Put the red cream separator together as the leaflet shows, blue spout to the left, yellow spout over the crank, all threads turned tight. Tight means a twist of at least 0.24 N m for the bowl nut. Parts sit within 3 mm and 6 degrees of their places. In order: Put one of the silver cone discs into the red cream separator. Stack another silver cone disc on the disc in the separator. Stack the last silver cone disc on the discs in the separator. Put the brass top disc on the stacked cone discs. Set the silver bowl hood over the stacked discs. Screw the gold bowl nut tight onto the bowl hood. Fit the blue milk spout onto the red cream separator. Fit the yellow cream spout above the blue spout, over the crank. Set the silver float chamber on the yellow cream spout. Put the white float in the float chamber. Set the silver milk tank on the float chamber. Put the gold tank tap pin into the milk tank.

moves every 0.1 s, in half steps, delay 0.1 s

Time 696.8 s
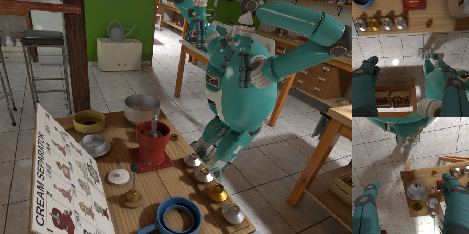C529 R528552525500600500535500406126t500425646i512574647m488574647e502509594 L560563451499600500465500594126t500575645i512426647m488426647e632520438

hold
B501501501
B503505504
B506511508
B509516511
B512521515
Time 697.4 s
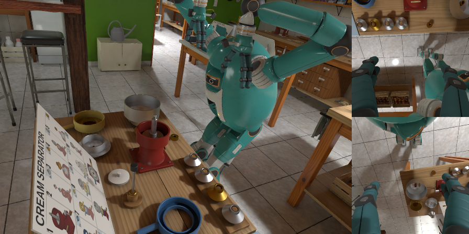C529 R527552521500600500537499407126t500425646i512574647m488574647e500509587 L561562447499600499464500593126t500575645i512426647m488426647e633519434

B515526518
B517529521
B519532523
B520535525
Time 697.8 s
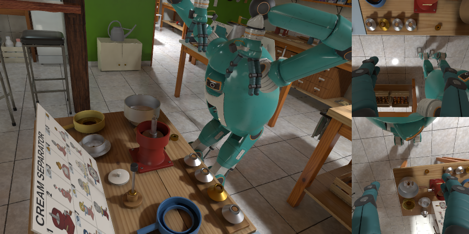C529 R527552504500600500542500409126t500425646i512574647m488574647e496509567 L565563432499600499458500591126t500575645i512426647m488426647e638520422

B521537526
B521538527
B521538528
B521537527
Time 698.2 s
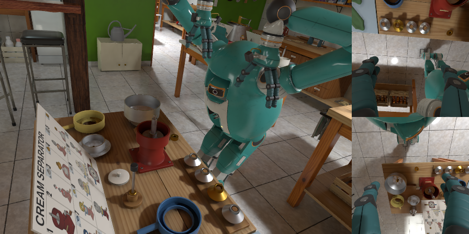C529 R529552480500600500549500413126t500425646i512574647m488574647e493509541 L572563411499600500451500587126t500575645i512426647m488426647e646520408

B520535526
B519533524
B517530522
B515527519
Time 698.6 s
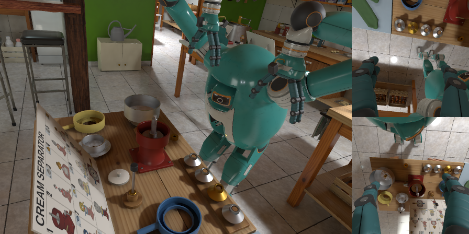C529 R532552458500600500555500417126t500425646i512574647m488574647e492509517 L580563393499600500445500583126t500575645i512426647m488426647e654520396

B513523516
B511518513
B508513510
B505507506
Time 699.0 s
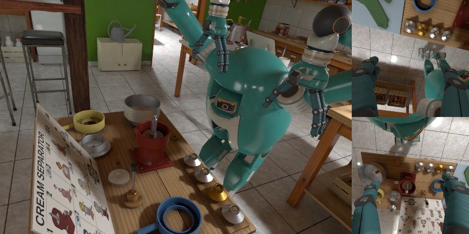C529 R535552445500600500559500419126t500425646i512574647m488574647e492509503 L586563382499600500441500581126t500575645i512426647m488426647e659520389

hold
hold
hold
hold
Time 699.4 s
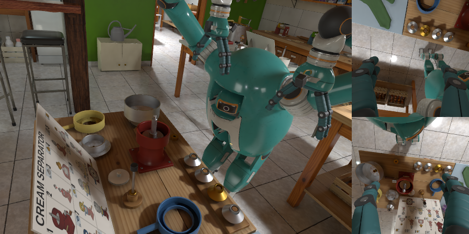C529 R535552444500600500560500420126t500425646i512574647m488574647e492509503 L587563381499600499441500580126t500575645i512426647m488426647e660520388

hold
hold
L499502498500498500500
L499504494501496502500
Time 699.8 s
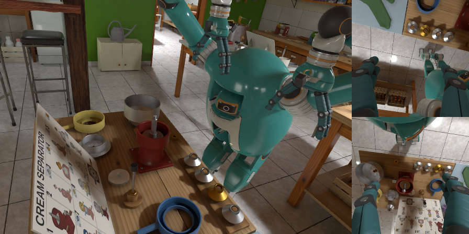C529 R535552443500600500560500420126t500425646i512574647m488574647e492509502 L587563381500600499441500580126t500575645i512426647m488426647e660520388

L500510487502492504500e506514488
L500516482504488505500e508522483
L499520479504486505500e506526480
L497526475504484505500e504532476
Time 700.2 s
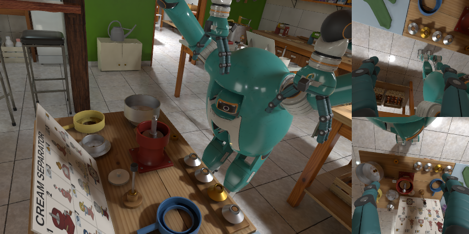C529 R535552443500600500560500420126t500425646i512574647m488574647e492509502 L587565378497600502435497576126t500575645i512426647m488426647e661524385

L493532472505480506500e504536471
L489538472507480506500e500538467
L485542474506480504500e494538465
L480546476507480501500e486540462
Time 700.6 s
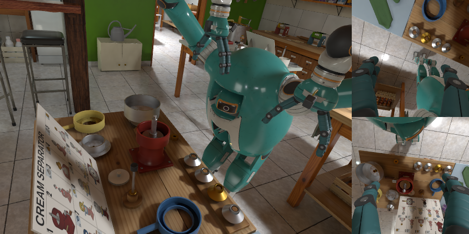C529 R536552443500600500560500420126t500425646i512574647m488574647e492509502 L585573372493600506425491566126t500575645i512426647m488426647e661532378

L475548479506480499500e481540460
L470552483504482498500e475538461
L465552488503484496500e471532463
L465550492503486496500e466528465
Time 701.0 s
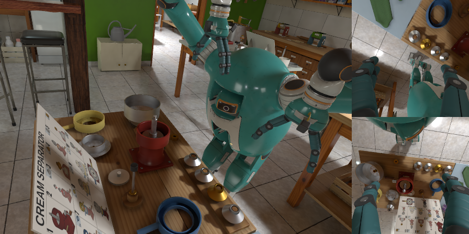C529 R535552443500600500560500420126t500425646i512574647m488574647e492510502 L579584368492599509417489554126t500575645i512426647m488426647e655540370

L463546496500488496500e463522469
L464544499497490495500e458518471
L467540500495490494500e460510477
L468534502493492494500e459504479
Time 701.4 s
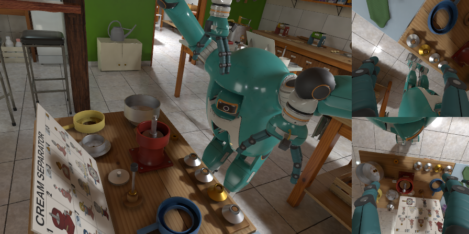C529 R535552443500600500560500420126t500425646i512574647m488574647e492509502 L571594367496600508412492547126t500575645i512426647m488426647e647544364

L470528503492492493500e461498483
L477528502492494493500e465498486
L480520500493496494500e471498490
L485516501494496496500e477494493
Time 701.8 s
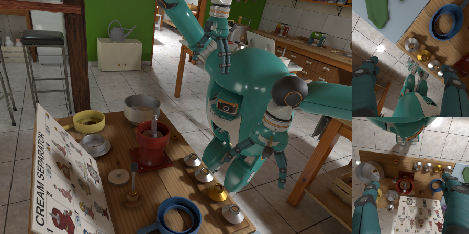C529 R535552443500600500560500420126t500425646i512574647m488574647e492509502 L565600367500600502409500542126t500575645i512426647m488426647e639543360

L489512501495496498500
L494506501
L497504499499500498500
hold
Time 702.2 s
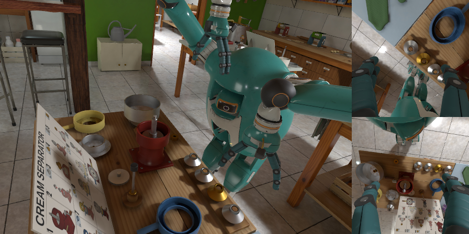C529 R535552443500600500560500420126t500425646i512574647m488574647e492509502 L563602367502600499409502540126t500575645i512426647m488426647e636543360

hold
hold
R484508514t500507500i500493500m500493500 L501524502t500492500i500508500m500508500
R465520530t500512500i500488500m500488500 L502552504t500488500i500512500m500512500
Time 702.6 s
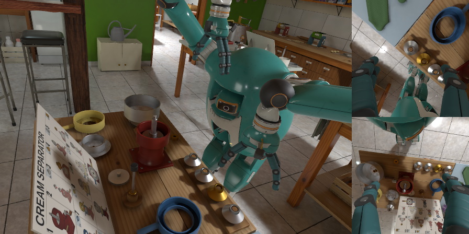C529 R535552444500600500560500420126t500425646i512573647m488573647e491510504 L563602367502600499409503541126t500575646i512426647m488426647e636543360

R445532544t500511500i500489500m500489500 L499578503t500489500i500511500m500511500
R433538554t500509499i500490499m500490499 L499590503t500491500i500511500m500511500
R427542561t500507500i500489500m500489500e455534579 L501578502t500493500i500511500m500511500
R426542564t500506500i500489500m500489500e462534584 L501554502498498501500t500494500i500511500m500511500e494506496
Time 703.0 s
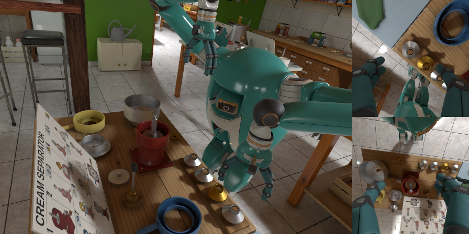C529 R523559453501600500560499420101t500440646i512558647m488558647e481516517 L563619367503600499409503541102t500560646i512442647m488442647e634547358

R426542564t500506500i500495500m500495500e467538584 L500526500t500494500i500511500m500511500
R424542565t500507500i500496500m500496500e473540588 L500508500t500494500i500504500m500504500
R424542563t500498500 Lt500493500i500504500m500504500
R425544562t500507501i500490500m500490500 Lt500492500i500504500m500504500
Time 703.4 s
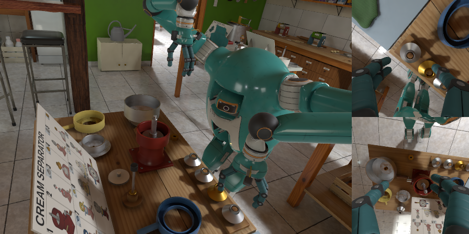C529 R507568467501600499560499420086t500447646i512550647m488550647e475525537 L563624367503600498408503540084t500553646i512452647m488452647e633547358

R425542562t500503500i500499500m500499500 Lt500501500i500503500m500503500
R426542564501502502500t500508500i500496500m500496500 Lt500491499i500510499m500510499
R426542564t500500499i500504500m500504500 Lt500497500i500501500m500501500
R425542562 Lt500497500i500499500m500499500
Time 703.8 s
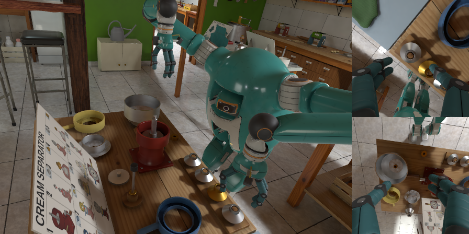C529 R491577480500600499559499419077t500452646i512546647m488546647e475534555 L563624367503600498408503540070t500546646i512459646m488459646e634547358

R428542558503500501500
R434538556
R450530544
R465520530
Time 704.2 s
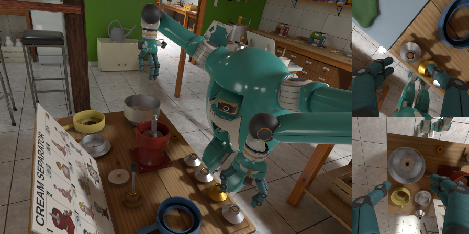C529 R476586493501600500559500419082t500450645i512549647m488549647e479540567 L563624367503600498408503540072t500546646i512456647m488456647e634547358

R483510515
hold
hold
hold
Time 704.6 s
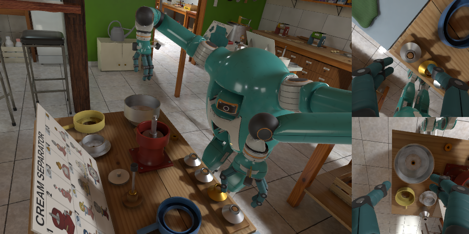C529 R473588495500600500559500419082t500450645i512549647m488549647e480540569 L563624367503600498408503540072t500546646i512456647m488456647e634547358

L497524493t500492500i500508500m500508500
L492546488503502501500t500489500i500512500m500512500
L493554490t500489500i500512500m500512500
L497546495t500488500i500512500m500512500
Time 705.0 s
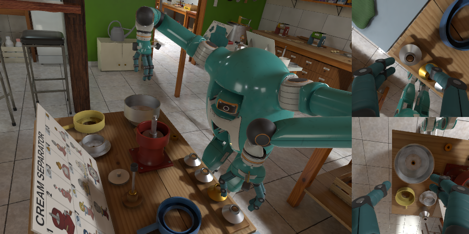C529 R473588495500600500559500419082t500450645i512549647m488549647e480540569 L562631366503600499409503541056t500537646i512464647m488464647e631550356

L501532497t500488500i500512500m500512500
L500516500t500487500i500512500m500512500
L500506500t500496499i500501499m500501499
Lt500494498i500504499m500504499
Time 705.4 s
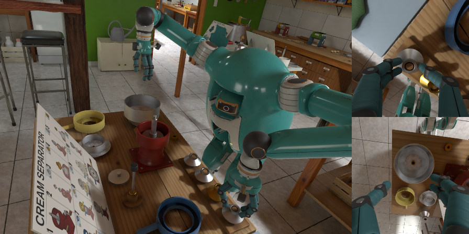C529 R473588495500600500559500419082t500450645i512549647m488549647e480540569 L562636365502600499409502541028t500523646i512478647m488478647e630551356

Lt500495500i500504500m500504500
Li500504500m500504500
Lt500499500i500500499m500501500
Lt500495498i500503499m500503499
L500498500t500491496i500506498m500507498
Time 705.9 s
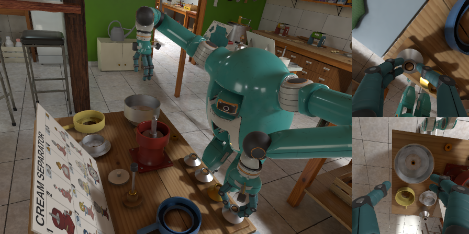C529 R473588495500600500559500419082t500450645i512549647m488549647e480540569 L562636365502600499409502541026t500521646i512478646m488478647e630551356

L500488500500498500500t500490496i500508498m500508497
L500474500t500489496i500509498m500509497
L500460500t500490497
L496450502
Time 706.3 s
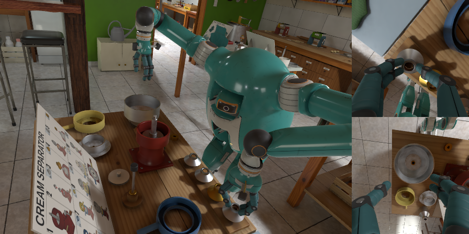C529 R473588495500600500559500419082t500450645i512549647m488549647e480540569 L562633365502600499408502540023t500519645i512479646m488479646e632550357

L487452510
L474458524
L454456539499500498500
L439450553e429484494
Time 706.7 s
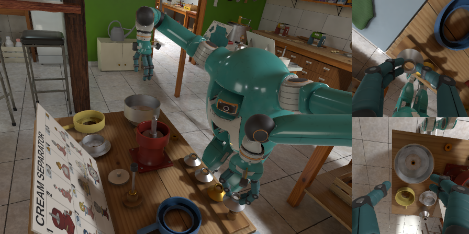C529 R473588495500600500559500419082t500450645i512549647m488549647e480540569 L558623369502600499408502540023t500519645i512479647m488479646e627548356

L430448562e420480496
Re503494501 L426450564e413482504
L426452564
L425452566
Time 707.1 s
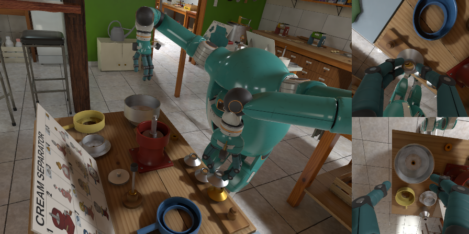C529 R473588495500600500559500419082t500450645i512549647m488549647e480540569 L543612382503600499408503540023t500519645i512479647m488479646e608544356

L425454566
L423454567
L425456566e410476534
L425456566e413472541
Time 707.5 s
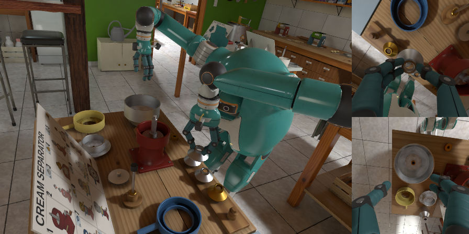C529 R473588495500600500559500419082t500450645i512549647m488549647e480539569 L527602396503600499408503540023t500519645i512479647m488479646e588540362

L423456567
L423460567
L423458567
L423462567
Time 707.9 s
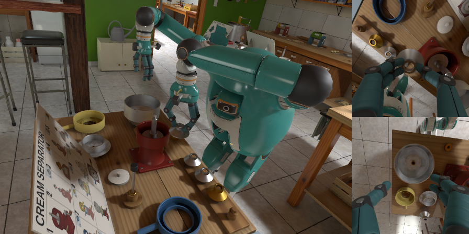C529 R473588495500600500559500419082t500450645i512549647m488549647e480539569 L511592411503600499408503540023t500519645i512479646m488479646e570535373

L426466564
L434474558
L452488543
L469500528
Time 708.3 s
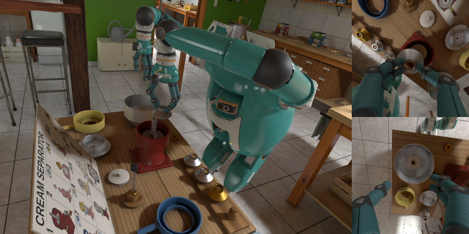C529 R473588495500600500559500419082t500450645i512549647m488549647e480539569 L496586424503600499408503540023t500519645i512479646m488479646e557534386

L484516512
L495528503
L500522500
hold
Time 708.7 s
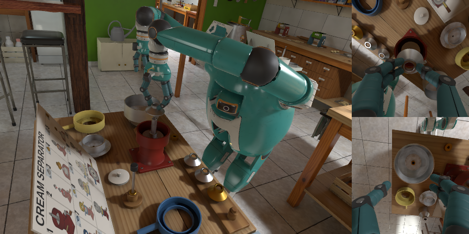C529 R473588495500600500559500419082t500450645i512549647m488549647e480540569 L493590427503600498408503540023t500519645i512479647m488479646e555536388

hold
hold
hold
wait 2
L501520502498500496500
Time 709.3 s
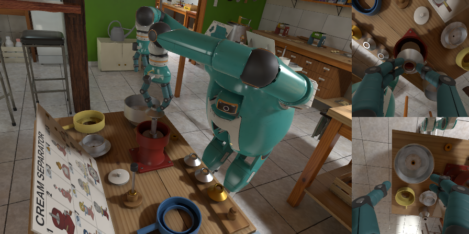C529 R473588495500600500559500419082t500450645i512549647m488549647e480540569 L493590427502600499408503540023t500519645i512479647m488479646e555536388

L501542502497500495500e489514505
L499556503e488518503
L499556503
L501556502
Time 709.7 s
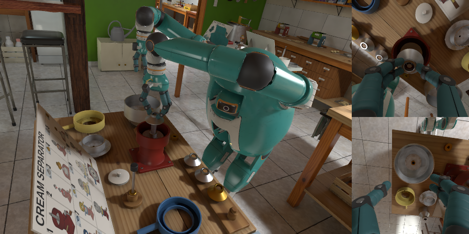C529 R473588495500600500559500419082t500450645i512549647m488549647e480539569 L493600427505600497408505540023t500519645i512479647m488479646e553540388

L502556499
L502554499
L500548500
L501534502
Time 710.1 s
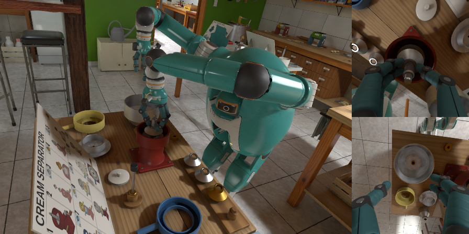C529 R473588495500600500559500419082t500450645i512549647m488549647e480539569 L493612427504600497408505540023t500519645i512479647m488479646e552546387

L501522502
L500510500
hold
L500502500
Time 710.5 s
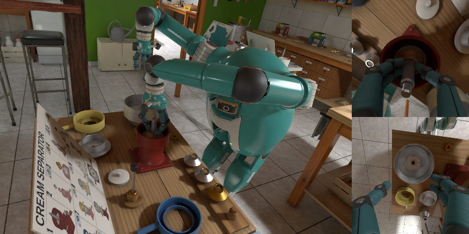C529 R473588495500600500559500419082t500450645i512549647m488549647e480539569 L493614427504600497408505540024t500520645i512479646m488479646e551547386

hold
Lt500492497i500506498m500506498
L500500500t500497499i500502499m500502499
Lt500501500i500499500m500499500
L500498500t500502500i500498500m500498500
L500494500t500503500i500497500m500497500
L500474500498500501500t500504500i500496500m500496500
L498448501t500513500i500489500m500488500
L498424501t500520500i500481500m500481500
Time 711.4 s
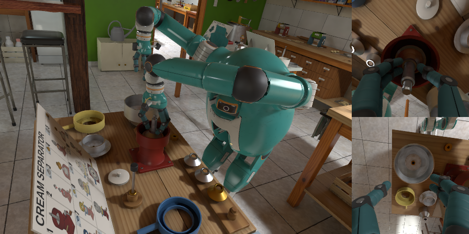C529 R473588495500600500559500419082t500450645i512549647m488549647e480539569 L493611427504600497408505540033t500524645i512475647m488475646e552544387

L500412500t500518500i500483500m500483500
L502422499
L508442498t500505500
L533466495
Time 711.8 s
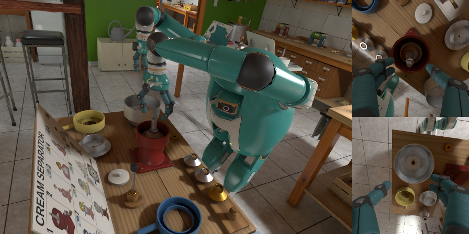C529 R473588495500600500559500419082t500450645i512549647m488549647e480539569 L493594427504600497408505540069t500544646i512457647m488457647e554537388

L561482493
L586500490e555480452
L601516490501500502500
L606536490
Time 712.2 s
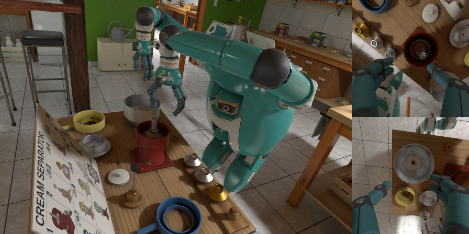C529 R473588495500600500559500419082t500450645i512549647m488549647e480539569 L507591426503600496408504540071t500545646i512457647m488456646e565533378

L600552490502500499500
L587568492
L573582494504502498500
L554592497
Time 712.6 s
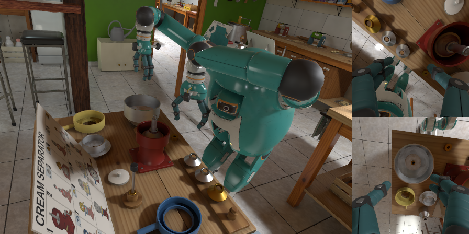C529 R473588495500600500559500419082t500450645i512549647m488549647e480539569 L527604424502600497408503540071t500545646i512457647m488456646e576538368

L535592499e504544480
L520576500e496532491
L507552501
L502526499
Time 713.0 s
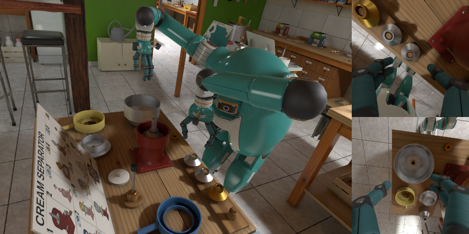C529 R473588495500600500559500419082t500450645i512549647m488549647e480539569 L534622423503600498409503541071t500545646i512457647m488456646e575546366

L500508500501500502500
hold
L500500500
hold
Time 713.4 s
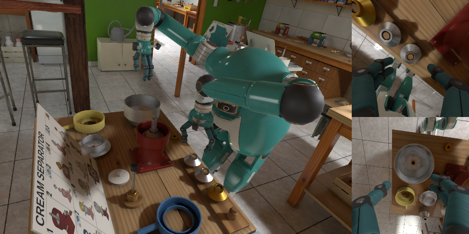C529 R473588495500600500559500419082t500450645i512549647m488549647e480539569 L534624423502600499409503541071t500545646i512457647m488456646e575546366

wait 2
L497524499t500492500i500508500m500509500
L496548495501498497500t500488500i500512500m500512500
L496558497t500488500i500512500m500512500
L497550499t500488500i500512500m500512500
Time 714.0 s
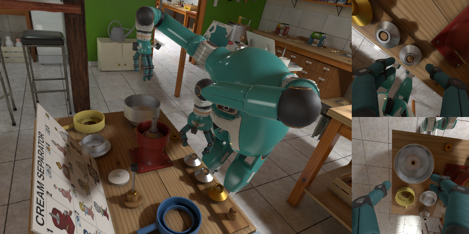C529 R473588495500600500559500419082t500450645i512549647m488549647e480539569 L533630423503600499408504540055t500536646i512465647m488465647e573552365

L500532500t500488500i500512500m500512500
L500516500t500487500i500512500m500512500
L500506500t500497500i500501500m500501500
Lt500495498i500504499m500504499
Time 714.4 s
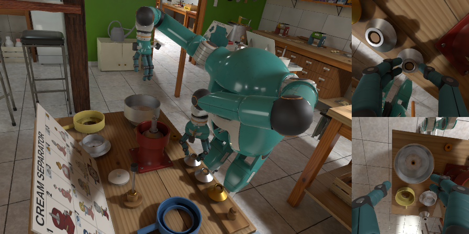C529 R473588495500600500559500419082t500450645i512549647m488549647e480539569 L533636423503600499408504540027t500522646i512478647m488478647e572555365

Lt500492497i500507498m500507498
L500500500t500488496i500510497m500510497
Lm500508498
Li500508498
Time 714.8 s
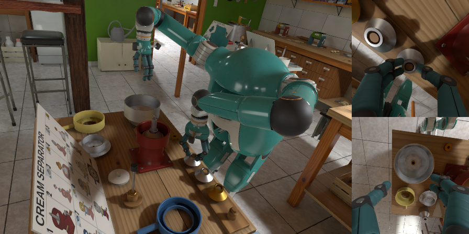C529 R473588495500600500559500419082t500450645i512549647m488549647e480539569 L533637422503600499408504540023t500520645i512480646m488479646e572555365

L500498500
L500488500501500502500
L500472500m500508498
L500454500
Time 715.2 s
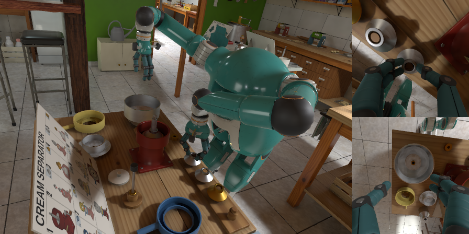C529 R473588495500600500559500419082t500450645i512549647m488549647e480539569 L533634423502600499408503540023t500520645i512480646m488479646e573553365

L498438501500502500500e511456504
L491418500
L485404501
L470402503
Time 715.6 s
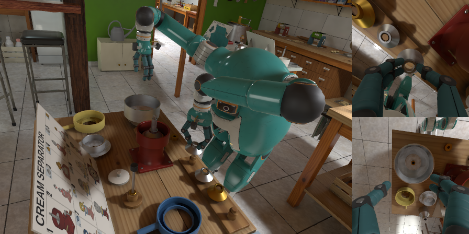C529 R473588495500600500559500419082t500450645i512549647m488549647e480540569 L532617423502600499409502541023t500520645i512480646m488479646e576543366

L458406504
L441412506
L430422507
L422432508498500501500e456470543
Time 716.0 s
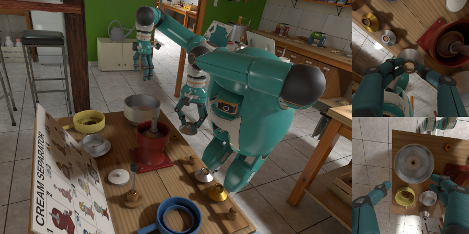C529 R473588495500600500559500419082t500450645i512549647m488549647e480540569 L520598424503600500409503541023t500520645i512480646m488480646e572536372

L414440510
L409452510
L408466511
L420482509
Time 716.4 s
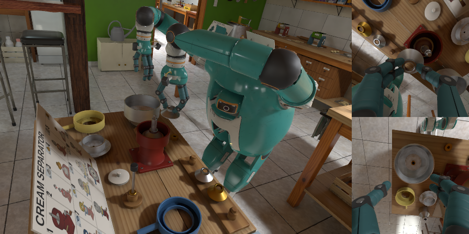C529 R473588495500600500559500419082t500450645i512549647m488549647e480539569 L501587426503600499409503541023t500520645i512480646m488479646e560533383

L439498507
L465514501
L485522501
L496516500
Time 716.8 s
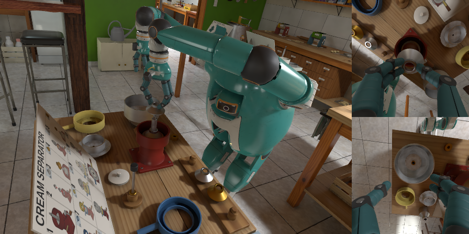C529 R473588495500600500559500419082t500450645i512549647m488549647e480539569 L493589427503600499409503541023t500520645i512480646m488479646e555535388

hold
hold
hold
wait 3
L502506499501500497500
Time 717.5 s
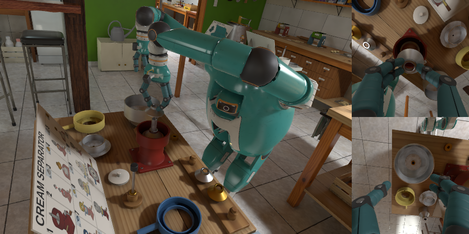C529 R473588495500600500559500419082t500450645i512549647m488549647e480539569 L492589427502600499409502541023t500520645i512480646m488479646e555536388

L504512500499500494500
L503524501
L501534502
L500544500
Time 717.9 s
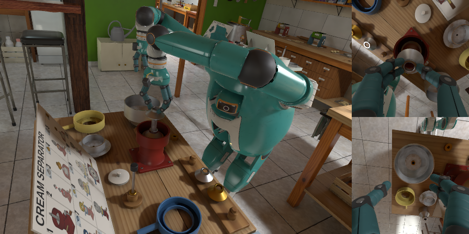C529 R473588495500600500559500419082t500450645i512549647m488549647e480539569 L493594427505600499409505541023t500520645i512480646m488480646e553538388

L502548499
L500552500
L500550500
L501546502
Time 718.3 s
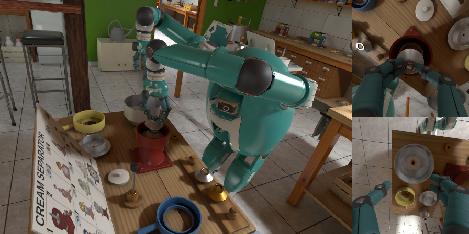C529 R473588495500600500559500419082t500450645i512549647m488549647e480539569 L493605427505600498409505541023t500520645i512480646m488480646e552543387

L502538499
L502528499
L501518502
L501510502
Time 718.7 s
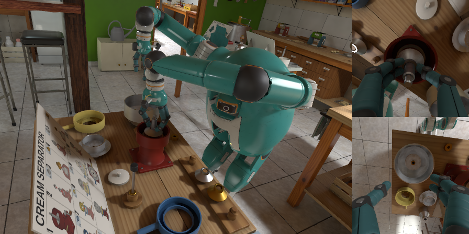C529 R473588495500600500559500419082t500450645i512549647m488549647e480539569 L493611427505600498409505541023t500520645i512480646m488480646e552546386

hold
hold
Lt500495499i500504499m500504499
L500500500t500499500i500500501m500500501
Lt500501500i500498500m500498500
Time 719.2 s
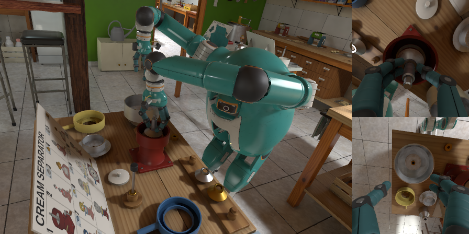C529 R473588495500600500559500419082t500450645i512549647m488549647e480539569 L493611427505600498409505541024t500521645i512479647m488479647e552546386

L500494500t500503500i500497500m500497500e501492502
L500474500t500504499i500496499m500496499e503478505
L500450500t500508500i500493500m500492500
L500426500t500516500i500485500m500485500
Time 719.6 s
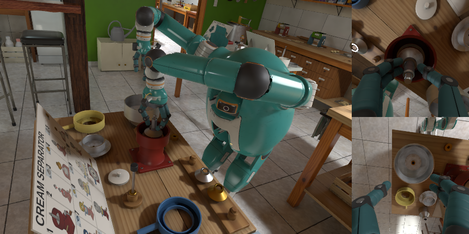C529 R473588495500600500559500419082t500450645i512549647m488549647e480539569 L493606427505600498409505541034t500526645i512475646m488475646e552543387

L499412498t500519500i500481500m500482500
L501422497m500486500
L507446497t500508500
L525472488
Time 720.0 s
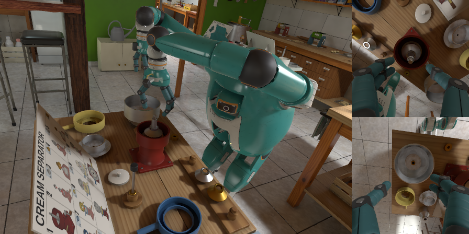C529 R473588495500600500559500419082t500450645i512549647m488549647e480539569 L494590427505600499409505541069t500544645i512457646m488458647e554536388

L549488477
L574506465
L593518458
L600528455500500500500
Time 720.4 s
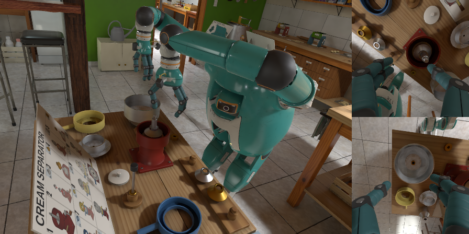C529 R473588495500600500559500419082t500450645i512549647m488549647e480539569 L508591420504600498409505541071t500545645i512456646m488457646e566534377

L597536456e584506438
L595544457500500500500e585510446
L591552459e584518449
L586562462e579526456
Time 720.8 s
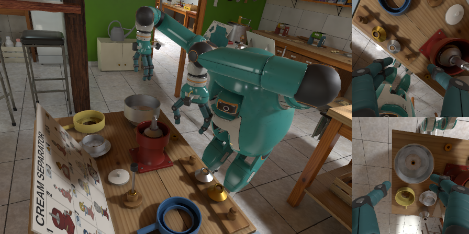C529 R473588495500600500559500419082t500450645i512549647m488549647e480540569 L528600411503600498409504541071t500545645i512456646m488457646e584537364

L579570465502498499500e573526463
L562580473
L546582480500500500500
L526570490
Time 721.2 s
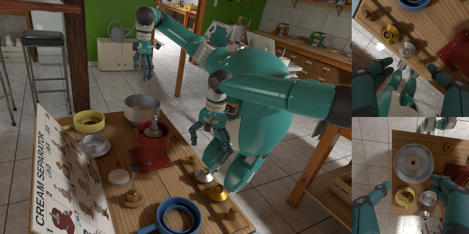C529 R473588495500600500559500419082t500450645i512549647m488549647e480540569 L542617405503600499408503540072t500545645i512456646m488457646e597544358

L512552497
L502528499
L500508500501500502500
L498500501
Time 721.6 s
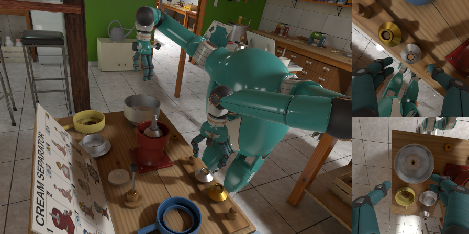C529 R473588495500600500559500419082t500450645i512549647m488549647e480540569 L544624404503600499409503540072t500545645i512456646m488457646e597548357

hold
hold
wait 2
L499524498t500491500i500509500m500509500
L496548497499500498500t500488500i500512500m500512500
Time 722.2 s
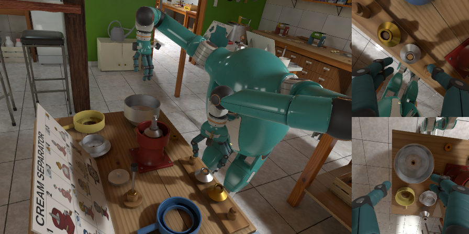C529 R473588495500600500559500419082t500450645i512549647m488549647e480540569 L543624404502600499409502540071t500545645i512456646m488457646e597549357

L496556497t500488500i500512500m500512500
L497548499t500488500i500512500m500512500
L500532500t500488500i500512500m500512500
L500516500t500488500i500512500m500512500
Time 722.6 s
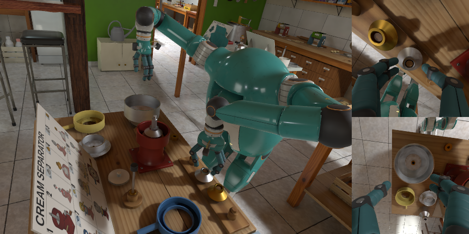C529 R473588495500600500559500419082t500450645i512549647m488549647e480540569 L543635404503600499409504540041t500529645i512471646m488472647e594555356

L500506500t500495500i500504500m500504500
Lt500496499i500503499m500503499
Lt500493497i500505498m500506498
Lt500490497i500508498m500508498
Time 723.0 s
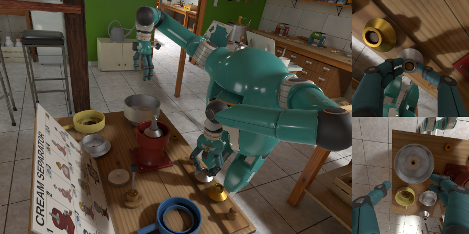C529 R473588495500600500559500419082t500450645i512549647m488549647e480540569 L543636404503600499409504540026t500521645i512478646m488479646e593555356

Lt500491497
L500500500t500491497m500508498
L500498500t500491497i500508498
L500488500501500502500
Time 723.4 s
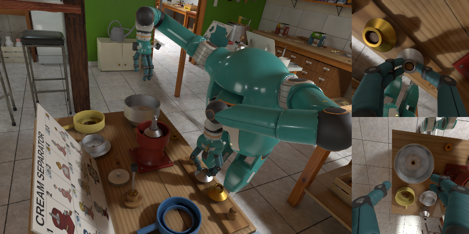C529 R473588495500600500559500419082t500450645i512549647m488549647e480540569 L543636404503600499409503540023t500520645i512479646m488480646e593555356

L499474498e508478503
L499456498
L498438501
L491420504
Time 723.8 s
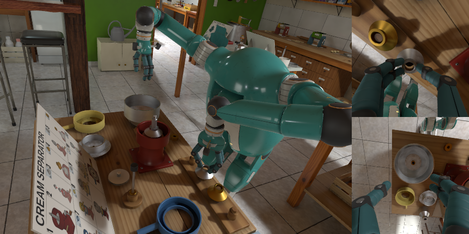C529 R473588495500600500559500419082t500450645i512549647m488549647e480539569 L543629403502600499409502540023t500520645i512480646m488480646e596550357

L481406507
L467404514
L453408522e462454522
L439418529
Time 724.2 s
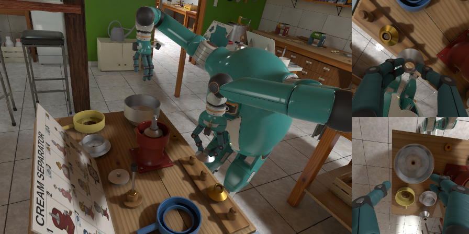C529 R473588495500600500559500419082t500450645i512549647m488549647e480540569 L538610406502600499409502540023t500520645i512480646m488480646e593540360

L430430531
L423438534
L419446539
L413454541
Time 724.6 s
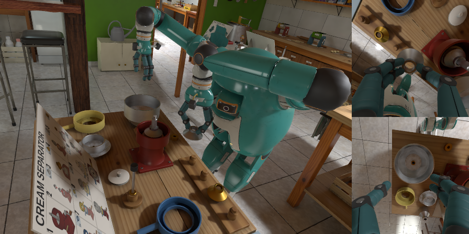C529 R473588495500600500559500419082t500450645i512549647m488549647e480540569 L523595413503600499409503540023t500520645i512480646m488480646e578535368

L410460543
L408470544e424486565
L411480542
L426492535
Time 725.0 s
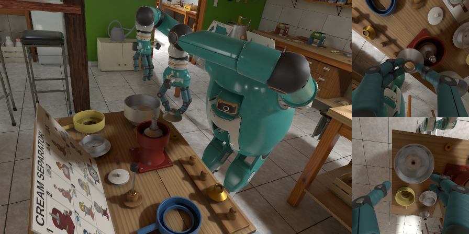C529 R473588495500600500559500419082t500450645i512549647m488549647e480539569 L503587422503600499409503540023t500520645i512480646m488480646e561532382

L443504525
L467514514
L487520506
L496516502
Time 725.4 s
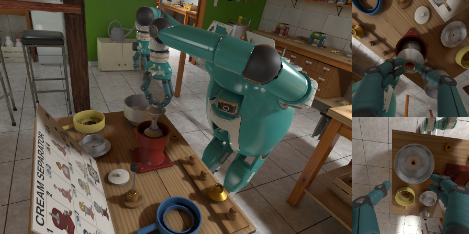C529 R473588495500600500559500419082t500450645i512549647m488549647e480539569 L493588427503600499409503540023t500520645i512480646m488480646e555535388

L500506500
hold
hold
hold
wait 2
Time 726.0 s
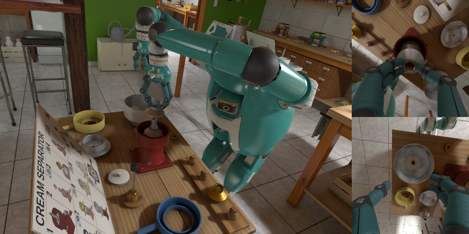C529 R473588495500600500559500419082t500450645i512549647m488549647e480539569 L493589427502600499408502540023t500520645i512480646m488480646e555535388

L500520500497500499500
L500542500496500497500
L501556502498500496500
L501558502
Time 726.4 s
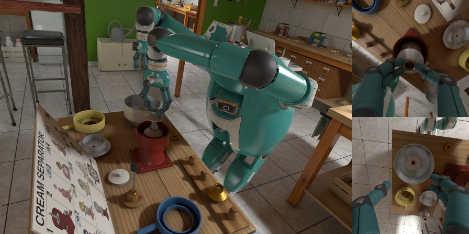C529 R473588495500600500559500419082t500450645i512549647m488549647e480539569 L493597427504600498408505540023t500520645i512480646m488480646e553538388

L501554502
L500548500
L500536500
L502524499
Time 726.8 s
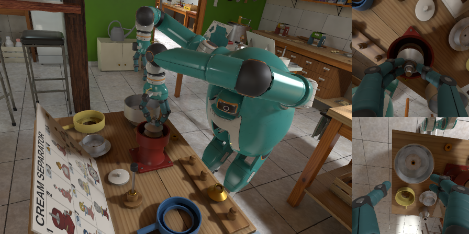C529 R473588495500600500559500419082t500450645i512549647m488549647e480539569 L493607427504600498409505540023t500520645i512480646m488480646e552544387

hold
L500502500
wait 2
Lt500495499i500504499m500504499
L500498500t500499500i500501500m500501500
Lt500501500i500498500m500498500
L500494500t500503500i500497500m500497500
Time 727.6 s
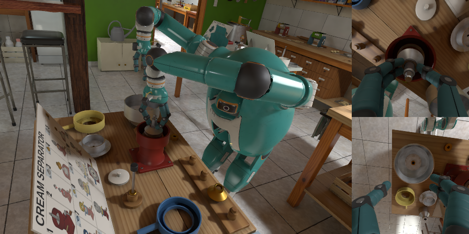C529 R473588495500600500559500419082t500450645i512549647m488549647e480539569 L493608427504600498409505540025t500521645i512479646m488480647e552544386

L500474500t500504500i500496500m500496500
L499452498t500508500i500492500m500492500
L499436498t500516500i500485500m500485500
L502434499t500519500i500482500m500481500
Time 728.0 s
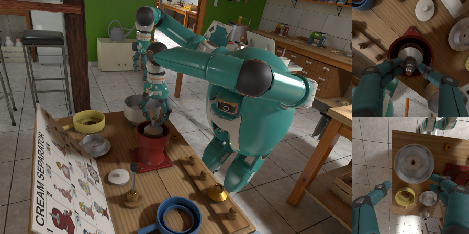C529 R473588495500600500559500419082t500450645i512549647m488549647e480539569 L493601427504600498409504540038t500528645i512473647m488473647e553540387

L508446494i500486500
L521466483499498498500
L546480467500496500500e539478466
L568488452500496500500
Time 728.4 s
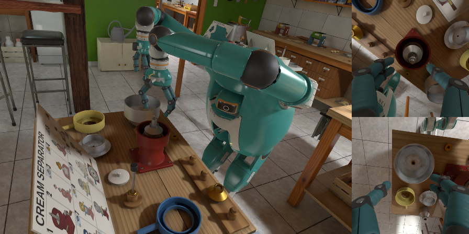C529 R473588495500600500559500419082t500450645i512549647m488549647e480539569 L496591425504600498408505539070t500544645i512457647m488457647e558535384

L583496441500494500500
L588504438500494500500
L590512437500494500500
L590516437502494499500
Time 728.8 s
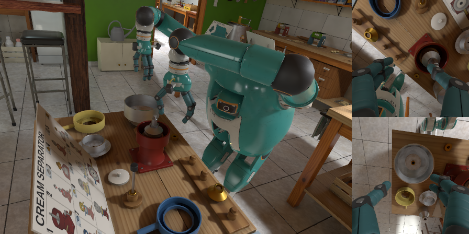C529 R473588495500600500559500419082t500450645i512549647m488549647e480539569 L514591412503600498407504536071t500545645i512456647m488456647e576534370

L589522436502494499500e600508450
L588528438499494498500e600508459
L584536440499494498500e596518465
L581546442500494500500e595524473
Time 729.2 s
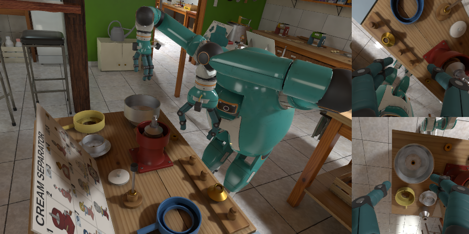C529 R473588495500600500559500419082t500450645i512549647m488549647e480540569 L533596399503600498405503531071t500545645i512456647m488456647e598537360

L574556447500494500500e592524479
L569566454500494500500
L554578464500494500500
L538584473502494499500
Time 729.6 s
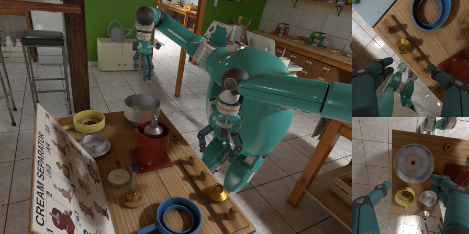C529 R473588495500600500559500419082t500450645i512549647m488549647e480540569 L549609388502600499404503527071t500545645i512456647m488456647e615543356

L522570485500494500500
L508548494500496500500
L502526499
hold
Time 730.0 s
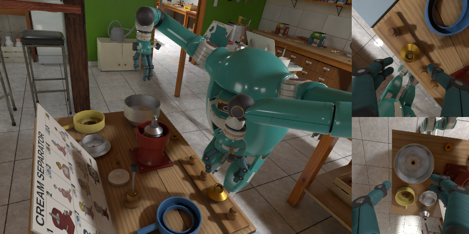C529 R473588495500600500559500419082t500450645i512549647m488549647e480540569 L553623385503600500403503524071t500545645i512456647m488456647e617548355

hold
hold
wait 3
L499524498t500491500i500508500m500508500
L501550497t500488500i500512500m500512500
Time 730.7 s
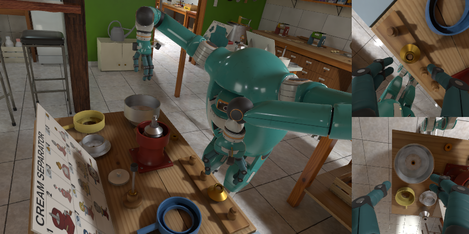C529 R473588495500600500559500419082t500450645i512549647m488549647e480540569 L552625385503600499403503524068t500543645i512458647m488458647e617548355

L501558497t500488500i500512500m500512500e487516495
L499550498t500488500i500512500m500512500
L500532500t500488500i500512500m500512500
L500514500t500488500i500512500m500512500
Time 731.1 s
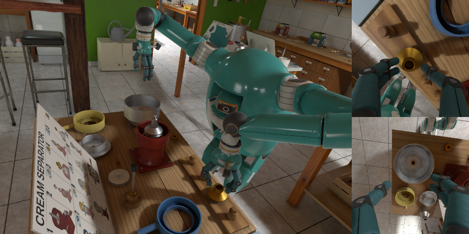C529 R473588495500600500559500419082t500450645i512549647m488549647e480540569 L553635384503600499403503524037t500527646i512473647m488473647e614552354

R500500500 L500506500t500498500i500501500m500501500
Lt500495499i500504499m500504499
Lt500492497i500506498m500506498
Lt500488496i500510497m500510497
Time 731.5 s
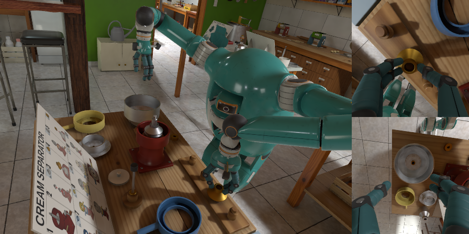C529 R473588495500600500559500419082t500450645i512549647m488549647e480540569 L553636384503600499403503524025t500520645i512479646m488478646e614552354

Li500508498
Lt500491497m500508498
L500498500
L501486502
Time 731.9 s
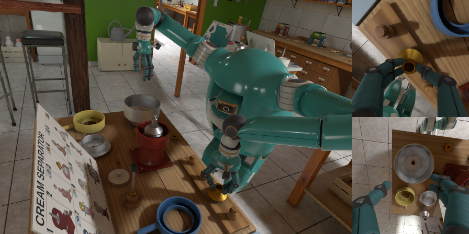C529 R473588495500600500559500419082t500450645i512549647m488549647e480540569 L553636384503600499403503524023t500520645i512480646m488479646e614552354

L501470502
L500452500
L496436502
L485424510
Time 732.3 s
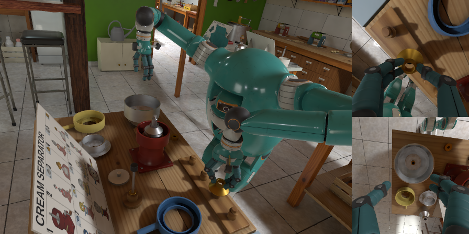C529 R473588495500600500559500419082t500450645i512549647m488549647e480540569 L552626385503600499403503524023t500520645i512480646m488479646e617549355

L472418520
L454420533e453466509
L440426542e433468512
L430432549e419470516
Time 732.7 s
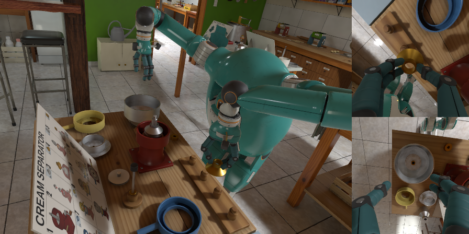C529 R473587495500600500559500419082t500450645i512549647m488549647e480539569 L543609391502600499403502524023t500520645i512480646m488479646e608542357

L427444552e415476521
L421444553e412474529
L420454556e410478534
L419456558e410478543
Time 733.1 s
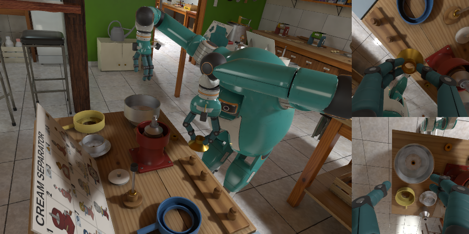C529 R473588495500600500559500419082t500450645i512549647m488549647e480539569 L527598403503600499403503524023t500520645i512480646m488479646e588537363

L417458559
L417464559
L417466559
L415472558
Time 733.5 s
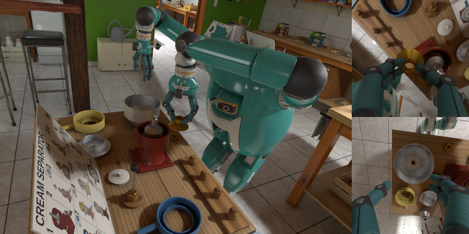C529 R473588495500600500559500419082t500450645i512549647m488549647e480539569 L507588417503600499403503524023t500520645i512480646m488479646e570533374

L418478556
L433488550
L449498537
L470510521
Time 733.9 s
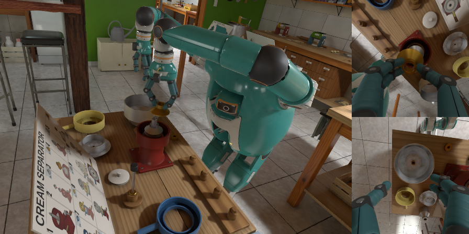C529 R473588495500600500559500419082t500450645i512549647m488549647e480539569 L495586426503600499403503524023t500520645i512480646m488479646e556534387

L486518509
L496516502
hold
hold
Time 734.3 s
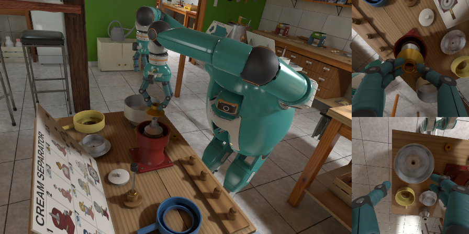C529 R473588495500600500559500419082t500450645i512549647m488549647e480539569 L493589427502600499403503524023t500520645i512480646m488479646e555535388

hold
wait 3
L500518500
L501538497
L501548497e500516491
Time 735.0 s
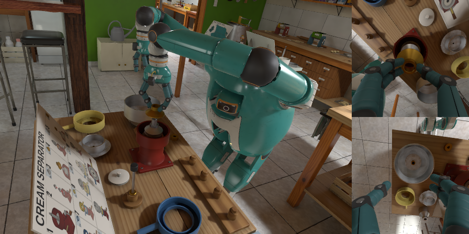C529 R473588495500600500559500419082t500450645i512549647m488549647e480539569 L493593427503600499403503524023t500520645i512480646m488479646e554537387

L502548499
L501544502
L500540500
L500528500
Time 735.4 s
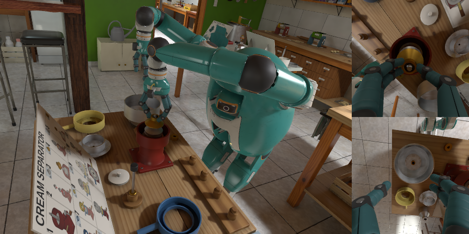C529 R473588495500600500559500419082t500450645i512549647m488549647e480539569 L493602427502600499403503524023t500520645i512480646m488479646e554541386

L500518500
L501508502
hold
hold
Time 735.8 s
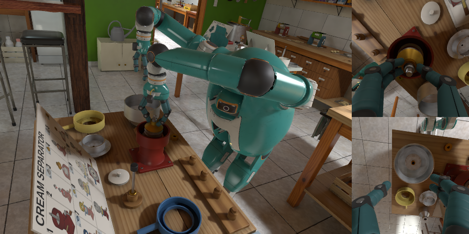C529 R473588495500600500559500419082t500450645i512549647m488549647e480539569 L493605427502600499403503524023t500520645i512480646m488480646e554542386

L500502500t500492497m500507498
Lt500505502i500494502m500494502
Lt500534504i500472505m500472505
Lt500565493i500436494m500436494
Lt500569482i500431483m500431483
Lt500547479i500449479m500449479
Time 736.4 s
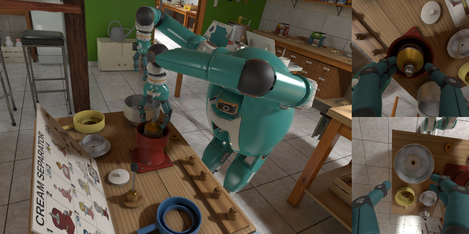C529 R473588495500600500559500419082t500450645i512549647m488549647e480539569 L493605427502600499403503524113t500566646i512437649m488436649e553542386

Lt500524484i500474484
Li500488492m500489492
Li500495496m500495496
hold
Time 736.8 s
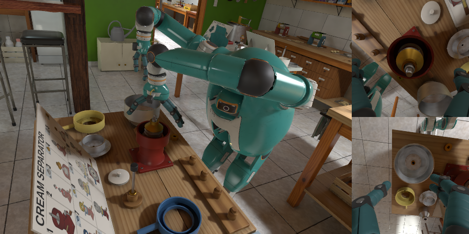C529 R473588495500600500559500419082t500450645i512549647m488549647e480539569 L493605427502600499403503524126t500599629i512398629m488399630e553542386

Lt500502498
R496500497 L500496500t500496503i500504503m500504503
R485506483499500503500 L500476500t500495504i500505503m500506503
R468514464495500504500 L499454498t500495504i500505503m500505503
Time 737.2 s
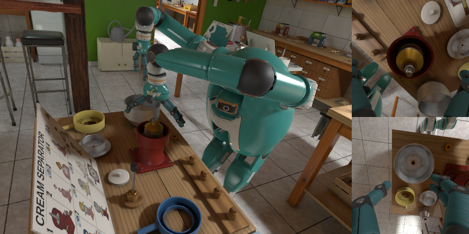C529 R472588495500600500559500419082t500450645i512549647m488549647e479540568 L493604427503600499403503524126t500600628i512400630m488400630e554541386

R450520446494500505500 L498448496t500496503i500505502m500504502
R439524432493500508500 L503454492i500501501m500501501
R433528423494500510500 L511466473i500501501m500502501
R429530421492500511500e473506433 L520474449t500498502i500502502m500502502
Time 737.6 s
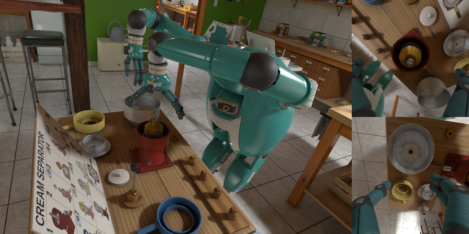C529 R461592482496600496559499419082t500450645i512549647m488549647e473542557 L494594426502600499403502524126t500595631i512405633m488404633e556537385

R428530419492500511500e475508434 L533482425501502502500t500495503i500506503m500505503
R429528421492500511500 L541484410t500501500i500501500m500501500
R430528422492498511500 L541486401t500499501i500500499m500501500
R428530423493498512500 L541492401t500502498i500497498m500498498e568496452
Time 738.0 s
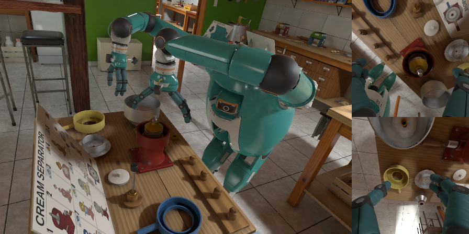C529 R446599465489599491559499419082t500450645i512549647m488549647e468545542 L501590409501600500403501524126t500594633i512408635m488408635e568536374

R427530422493500512500 L543494400500500500500t500501499
R429532421492500511500 L543492400
R430532422490500511500e494524427 L543494400501500502500
R430532422490500511500e499524423 L541494401
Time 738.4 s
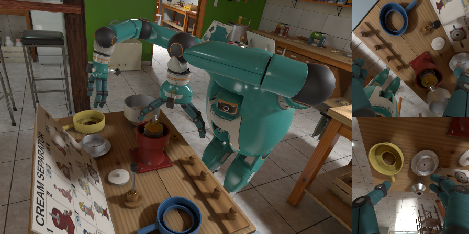C529 R430605448483597485559499420082t500450645i512549647m488549647e465550525 L510588387501600500403501525126t500595632i512406634m488407634e583537365

R430532422492500511500e504530414 L541496405
R430536422492500511500e510536409 L539498410498500501500
R432536426492500511500 L530498428
R440536433492500511500 L522498452
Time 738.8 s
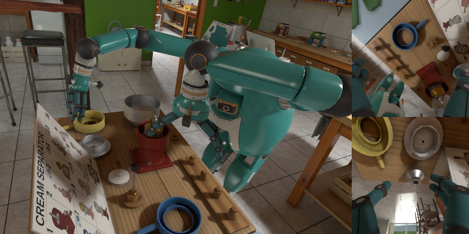C529 R415612431476595480559498420082t500450645i512549647m488549647e467558506 L519587367500600500403500525126t500595632i512406633m488407634e594538361

R456534450495500509500 L509502478
R471526467496500506500
R484514485
R494506496
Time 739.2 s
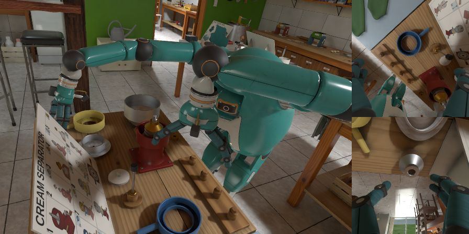C529 R407619422472593476560498420082t500450645i512549647m488549647e472564492 L521588363500600500403500525126t500595632i512406633m488407634e595539360

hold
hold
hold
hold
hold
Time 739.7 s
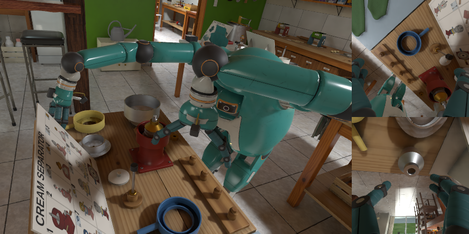C529 R406619422471593476560498420082t500450645i512549647m488549647e472564492 L521588363500600500403500525126t500595632i512406633m488407634e595539360

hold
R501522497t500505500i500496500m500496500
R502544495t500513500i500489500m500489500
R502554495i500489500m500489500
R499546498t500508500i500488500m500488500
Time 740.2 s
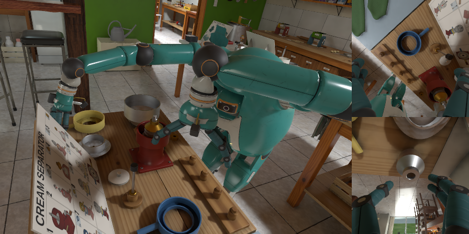C529 R407627421471593476560498420064t500460646i512541647m488541647e473568491 L521588363500600500403500525126t500595632i512406633m488407634e595539360

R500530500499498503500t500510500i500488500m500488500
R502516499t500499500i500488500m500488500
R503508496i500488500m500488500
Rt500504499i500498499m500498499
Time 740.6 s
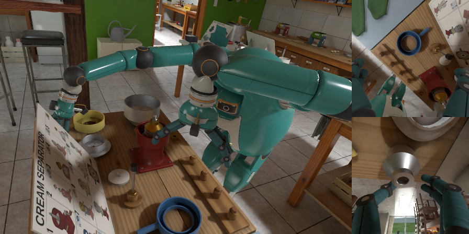C529 R407631421471592476560498420048t500461646i512527647m488527647e472571492 L521588363500600500403500525126t500595632i512406633m488407634e595539360

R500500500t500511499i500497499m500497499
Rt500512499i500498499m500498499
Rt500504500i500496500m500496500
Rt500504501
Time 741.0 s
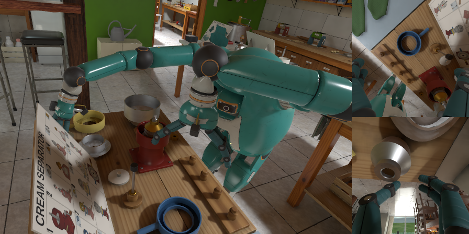C529 R407631421471592476560498420034t500472645i512524646m488524646e472571492 L521588363500600500403500525126t500595632i512406633m488407634e595539360

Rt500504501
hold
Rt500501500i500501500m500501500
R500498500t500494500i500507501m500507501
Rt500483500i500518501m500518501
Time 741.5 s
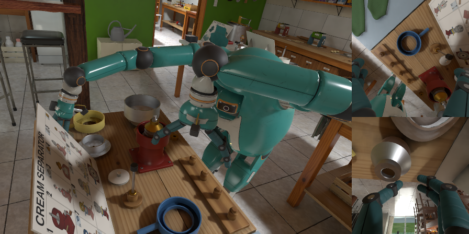C529 R407631421471592476560498420030t500475646i512523646m488523646e472571492 L521588363500600500403500525126t500595632i512406633m488407634e595539360

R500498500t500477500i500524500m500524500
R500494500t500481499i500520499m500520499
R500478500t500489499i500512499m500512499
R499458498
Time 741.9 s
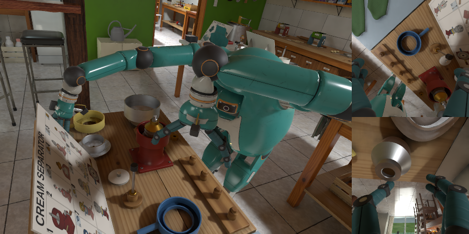C529 R407630421471592476560498420076t500452645i512546647m488546647e472569492 L521588363500600500403500525126t500595632i512406633m488407634e595539360

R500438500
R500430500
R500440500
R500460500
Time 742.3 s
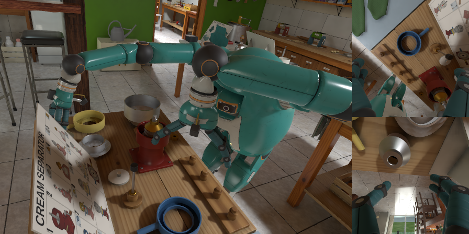C529 R407617421470592475560498420082t500450645i512549646m488549646e472563492 L521588363500600500403500525126t500595632i512406633m488407634e595538360

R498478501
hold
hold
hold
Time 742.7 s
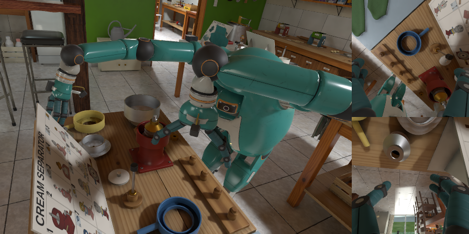C529 R406613421471592476560498420082t500450645i512549646m488549646e472562492 L521588363500600500403500525126t500595632i512406633m488407634e595539360

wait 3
R502502519502502495500e493490514
R505504538505502491500
R504508551508502489500
R505520553509500487500
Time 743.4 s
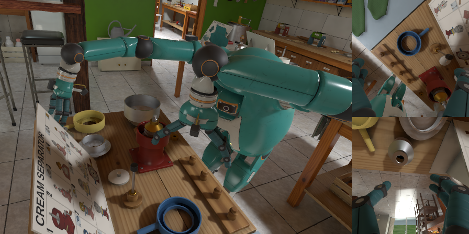C529 R407614427475595479559498419082t500450645i512549646m488549646e470560497 L521588363500600500403500525126t500595632i512406633m488407634e595539360

R504526540508500489500
R503526521506500493500
R502516508
hold
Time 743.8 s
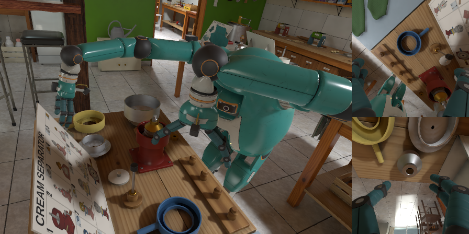C529 R408619433480597483559498419082t500450645i512549646m488549646e469562499 L521588363500600500403500525126t500595632i512406633m488407634e595539360

hold
hold
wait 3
R500524500t500511500i500491500m500491500
R500548500t500514500i500488500m500488500
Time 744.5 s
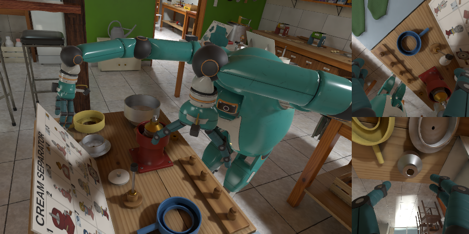C529 R408620433480597483559498419078t500452645i512547646m488547646e469563499 L521587363500600500403500525126t500595632i512406633m488407634e595538360

R500558500i500488500m500488500 L500500500
R498546501t500511500i500488500m500488500
R500532500t500511500i500488500m500488500
R500516500t500511500i500488500m500488500
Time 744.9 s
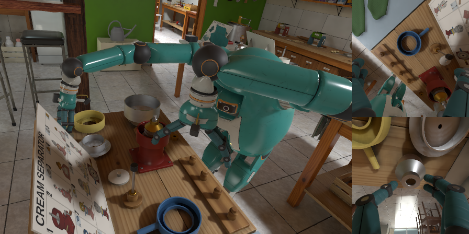C529 R408630433480597483559498419046t500468645i512532647m488532647e469568499 L521588363500600500403500525126t500595632i512406633m488407634e595539360

R500506500t500501500i500499500m500499500
Rt500508498i500494499m500494499
Rt500516495i500489497m500489497
Rt500522492i500483495m500483495
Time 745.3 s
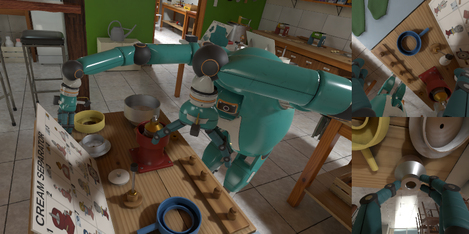C529 R408631433480597483559498419035t500474645i512526646m488526646e469569499 L521587363500600500403500525126t500595632i512406633m488407634e595538360

Rt500520493
Rt500520493i500483495m500483495
hold
hold
R500488500
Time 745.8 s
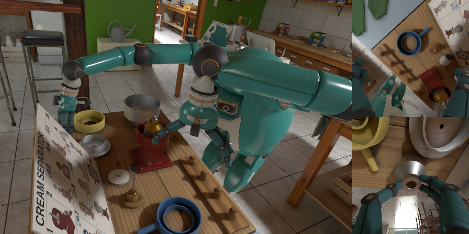C529 R408631433481597483559498419033t500475644i512526646m488526646e469569499 L521588363500600500403500525126t500595632i512406633m488407634e595538360

R500472500
R499450498500500500500
R506434499
R519416498e497448517
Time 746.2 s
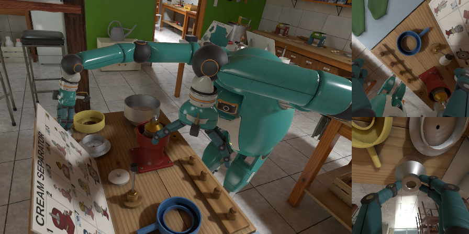C529 R408622433481597483559498419033t500475644i512525646m488525646e469564500 L521587363500600500403500525126t500595632i512406633m488407634e595538360

R530406499e496440524
R545404496e497442530
R557414495e498448534
R571420495
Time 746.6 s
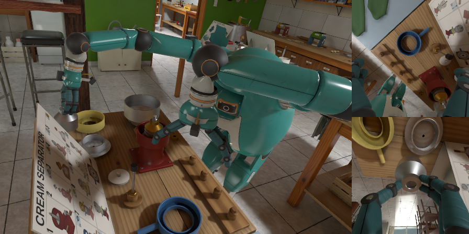C529 R418603433480597483559498420033t500475644i512525646m488525646e468552506 L521588363500600500403500525126t500595632i512406633m488407634e595539360

R579426494
R585436493
R590444493
R594452493
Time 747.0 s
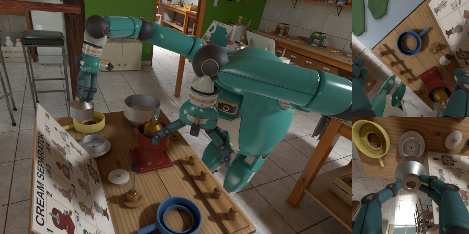C529 R436589432480597483559498420033t500475644i512525646m488525646e469543512 L521587363500600500403500525126t500595632i512406633m488407634e595539360

R597456494e510464515
R600462492499500498500
R600466492
R602470491
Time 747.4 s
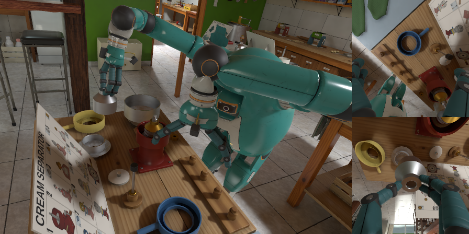C529 R457581430480597483559498419033t500475644i512525646m488525646e470537514 L521587363500600500403500525126t500595632i512406633m488407634e595539360

R605474492
R605480492e516472486
R605484492
R599490493
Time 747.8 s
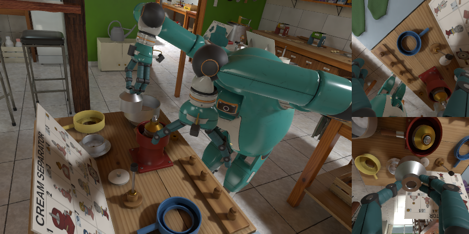C529 R479576429480597483559498419033t500475644i512525646m488525646e474531511 L521587363500600500403500525126t500595632i512406633m488407634e595538360

R588498494
R564506494
R540510496
R521508499
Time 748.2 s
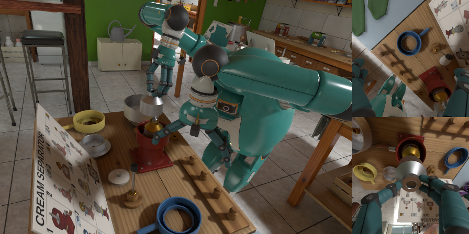C529 R494577428481597484559498419033t500475644i512525646m488525646e476529506 L521588363500600500403500525126t500595632i512406633m488407634e595539360

hold
hold
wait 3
R500498500498500501500
hold
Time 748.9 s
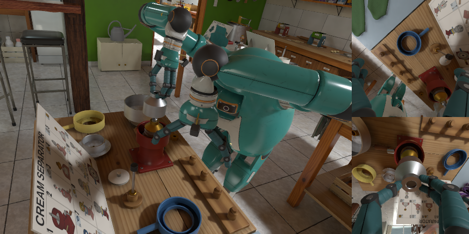C529 R495578428481597483559498419033t500475644i512525646m488525646e476530506 L521588363500600500403500525126t500595632i512406633m488407634e595539360

hold
R502502504501500497500
R503506507503500496500
R505508506
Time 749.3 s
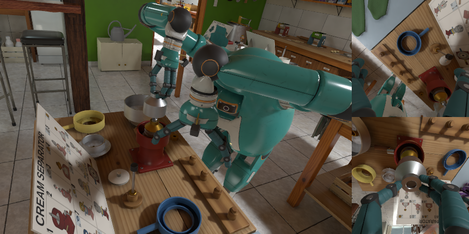C529 R495578429482597484559498420033t500475644i512525646m488525646e475530506 L521588363500600500403500525126t500595632i512406633m488407634e595539360

R505512506
R504524503
R501538502e494512501
R500548500e493516499
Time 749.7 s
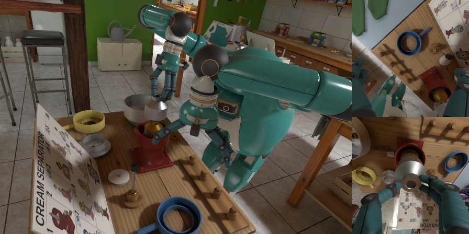C529 R496584429482597484559498419033t500475644i512525646m488525646e474532506 L521587363500600500403500525126t500595632i512406633m488407634e595538360

R500552500e491518500
R501558502
R502554499
R500552500
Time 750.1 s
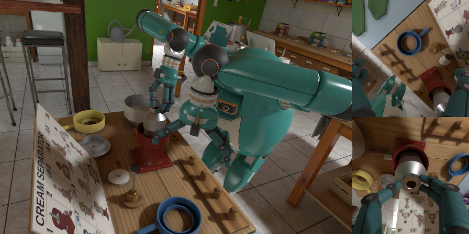C529 R496596429482597484559498419033t500475644i512525646m488525646e473537505 L521587363500600500403500525126t500595632i512406633m488407634e595538360

R500544500
R501534502
R502520499
R500510500
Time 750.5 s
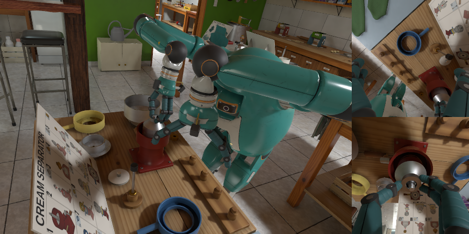C529 R496602429482597484559498419033t500475644i512525646m488525646e472540505 L521587363500600500403500525126t500595632i512406633m488407634e595538360

R501508502
hold
hold
Rt500515496i500487497m500488497
R501506502t500505499i500496499m500496499
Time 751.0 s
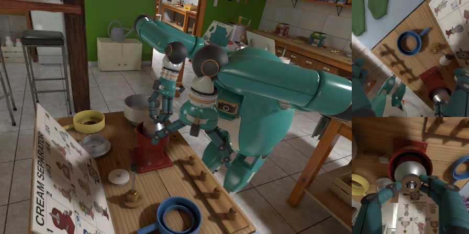C529 R496603429482597483559497419033t500475644i512525646m488525646e471541505 L521588363500600500403500525126t500595632i512406633m488407634e595539360

R501504502t500499500i500501500m500501500
R501500502t500498500i500502500m500502500
R501484502502498499500t500497500i500503500m500503500
R501464502t500496500i500504500m500504500
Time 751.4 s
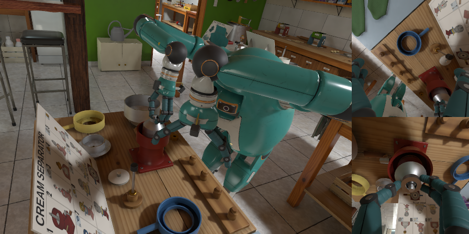C529 R496602429482597484560498420038t500472645i512528646m488528646e472540505 L521588363500600500403500525126t500595632i512406633m488407634e595539360

R502452504501500497500t500488500i500512500m500512500
R503456507501498497500t500483500i500516500m500516500e507474510
R512470521504492498500
R523488540505484497500t500492500m500507500
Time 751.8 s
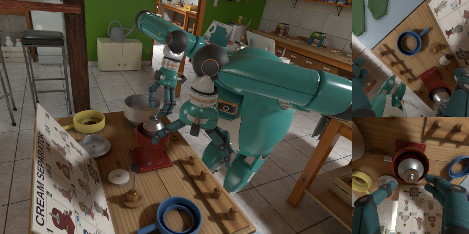C529 R497593432484598485562498421068t500457645i512542646m488542646e473535507 L521587363500600500403500525126t500595632i512406633m488407634e595538360

R538510562506478495500i500503500
R547526575506472493500
R549540581507468492500
R548550579510468493500e487518537
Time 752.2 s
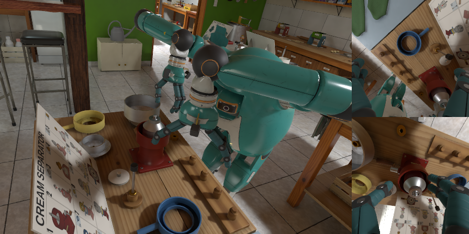C529 R506598447491599487576498435073t500454645i512545646m488544646e470538516 L521587363500600500403500525126t500595632i512406633m488407634e595538360

R546560573511468495500e491518524
R542570566511468495500
R536580558511468495500
R530590550513470494500
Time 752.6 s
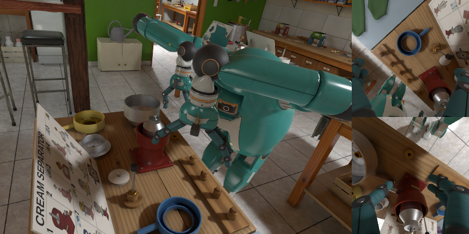C529 R515612461497600493589500455073t500454645i512545646m488544646e467544520 L521587363500600500403500525126t500595632i512406633m488407634e595539360

R522592536511470495500
R516588524510472498500
R509572514508478498500
R504550505506486499500
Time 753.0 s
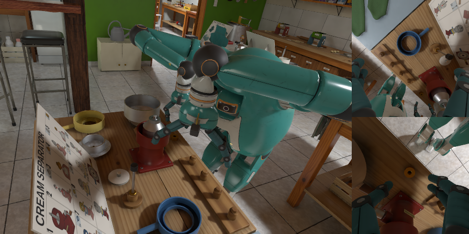C529 R519631467500600500596500473073t500454645i512545646m488544646e465556516 L521588363500600500403500525126t500595632i512406633m488407634e595539360

R501524502502492499500
R500508500
hold
hold
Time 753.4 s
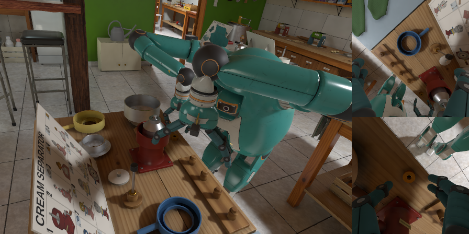C529 R519634467500600501597500477073t500454645i512545646m488544646e465559516 L521587363500600500403500525126t500595632i512406633m488407634e595539360

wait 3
R495524498t500509500i500491500m500491500e501508497
R489546496498502501500t500513500i500488500m500488500
R492552497t500512500i500488500m500488500
R495548498t500512500i500488500m500488500
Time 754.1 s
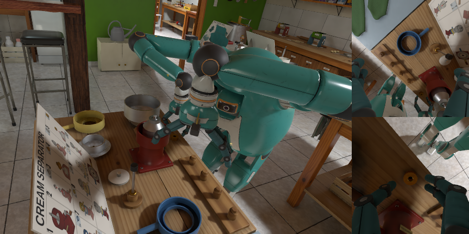C529 R518641467500600500597500476052t500465645i512534646m488534646e465563515 L521588363500600500403500525126t500595632i512406633m488407634e595538360

R497532499t500511500i500488500m500488500
R500516500t500511500i500488500m500488500
Rt500502500i500498500m500498500
Rt500509497i500494498m500493498
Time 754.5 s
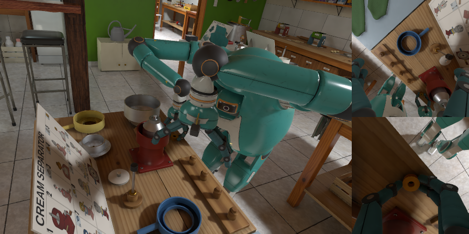C529 R518646466500600500597500476030t500476645i512523647m488523647e465566515 L521587363500600500403500525126t500595632i512406633m488407634e595538360

Rt500516494i500488496m500487496
Rt500522491i500484494m500483494
R500500500t500519492m500483494
Rt500520492i500484495m500481494
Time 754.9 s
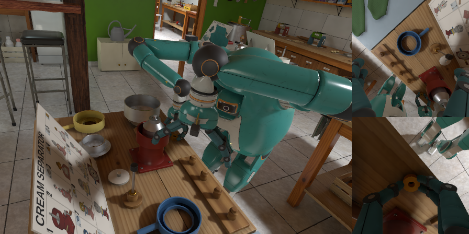C529 R518646467500600500597500476025t500479644i512520645m488522646e465566515 L521587363500600500403500525126t500595632i512406633m488407634e595538360

hold
Rt500515495i500489497m500486496
R500498500t500514495i500490497m500487496
R500486500
R500472500501498502500t500514495
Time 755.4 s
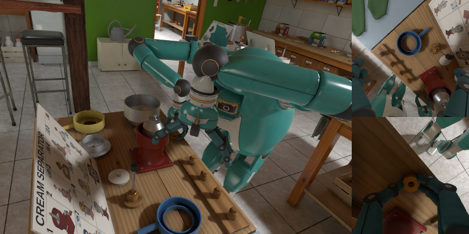C529 R518646467500600500597500476025t500478644i512520646m488522646e465565515 L521588363500600500403500525126t500595632i512406633m488407634e595538360

R501454497501492502500
R498438496502484499500t500515495i500489497m500486496
R496418491502474499500t500518494i500487496m500484495
R490404485500468500500t500520492i500486495m500483494
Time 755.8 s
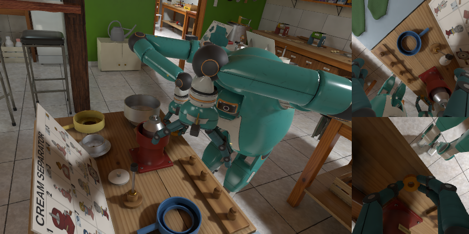C529 R517635466500600501599500484025t500478644i512520646m488522646e465556516 L521587363500600500403500525126t500595632i512406633m488407634e595538360

R486400476500466500500t500521492i500485495m500482494
R482402467502466499500
R476408458502466499500e512452497
R470414450500466500500e512458492
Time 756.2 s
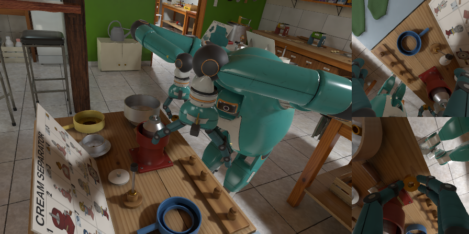C529 R514613460500600501600500510025t500479645i512520646m488522646e467545517 L521587363500600500403500525126t500595632i512406633m488407634e595538360

R465422441500464500500
R461430432500464500500
R458442425500466500500
R454454422501466502500
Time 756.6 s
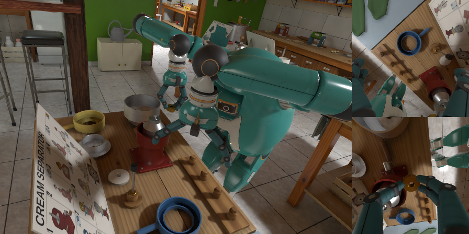C529 R506597447500600500594500535025t500479645i512520646m488522646e470540511 L521587363500600500403500525126t500595632i512406633m488407634e595538360

R455470424501468502500
R458484429498472501500e514504451
R468500447498478501500e512504464
R481510469499486503500
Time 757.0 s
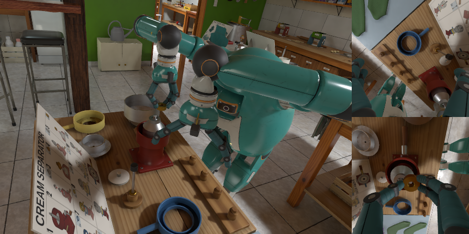C529 R497592431500600500584500555025t500479645i512520646m488522646e473541501 L521587363500600500403500525126t500595632i512406633m488407634e595538360

R491510486499492503500
hold
hold
hold
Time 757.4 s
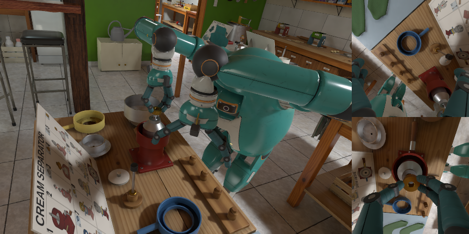C529 R496593428499600500581500559025t500479645i512520646m488522646e473542499 L521587363500600500403500525126t500595632i512406633m488407634e595539360

hold
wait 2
R499504498
R496510497
R496514497
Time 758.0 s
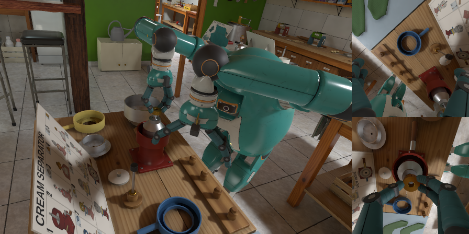C529 R495594428499600500581501559025t500479645i512520646m488522646e473543499 L521587363500600500403500525126t500595632i512406633m488407634e595539360

R499516498
R500516500
R500514500
hold
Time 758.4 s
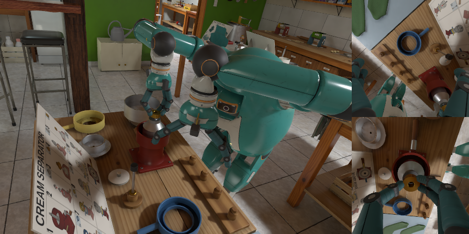C529 R495597428499600500581501559025t500479645i512520646m488522646e472544499 L521587363500600500403500525126t500595632i512406633m488407634e595539360

hold
R503504501499544498500
R503504501499586498500e502490504
R503504501500604500500
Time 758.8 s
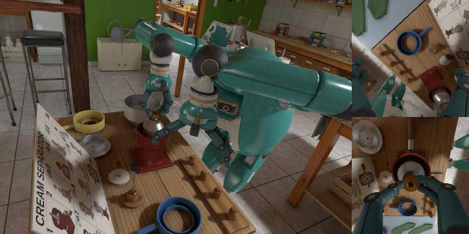C529 R495597428500600500595500532025t500478645i512520646m488521646e472543500 L521588363500600500403500525126t500595632i512406633m488407634e595538360

R503504501500606500500e505480502
R503504501500608500500
R503502501500606500500
R503502501500606500500e505484502
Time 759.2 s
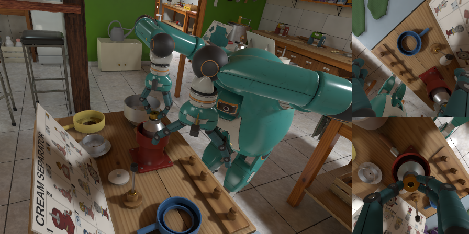C529 R495597428500600500590500456025t500478645i512520646m488522646e473540500 L521588363500600500403500525126t500595632i512406633m488407634e595539360

R503504501500606500500
R503504501500606500500e508480498
R503502501500606500500
R503502501500606500500
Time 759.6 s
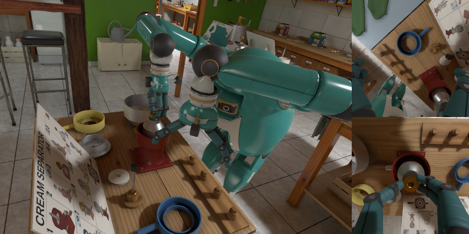C529 R495597428500600500533500406025t500479645i512520646m488522646e475536500 L521588363500600500403500525126t500595632i512406633m488407634e595539360

R503502501500608500500e507480501
R503502501500608500500
R503502501500606500500e511478499
R503502501500606500500
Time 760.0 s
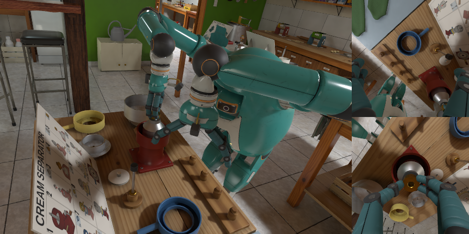C529 R495597428500600500456500410025t500479645i512520646m488522646e477532500 L521588363500600500403500525126t500595632i512406633m488407634e595538360

R502502499500604500500
R502504499500606500500e513478498
R502502499498606501500
R502502499498606501500
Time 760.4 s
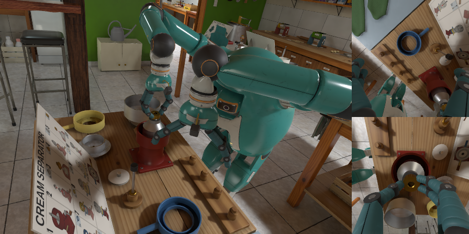C529 R495598428500600500406500467025t500479645i512520646m488522646e479527500 L521588363500600500403500525126t500595632i512406633m488407634e595538360

R502502499499606498500e514478498
R502502499500606500500
R502502499500606500500
R503502501500606500500e519474498
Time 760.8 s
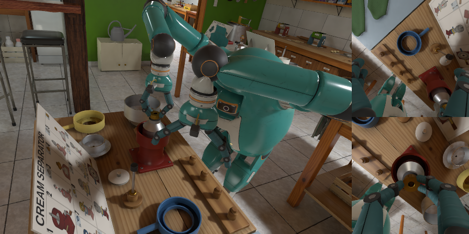C529 R495598428500600500410500543025t500479645i512520646m488522646e482523500 L521587363500600500403500525126t500595632i512406633m488407634e595539360

R503502501500598500500
R503502501500562500500
hold
R503502501
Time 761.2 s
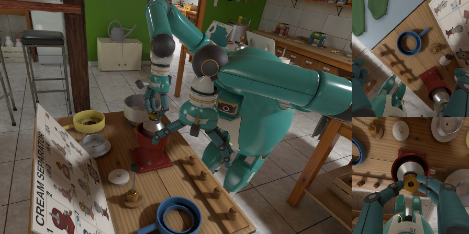C529 R495598428500600500439500580025t500479645i512520646m488522646e484520499 L521587363500600500403500525126t500595632i512406633m488407634e595539360

R503502501500500500500
hold
hold
R500500500500500500500
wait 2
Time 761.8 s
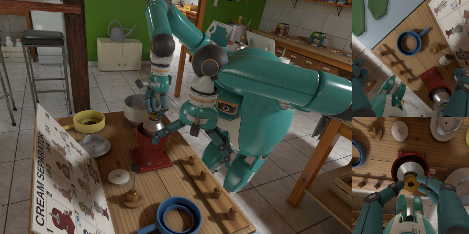C529 R495598428500600500440500580025t500479645i512520646m488522646e485519499 L521587363500600500403500525126t500595632i512406633m488407634e595539360

hold
R500500500
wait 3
Rt500519492i500486495m500483494
R501502502t500509497i500493498m500492498
R504502503500490500500t500499500i500500501m500500501
R504502503500454500500t500499500i500502500m500502500
R504504503502414499500t500498500i500503500m500503500
R501502502502394499500t500497499i500503499m500504499e482524504
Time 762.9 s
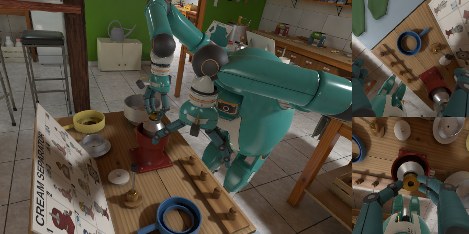C529 R496598428500600499423500564030t500476645i512523647m488523647e482522500 L521588363500600500403500525126t500595632i512406633m488407634e595539360

R500500500500392500500t500494500i500505500m500506500
R500500500500392500500i500506500
R501502502502392499500i500504500e484526503
R500500500502392499500
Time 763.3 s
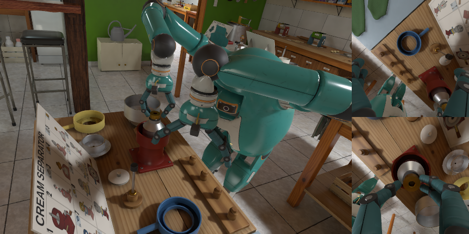C529 R496598428500600500401500490040t500471645i512529646m488529647e479527500 L521587363500600500403500525126t500595632i512406633m488407634e595539360

R500500500500390500500t500499500e488522499
R498498501500392500500
R498500501502392499500e489520501
R498502501502392499500
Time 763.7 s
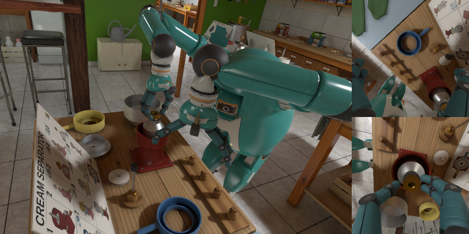C529 R496598429500600500438500421042t500470645i512530646m488529647e476532501 L521587363500600500403500525126t500595632i512406633m488407634e595539360

R500502500500390500500e491518500
R498504501502390499500
R498498501502392499500
R500498500500392500500e496514495
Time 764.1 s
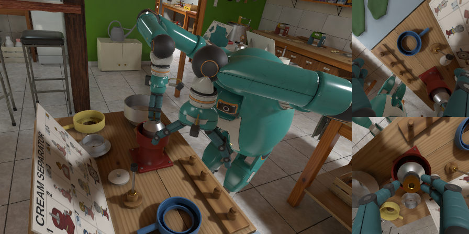C529 R495598429500600501514500401042t500470645i512530646m488529647e474537500 L521588363500600500403500525126t500595632i512406633m488407634e595539360

R500502500500390500500
R499500498500390500500
R499500498502392499500e496518495
R499500498502392499500
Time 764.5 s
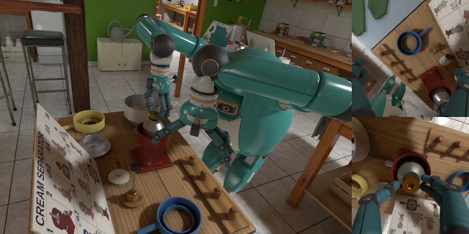C529 R495598428500600500581500442042t500470645i512530646m488529647e473540500 L521587363500600500403500525126t500595632i512406633m488407634e595539360

R499500498500392500500e496514497
R500504500500390500500
R500500500500392500500
R502500499500392500500e498510496
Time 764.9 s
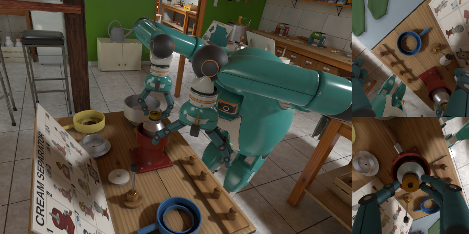C529 R495598428500600500598500518042t500470645i512530646m488529647e472544499 L521588363500600500403500525126t500595632i512406633m488407634e595539360

R501500497500392500500
R500500500501390502500
R500502500502390499500
R502500499502392499500e498510496
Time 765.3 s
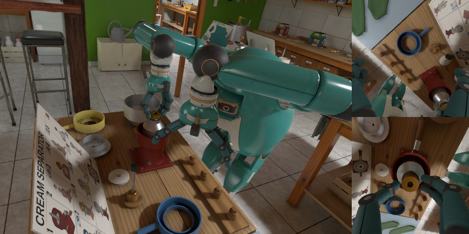C529 R495598428499600500555500583042t500470645i512530646m488529647e472547499 L521587363500600500403500525126t500595632i512406633m488407634e595539360

R502500499500400500500
R500500500500436500500
R500498500500476500500
hold
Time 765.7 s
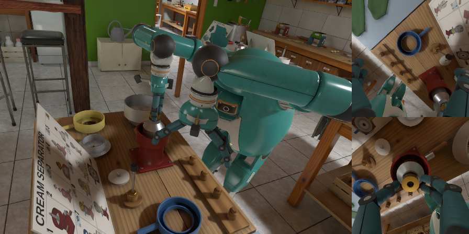C529 R495598428500600500500500600042t500470645i512530646m488529647e471549499 L521587363500600500403500525126t500595632i512406633m488407634e595539360

hold
Rt500503500i500496500m500496500
Rt500511500i500489500m500489500
Rt500505499i500496499m500495499
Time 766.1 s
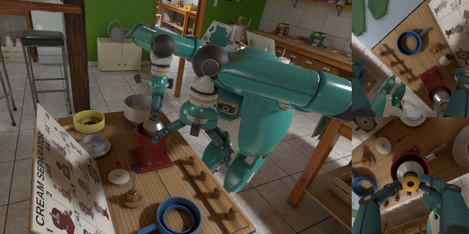C529 R495598428500600500500500600035t500474645i512526646m488525647e471549498 L521587363500600500403500525126t500595632i512406633m488407634e595539360

Rt500501500i500498500m500498500
Rt500502500i500499500m500499500
Rt500511497i500492498m500491498
Rt500520493i500485496m500485495
Rt500520492i500486495m500485495
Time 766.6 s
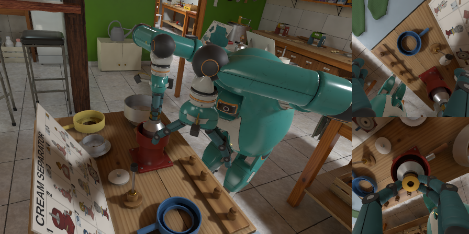C529 R495598428500600500500500600027t500476645i512521646m488521646e471549498 L521588363500600500403500525126t500595632i512406633m488407634e595539360

R500500500500506500500t500520492i500486496m500485495
R500500500500544500500t500521492m500484495
R498500501500584500500i500486496e504484503
R499500503498604501500
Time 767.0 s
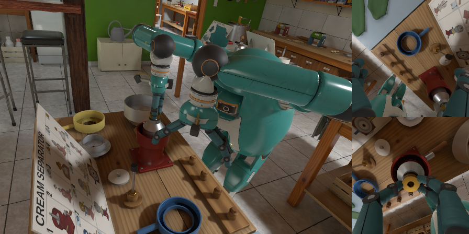C529 R495598428500600500522500598026t500477645i512520646m488521646e472547499 L521588363500600500403500525126t500595632i512406633m488407634e595539360

R499500503498608501500t500522491i500485495m500483494
R499500503500608500500t500523491e502488504
R499500503500608500500
R500500504500610500500e504484503
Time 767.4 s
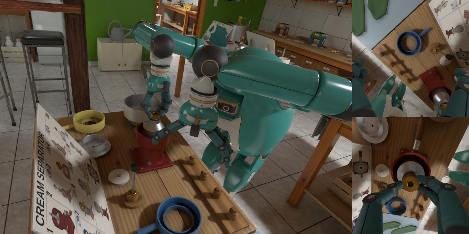C529 R495598428500600500585500553026t500477645i512520646m488520646e472545499 L521588363500600500403500525126t500595632i512406633m488407634e595539360

R500500504500610500500
R502500504500608500500e504480505
R502500504500608500500
R502500504500608500500
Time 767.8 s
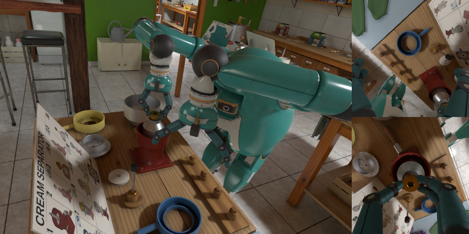C529 R495598428500600500597500476025t500477645i512520646m488520646e473541500 L521588363500600500403500525126t500595632i512406633m488407634e595539360

R503500505500608500500e505482502
R504500505501610502500
R504500503501610502500
R504500503500608500500e508478503
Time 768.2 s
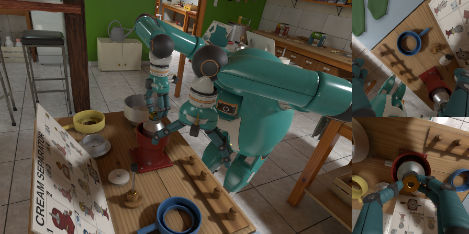C529 R495598428500600501549501413025t500478645i512520646m488521646e474538500 L521588363500600500403500525126t500595632i512406633m488407634e595539360

R504500503500608500500
R505500502500608500500
R505500502500608500500e507480501
R504500500500608500500
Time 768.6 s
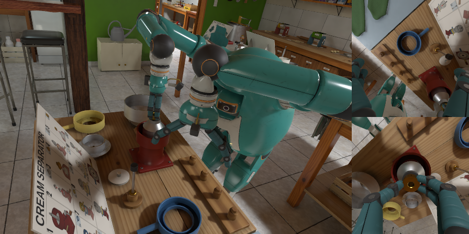C529 R495598428501600500472500404025t500478645i512520646m488521646e476533501 L521588363500600500403500525126t500595632i512406633m488407634e595538360

R504500500498608501500t500521491i500484494m500481493e512476501
R504500500498610501500
R504500498500608500500e513478498
R502500499499608498500
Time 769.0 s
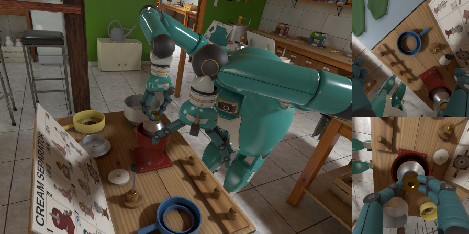C529 R495598428500600500412500453025t500479645i512521646m488521646e478529500 L521587363500600500403500525126t500595632i512406633m488407634e595538360

R502500499500608500500e515474499
R502500499500608500500
R502500499500610500500
R502500499498610501500e519474498
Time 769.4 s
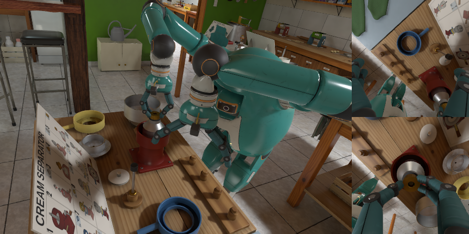C529 R495598428500600500405500531025t500478645i512521646m488521646e481524500 L521587363500600500403500525126t500595632i512406633m488407634e595538360

R500498500500602500500
R500498500500564500500
hold
R501500502500504500500
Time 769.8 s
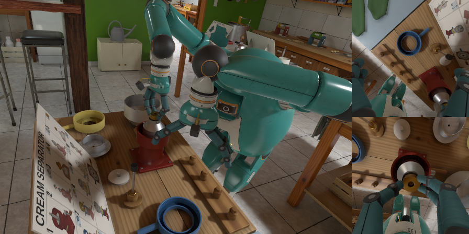C529 R495598428500600500438500578025t500478645i512520646m488521646e484521499 L521587363500600500403500525126t500595632i512406633m488407634e595539360

hold
R501498502500500500500
Rt500516494i500488496m500486495
Rt500506498i500496499m500495499
R501500502500492500500t500499500i500501500m500501500
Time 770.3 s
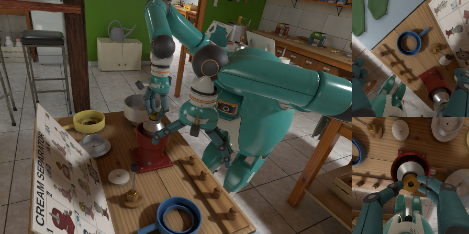C529 R495598428500600500438500579026t500478645i512521646m488521646e484521499 L521588363500600500403500525126t500595632i512406633m488407634e595539360

R503500501500454500500t500498500i500502500m500502500
R503500501500414500500t500497500i500503500m500503500e486516504
R500500500500396500500t500497500i500503500m500504500
R500500500500392500500t500495500i500505500m500506500
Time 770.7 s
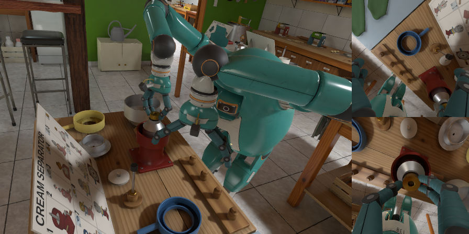C529 R496598428500600499411500546032t500475645i512525646m488524647e481524500 L521587363500600500403500525126t500595632i512406633m488407634e595538360

R500502500502392499500t500496500i500505500e485526501
R498500501502390499500t500497500
R499500503500390500500i500501500e489518501
R499500503500392500500
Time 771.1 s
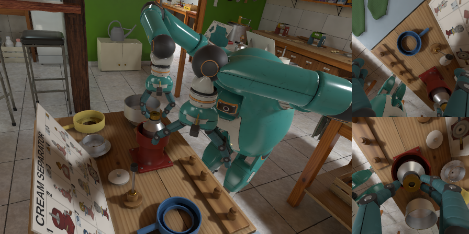C529 R496599428500600500405500468042t500470645i512530646m488529647e478529501 L521588363500600500403500525126t500595632i512406633m488407634e595539360

R501500502500392500500
R500502500502394499500
R497500499502392499500e492520497
R498500501502392499500
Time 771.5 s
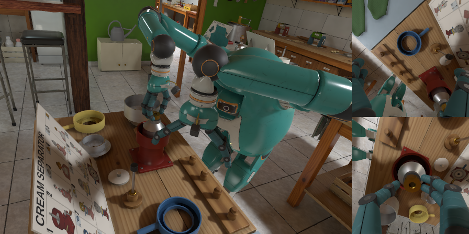C529 R496598429501600500456500410042t500470645i512529646m488529647e476534500 L521588363500600500403500525126t500595632i512406633m488407634e595539360

R500500500500390500500
R500500500500392500500e493518499
R498500501500392500500
R497500499500392500500e496512500
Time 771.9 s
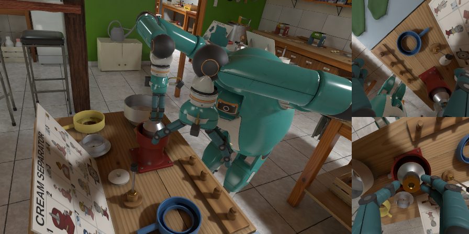C529 R495598429500600500535500406042t500470645i512529646m488529647e474538500 L521588363500600500403500525126t500595632i512406633m488407634e595539360

R499500498502392499500
R499500498502392499500
R500502500500392500500
R500500500500390500500e496514497
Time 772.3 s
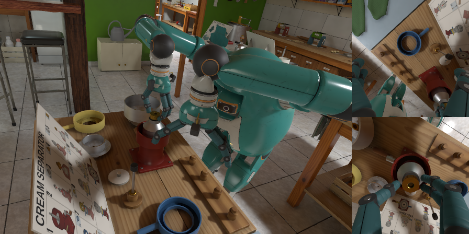C529 R495598428500600501591500459042t500470645i512529646m488529647e473542500 L521588363500600500403500525126t500595632i512406633m488407634e595539360

R500500500501390502500
R501500497500392500500
R501502497502390499500e496514497
R499500498500392500500
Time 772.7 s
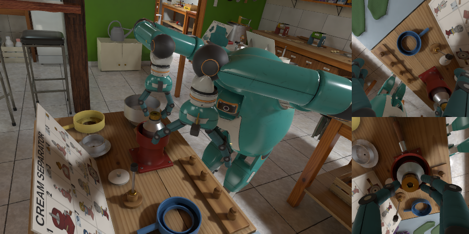C529 R495598428500600500592500538042t500470645i512529646m488529647e472545499 L521588363500600500403500525126t500595632i512406633m488407634e595539360

R500500500500392500500
R502498499500392500500e497512499
R502500499500392500500
R502500499500400500500
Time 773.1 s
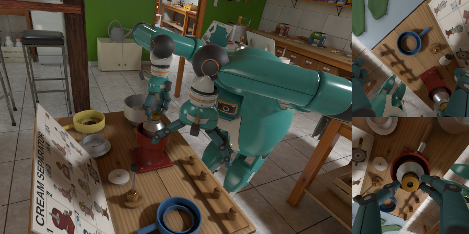C529 R495598428500600500537501593042t500470645i512529646m488529647e471548499 L521587363500600500403500525126t500595632i512406633m488407634e595539360

R500502500502436499500
R500500500500476500500
hold
hold
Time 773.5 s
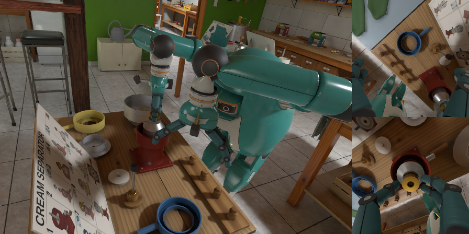C529 R495598428500600499499501600042t500470645i512529646m488529647e471550499 L521588363500600500403500525126t500595632i512406633m488407634e595539360

Rt500503500i500496500m500496500
Rt500510500i500489500m500489500
Rt500505499i500496499m500496499
Rt500501500i500498500m500498500
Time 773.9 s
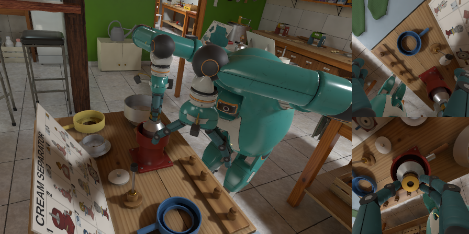C529 R495598428500600499499501600031t500475645i512523646m488523647e471550499 L521588363500600500403500525126t500595632i512406633m488407634e595539360

Rt500502500i500499500m500498500
Rt500512497i500491498m500491498
Rt500521492i500485495m500484495
Rt500524490i500483494m500483494
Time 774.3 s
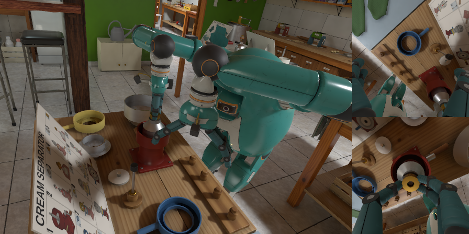C529 R495598428500600499499501600027t500477645i512521646m488520646e471550499 L521588363500600500403500525126t500595632i512406633m488407634e595539360

R500500500500506500500
R500500500500544500500i500483495m500483494e503488501
R498500501500586500500
R499500503500604500500
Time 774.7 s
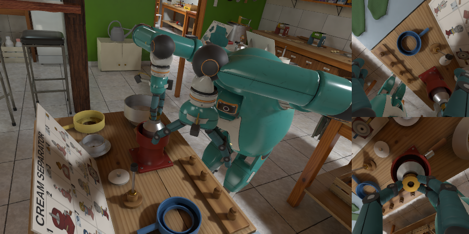C529 R495598428500600500531500595026t500477645i512520646m488520646e471548499 L521587363500600500403500525126t500595632i512406633m488407634e595539360

R499500503500608500500e504482503
R499500503500610500500
R499500503500610500500
R500500504500608500500e504484503
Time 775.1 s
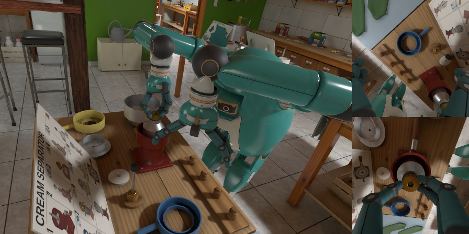C529 R495599428500600500590500545026t500477645i512520646m488520646e472545499 L521588363500600500403500525126t500595632i512406633m488407634e595539360

R500500504498608501500
R502500504499608503500
R502500504500608500500e504486503
R502500504500610500500
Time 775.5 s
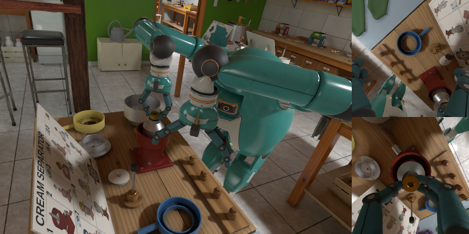C529 R495599428500600500594500467026t500477645i512520646m488520646e473542500 L521588363500600500403500525126t500595632i512406633m488407634e595539360

R503500505500610500500e504482505
R504500505500608500500
R504500503500608500500e508476503
R504500503500608500500
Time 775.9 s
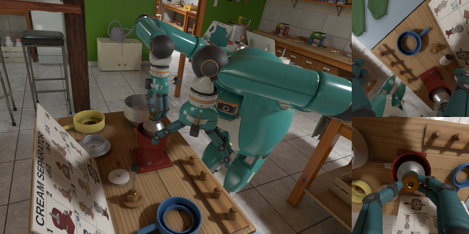C529 R495599428500600500541500409026t500477645i512520646m488520646e474538500 L521588363500600500403500525126t500595632i512406633m488407634e595539360

R505498502500608500500
R505500502500608500500e507480501
R505500502500608500500
R505498502500608500500
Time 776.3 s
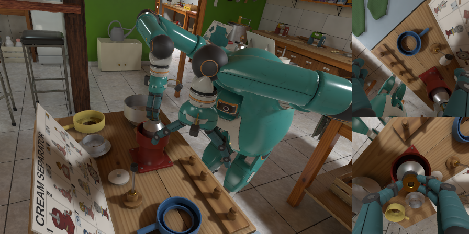C529 R495599428500600500463500407026t500477645i512520646m488520646e476534501 L521588363500600500403500525126t500595632i512406633m488407634e595539360

R504498500500608500500e512476501
R504500500500610500500
R504498500500608500500
R504498498500608500500e513478498
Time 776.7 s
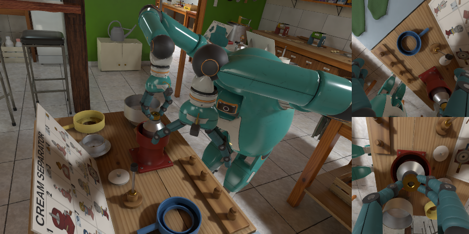C529 R495599428500600500407500462026t500478645i512521646m488520646e478530501 L521587363500600500403500525126t500595632i512406633m488407634e595539360

R504498498500608500500
R502498499498608501500e517472499
R502498499498608501500
R502498499500608500500e519472498
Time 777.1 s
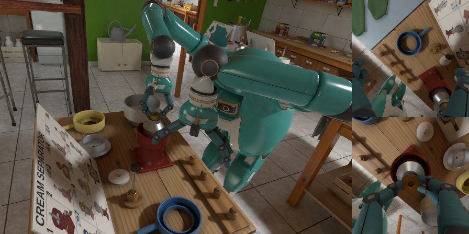C529 R495599428500600500408500540026t500478645i512521646m488520646e481524500 L521588363500600500403500525126t500595632i512406633m488407634e595539360

R501498497499602498500
R500498500500566500500
hold
hold
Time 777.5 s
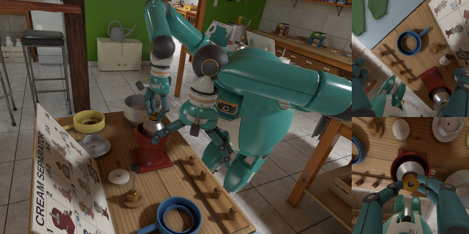C529 R495599428500600500438500578026t500477645i512521646m488520646e483521499 L521588363500600500403500525126t500595632i512406633m488407634e595539360

hold
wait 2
Rt500511496i500491497m500491497
R500498500500492500500t500499500i500499500m500499500
R500498500500456500500t500499500i500501500m500501500
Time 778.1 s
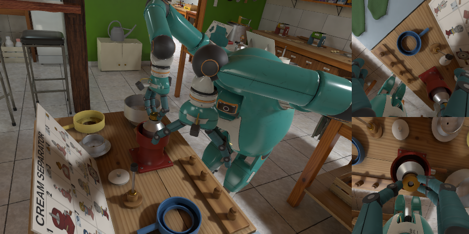C529 R495599428500600500436500577027t500476645i512521646m488521646e483521499 L521587363500600500403500525126t500595632i512406633m488407634e595539360

R503500501499416498500t500498500i500503500m500503500e486518504
R503502501499396498500t500497500i500503500m500504500
R500500500500392500500t500495500i500506500m500507500
R500500500500390500500i500506499m500506500e486522502
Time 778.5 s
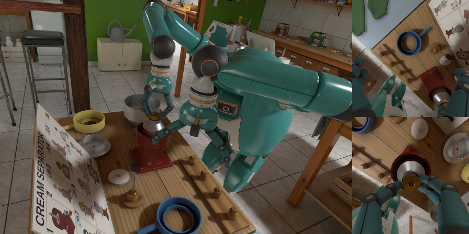C529 R496599428500600499402500518036t500473645i512526647m488525647e480526500 L521587363500600500403500525126t500595632i512406633m488407634e595539360

R501500502502392499500t500497500i500504499m500505500
R501500502502392499500i500501500m500502500
R498502501500392500500e487522502
R498500501500392500500
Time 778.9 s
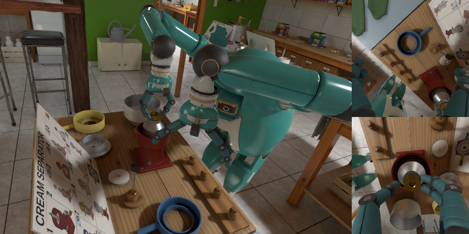C529 R496599428501600500419500442042t500470645i512530646m488529647e477531501 L521588363500600500403500525126t500595632i512406633m488407634e595539360

R498500501500392500500
R498502501502392499500e490520498
R498500501502390499500
R500498500500392500500
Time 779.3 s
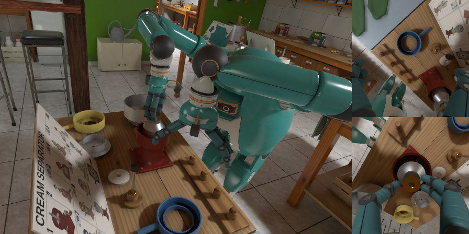C529 R495599429501600500486500401042t500470645i512529647m488529647e475536500 L521588363500600500403500525126t500595632i512406633m488407634e595539360

R500500500500392500500e494518496
R500502500500392500500
R498502501500390500500e495516498
R499500498500390500500
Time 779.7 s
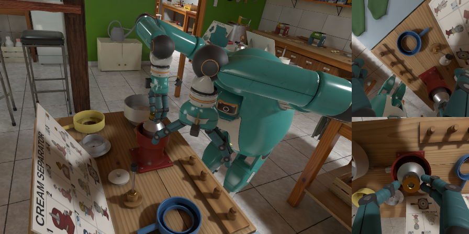C529 R495599429500600500561500421042t500470645i512529647m488529647e473540500 L521587363500600500403500525126t500595632i512406633m488407634e595539360

R499500498501392502500
R500502500503392501500e497514495
R499500498502392499500
R499498498500392500500
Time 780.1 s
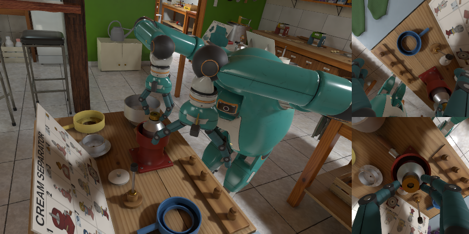C529 R495599428500600501599500489042t500470645i512529647m488529647e473543500 L521588363500600500403500525126t500595632i512406633m488407634e595539360

R500500500500392500500e496514497
R500500500500392500500
R501500497502390499500
R502500499502390499500e498512496
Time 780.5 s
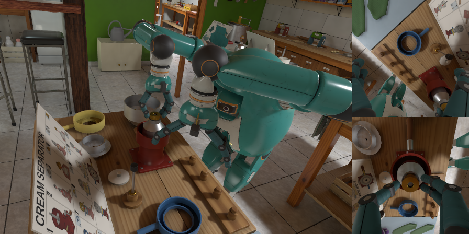C529 R495599428500600500577500564042t500470645i512529647m488529647e472547499 L521587363500600500403500525126t500595632i512406633m488407634e595539360

R502500499500392500500
R502500499500392500500
R502502499500400500500e499508498
R500500500500436500500
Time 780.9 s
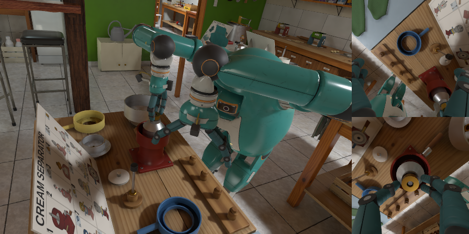C529 R495599428500600500510500600042t500470645i512529647m488529647e471549499 L521588363500600500403500525126t500595632i512406633m488407634e595539360

hold
R500502500500496500500
hold
hold
Rt500503501i500496500m500496500
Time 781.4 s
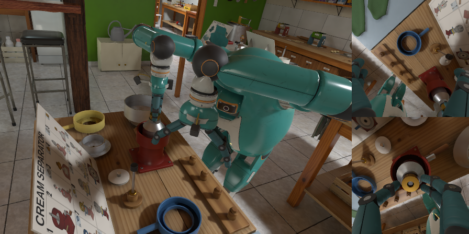C529 R495599428500600500499500600042t500470645i512529647m488529647e471549499 L521588363500600500403500525126t500595632i512406633m488407634e595539360

Rt500510501i500489500m500489500
Rt500505499i500495499m500496499
Rt500502500i500498500m500498500
Rt500504499i500498500m500498500
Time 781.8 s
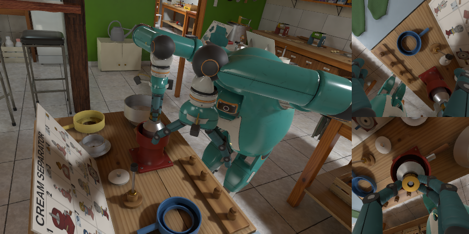C529 R495599428500600500499500600031t500475645i512523646m488523646e471549499 L521588363500600500403500525126t500595632i512406633m488407634e595539360

Rt500513496i500491498m500491498
Rt500521492i500485495m500485495
Rt500521492i500484495m500486495
R499498503500508500500t500521492i500484495
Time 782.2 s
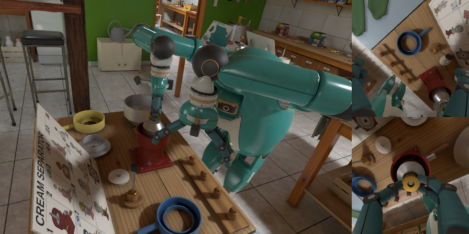C529 R495599428500600500499500600025t500478645i512521646m488520646e471549499 L521588363500600500403500525126t500595632i512406633m488407634e595539360

R498498501500544500500t500522491i500483494m500486495
R498498501500584500500t500523491i500482494m500485495
R499498503500606500500e502486504
R499498503500610500500
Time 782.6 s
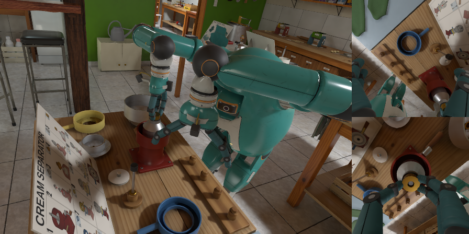C529 R495599428500600500548500588025t500478645i512521646m488519646e472548499 L521588363500600500403500525126t500595632i512406633m488407634e595539360

R499498503500610500500
R500498504498610501500e504482503
R500498504500608500500
R500498504500608500500
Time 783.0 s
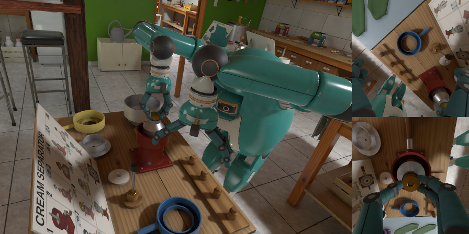C529 R495599428500600500596500526025t500478645i512521646m488519646e472545499 L521588363500600500403500525126t500595632i512406633m488407634e595539360

R501498506500610500500e504480505
R503498505500610500500
R503498505500610500500
R503498505500608500500e506478504
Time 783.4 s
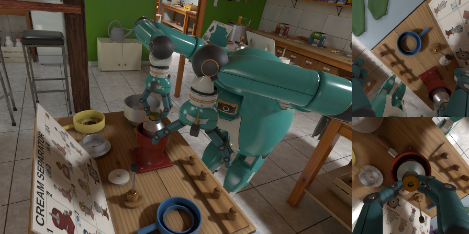C529 R495599428500600500586500448025t500478645i512521646m488519646e473542500 L521588363500600500403500525126t500595632i512406633m488407634e595539360

R504498505500608500500
R506498504500610500500
R506498504500610500500t500521491i500483494m500486495e505484502
R506498504500610500500
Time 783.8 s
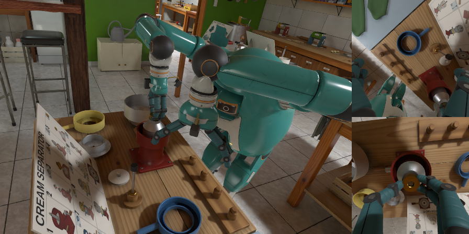C529 R495599428500600500522500402025t500478645i512521646m488520646e474538500 L521588363500600500403500525126t500595632i512406633m488407634e595539360

R505498502500608500500e509474505
R507498501500608500500
R506498499498610501500
R506498499497610499500e509480500
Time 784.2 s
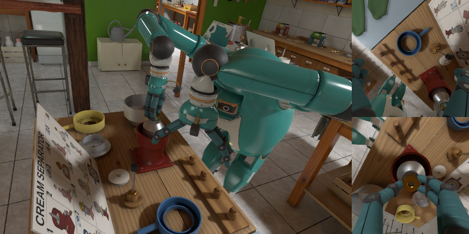C529 R495599429500600500446500416025t500478645i512521646m488520646e476534500 L521588363500600500403500525126t500595632i512406633m488407634e595539360

R504498500499610498500
R504498498500610500500e514474498 Le500498500
R504498498500610500500
R503498496498608501500e514476498
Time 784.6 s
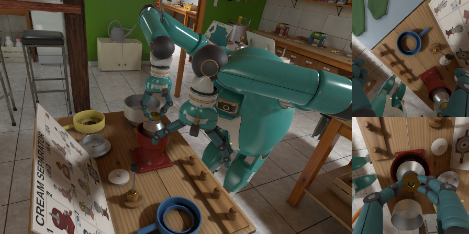C529 R495599429500600500402500482025t500478645i512521646m488520646e478529500 L521588363500600500403500525126t500595632i512406633m488407634e595538360

R501498497498608501500
R501498497498608501500e516476497
R501498497500610500500
R499498498499602498500e518474496
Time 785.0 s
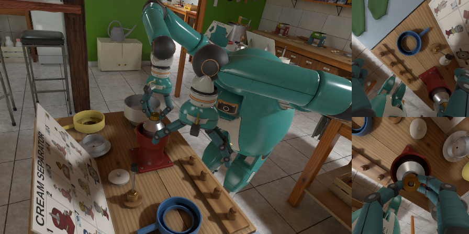C529 R496599428500600500418500558025t500478645i512521647m488520646e481524500 L521588363500600500403500525126t500595632i512406633m488407634e595539360

R499498498498564501500
hold
R500498500500504500500
hold
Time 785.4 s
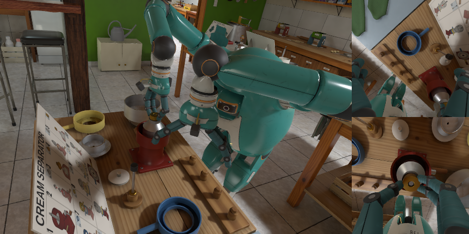C529 R496599428499600500438500579025t500478645i512521647m488520646e483521499 L521588363500600500403500525126t500595632i512406633m488407634e595538360

Rt500516494i500487495m500489496
Rt500505498i500495499m500496499
R500498500500492500500t500499500i500501500m500501500
R500498500500454500500t500498500i500502500m500502500
R500498500500414500500t500497500i500503500m500503500
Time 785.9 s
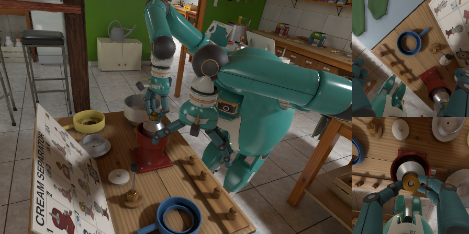C529 R496599428500600500434500575028t500477645i512523647m488521646e482522500 L521587363500600500403500525126t500595632i512406633m488407634e595538360

R500500500502396499500t500496500i500503500m500504500
R501502502502392499500t500494500i500505499m500507500e487520502
R501502502500390500500i500504500m500507500
R501500502500390500500m500504500
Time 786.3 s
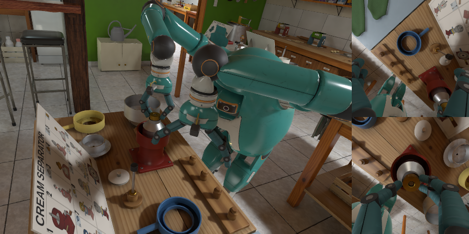C529 R496599428500600500400500508039t500472645i512528647m488527646e479527500 L521588363500600500403500525126t500595632i512406633m488407634e595539360

R499500503502392499500i500501500
R498500501502392499500e490518502
R498500501500392500500
R500500500500392500500
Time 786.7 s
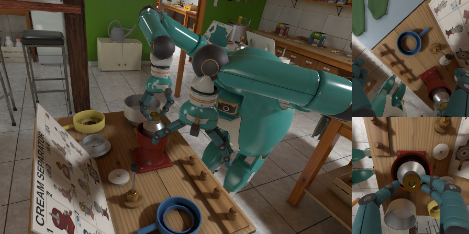C529 R495599428500600500425500434042t500470645i512529647m488530646e476532501 L521588363500600500403500525126t500595632i512406633m488407634e595539360

R500500500502392499500
R498500501502390499500e493518499
R498500501500390500500
R500500500500392500500
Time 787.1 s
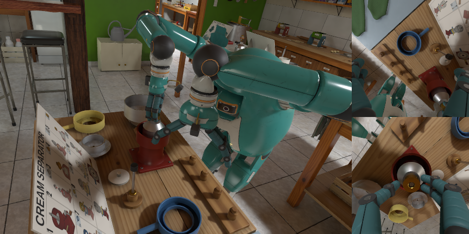C529 R495599429500600500496500400042t500470645i512529647m488530646e474537501 L521587363500600500403500525126t500595632i512406633m488407634e595538360

R500504500502392499500e494520496
R497500499502392499500
R499500498500392500500
R500500500500392500500e496512497
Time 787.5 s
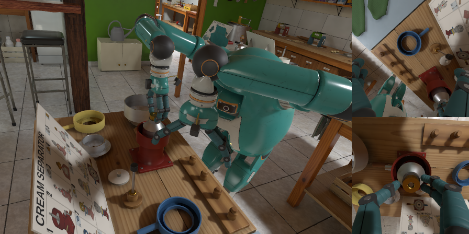C529 R495599429500600501569500428042t500470645i512529647m488530646e473541500 L521587363500600500403500525126t500595632i512406633m488407634e595538360

R500500500500390500500
R499498498500390500500
R499500498501392502500e496516497
R501502497501392502500
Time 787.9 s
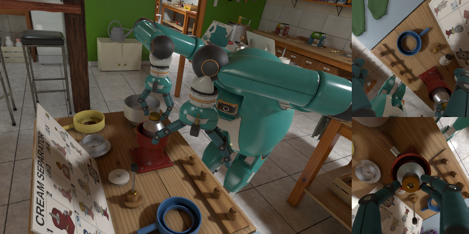C529 R495599428500600500600500500042t500470645i512529647m488530646e472544499 L521587363500600500403500525126t500595632i512406633m488407634e595539360

R501500497500392500500e498510496
R502500499502390499500
R500500500502392499500
R500500500500392500500e497512499
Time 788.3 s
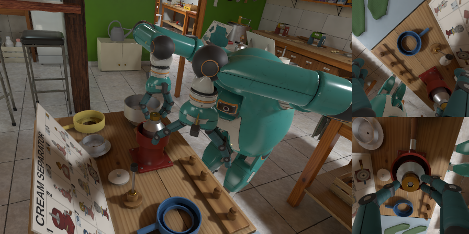C529 R495599428500600500569500572042t500470645i512529647m488530646e471548499 L521588363500600500403500525126t500595632i512406633m488407634e595539360

R500500500500390500500
R502500499500398500500
R502502499502436499500
R500500500500476500500
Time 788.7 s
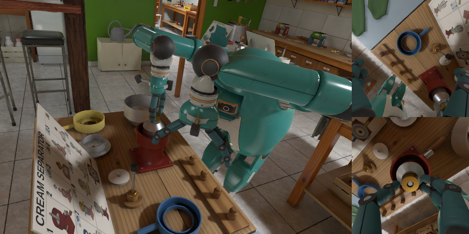C529 R495599428500600500502500600042t500470645i512529647m488530646e471550498 L521588363500600500403500525126t500595632i512406633m488407634e595539360

R500500500
hold
Rt500503500i500496500m500496500
Rt500510500i500489500m500489500
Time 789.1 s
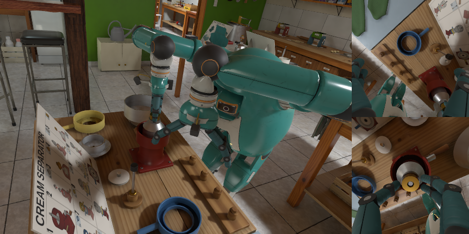C529 R495599428500600500498500600041t500470645i512529647m488529646e471550498 L521587363500600500403500525126t500595632i512406633m488407634e595539360

Rt500506499i500495499m500495499
Rt500501500i500498500m500498500
Rt500501500i500498500m500499500
Rt500512497i500490498m500491498
Rt500522492i500483495m500483495
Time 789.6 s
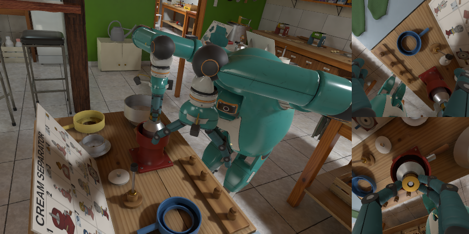C529 R495599428500600500498500600030t500476645i512523647m488523646e471550498 L521587363500600500403500525126t500595632i512406633m488407634e595539360

Rt500526489i500479492m500481493
R500500500500506500500t500522491i500482493m500485495
R498500501500542500500t500517494i500485495m500489497e503488501
R498500501500582500500
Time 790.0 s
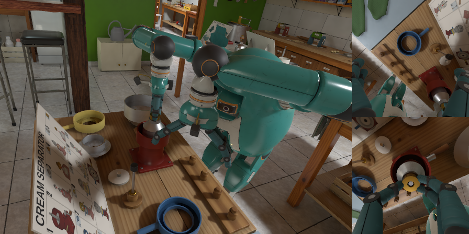C529 R495599428500600500503500600025t500478645i512521646m488519646e471549498 L521587363500600500403500525126t500595632i512406633m488407634e595539360

R498500501500600500500
R499500503500606500500e502486504
R499500503500606500500
R499500503500604500500t500519493i500484495m500488496
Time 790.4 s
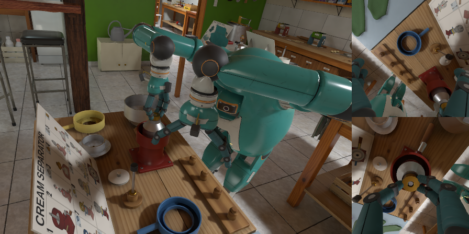C529 R495599428500600500569500572025t500478645i512521646m488519646e472547499 L521588363500600500403500525126t500595632i512406633m488407634e595539360

R500500504500604500500t500521491i500483494m500487495e504484503
R500500504501604502500t500523490i500481493m500485494
R500500504501606502500m500486495
R500500504500606500500i500482494e503484505
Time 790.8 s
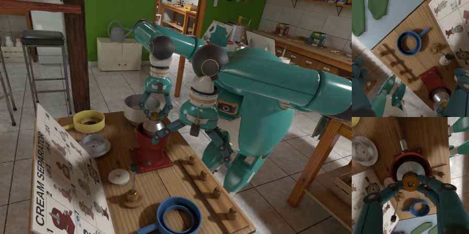C529 R495599428500600501600500503025t500478645i512521646m488519646e472544499 L521588363500600500403500525126t500595632i512406633m488407634e595539360

R503500505498604501500
R503500505500604500500
R503500505500604500500e505482502
R504500505500606500500
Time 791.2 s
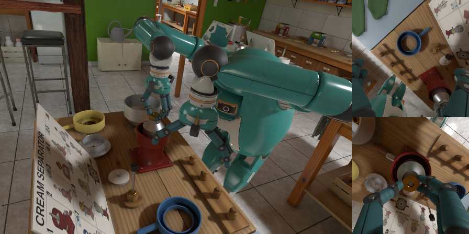C529 R495599428500600500567500426025t500478645i512521646m488519646e473540500 L521588363500600500403500525126t500595632i512406633m488407634e595539360

R504500505500604500500
R506500504500604500500e507480501
R505500502500604500500
R505500502500604500500
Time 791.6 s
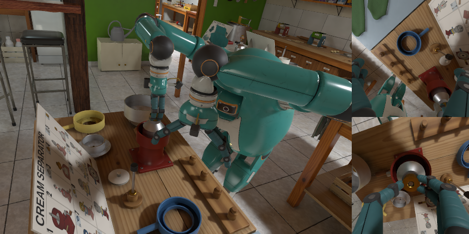C529 R495599428500600500505500400025t500479645i512522646m488519646e474537500 L521588363500600500403500525126t500595632i512406633m488407634e595539360

R505498502500604500500e508478503
R504498500500604500500
R506500499500606500500
R504500500498600501500t500521491i500481493m500485495e513476498
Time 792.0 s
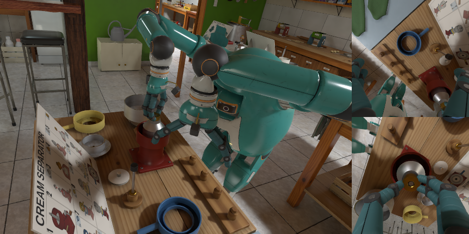C529 R495599429500600500434500425025t500479645i512522647m488520646e476533500 L521587363500600500403500525126t500595632i512406633m488407634e595539360

R504498498499574498500
R504498498499548498500
R504500498500534500500
R504498498500530500500
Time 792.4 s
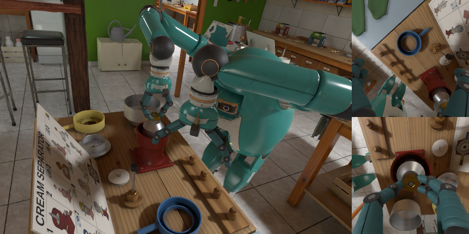C529 R495600429500600500406500465024t500479645i512522646m488520646e477530501 L521588363500600500403500525126t500595632i512406633m488407634e595538360

R503498496500522500500
R503498496500516500500
R503498496500512500500
R500500500500498500500
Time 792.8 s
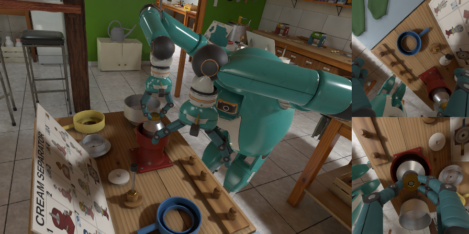C529 R495600429500600500402500479024t500479645i512522646m488520646e478530500 L521587363500600500403500525126t500595632i512406633m488407634e595538360

hold
hold
hold
hold
R501500497500512500500t500520492m500486495
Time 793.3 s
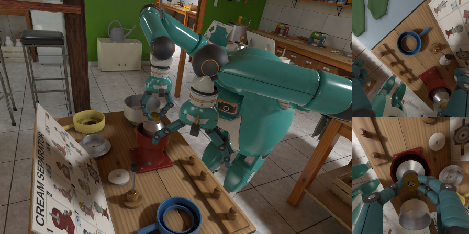C529 R495600429500600500403500476024t500479645i512522646m488519646e478530501 L521587363500600500403500525126t500595632i512406633m488407634e595538360

R501500497500524500500
R501500497500530500500
R501500497500532500500
R500500496500532500500
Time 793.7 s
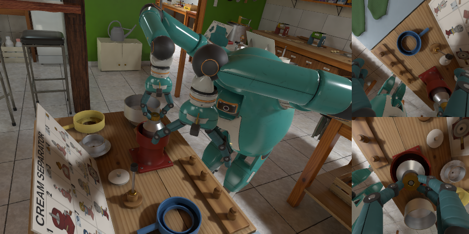C529 R495600429500600501400500492024t500479645i512522647m488519646e478529500 L521587363500600500403500525126t500595632i512406633m488407634e595538360

R500500496498530501500
R499500494498530501500m500490496
R499500494500532500500e507490497
R498500492500534500500i500481494m500492497
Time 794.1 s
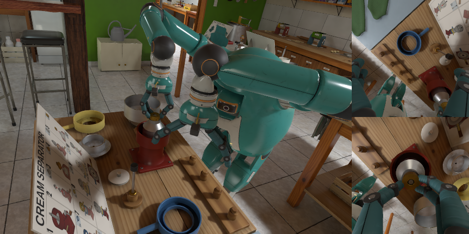C529 R496600429500600501401500512023t500479645i512523647m488516645e479528500 L521587363500600500403500525126t500595632i512406633m488407634e595538360

R498500492498532501500
R497500495498532501500i500478492m500490496
R496500497500530500500
R499500498500518500500t500521491i500478492m500487496
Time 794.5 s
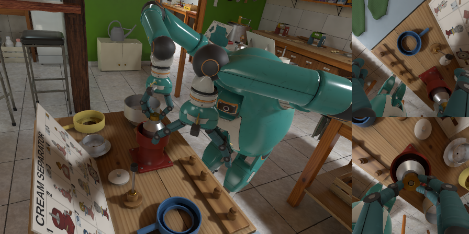C529 R496600429500600500406500533024t500479645i512523647m488518645e480527500 L521587363500600500403500525126t500595632i512406633m488407634e595539360

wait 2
Rt500516494i500483495m500491497
Rt500506498i500494498m500497499
Rt500499500i500501500m500501500
R498500496500492500500t500498500i500502500m500502500
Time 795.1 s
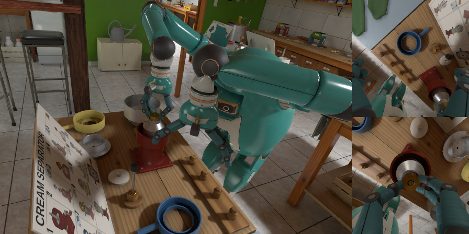C529 R496600429500600501408500538025t500478645i512523647m488518645e480526500 L521587363500600500403500525126t500595632i512406633m488407634e595539360

R498500496500456500500t500497500i500503500m500503500
R499500498499416498500t500496500i500504500m500504500e490516502
R498500501499396498500t500494500i500505500m500508500
R501500502500390500500i500503499m500509500
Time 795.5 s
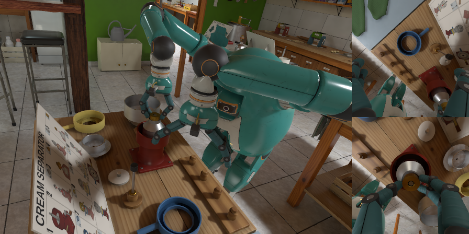C529 R495600428500600500400500498034t500474645i512527647m488523646e478530500 L521588363500600500403500525126t500595632i512406633m488407634e595539360

R501500502501392502500i500501500m500506501e488520503
R499502503500400500500
R498500501502436499500
R498502501502476499500m500499500
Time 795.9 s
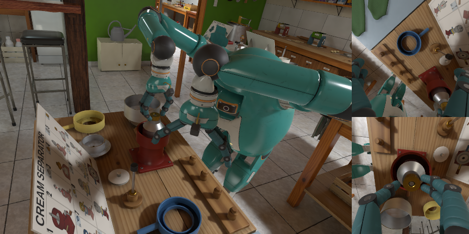C529 R495599429500600500428500431042t500470645i512529647m488530647e476534501 L521587363500600500403500525126t500595632i512406633m488407634e595538360

hold
hold
R500500500500500500500t500503501i500495500m500496500
Rt500510501i500489500m500489500
Rt500506499i500495499m500495499
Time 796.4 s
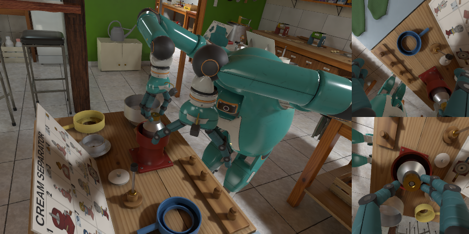C529 R495600429500600500431500428038t500472646i512527647m488528647e476534501 L521587363500600500403500525126t500595632i512406633m488407634e595538360

Rt500502500i500497500m500498500
Rt500505499i500495499m500497500
Rt500515495i500488496m500489497
Rt500524490i500480493m500481494
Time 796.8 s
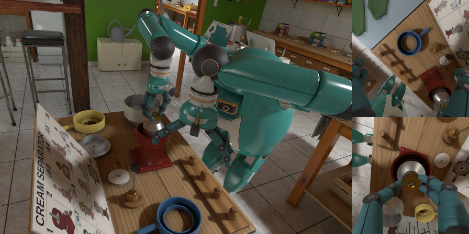C529 R495600429500600500431500428027t500478645i512523647m488522646e476534500 L521587363500600500403500525126t500595632i512406633m488407634e595538360

Rt500526488i500478492m500480492
R501500502500502500500t500520492i500482494m500485495
R503500501500514500500e504490498
R502498499500526500500t500521491i500481493m500484494
R500500500500532500500t500524489i500479492m500481493
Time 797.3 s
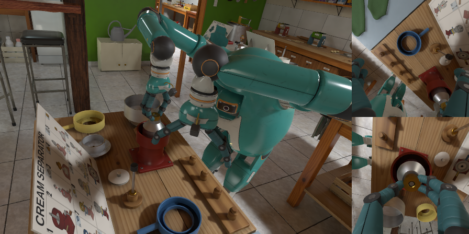C529 R495600429500600500425500434026t500479645i512522646m488522646e476532501 L521587363500600500403500525126t500595632i512406633m488407634e595538360

R501500502500532500500t500523490i500481493
R499498503500526500500
R499498503502518499500i500483494
R498498505502514499500
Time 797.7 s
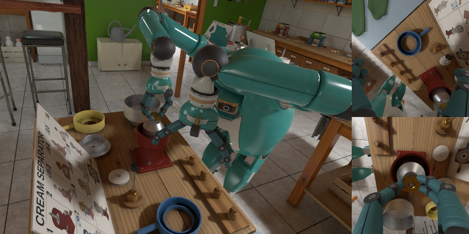C529 R496600428500600500414500448024t500480645i512520646m488523646e477532500 L521588363500600500403500525126t500595632i512406633m488407634e595538360

R498498505500514500500
R498498505500514500500
R498498505500512500500t500521491i500485494
R498498505500512500500
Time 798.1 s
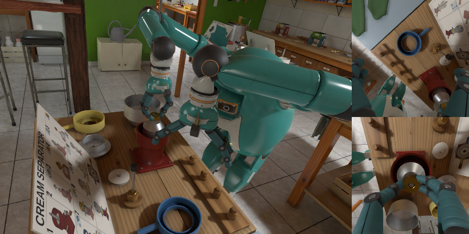C529 R496600428500600500411500455024t500480644i512520646m488523646e477532500 L521588363500600500403500525126t500595632i512406633m488407634e595538360

R498498505501514502500
R498498505503514501500
R498498505502514499500
R501500502500496500500
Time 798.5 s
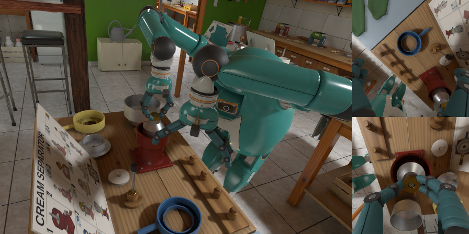C529 R496600428500600500407500462024t500480644i512520646m488523646e477531500 L521588363500600500403500525126t500595632i512406633m488407634e595538360

R499500503498492501500
hold
hold
hold
R499500503500514500500
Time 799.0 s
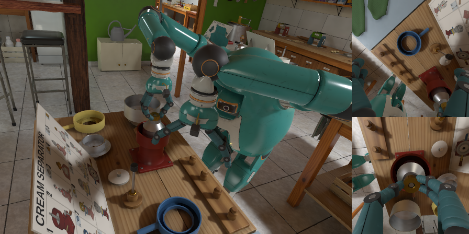C529 R496600428500600499409500459024t500480644i512520646m488523646e477532500 L521588363500600500403500525126t500595632i512406633m488407634e595538360

R501500502500526500500
R501500502500532500500
R499500503500534500500
R497500504500534500500i500486495m500478492
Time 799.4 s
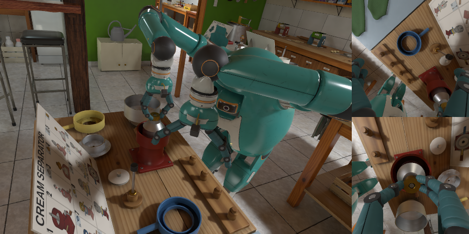C529 R496600427500600499403500475024t500480645i512519646m488524647e477531500 L521588363500600500403500525126t500595632i512406633m488407634e595538360

R498500505502534499500e507486501
R497500508503522501500
Ri500490496m500477491
R499498512t500519492i500492497m500477492
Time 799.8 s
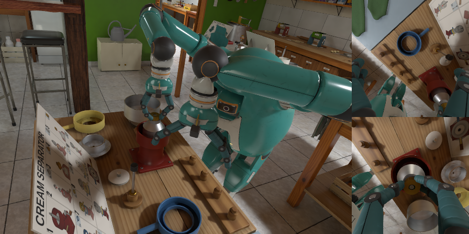C529 R496600427499600499400499492022t500480644i512516645m488524647e478529499 L521588363500600500403500525126t500595632i512406633m488407634e595538360

Rt500518492i500493497m500478492
Rt500515494i500494498m500483494
Rt500504500i500506502m500492499
Rt500474505i500538504m500518503
Rt500437495i500564497m500559495
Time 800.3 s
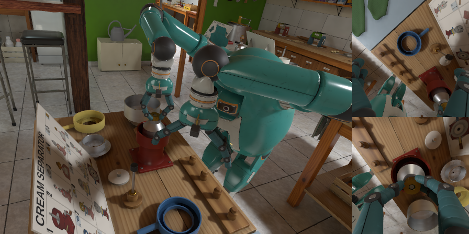C529 R496600428499600500400499492034t500475647i512527649m488526648e478529500 L521588363500600500403500525126t500595632i512406633m488407634e595538360

Rt500429484i500566487m500568487
Rt500445477i500545483
Rt500473484i500524487m500524487
Rt500489492i500516489m500515489
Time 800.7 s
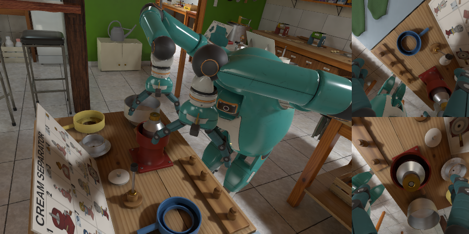C529 R496600428499600500400499493126t500406632i512593636m488592636e478529500 L521588363500600500403500525126t500595632i512406633m488407634e595538360

Rt500493494
Rt500496495m500506495
hold
R500498500t500503502i500496502m500495503 L499504498
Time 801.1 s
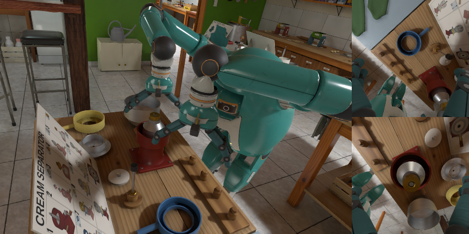C529 R496600428499600500400499493126t500399626i512602629m488602629e478529500 L521588363500600500403500525126t500595632i512406633m488407634e595538360

R499486503t500505504i500494503 L500522496
R493474508499496498500t500505504m500494503 L502546490
R474472525500490500500t500499500i500501499m500499500 L504572485
R456476547500484500500t500504503i500497502m500496503 L501592484
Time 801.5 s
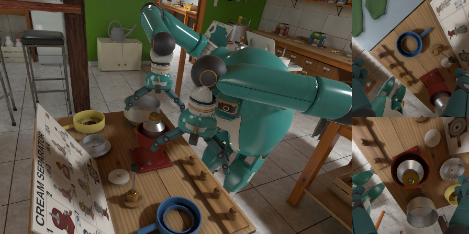C529 R493595431500600500401500489126t500403629i512596632m488594633e477528503 L521597361500600500403500525126t500595632i512406633m488407634e596542359

R440478566500478500500t500502502i500498501m500501500 L502604490499498498500
R429482578502474499500t500503502i500496502m500496502 L500606496e497534493
R424486582502472499500t500507505i500493505m500492505 L500602500
R424488582502472499500t500501501i500498501m500500499 L500592500
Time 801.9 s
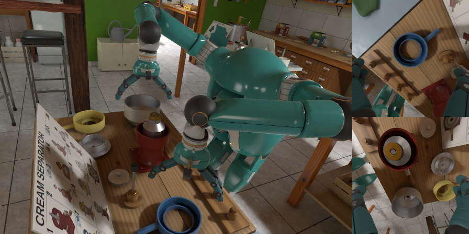C529 R479591446500600499404500471126t500406632i512592635m488590636e473529521 L521619359501600500403501524126t500595632i512406633m488407634e594550357

R425492584502472499500t500498500i500502499m500504498 L503574501
R423490585500472500500t500497498m500505497e497510579 L500550500
R423492585500472500500e503508576 L500526500
R424492582502472499500
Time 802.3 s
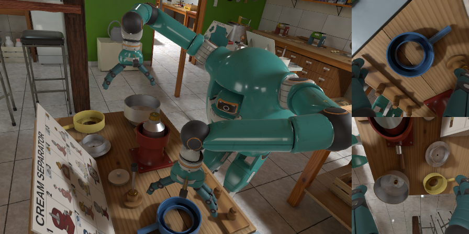C529 R463589464500600499412500452126t500405632i512594634m488594634e472532539 L521631359501600500403501524126t500595632i512406633m488407634e593556356

R428494581502472499500
R431496575503474501500
R446496559501480502500
R464498541500486500500
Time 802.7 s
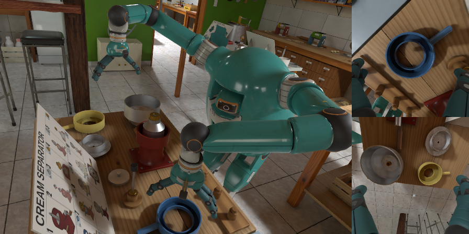C529 R448588480501600500423500437126t500405632i512594634m488594634e473536550 L521631359501600499403501524126t500595632i512406633m488407634e593556356

R483498519
hold
R500500500503500501500
hold
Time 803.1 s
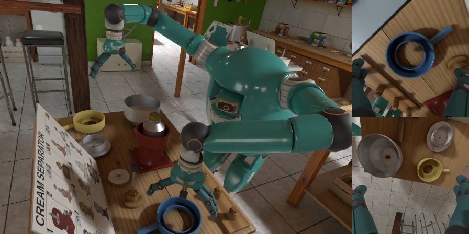C529 R446588482501600500425501434126t500405632i512594634m488594634e473536552 L521631359501600499403501524126t500595632i512406633m488407634e593556356

hold
L499524498t500497503i500505503m500505504
L500548496503500501500t500489509i500512509m500513509
L501556497t500489508i500512508m500512508
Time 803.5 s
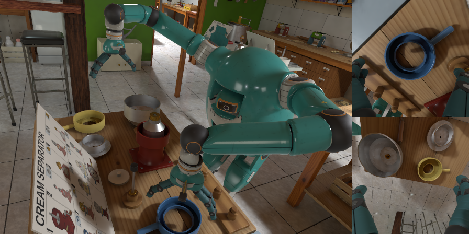C529 R446588482500600500425501434126t500405632i512594634m488594634e473536552 L521636359501600500403501524126t500591635i512410637m488412638e593558356

L499546498t500487509i500513509m500513508
L500532500t500487507i500513507m500511506
L500516500t500489505i500513505m500511504
Lt500490502i500506502m500510502
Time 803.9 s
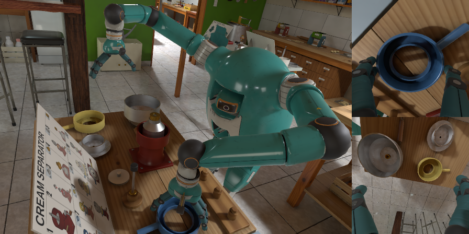C529 R446588482500600500425501434126t500405632i512594634m488594634e473536551 L521643359501600500403501524126t500576645i512426646m488426646e592562356

Lt500494501i500505501
Lt500499501i500506503m500506503
Lt500490504i500514504m500513505
L500500500t500481506i500519505m500519505
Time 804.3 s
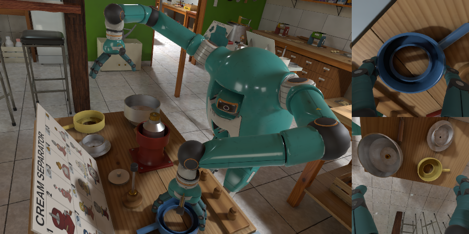C529 R446588482500600500425501434126t500405632i512594634m488594634e473536551 L521643359501600500403501524126t500575644i512430647m488430647e592562356

Lt500479506i500517504m500517504
Lt500474507i500519502m500520502
hold
R499500498500498500500 L500500500m500519503
R499500498500490500500 L500490500498498501500
R500500500500482500500 L499474503497492499500t500476507
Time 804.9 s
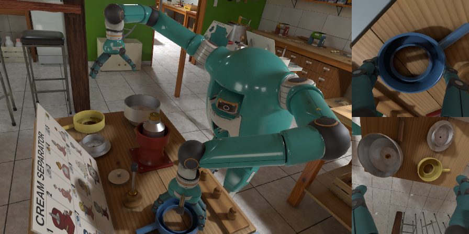C529 R446588482500600500426501433126t500405632i512594634m488594634e473536551 L521643359500600500403500524126t500575645i512431646m488431646e592561356

R500500500500472500500 L495452509497482499500
R500500500500464500500e502496499 L492436517499472498500t500478506i500518504
R500500500499460498500 L489428527502466499500
R500500500499460498500 L485428538502464499500t500476506i500519504m500520504e491460509
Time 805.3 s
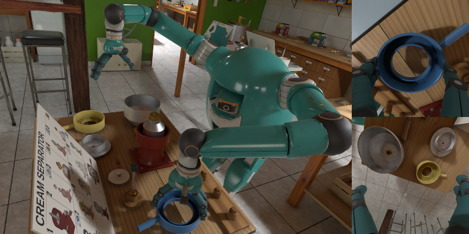C529 R446588482500600500442500418126t500405632i512594634m488594634e473536551 L520632361501600499400501508126t500575645i512431646m488431646e592556357

R499500503500462500500 L482430546499462498500
R501500502500462500500 L480432551499462498500
R500500500500468500500 L478436552500462500500
R499500498500476500500 L477438555502462499500
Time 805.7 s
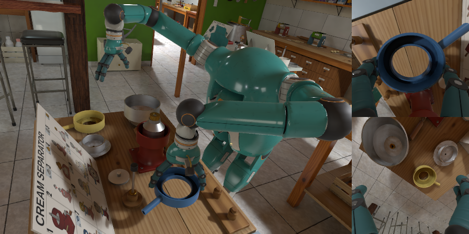C529 R446588482501600500468500405126t500405632i512594634m488594634e473537552 L516617371501600499402500480126t500574645i512431646m488431646e588548359

R500500500500486500500 L476442558501462497500
L475444559499462498500
L475444560500464500500
L476446562502462499500
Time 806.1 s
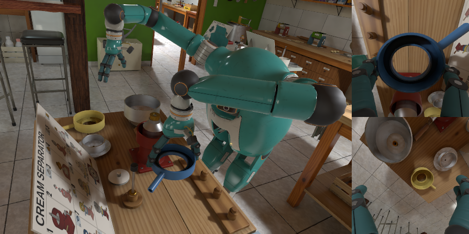C529 R446588482501600500476500403126t500405632i512594634m488594634e473537552 L511605384501600499411501454126t500574645i512431646m488431646e581542364

L475448563502462499500
L473450564499462498500e463464535
L474452566499462498500e463460538
L474454566500462500500
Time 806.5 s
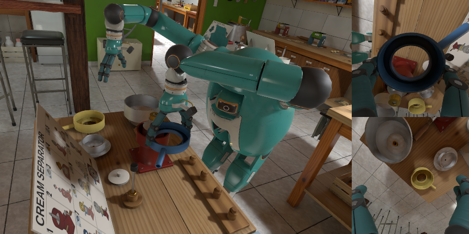C529 R446588482500600500476500403126t500405632i512594634m488594634e473537552 L505593398501600500428501431126t500574645i512431646m488431646e573534371

L473458568502462499500
L471458569500462500500
L470464572500462500500
L471470574500464500500
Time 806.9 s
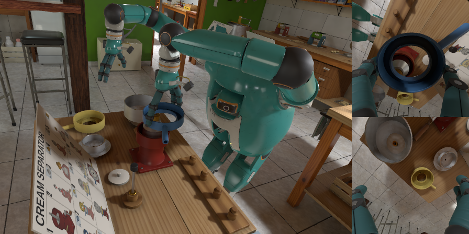C529 R446588482500600500476500403126t500405632i512594634m488594634e473537552 L499584412501600500450500413126t500574645i512431646m488431646e565529381

L474484567500466500500
L478502557500470500500
L484526536502478499500
L492548517502486499500
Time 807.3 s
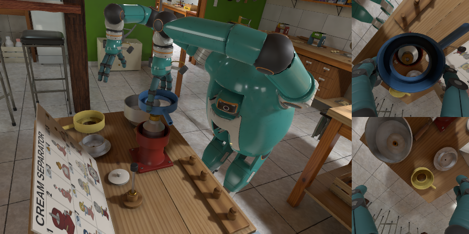C529 R446588482500600500476500403126t500405632i512594634m488594634e473537552 L494582426500600500472500404126t500574645i512431646m488431646e558527389

L500572504
L501584502
L501576502500500500500
L501552502
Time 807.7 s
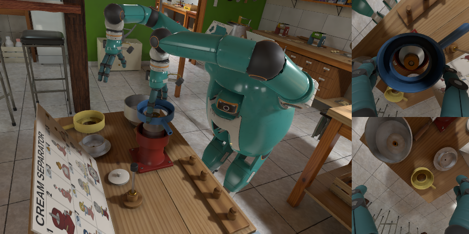C529 R446588482501600500476500403126t500405632i512594634m488594634e473537552 L494598427501600501477501403126t500574645i512431646m488431646e556534387

L500526500
hold
hold
hold
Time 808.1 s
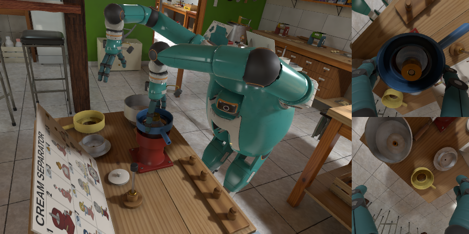C529 R446588482500600500476500403126t500405632i512594634m488594634e473537552 L493603427501600501477501403126t500574645i512431646m488431646e555536387

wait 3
L500506500498498505500
L499512498495498509500
L501518497494498507500
L500522500
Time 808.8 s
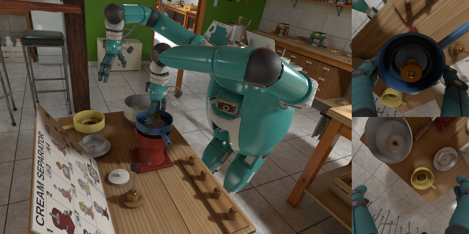C529 R446588482501600500476500403126t500405632i512594634m488594634e473537552 L493605427497600498478498403126t500574645i512431646m488431646e556535386

L500522500t500477506i500520504
L500518500
hold
hold
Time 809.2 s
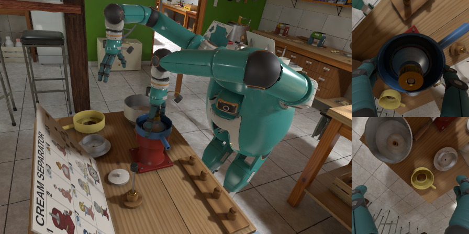C529 R446588482501600500476500403126t500405632i512594634m488594634e473537552 L493609427496600498478497403126t500575645i512431646m488431646e556537386

L500502500
hold
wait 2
R483512492 L500500500t500489504i500510503m500510503
R465528488 Lt500501500i500500501m500500501
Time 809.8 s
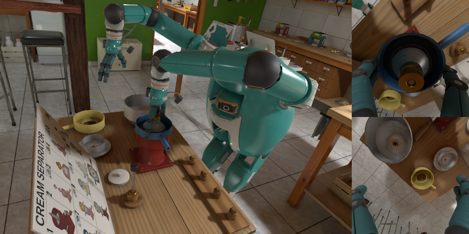C529 R446588482500600500476500403126t500405632i512594634m488594634e472537551 L493609427496600497478496403126t500575645i512431646m488431646e555537386

R447544481 L500498500t500501500i500499500m500499500
R439558478 L500494500t500502499i500498500m500498500
R436570477e483526455 L497474499501502497500t500502499i500497500m500497500
R439576478e484530457 L497454499t500507496i500490497m500490497
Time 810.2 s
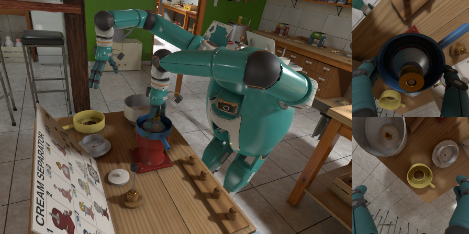C529 R434599478501600500476501403126t500405632i512594634m488594634e469542542 L493608427497600498478497403126t500577644i512428646m488428646e556536386

R446580479e485536459 L501446497500502500500t500505497e511468504
R455588484e486540460 L504450489501504502500t500502498i500495497m500495497
R465584488 L513452467504510505500
R477584493499500503500 L524460444507514506500
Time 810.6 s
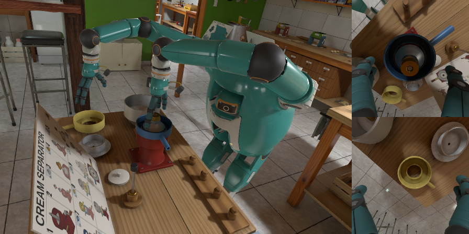C529 R423616474501600500476500403126t500405632i512594634m488594634e465550534 L494597425496600498475498403126t500582641i512420643m488420643e560530385

R488566494 L535460419508518507500
R496542495 L540458408509522509500
R499522498 L542460402511524508500
L542462402510524506500
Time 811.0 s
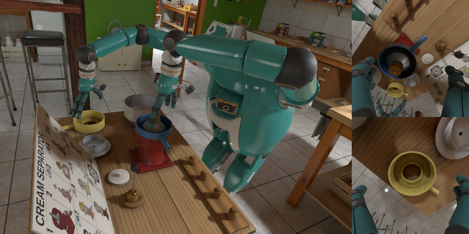C529 R421629472500600500476500403126t500405632i512594634m488594634e464556532 L501588408491599506461502408126t500582641i512420643m488420643e577531371

L541464401510522506500
L540464402512522506500
L541466399512524506500
L541466399512524506500
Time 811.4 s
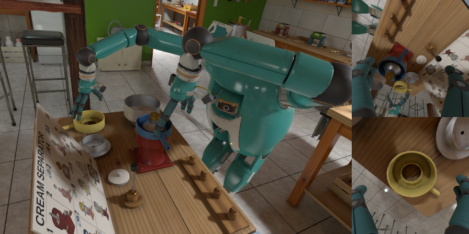C529 R421629473500600499476499403126t500405632i512594634m488594634e464556532 L510580387488598516446507416126t500582641i512420643m488420643e592535363

L540468402512522506500
L537472410511520504500e527504492
L530478428508516503500
L520484453504512503500
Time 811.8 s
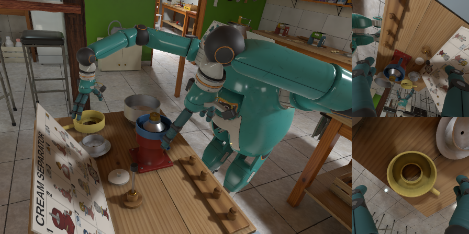C529 R421629473500600499476499403126t500405632i512594634m488594634e464556532 L519574367488596527433512427126t500582641i512420643m488420643e598536360

L509494478
L503498492500502500500
hold
hold
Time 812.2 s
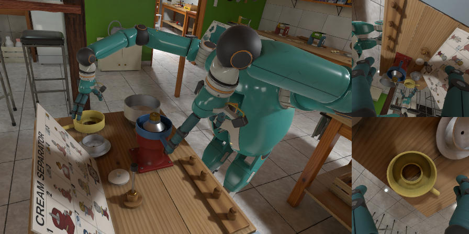C529 R421629473500600499476499403126t500405632i512594634m488594634e464556532 L521572363488595529430513430126t500582641i512420643m488420643e599537360

R499524498t500503503i500497502m500496502
R498548496498498501500t500511509i500489508m500489508
R498556496t500511509i500489507m500489508
R499546498t500513509i500489507m500487509
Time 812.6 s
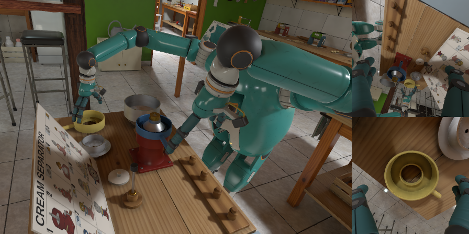C529 R421635472500600499476499403126t500411637i512588638m488588638e464560531 L521572363488595529430513430126t500582641i512420643m488420643e599537360

R500532500t500514507i500486507m500486507
R500518500t500514505i500488506m500485505
Rt500510502i500489503m500493502
Rt500501500i500498501m500496501
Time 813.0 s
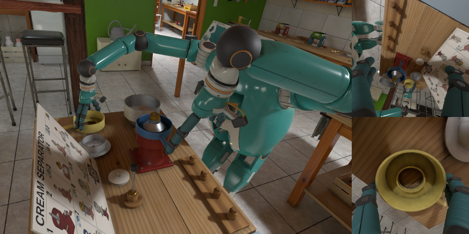C529 R420641472500600499476499403126t500427645i512574646m488573646e464562530 L521572363488595529430513430126t500582641i512420643m488420643e599537360

Rt500503501i500497501m500490503
Rt500512505i500491504m500483505
Rt500521506i500485505m500479505
hold
Rt500526506i500483504m500476503
hold
R500500500t500525506
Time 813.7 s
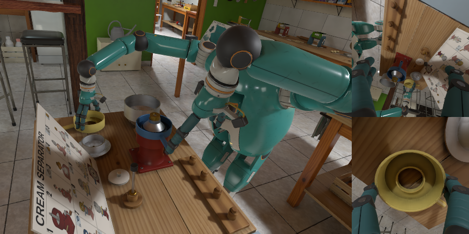C529 R420641472500600499476499403126t500427645i512571647m488570646e464562530 L521572363488595529430513430126t500582641i512420643m488420643e599537360

R500488500500504500500e499490498 L500500500498508501500
R500474500500508500500e500482500 L500498500497516504500
R505452496500516500500e502472504 L500498500497526508500
R512436492500526500500e504462505 L500500500496532511500
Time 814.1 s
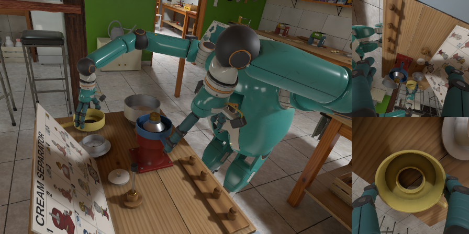C529 R421636472500600499470499405126t500427646i512571647m488570645e464559531 L521572363489595528422510438126t500582641i512420643m488420643e598537360

R523428487500534500500 L500502500496534511500
R532424478500536500500 L498498501496534511500
R541430474500538500500 L500502500497528508500
R546432471500538500500 L500500500497520508500
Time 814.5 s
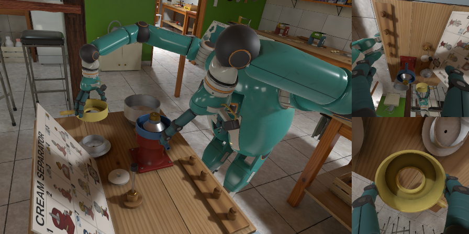C529 R427620468500600499446499416126t500427646i512571647m488570645e465550532 L521572363489595529409502458126t500582641i512420643m488420643e598538360

R552438469500538500500 L502500499498512505500
R555442467500536500500
R557444466500536500500
R558448464500538500500e510464484
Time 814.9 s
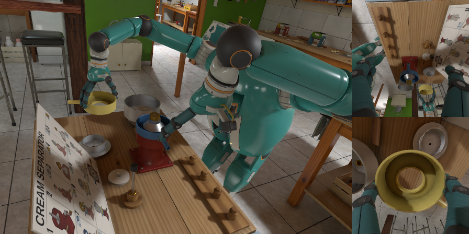C529 R439608461499600500425499433126t500427646i512571647m488570645e467543531 L521572363488595528407500463126t500582641i512420643m488420643e598538360

R560452463500538500500e511462481
R562454462500538500500
R562458464500538500500 L500500500
R565456460497536499500
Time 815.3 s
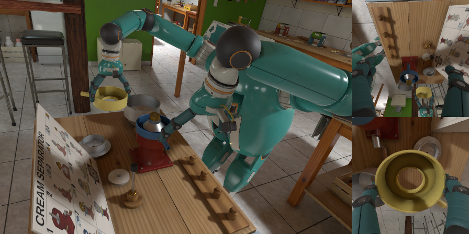C529 R452598453499600500410499457126t500427645i512571647m488570645e469536526 L521572363488595528407500463126t500582641i512420643m488420643e598538359

R567460459499536498500i500485504m500475504
R567464459500538500500
R569466459500538500500e518468463
R569470459499538498500e522464463
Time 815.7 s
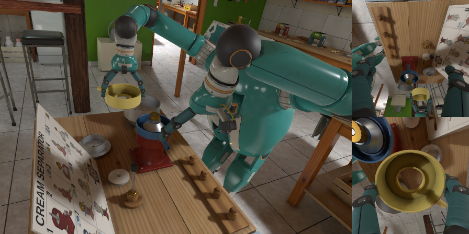C529 R467590445499600500401499483126t500427645i512571647m488570645e472530519 L521572363488595528407500463126t500582641i512420643m488420643e598538360

R571472458499538498500e521470461
R572478459500536500500
R572476457498536501500
R571490458500538500500
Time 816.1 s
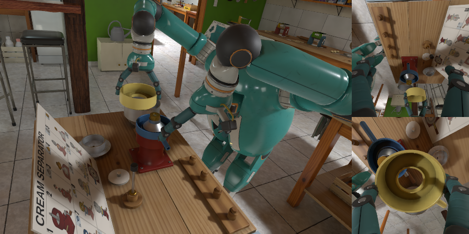C529 R482585436499600500401499511126t500427645i512571647m488570645e477525511 L521572363488595528407500463126t500582641i512420643m488420643e598538360

R567500459500536500500
R558512464500532500500e524486458
R538532478499524498500
R520544491499516498500
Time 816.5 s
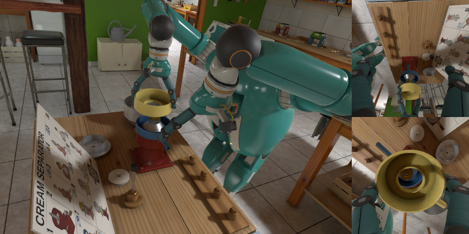C529 R494587429500600501406499533126t500427645i512571647m488570645e481522502 L521572363488595529407500463126t500582641i512420643m488420643e598538360

R505548497
R502542499
R500526500
hold
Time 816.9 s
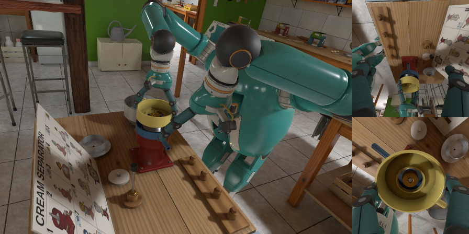C529 R495596428500600500407500537126t500427645i512571647m488570645e480526500 L521572363488595528407500463126t500582641i512420643m488420643e598538360

R500500500498500501500
hold
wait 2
Ri500486504m500474505
hold
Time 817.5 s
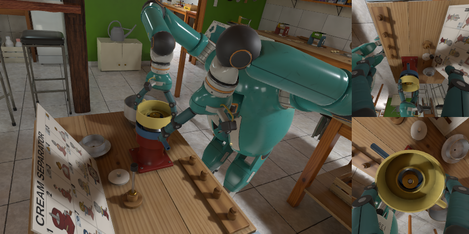C529 R495596428500600500407500537126t500427646i512571647m488570646e480526501 L521572363488595528407500463126t500582641i512420643m488420643e598538360

hold
R500510500
R502520499
R502524499
R500518500
R500510500
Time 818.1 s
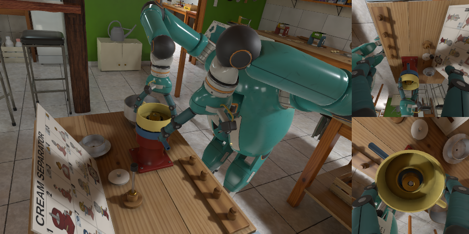C529 R495600428500600500407500537126t500427646i512571647m488570646e479528500 L521572363488595528407500463126t500582641i512420643m488420643e598538360

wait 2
Rt500518505i500490503m500480504
R500500500t500506502i500497501m500493502
R500498500t500499500i500501500m500501500
R500494500501500502500t500498500i500502500m500502500
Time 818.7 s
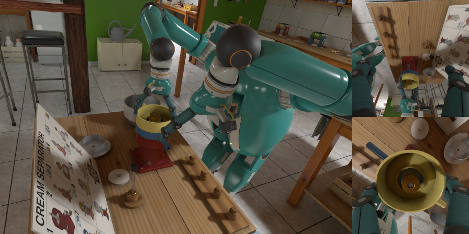C529 R495601428500600500407500537126t500425645i512572646m488571645e479528500 L521572363488595528407500463126t500582641i512420643m488420643e598538360

R499474498t500498499i500503499m500503500
R499454498501498502500t500497499i500503499m500504500
R496448500t500494497i500506497m500509497e513474505
R488454503m500506497
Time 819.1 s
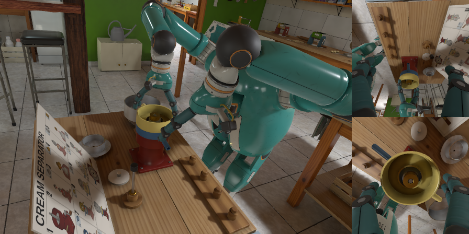C529 R495593428499600500407499536126t500421643i512576645m488577645e481524501 L521572363488595528407500463126t500582641i512420643m488420643e598538360

R464462504502502499500t500497498m500503498
R439474507i500502499
R411486509
R397496511501502502500
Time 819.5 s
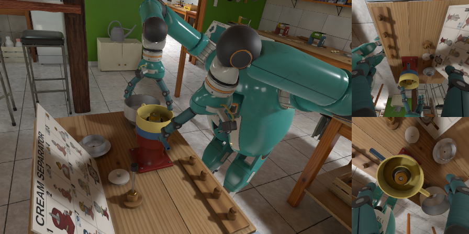C529 R483586429500600501407499536126t500418641i512580643m488580643e479525503 L521572363488595528407500463126t500582641i512420643m488420643e598538360

R389508513
R391518512501502502500
R395534512e486530498
R401546511501502502500
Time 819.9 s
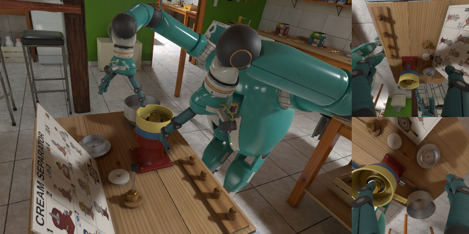C529 R460590432499600501407499538126t500418641i512580643m488580643e475531504 L521572363488595528407500463126t500582641i512420643m488420643e598538360

R409562510
R419574507
R435588507501502502500
R452598505
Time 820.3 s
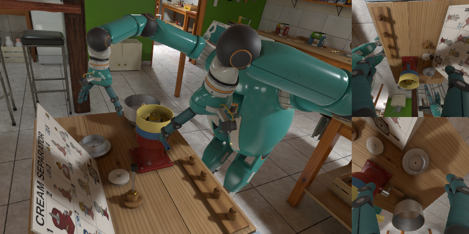C529 R442606433499600502408499539126t500418641i512580643m488580643e472542501 L521572363488595528407500463126t500582641i512420643m488420643e598538360

R470602503499502503500e489550492
R483598501e492544493
R494576501e495534494
R498554501
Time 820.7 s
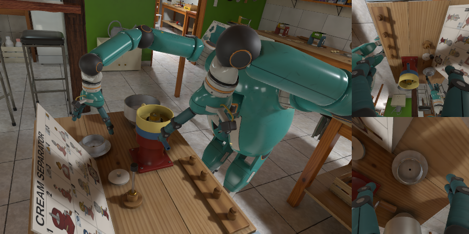C529 R438626434499600501408498540126t500418641i512580643m488580643e470552499 L521572363488595528407500463126t500582641i512420643m488420643e598538359

R500526500
hold
hold
hold
hold
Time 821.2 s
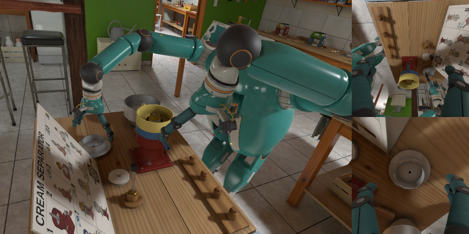C529 R437629434498600501408498540126t500418641i512580643m488580643e470554499 L521572363488595528407500463126t500582641i512420643m488420643e598538360

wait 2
R501526497499502498500t500510504i500492504m500493504
R501550497t500513504i500488504m500490504
R501558497i500488503m500490503
R499548498t500505501i500489501m500489501
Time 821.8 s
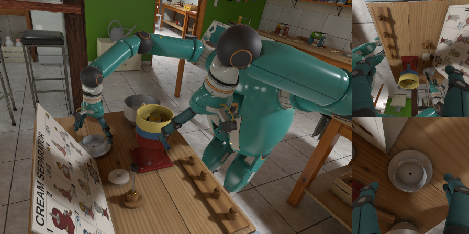C529 R438637433499600501409499541124t500429645i512570647m488572646e470559498 L521572363488595528407500463126t500582641i512420643m488420643e598538360

R500534500t500501500i500488500m500487500
R500518500t500501500i500489500m500488500
Rt500508500i500489500m500488500
Rt500510500i500489500m500488500
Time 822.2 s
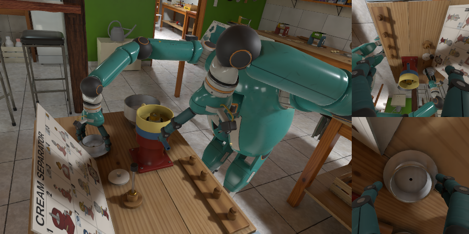C529 R438642433499600501409499541109t500432645i512557647m488558646e470562497 L521572363488595528407500463126t500582641i512420643m488420643e598538360

Rt500511500i500490500m500489500
Rt500509500i500496500m500495500
Rt500509500i500503500m500496500
Rt500509500
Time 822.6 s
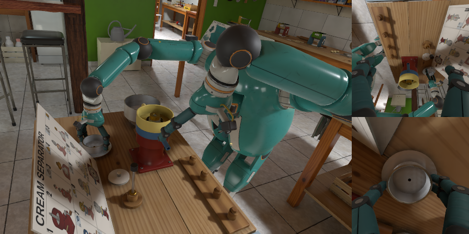C529 R438642433499600501409499541086t500445646i512548647m488548646e470562497 L521572363488595528407500463126t500582641i512420643m488420643e598538360

Rt500499500i500498500
Rt500506501i500489500m500491500
Rt500515500i500482499m500484499
Rt500522499i500482498m500481498
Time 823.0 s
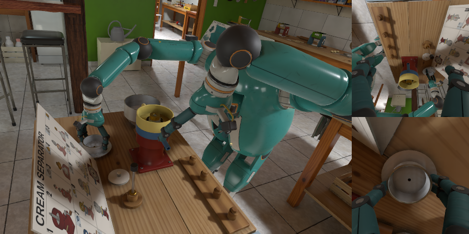C529 R438642433499600501409499541081t500447646i512545647m488545646e470562497 L521572363488595528407500463126t500582641i512420643m488420643e598538360

R500498500i500485499m500483499
R498488501t500525498i500482498m500480498
R498472501t500521499i500484499m500482499
R498454501t500518499i500486499m500484499
R500438500t500516499i500488499m500486499e503460505
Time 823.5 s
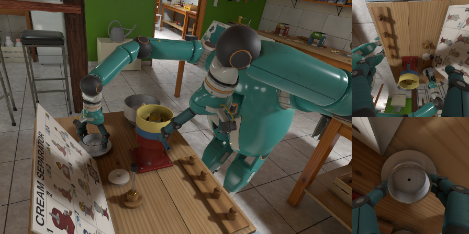C529 R437638433499600501409499541080t500448646i512545647m488545647e470559498 L521572363488595528407500463126t500582641i512420643m488420643e598538360

R499418498t500514499i500489499m500487499e505452506
R500402500t500513500i500490499m500488499e505448506
R504396500m500489499e508448507
R513396498t500512501i500491500m500490500e512446506
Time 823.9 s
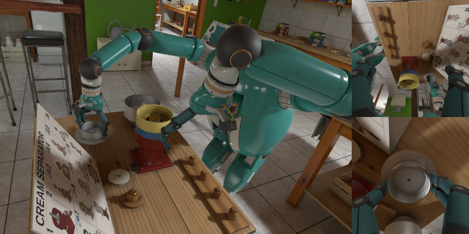C529 R437620433499600501409499541081t500447645i512545647m488544647e471548500 L521572363488595529407500463126t500582641i512420643m488420643e598538359

R525398497i500492500
R536406496t500511501m500491500
R552412493
R565422493t500513500i500491500m500489499
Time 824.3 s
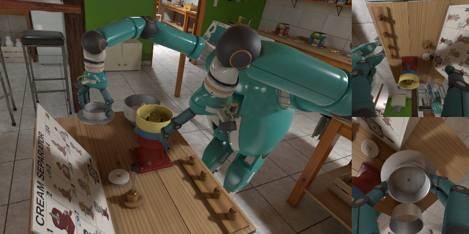C529 R443599433499600500409499541081t500447646i512545647m488545647e474537502 L521572363488595529407500463126t500582641i512420643m488420643e598538360

R578434492t500514500i500490500
R587446492e519454511
R593460491e519458507
R599470489e518466505
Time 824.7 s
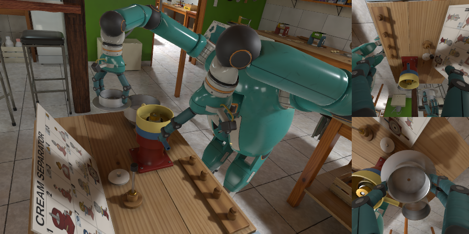C529 R461586431498600501409498540081t500447646i512545647m488545647e477528504 L521572363488595529407500463126t500582641i512420643m488420643e598538359

R603482489499500498500e516472501
R601494490e515478495
R595504490e516480492
R589512491
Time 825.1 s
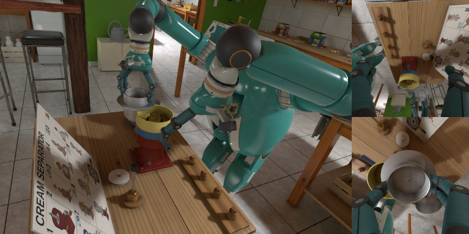C529 R483583429499600501409498541081t500447646i512545647m488545647e481522503 L521572363488595529407500463126t500582641i512420643m488420643e598538360

R564520494
R538520495
R515512499
R504504500
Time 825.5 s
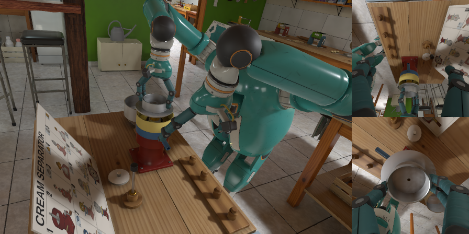C529 R495587428499600501409499541081t500447646i512545647m488545647e482522501 L521572363488595528407500463126t500582641i512420643m488420643e598538360

hold
hold
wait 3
R498504501
R499510503
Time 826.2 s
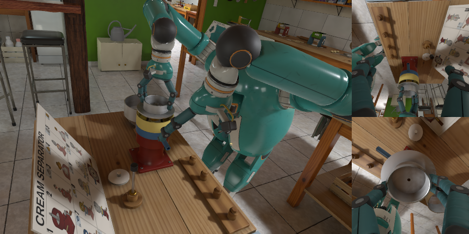C529 R495587428499600501409499541081t500447646i512545647m488545647e482522501 L521572363488595528407500463126t500582641i512420643m488420643e598538360

R499516503
R501516502
R500516500
R500512500
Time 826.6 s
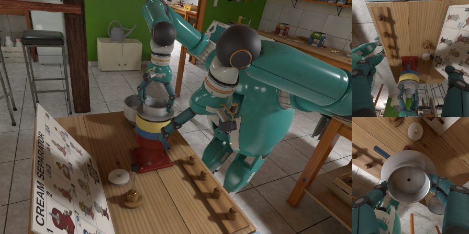C529 R495590429499600501409499541081t500447646i512545647m488545647e481523501 L521572363488595528407500463126t500582641i512420643m488420643e598538360

R500508500
hold
hold
Rt500506500i500495500m500495500 L482506513497508499500t500492504i500507504m500506504
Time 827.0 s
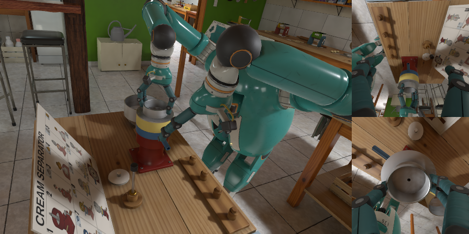C529 R494591429499600501409499541081t500447646i512545647m488545647e481524501 L521572363488595528407500463126t500582641i512420643m488420643e598538360

R500500500t500499500i500499500m500499500 L460512528496518497500t500488504i500510504m500510504
R500498500t500498500i500501500m500501500 L441518539494526496500i500510503m500511503
R500494500t500498500i500503500m500503500 L429524547492530497500i500510501m500510501
R500476500t500497500i500504500m500504500 L425532551491532500500i500513500m500513500
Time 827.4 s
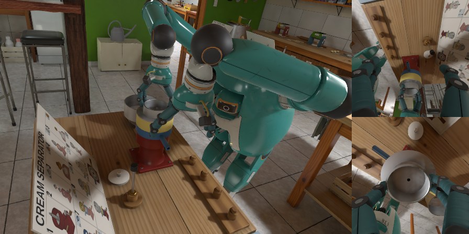C529 R495591429499600501409499541085t500444645i512547647m488546647e481524501 L510576370495597526402501480122t500570645i512431646m488432646e584539364

R501456502t500494500i500509500m500510500 L425536551491534500500t500498500i500512500m500512500
R501450502i500510500m500511500 L426540550489534501500t500493500i500512500m500512500
R497456508t500498500 L428544549489534501500t500490500i500512500m500513500
R491470528t500501500e500482533 L431550546490534502500t500490500i500513500m500513500
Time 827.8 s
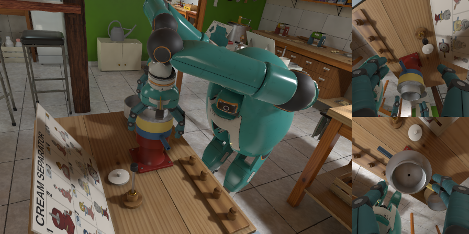C529 R495582429499600501409499541100t500439646i512557647m488557647e482520503 L494584381502598519400501505099t500563646i512447646m488447646e566543373

R483484552 L433554545490534502500t500491500i500512500m500513500
R475498578 L436560543491534504500t500491500i500512500m500512500
R468504595 L440564542491534504500t500491500i500511500m500511500
R466508605 L446572536491534504500t500490500i500505500m500505500
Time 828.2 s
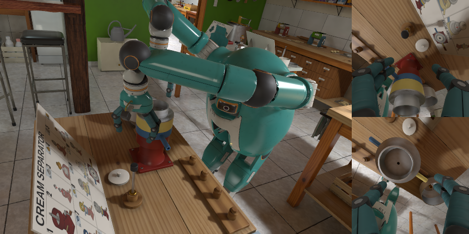C529 R489580445499600501409499541100t500441646i512558647m488558647e479519518 L480597390504599512405500530073t500552646i512462646m488462646e552549385

R466510605499500498500e488510610 L454576533491534504500t500489500i500504500m500504500
R466514605 L461584530492534506500t500489500
R467514604 L469586523492534506500t500490500
R466516605 L477588517492532506500t500498500i500504500m500503500
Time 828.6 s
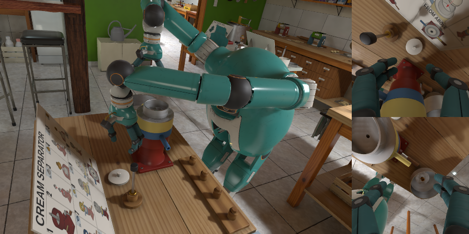C529 R482583467500600499409500541100t500441646i512558647m488558647e477523542 L472615396504600505416501554057t500539646i512465646m488466646e544558394

R466516605 L484584512492530506500t500492499i500509499m500508499
R468518601 L492568506494524505500t500497500i500502500m500502500
R471516593 L497548504497518504500t500498500i500498500m500498500
R476512571 L500524500
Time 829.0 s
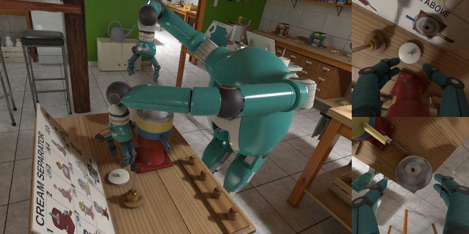C529 R475587491500600499409500541100t500441646i512558647m488558647e480532564 L469630398501600500428501569050t500535645i512468646m488468646e543565395

R484508550 L502508499499502503500
R493504523
R499502507
hold
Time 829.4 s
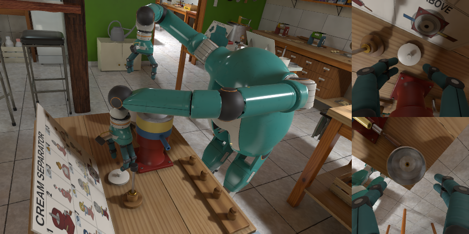C529 R473588495500600500409500540100t500441646i512558647m488558647e483534570 L469630398500600499428500569051t500535645i512467646m488467646e544566394

hold
hold
L497522499502500499500t500492500i500508500m500508500
L495546498t500488500i500512500m500511500
L496556497t500488500i500512500m500512500
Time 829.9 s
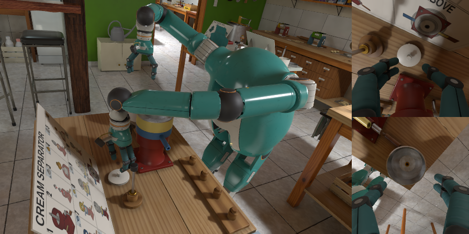C529 R473588495500600500409500541100t500441646i512558647m488558647e483534570 L469635397500600500428500569039t500528646i512473646m488472646e543569395

L498548496t500488500i500511500m500511500
L499532498t500488500i500511500m500511500
L500516500t500492500i500508500
Lt500496498i500503499m500503499
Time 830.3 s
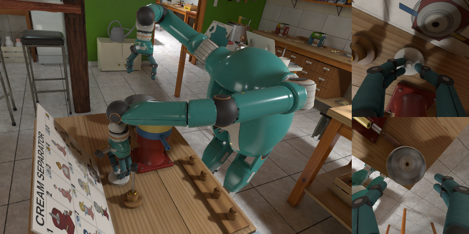C529 R473588495500600500409500541100t500441646i512558647m488558647e483534570 L469642397500600500428500569012t500515646i512485647m488485646e542573397

Lt500497500i500503500m500502500
Lt500498500i500501500
Lt500496499i500503499m500503499
Lt500501500i500501500m500501500
Lt500498499i500502499m500501499
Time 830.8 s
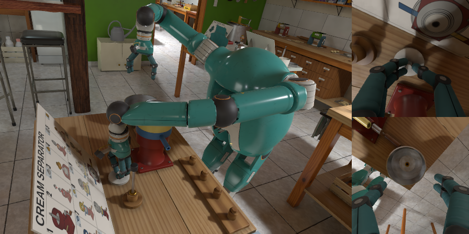C529 R473588495500600500409500541100t500441646i512558647m488558647e483534570 L469642397500600500428500569007t500511645i512488646m488488646e542573397

Li500502500m500501500
L500502500
hold
hold
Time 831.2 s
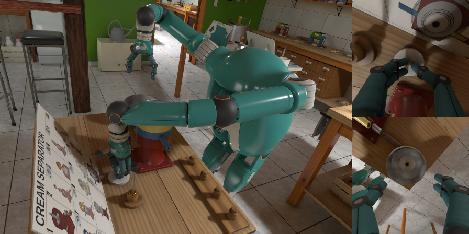C529 R473588495500600500409500541100t500441646i512558647m488558647e483534570 L469642397500600500428500569006t500511645i512488646m488488646e542573397

L500488500
L500472500
L497450499t500498500i500502499
L500436500
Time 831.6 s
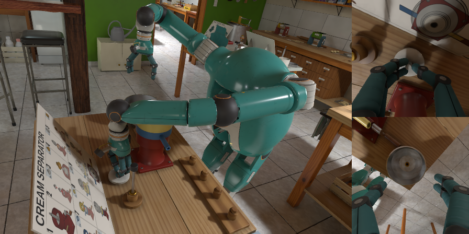C529 R473588495500600500409500541100t500441646i512558647m488558647e483534570 L469639397500600500428500569006t500511645i512488646m488488646e543570396

L500416500m500501500
L500400500t500497499i500503499m500502499
L500394500
L501394502
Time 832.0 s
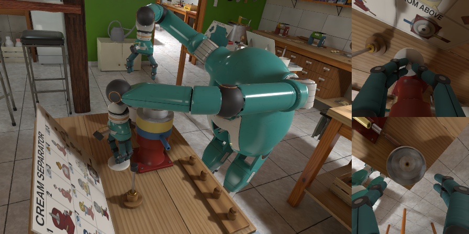C529 R473588495500600500409500541100t500441646i512558647m488558647e483534570 L469620397500600500428500569005t500511645i512488646m488488646e543559395

L505394506
L510394513t500497499e507436510
L517396521
L523400531
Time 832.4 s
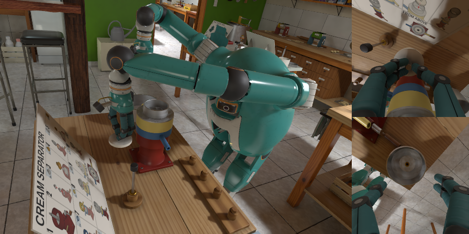C529 R473588495500600500409500541100t500441646i512558647m488558647e482534570 L470597399500600500428500569005t500510645i512488646m488489645e545546397

L533408542500502500500
L542418551
L550432563
L555446569t500497499i500504499m500502500
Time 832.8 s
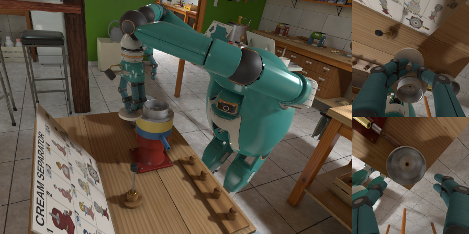C529 R473588495500600500409500541100t500441646i512558647m488558647e483534570 L478578409499600500428500569005t500510645i512488646m488489645e551535394

L559466574501500497500
L558484572t500496499
L546504556i500504498
L531518536
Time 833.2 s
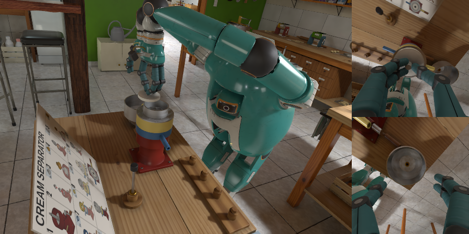C529 R473588495500600500409500541100t500441646i512558647m488558647e483534570 L490572424500600500428500570004t500510645i512489646m488489646e555530391

L514530520
L503532505
L500522500
L500508500
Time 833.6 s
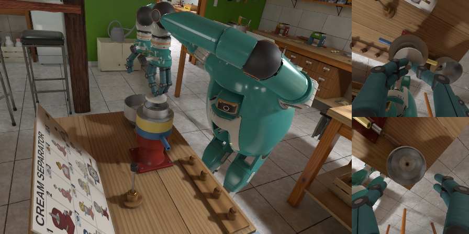C529 R473588495500600500409500541100t500441646i512558647m488558647e483534570 L493578428500600500428500569004t500510645i512489646m488489646e555532389

hold
hold
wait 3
L502506499
L504512500
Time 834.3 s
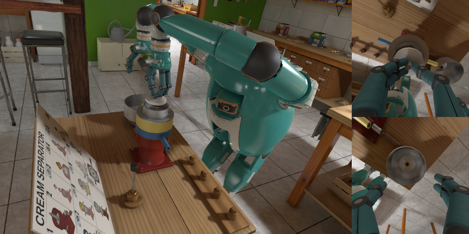C529 R473588495500600500409500541100t500441646i512558647m488558647e483534570 L492578428500600500428500570004t500510645i512489646m488489646e555533389

L503518501
L502520499
L502524499
L500526500
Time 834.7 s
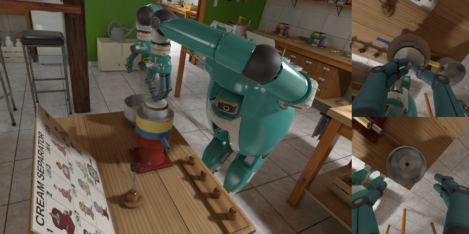C529 R473588495500600500409500541100t500441646i512558647m488558647e483534570 L493582428500600500428500570004t500510645i512489646m488489646e556535387

L500526500
L501524502
L500520500
L500514500
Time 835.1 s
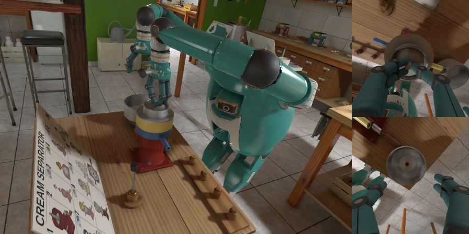C529 R473588495500600500409500541100t500441646i512558647m488558647e483534570 L493588428500600500428500569004t500510645i512489646m488489646e555537386

L500508500
hold
hold
hold
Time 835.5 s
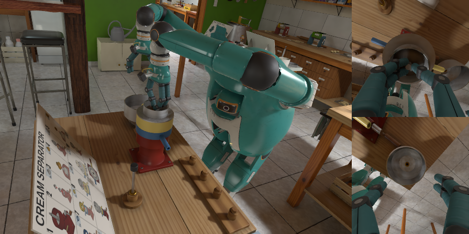C529 R473588495500600500409500541100t500441646i512558647m488558647e483534570 L493589428500600500428500570004t500510645i512489646m488489646e555538386

R505516496t500510500i500493500m500492500 L500498500t500498499i500502500
R508538494t500514500i500489500m500488500 Lt500501500i500501500m500501500
R512560492i500489500m500488500e496502495 L500498500t500502500i500499500m500498500
R515574490i500489500m500488500 L500496500t500503500i500497500m500497500
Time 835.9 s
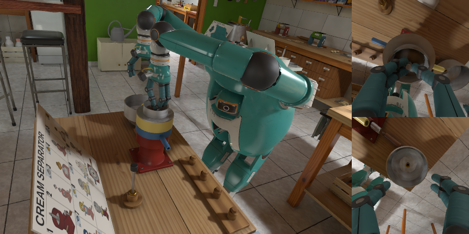C529 R475597494500600500409500541076t500453646i512547647m488546647e482535569 L493589428500600500428500570007t500512645i512488646m488488646e555537386

R514576491499498498500t500503500i500489500m500488500 Lt500503500i500496500m500495500
R509574496t500503500i500489500m500488500 L498494501t500509500i500492500m500492500
R504556498t500506500i500488500m500488500 L498478501t500510500i500493500m500492500
R502540499t500508500i500489500m500495500 L500460500500498500500i500494500
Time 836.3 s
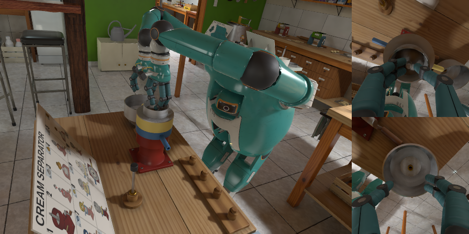C529 R477610493501600500408501540061t500457646i512535647m488534647e479537566 L493587428500600500428500570021t500519645i512481646m488481646e555536387

R501520502t500511500i500494500m500495500 L506458493502494499500
Rt500511500i500496500m500496500 L508468480504488498500
R500500500t500505499i500495499m500494499 L514476460505478496500
Rt500503500i500499500m500498500 L522480443506470495500e534490469
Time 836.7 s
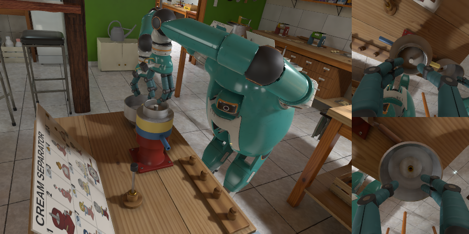C529 R477613493501600500408501540043t500468645i512528647m488528647e479538566 L495579424501600502422500562028t500523645i512478647m488478646e558534385

Rt500505499i500496499m500497499 L528484434506466495500e542490462
Rt500511498i500492498m500493499 L529486431506466495500
Rt500501500i500501500m500501500 L529490431508466494500
L529492431509466496500
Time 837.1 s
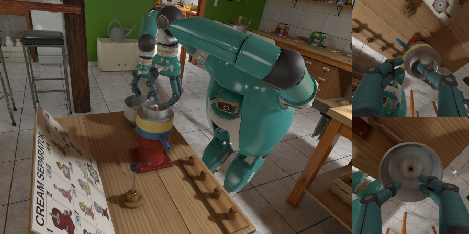C529 R477613493501600500408501540031t500475644i512523646m488524646e479538566 L501576409503600509409500541028t500523645i512478647m488478646e567533377

L529490431509466496500
L529490431509466496500
L529492431507466497500
L529494431508466498500
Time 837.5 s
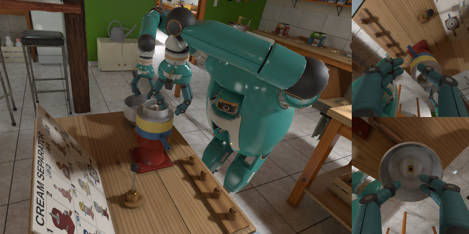C529 R477613493501600500408501540039t500471645i512527647m488528646e479538566 L507574395502599516401500517028t500523645i512478647m488478646e577534369

L531494430508464498500
L531494430509464500500
L529494431509466500500
L529494431509466500500e547504482
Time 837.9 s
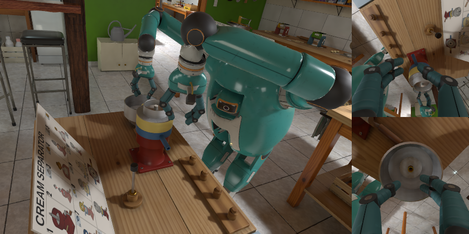C529 R477612493501600500408501540039t500471645i512528647m488528646e479538566 L514573380497597523400499490028t500523645i512478647m488478646e588536364

L529494431509466500500e546502485
L528496434509468500500e542504487
L524496444508472503500
L518498458505478502500
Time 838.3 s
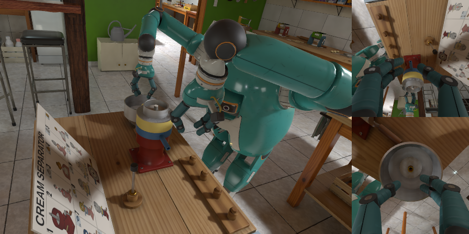C529 R477612493501600500408501540039t500471645i512528647m488528646e479537566 L520572366490595528406500467028t500523645i512478647m488478646e597536361

L509502478
L503498492
hold
hold
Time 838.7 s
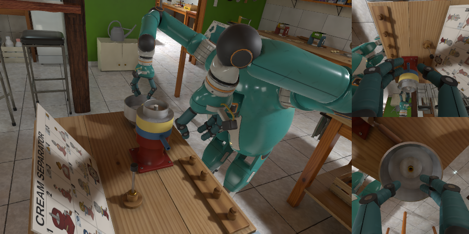C529 R477613493501600500408501540039t500471645i512528647m488528646e479537566 L521572363488595529407500462028t500523645i512478647m488478646e598537360

R500528500501500502500t500495500i500505500m500505500
R498554501t500487500i500513500m500513500
R499562503t500480500i500521500m500520500
R501556502t500475500i500525500m500525500
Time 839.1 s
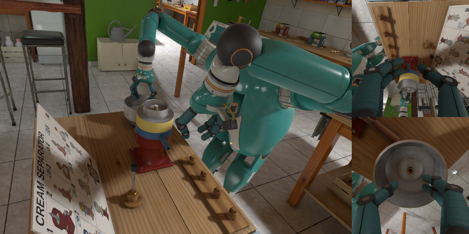C529 R476621493500600500408500540063t500459645i512539647m488539647e477540564 L521572363489595529407500463028t500523645i512478647m488478646e598537360

R503538501t500474500i500525500m500527500
R500518500t500472499i500523500m500523500
R500506500t500482499i500518499m500517499
Rt500489499i500513498m500513498
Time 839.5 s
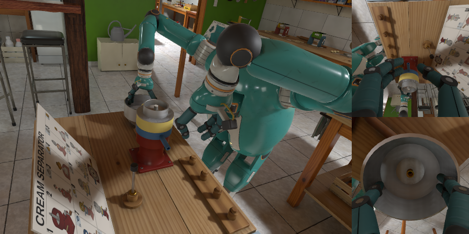C529 R476627493500600500408500540125t500427645i512569647m488569647e476541563 L521572363488595529407500463028t500523645i512478647m488478646e598537360

Rt500498500i500507498
Rt500495498i500507498
Rt500492496i500507497m500506498
Ri500508497m500506497
Rt500490495m500507497
Rt500489495i500510496m500508497
Rt500489494m500509496
Ri500511495m500510496
Ri500512494
Rt500489495i500513494m500511495
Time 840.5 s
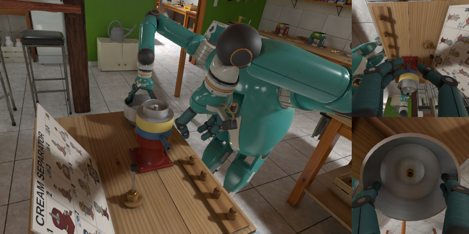C529 R477627493500600500408500540126t500428645i512572647m488573647e476541563 L521572363489595529407500463028t500523645i512478647m488478646e598537360

Rt500490496i500514493m500512494
R500492500t500491496i500515493
R500478500499502503500t500491497m500513494
R500458500t500491497i500515493m500513494
R500440500t500491497i500515493
R501422497i500514493
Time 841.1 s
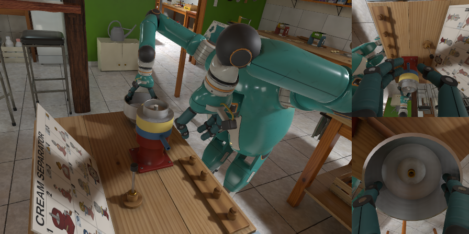C529 R477621494499600500409499541126t500431647i512576646m488576645e478539566 L521572363489595529407500463028t500523645i512478647m488478646e598537360

R500406496i500513493
R503396492
R506394484t500488495e510468493
R508396474t500487495e505464478
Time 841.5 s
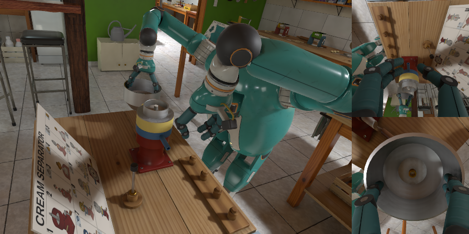C529 R477601492499600499409499541126t500433647i512577645m488578645e481534567 L521572363489595529407500463028t500523645i512478647m488478646e598537360

R510398464e501462469
R514404454t500486494i500512493e496460455
R516410444m500509495e497454442
R519420433t500486494
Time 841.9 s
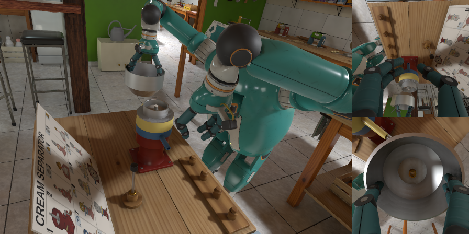C529 R480580484499600500409499541126t500432647i512577645m488577645e480526557 L521572363488595529407500463028t500523645i512478647m488478646e598537360

R522430425t500486494
R524440416t500486494m500509496
R526450410
R528460405t500486494i500513494e513464405
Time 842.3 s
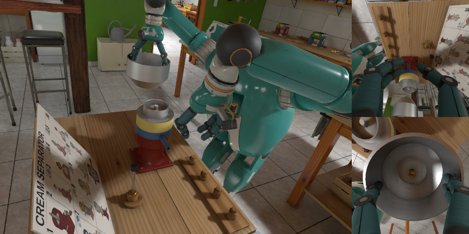C529 R484565468499600500409499541126t500432647i512576645m488577645e480517539 L521572363489595529407500463028t500523645i512478647m488478646e598537360

R531470401m500509495e518468403
R530480400e519478400
R530488400e522486401
R529500402t500486494e523494405
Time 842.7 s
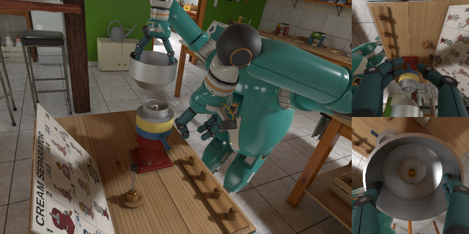C529 R491560447499600501409499541126t500431647i512576646m488576645e484512517 L521572363489595529407500463028t500523645i512478647m488478646e598537360

R528508409e524500416
R520514431i500514493
R514518456
R505514478
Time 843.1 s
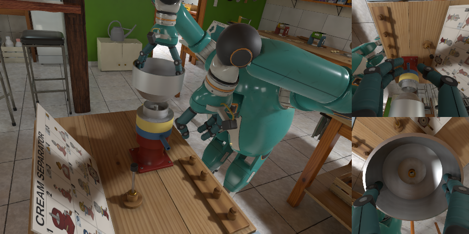C529 R496562429499600501409499541126t500431647i512576646m488576645e488513502 L521572363489595529407500463028t500523645i512478647m488478646e598537360

R501504493
Ri500514492
Rt500485494
hold
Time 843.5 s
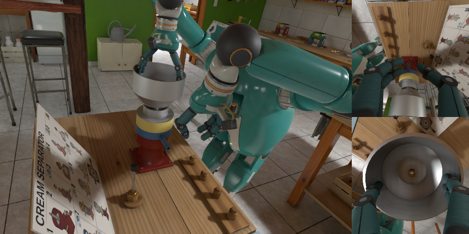C529 R496563428499600500409499541126t500431647i512576645m488576645e488513501 L521572363489595529407500463028t500523645i512478647m488478646e598537360

Ri500515492
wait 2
R501504502498500496500t500485493
R501508502499500494500m500510496
R499512503i500516492
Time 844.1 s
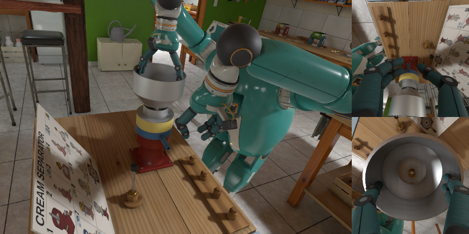C529 R496564428501600500409501541126t500431647i512576645m488576645e487514502 L521572363488595529407500463028t500523645i512478647m488478646e598537360

R500514500
R500514500
R501512502m500510495
Ri500516491
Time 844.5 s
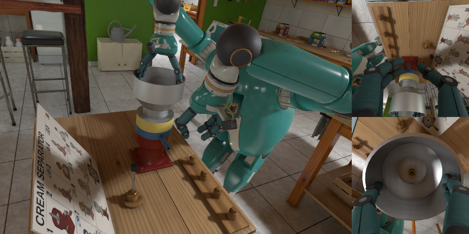C529 R496567428502600500409502541126t500431647i512576646m488576646e486515502 L521572363489595529407500463028t500523645i512478647m488478646e598537360

R498502501
Rm500511494
Rt500486494i500517491
Rm500511494
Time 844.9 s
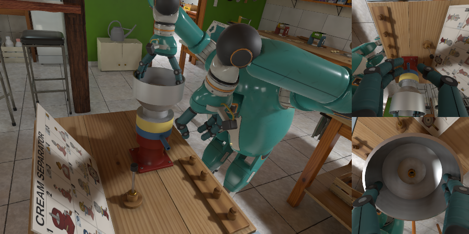C529 R496568428502600500409502541126t500431646i512575646m488576645e486515502 L521572363489595529407500463028t500523645i512478647m488478646e598537360

hold
Rm500511494
Ri500518491
Rt500487495i500518490
Rt500495498i500506497m500503499 L498502501500496500500t500505500i500496500m500495500
R500500500t500508499i500491500m500491501 L485508505497486499500t500513500i500487500m500487500
R500498500t500509499i500489501m500490501 L473516508496474497500t500516500i500484500m500484500
Ri500487501m500488501 L467522514496468497500
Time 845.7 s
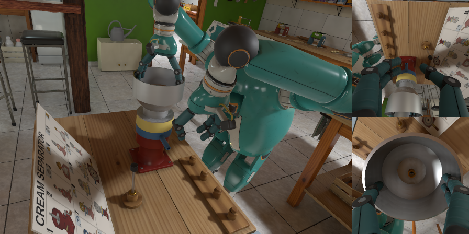C529 R496568428502600500409502541114t500437646i512569646m488569646e486516502 L518574364487596526411500453049t500534646i512468647m488468646e597537360

R500496500t500506499i500487500m500487500 L464524513496464497500m500493500
Rt500504500i500488500m500488500 L464524513498464496500
R500494500t500504500i500488500m500488500 L464524513498464496500
R500474500t500504500i500487500m500488500 L464524513496464497500e477494507
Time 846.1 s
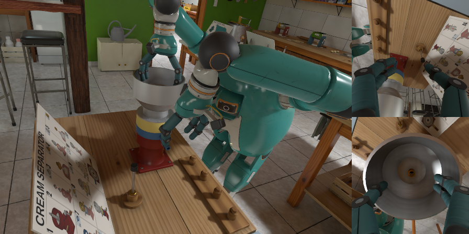C529 R496567428502600500409502541093t500443646i512554646m488554646e486515502 L510579366483596520427501432061t500540645i512462647m488461646e593537361

R501452502t500506500i500488500m500488500 L464526513496466495500e476492509
R501436502t500507500i500488500m500488500 L464524513498466496500e471496509
R499438503t500508500i500495500m500495500 L466528512500464496500e469502508
R493448508t500508500i500496500m500495500 L465526510497464495500e466500512
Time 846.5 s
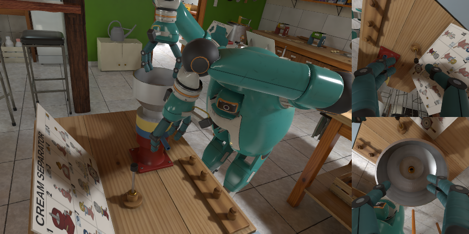C529 R496555428502600500409502541072t500451646i512540646m488541647e490512502 L502584369482597514447502415062t500540645i512462647m488461646e587537363

R486466522t500509500 L463524511497464495500e465500514
R471484547t500501500i500496500m500496500 L464526513500466496500e465502514
R458494571t500513498i500487498m500487498 L464526513500466496500
R448504587501500502500t500502500i500499500m500499500e471504584 L466528512499464494500
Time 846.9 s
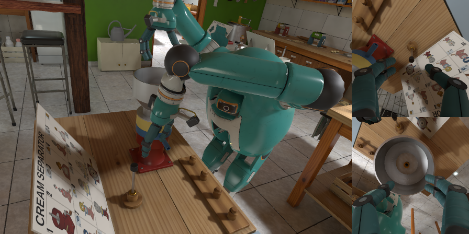C529 R491550437502600499409502540059t500459645i512535646m488535646e487511510 L495590371483598508471503404062t500540645i512462647m488461646e579537367

R444512593t500513498i500494499m500494499e472510591 L466530512500464496500
R444518593t500498501i500506501m500506501e475516592 L468530511500464496500
R444526593 L469532510500466496500
R445530590 L473532508500468496500
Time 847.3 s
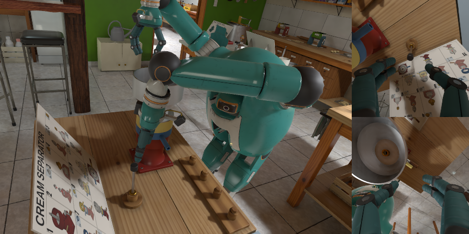C529 R479554457501600499409501541055t500463646i512536646m488536646e482514530 L488596373484599504497503400062t500540645i512462647m488461646e571539371

R447538589 L481530507500472496500
R448544587 L490518502499484498500
R451552583501500502500
R456562576e499534569
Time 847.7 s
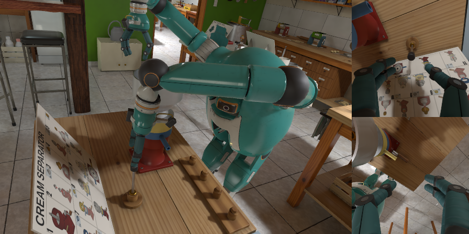C529 R467563476500600499409501540059t500461646i512538647m488538647e479523548 L485600374486599501511503401062t500540645i512462647m488461646e568540373

R459574568
R468582553
R477584540
R486570522
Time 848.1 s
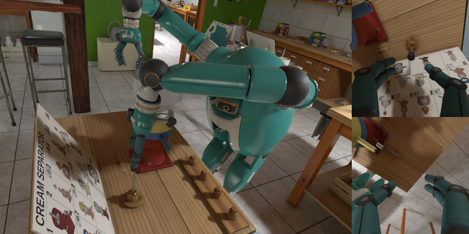C529 R460580488500600499409501540059t500461646i512538647m488538647e479531560 L485600374486599501510503401062t500540645i512462647m488461646e568540372

R494550510501500502500
R499526503
hold
hold
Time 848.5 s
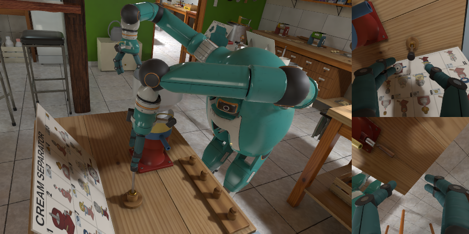C529 R459587489500600500409500540059t500461646i512538647m488538647e479533561 L485600374486599501510503401062t500540645i512462647m488461646e568540373

hold
L502524499502500499500t500492500i500508500m500508500
L501548497t500488500i500512500m500512500
L501558497502500499500t500488500i500512500m500512500
L501548497t500488500i500512500m500512500
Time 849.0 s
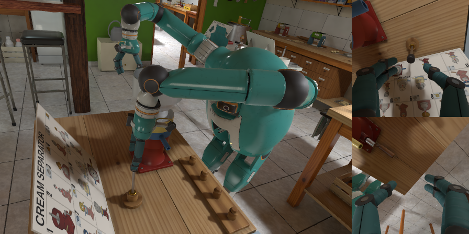C529 R459587489500600500409500541059t500461646i512538647m488538647e479533561 L485607374486599502510504401045t500531646i512470647m488469646e568544371

L502532499t500488500i500512500m500512500
L500516500t500488500i500512500m500512500
L500506500t500489500i500511500m500511500
Lt500496499i500503499m500503499
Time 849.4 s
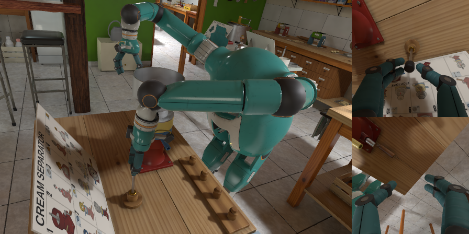C529 R459587489500600500409500541059t500461646i512538647m488538647e479533561 L485613373486599502510504401017t500517646i512483647m488483647e567546371

Lt500493497i500505498m500505498
Lt500488494i500508496m500508496
Li500509497m500509497
Li500510497m500509497
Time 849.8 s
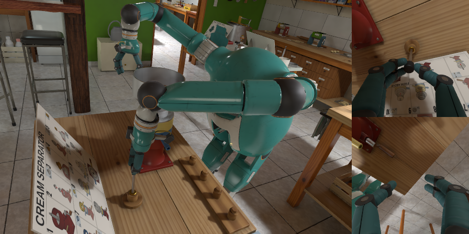C529 R459587489500600500409500540059t500461646i512538647m488538647e479533561 L485613373486599502510504401012t500515645i512486646m488485646e567546371

Lt500489496
hold
L500496500
L500486500
L500470500498500501500
L497450499
L498432501
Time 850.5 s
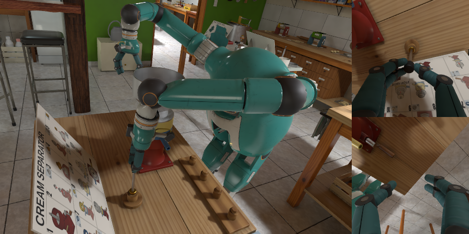C529 R459587489500600500409500540059t500461646i512538647m488538647e479533561 L485609373486599502510503401012t500515645i512486646m488485646e568543371

L500414500
L499400498
L499394498
L498392501
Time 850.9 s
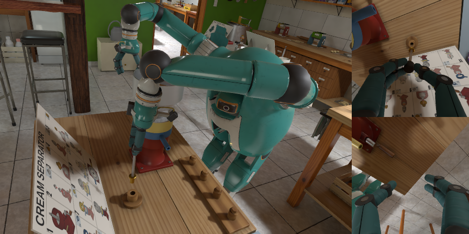C529 R459587489500600500409500540059t500461646i512538647m488538647e479533561 L485589373486599502510503401012t500514645i512486647m488485646e568535375

L499392503
L500392504
L501392511
L501394517
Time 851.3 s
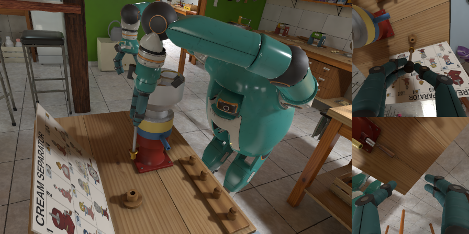C529 R459587489500600500409500541059t500461646i512538647m488538647e479533561 L485566374486599502511504401012t500514645i512486647m488485646e565527382

L501396526
L503402534
L505414539
L506424541497500499500
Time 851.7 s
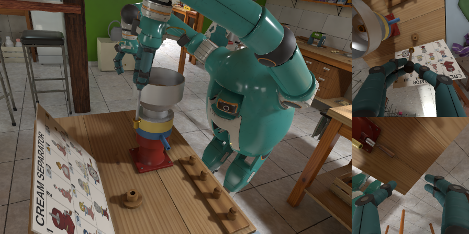C529 R459587489500600500409500540059t500461646i512538647m488538647e479533561 L486544381486599503511504401012t500514645i512486647m488485646e559520396

L505436539
L505452539
L506468537e482490551
L508472531e491490537
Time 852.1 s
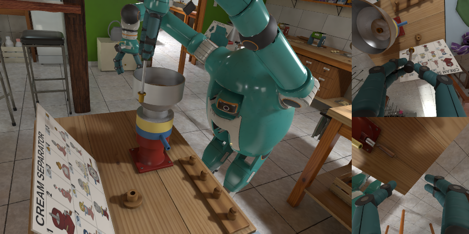C529 R459587489500600500409500541059t500461646i512538647m488538647e479533561 L488532389486599502510503401012t500514645i512486647m488485646e554517410

L507480523e496490524
L503490512
hold
hold
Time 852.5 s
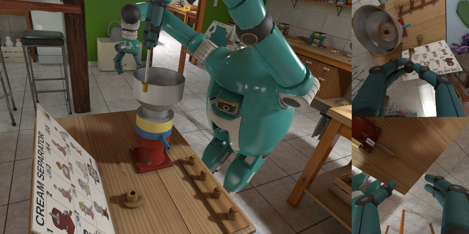C529 R459587489500600500409500540059t500461646i512538647m488538647e479533561 L489528394485599501510503401012t500514645i512486647m488485646e553516413

hold
L507496501e536474469
L519492507501500502500e569452445
L528488509e570456451
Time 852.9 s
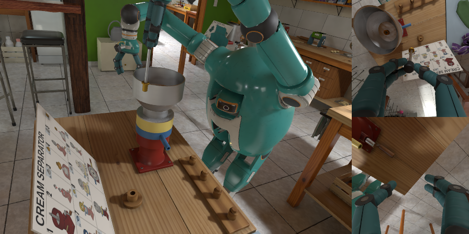C529 R459587489500600500409500540059t500461646i512538647m488538647e479532562 L490527394485599501510503401012t500514645i512486647m488485646e560510407

L529492510500500504500e558468464
L534482521499500507500e567462468
L540484532
L540482547501500506500
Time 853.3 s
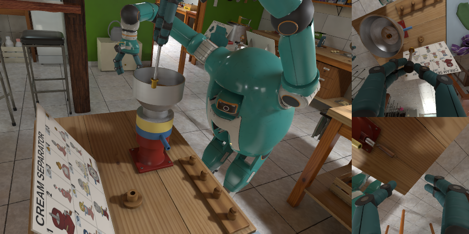C529 R459587489500600500409500541059t500461646i512538647m488538647e479533561 L497525398482598501510503401012t500514645i512486647m488485646e573503400

L531492556500500504500
L517496563499500503500
L500504566
L489512565
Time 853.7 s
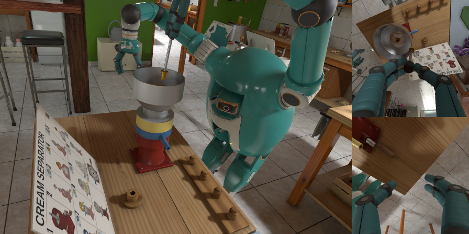C529 R459587489500600500409500541059t500461646i512538647m488538647e479533561 L501524411479598500511502401012t500514645i512486647m488485646e580499401

L482522560501500497500
L479532554503500496500
L478542546504500494500
L480548536503500492500
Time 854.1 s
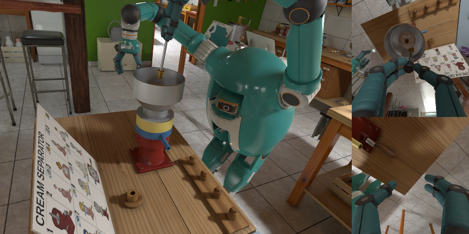C529 R459587489500600500409500541059t500461646i512538647m488538647e479533561 L497531423482598501511503401012t500514645i512486647m488485646e575499405

L483550526501500493500
L491548513
L498548505502500499500e492516475
L501542502
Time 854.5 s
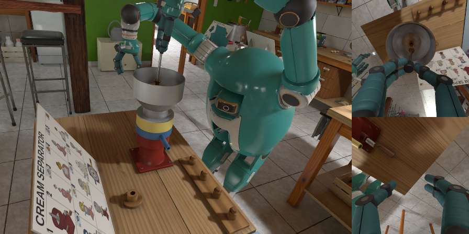C529 R459587489500600500409500540059t500461646i512538647m488538647e479533561 L494541427485599502511503401012t500514645i512486647m488485646e572502404

L500534500
L500516500
L500504500
hold
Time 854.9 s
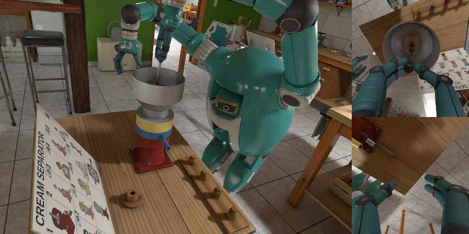C529 R459587489500600500409500541059t500461646i512538647m488538647e479533561 L494546427485599502511504401012t500514645i512486647m488485646e572503401

hold
hold
L500500500
hold
Li500510496
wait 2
L498500501502500495500
L497502499503500492500
L498506501501500493500
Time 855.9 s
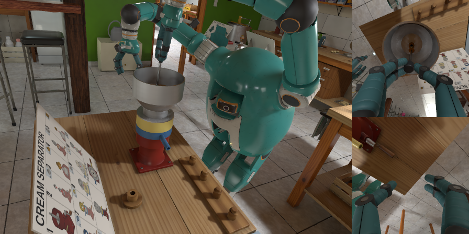C529 R460587489500600500409500540059t500461646i512538647m488538647e479533561 L494546427488599503511504401012t500514645i512486646m488485646e570504402

L501508502
hold
hold
hold
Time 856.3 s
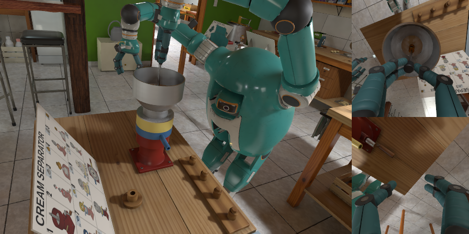C529 R459587489500600500409500540059t500461646i512538647m488538647e479533561 L494547427490599503511504401012t500514645i512486646m488485646e570505402

hold
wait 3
L501512502
L502524504
L501528502
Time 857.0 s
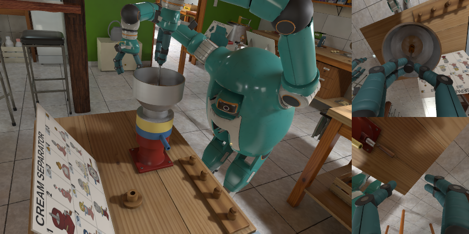C529 R459587489500600500409500540059t500461646i512538647m488538647e479533561 L494550427490599503511504401012t500514645i512486646m488485646e570505401

L500526500
L502522499
L502518499
L500510500
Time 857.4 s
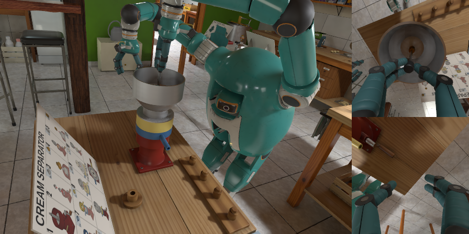C529 R459587489500600500409500540059t500461646i512538647m488538647e479533561 L494555427490599503511504401012t500514645i512486646m488485646e570506400

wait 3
L500500500t500494498i500505498m500504499
Lt500501500i500501500m500501500
L500498500t500502500i500499500m500499500
Lt500502500i500497500m500497500
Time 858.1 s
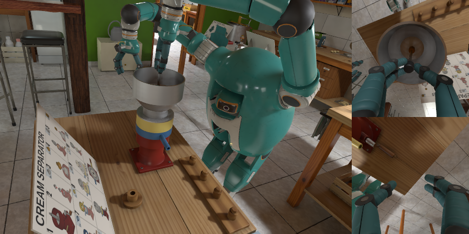C529 R459587489500600500409500541059t500461646i512538647m488538647e479533561 L494555427490599503511504401014t500516645i512485647m488485646e570506400

L500498500t500503500i500496500m500496500
L500494500t500508500i500491500m500491500
L500474500t500516500i500484500m500484500
L497456499t500519500i500481500m500482500
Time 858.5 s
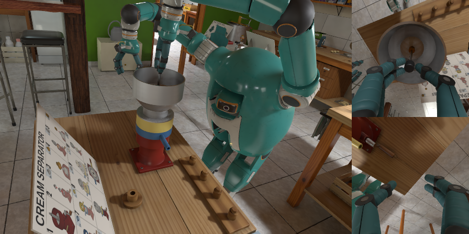C529 R459587489500600500409500540059t500461646i512538647m488538647e479533561 L494554427490599503511504401027t500522645i512479647m488478646e570506400

L499450498
L504456494
L516470477m500497500
L530482455501500497500
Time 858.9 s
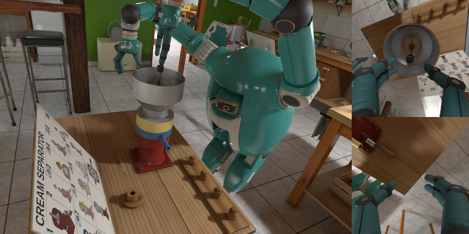C529 R459587489500600500409500541059t500461646i512538647m488538647e479533561 L495544426490599503511504401058t500538645i512463647m488463646e571504402

L547492431500500496500
L558498417497500495500
L562502411
L564506410498502496500e562504449
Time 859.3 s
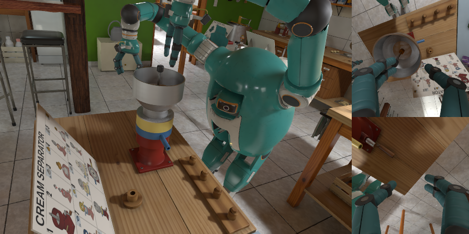C529 R459587489500600500409500540059t500461646i512538647m488538647e479533561 L505543411492600502511503401059t500539645i512462647m488463646e582504390

L564508410499502494500
L562508411499500494500
L561510409497500495500
L561510409497500495500
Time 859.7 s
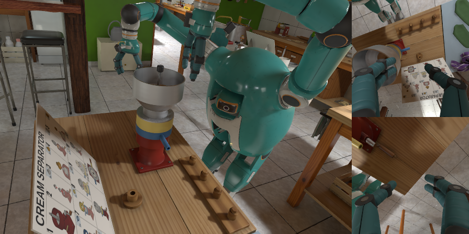C529 R459587489500600500409500541059t500461646i512538647m488538647e479533561 L519544392496600502511503401060t500539645i512462647m488463646e594507380

L559510414497500495500
L555510421497500495500
L543508437e536510483
L530506457
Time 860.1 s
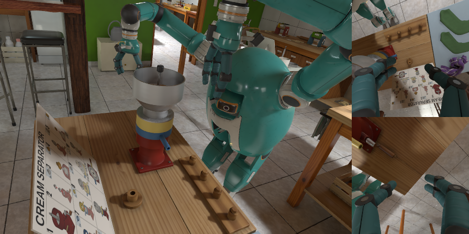C529 R459587489500600500409500540059t500461646i512538647m488538647e479533561 L532547374499600501511501401060t500539645i512462647m488463646e604511374

L515502480499500498500
hold
hold
hold
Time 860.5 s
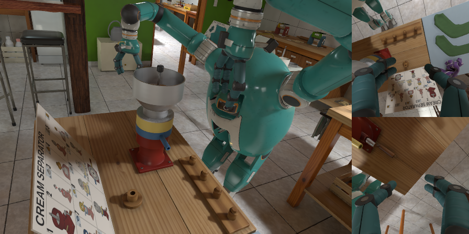C529 R459587489500600500409500541059t500461646i512538647m488538647e479533561 L534547370500600501511501401060t500539645i512462647m488463646e605512373

hold
hold
hold
hold
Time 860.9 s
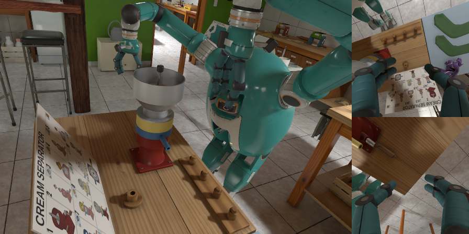C529 R459587489500600500409500540059t500461646i512538647m488538647e479533561 L534547370500600501511501401060t500539645i512462647m488463646e605512374

hold
hold
hold
hold
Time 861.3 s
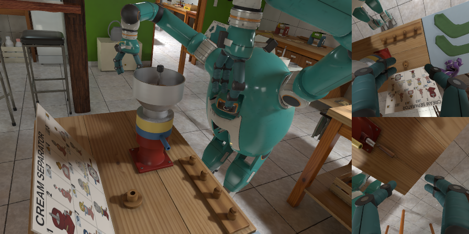C529 R459587489500600500409500540059t500461646i512538647m488538647e479533561 L534547370500600501511501401060t500539645i512462647m488463646e605511374

done
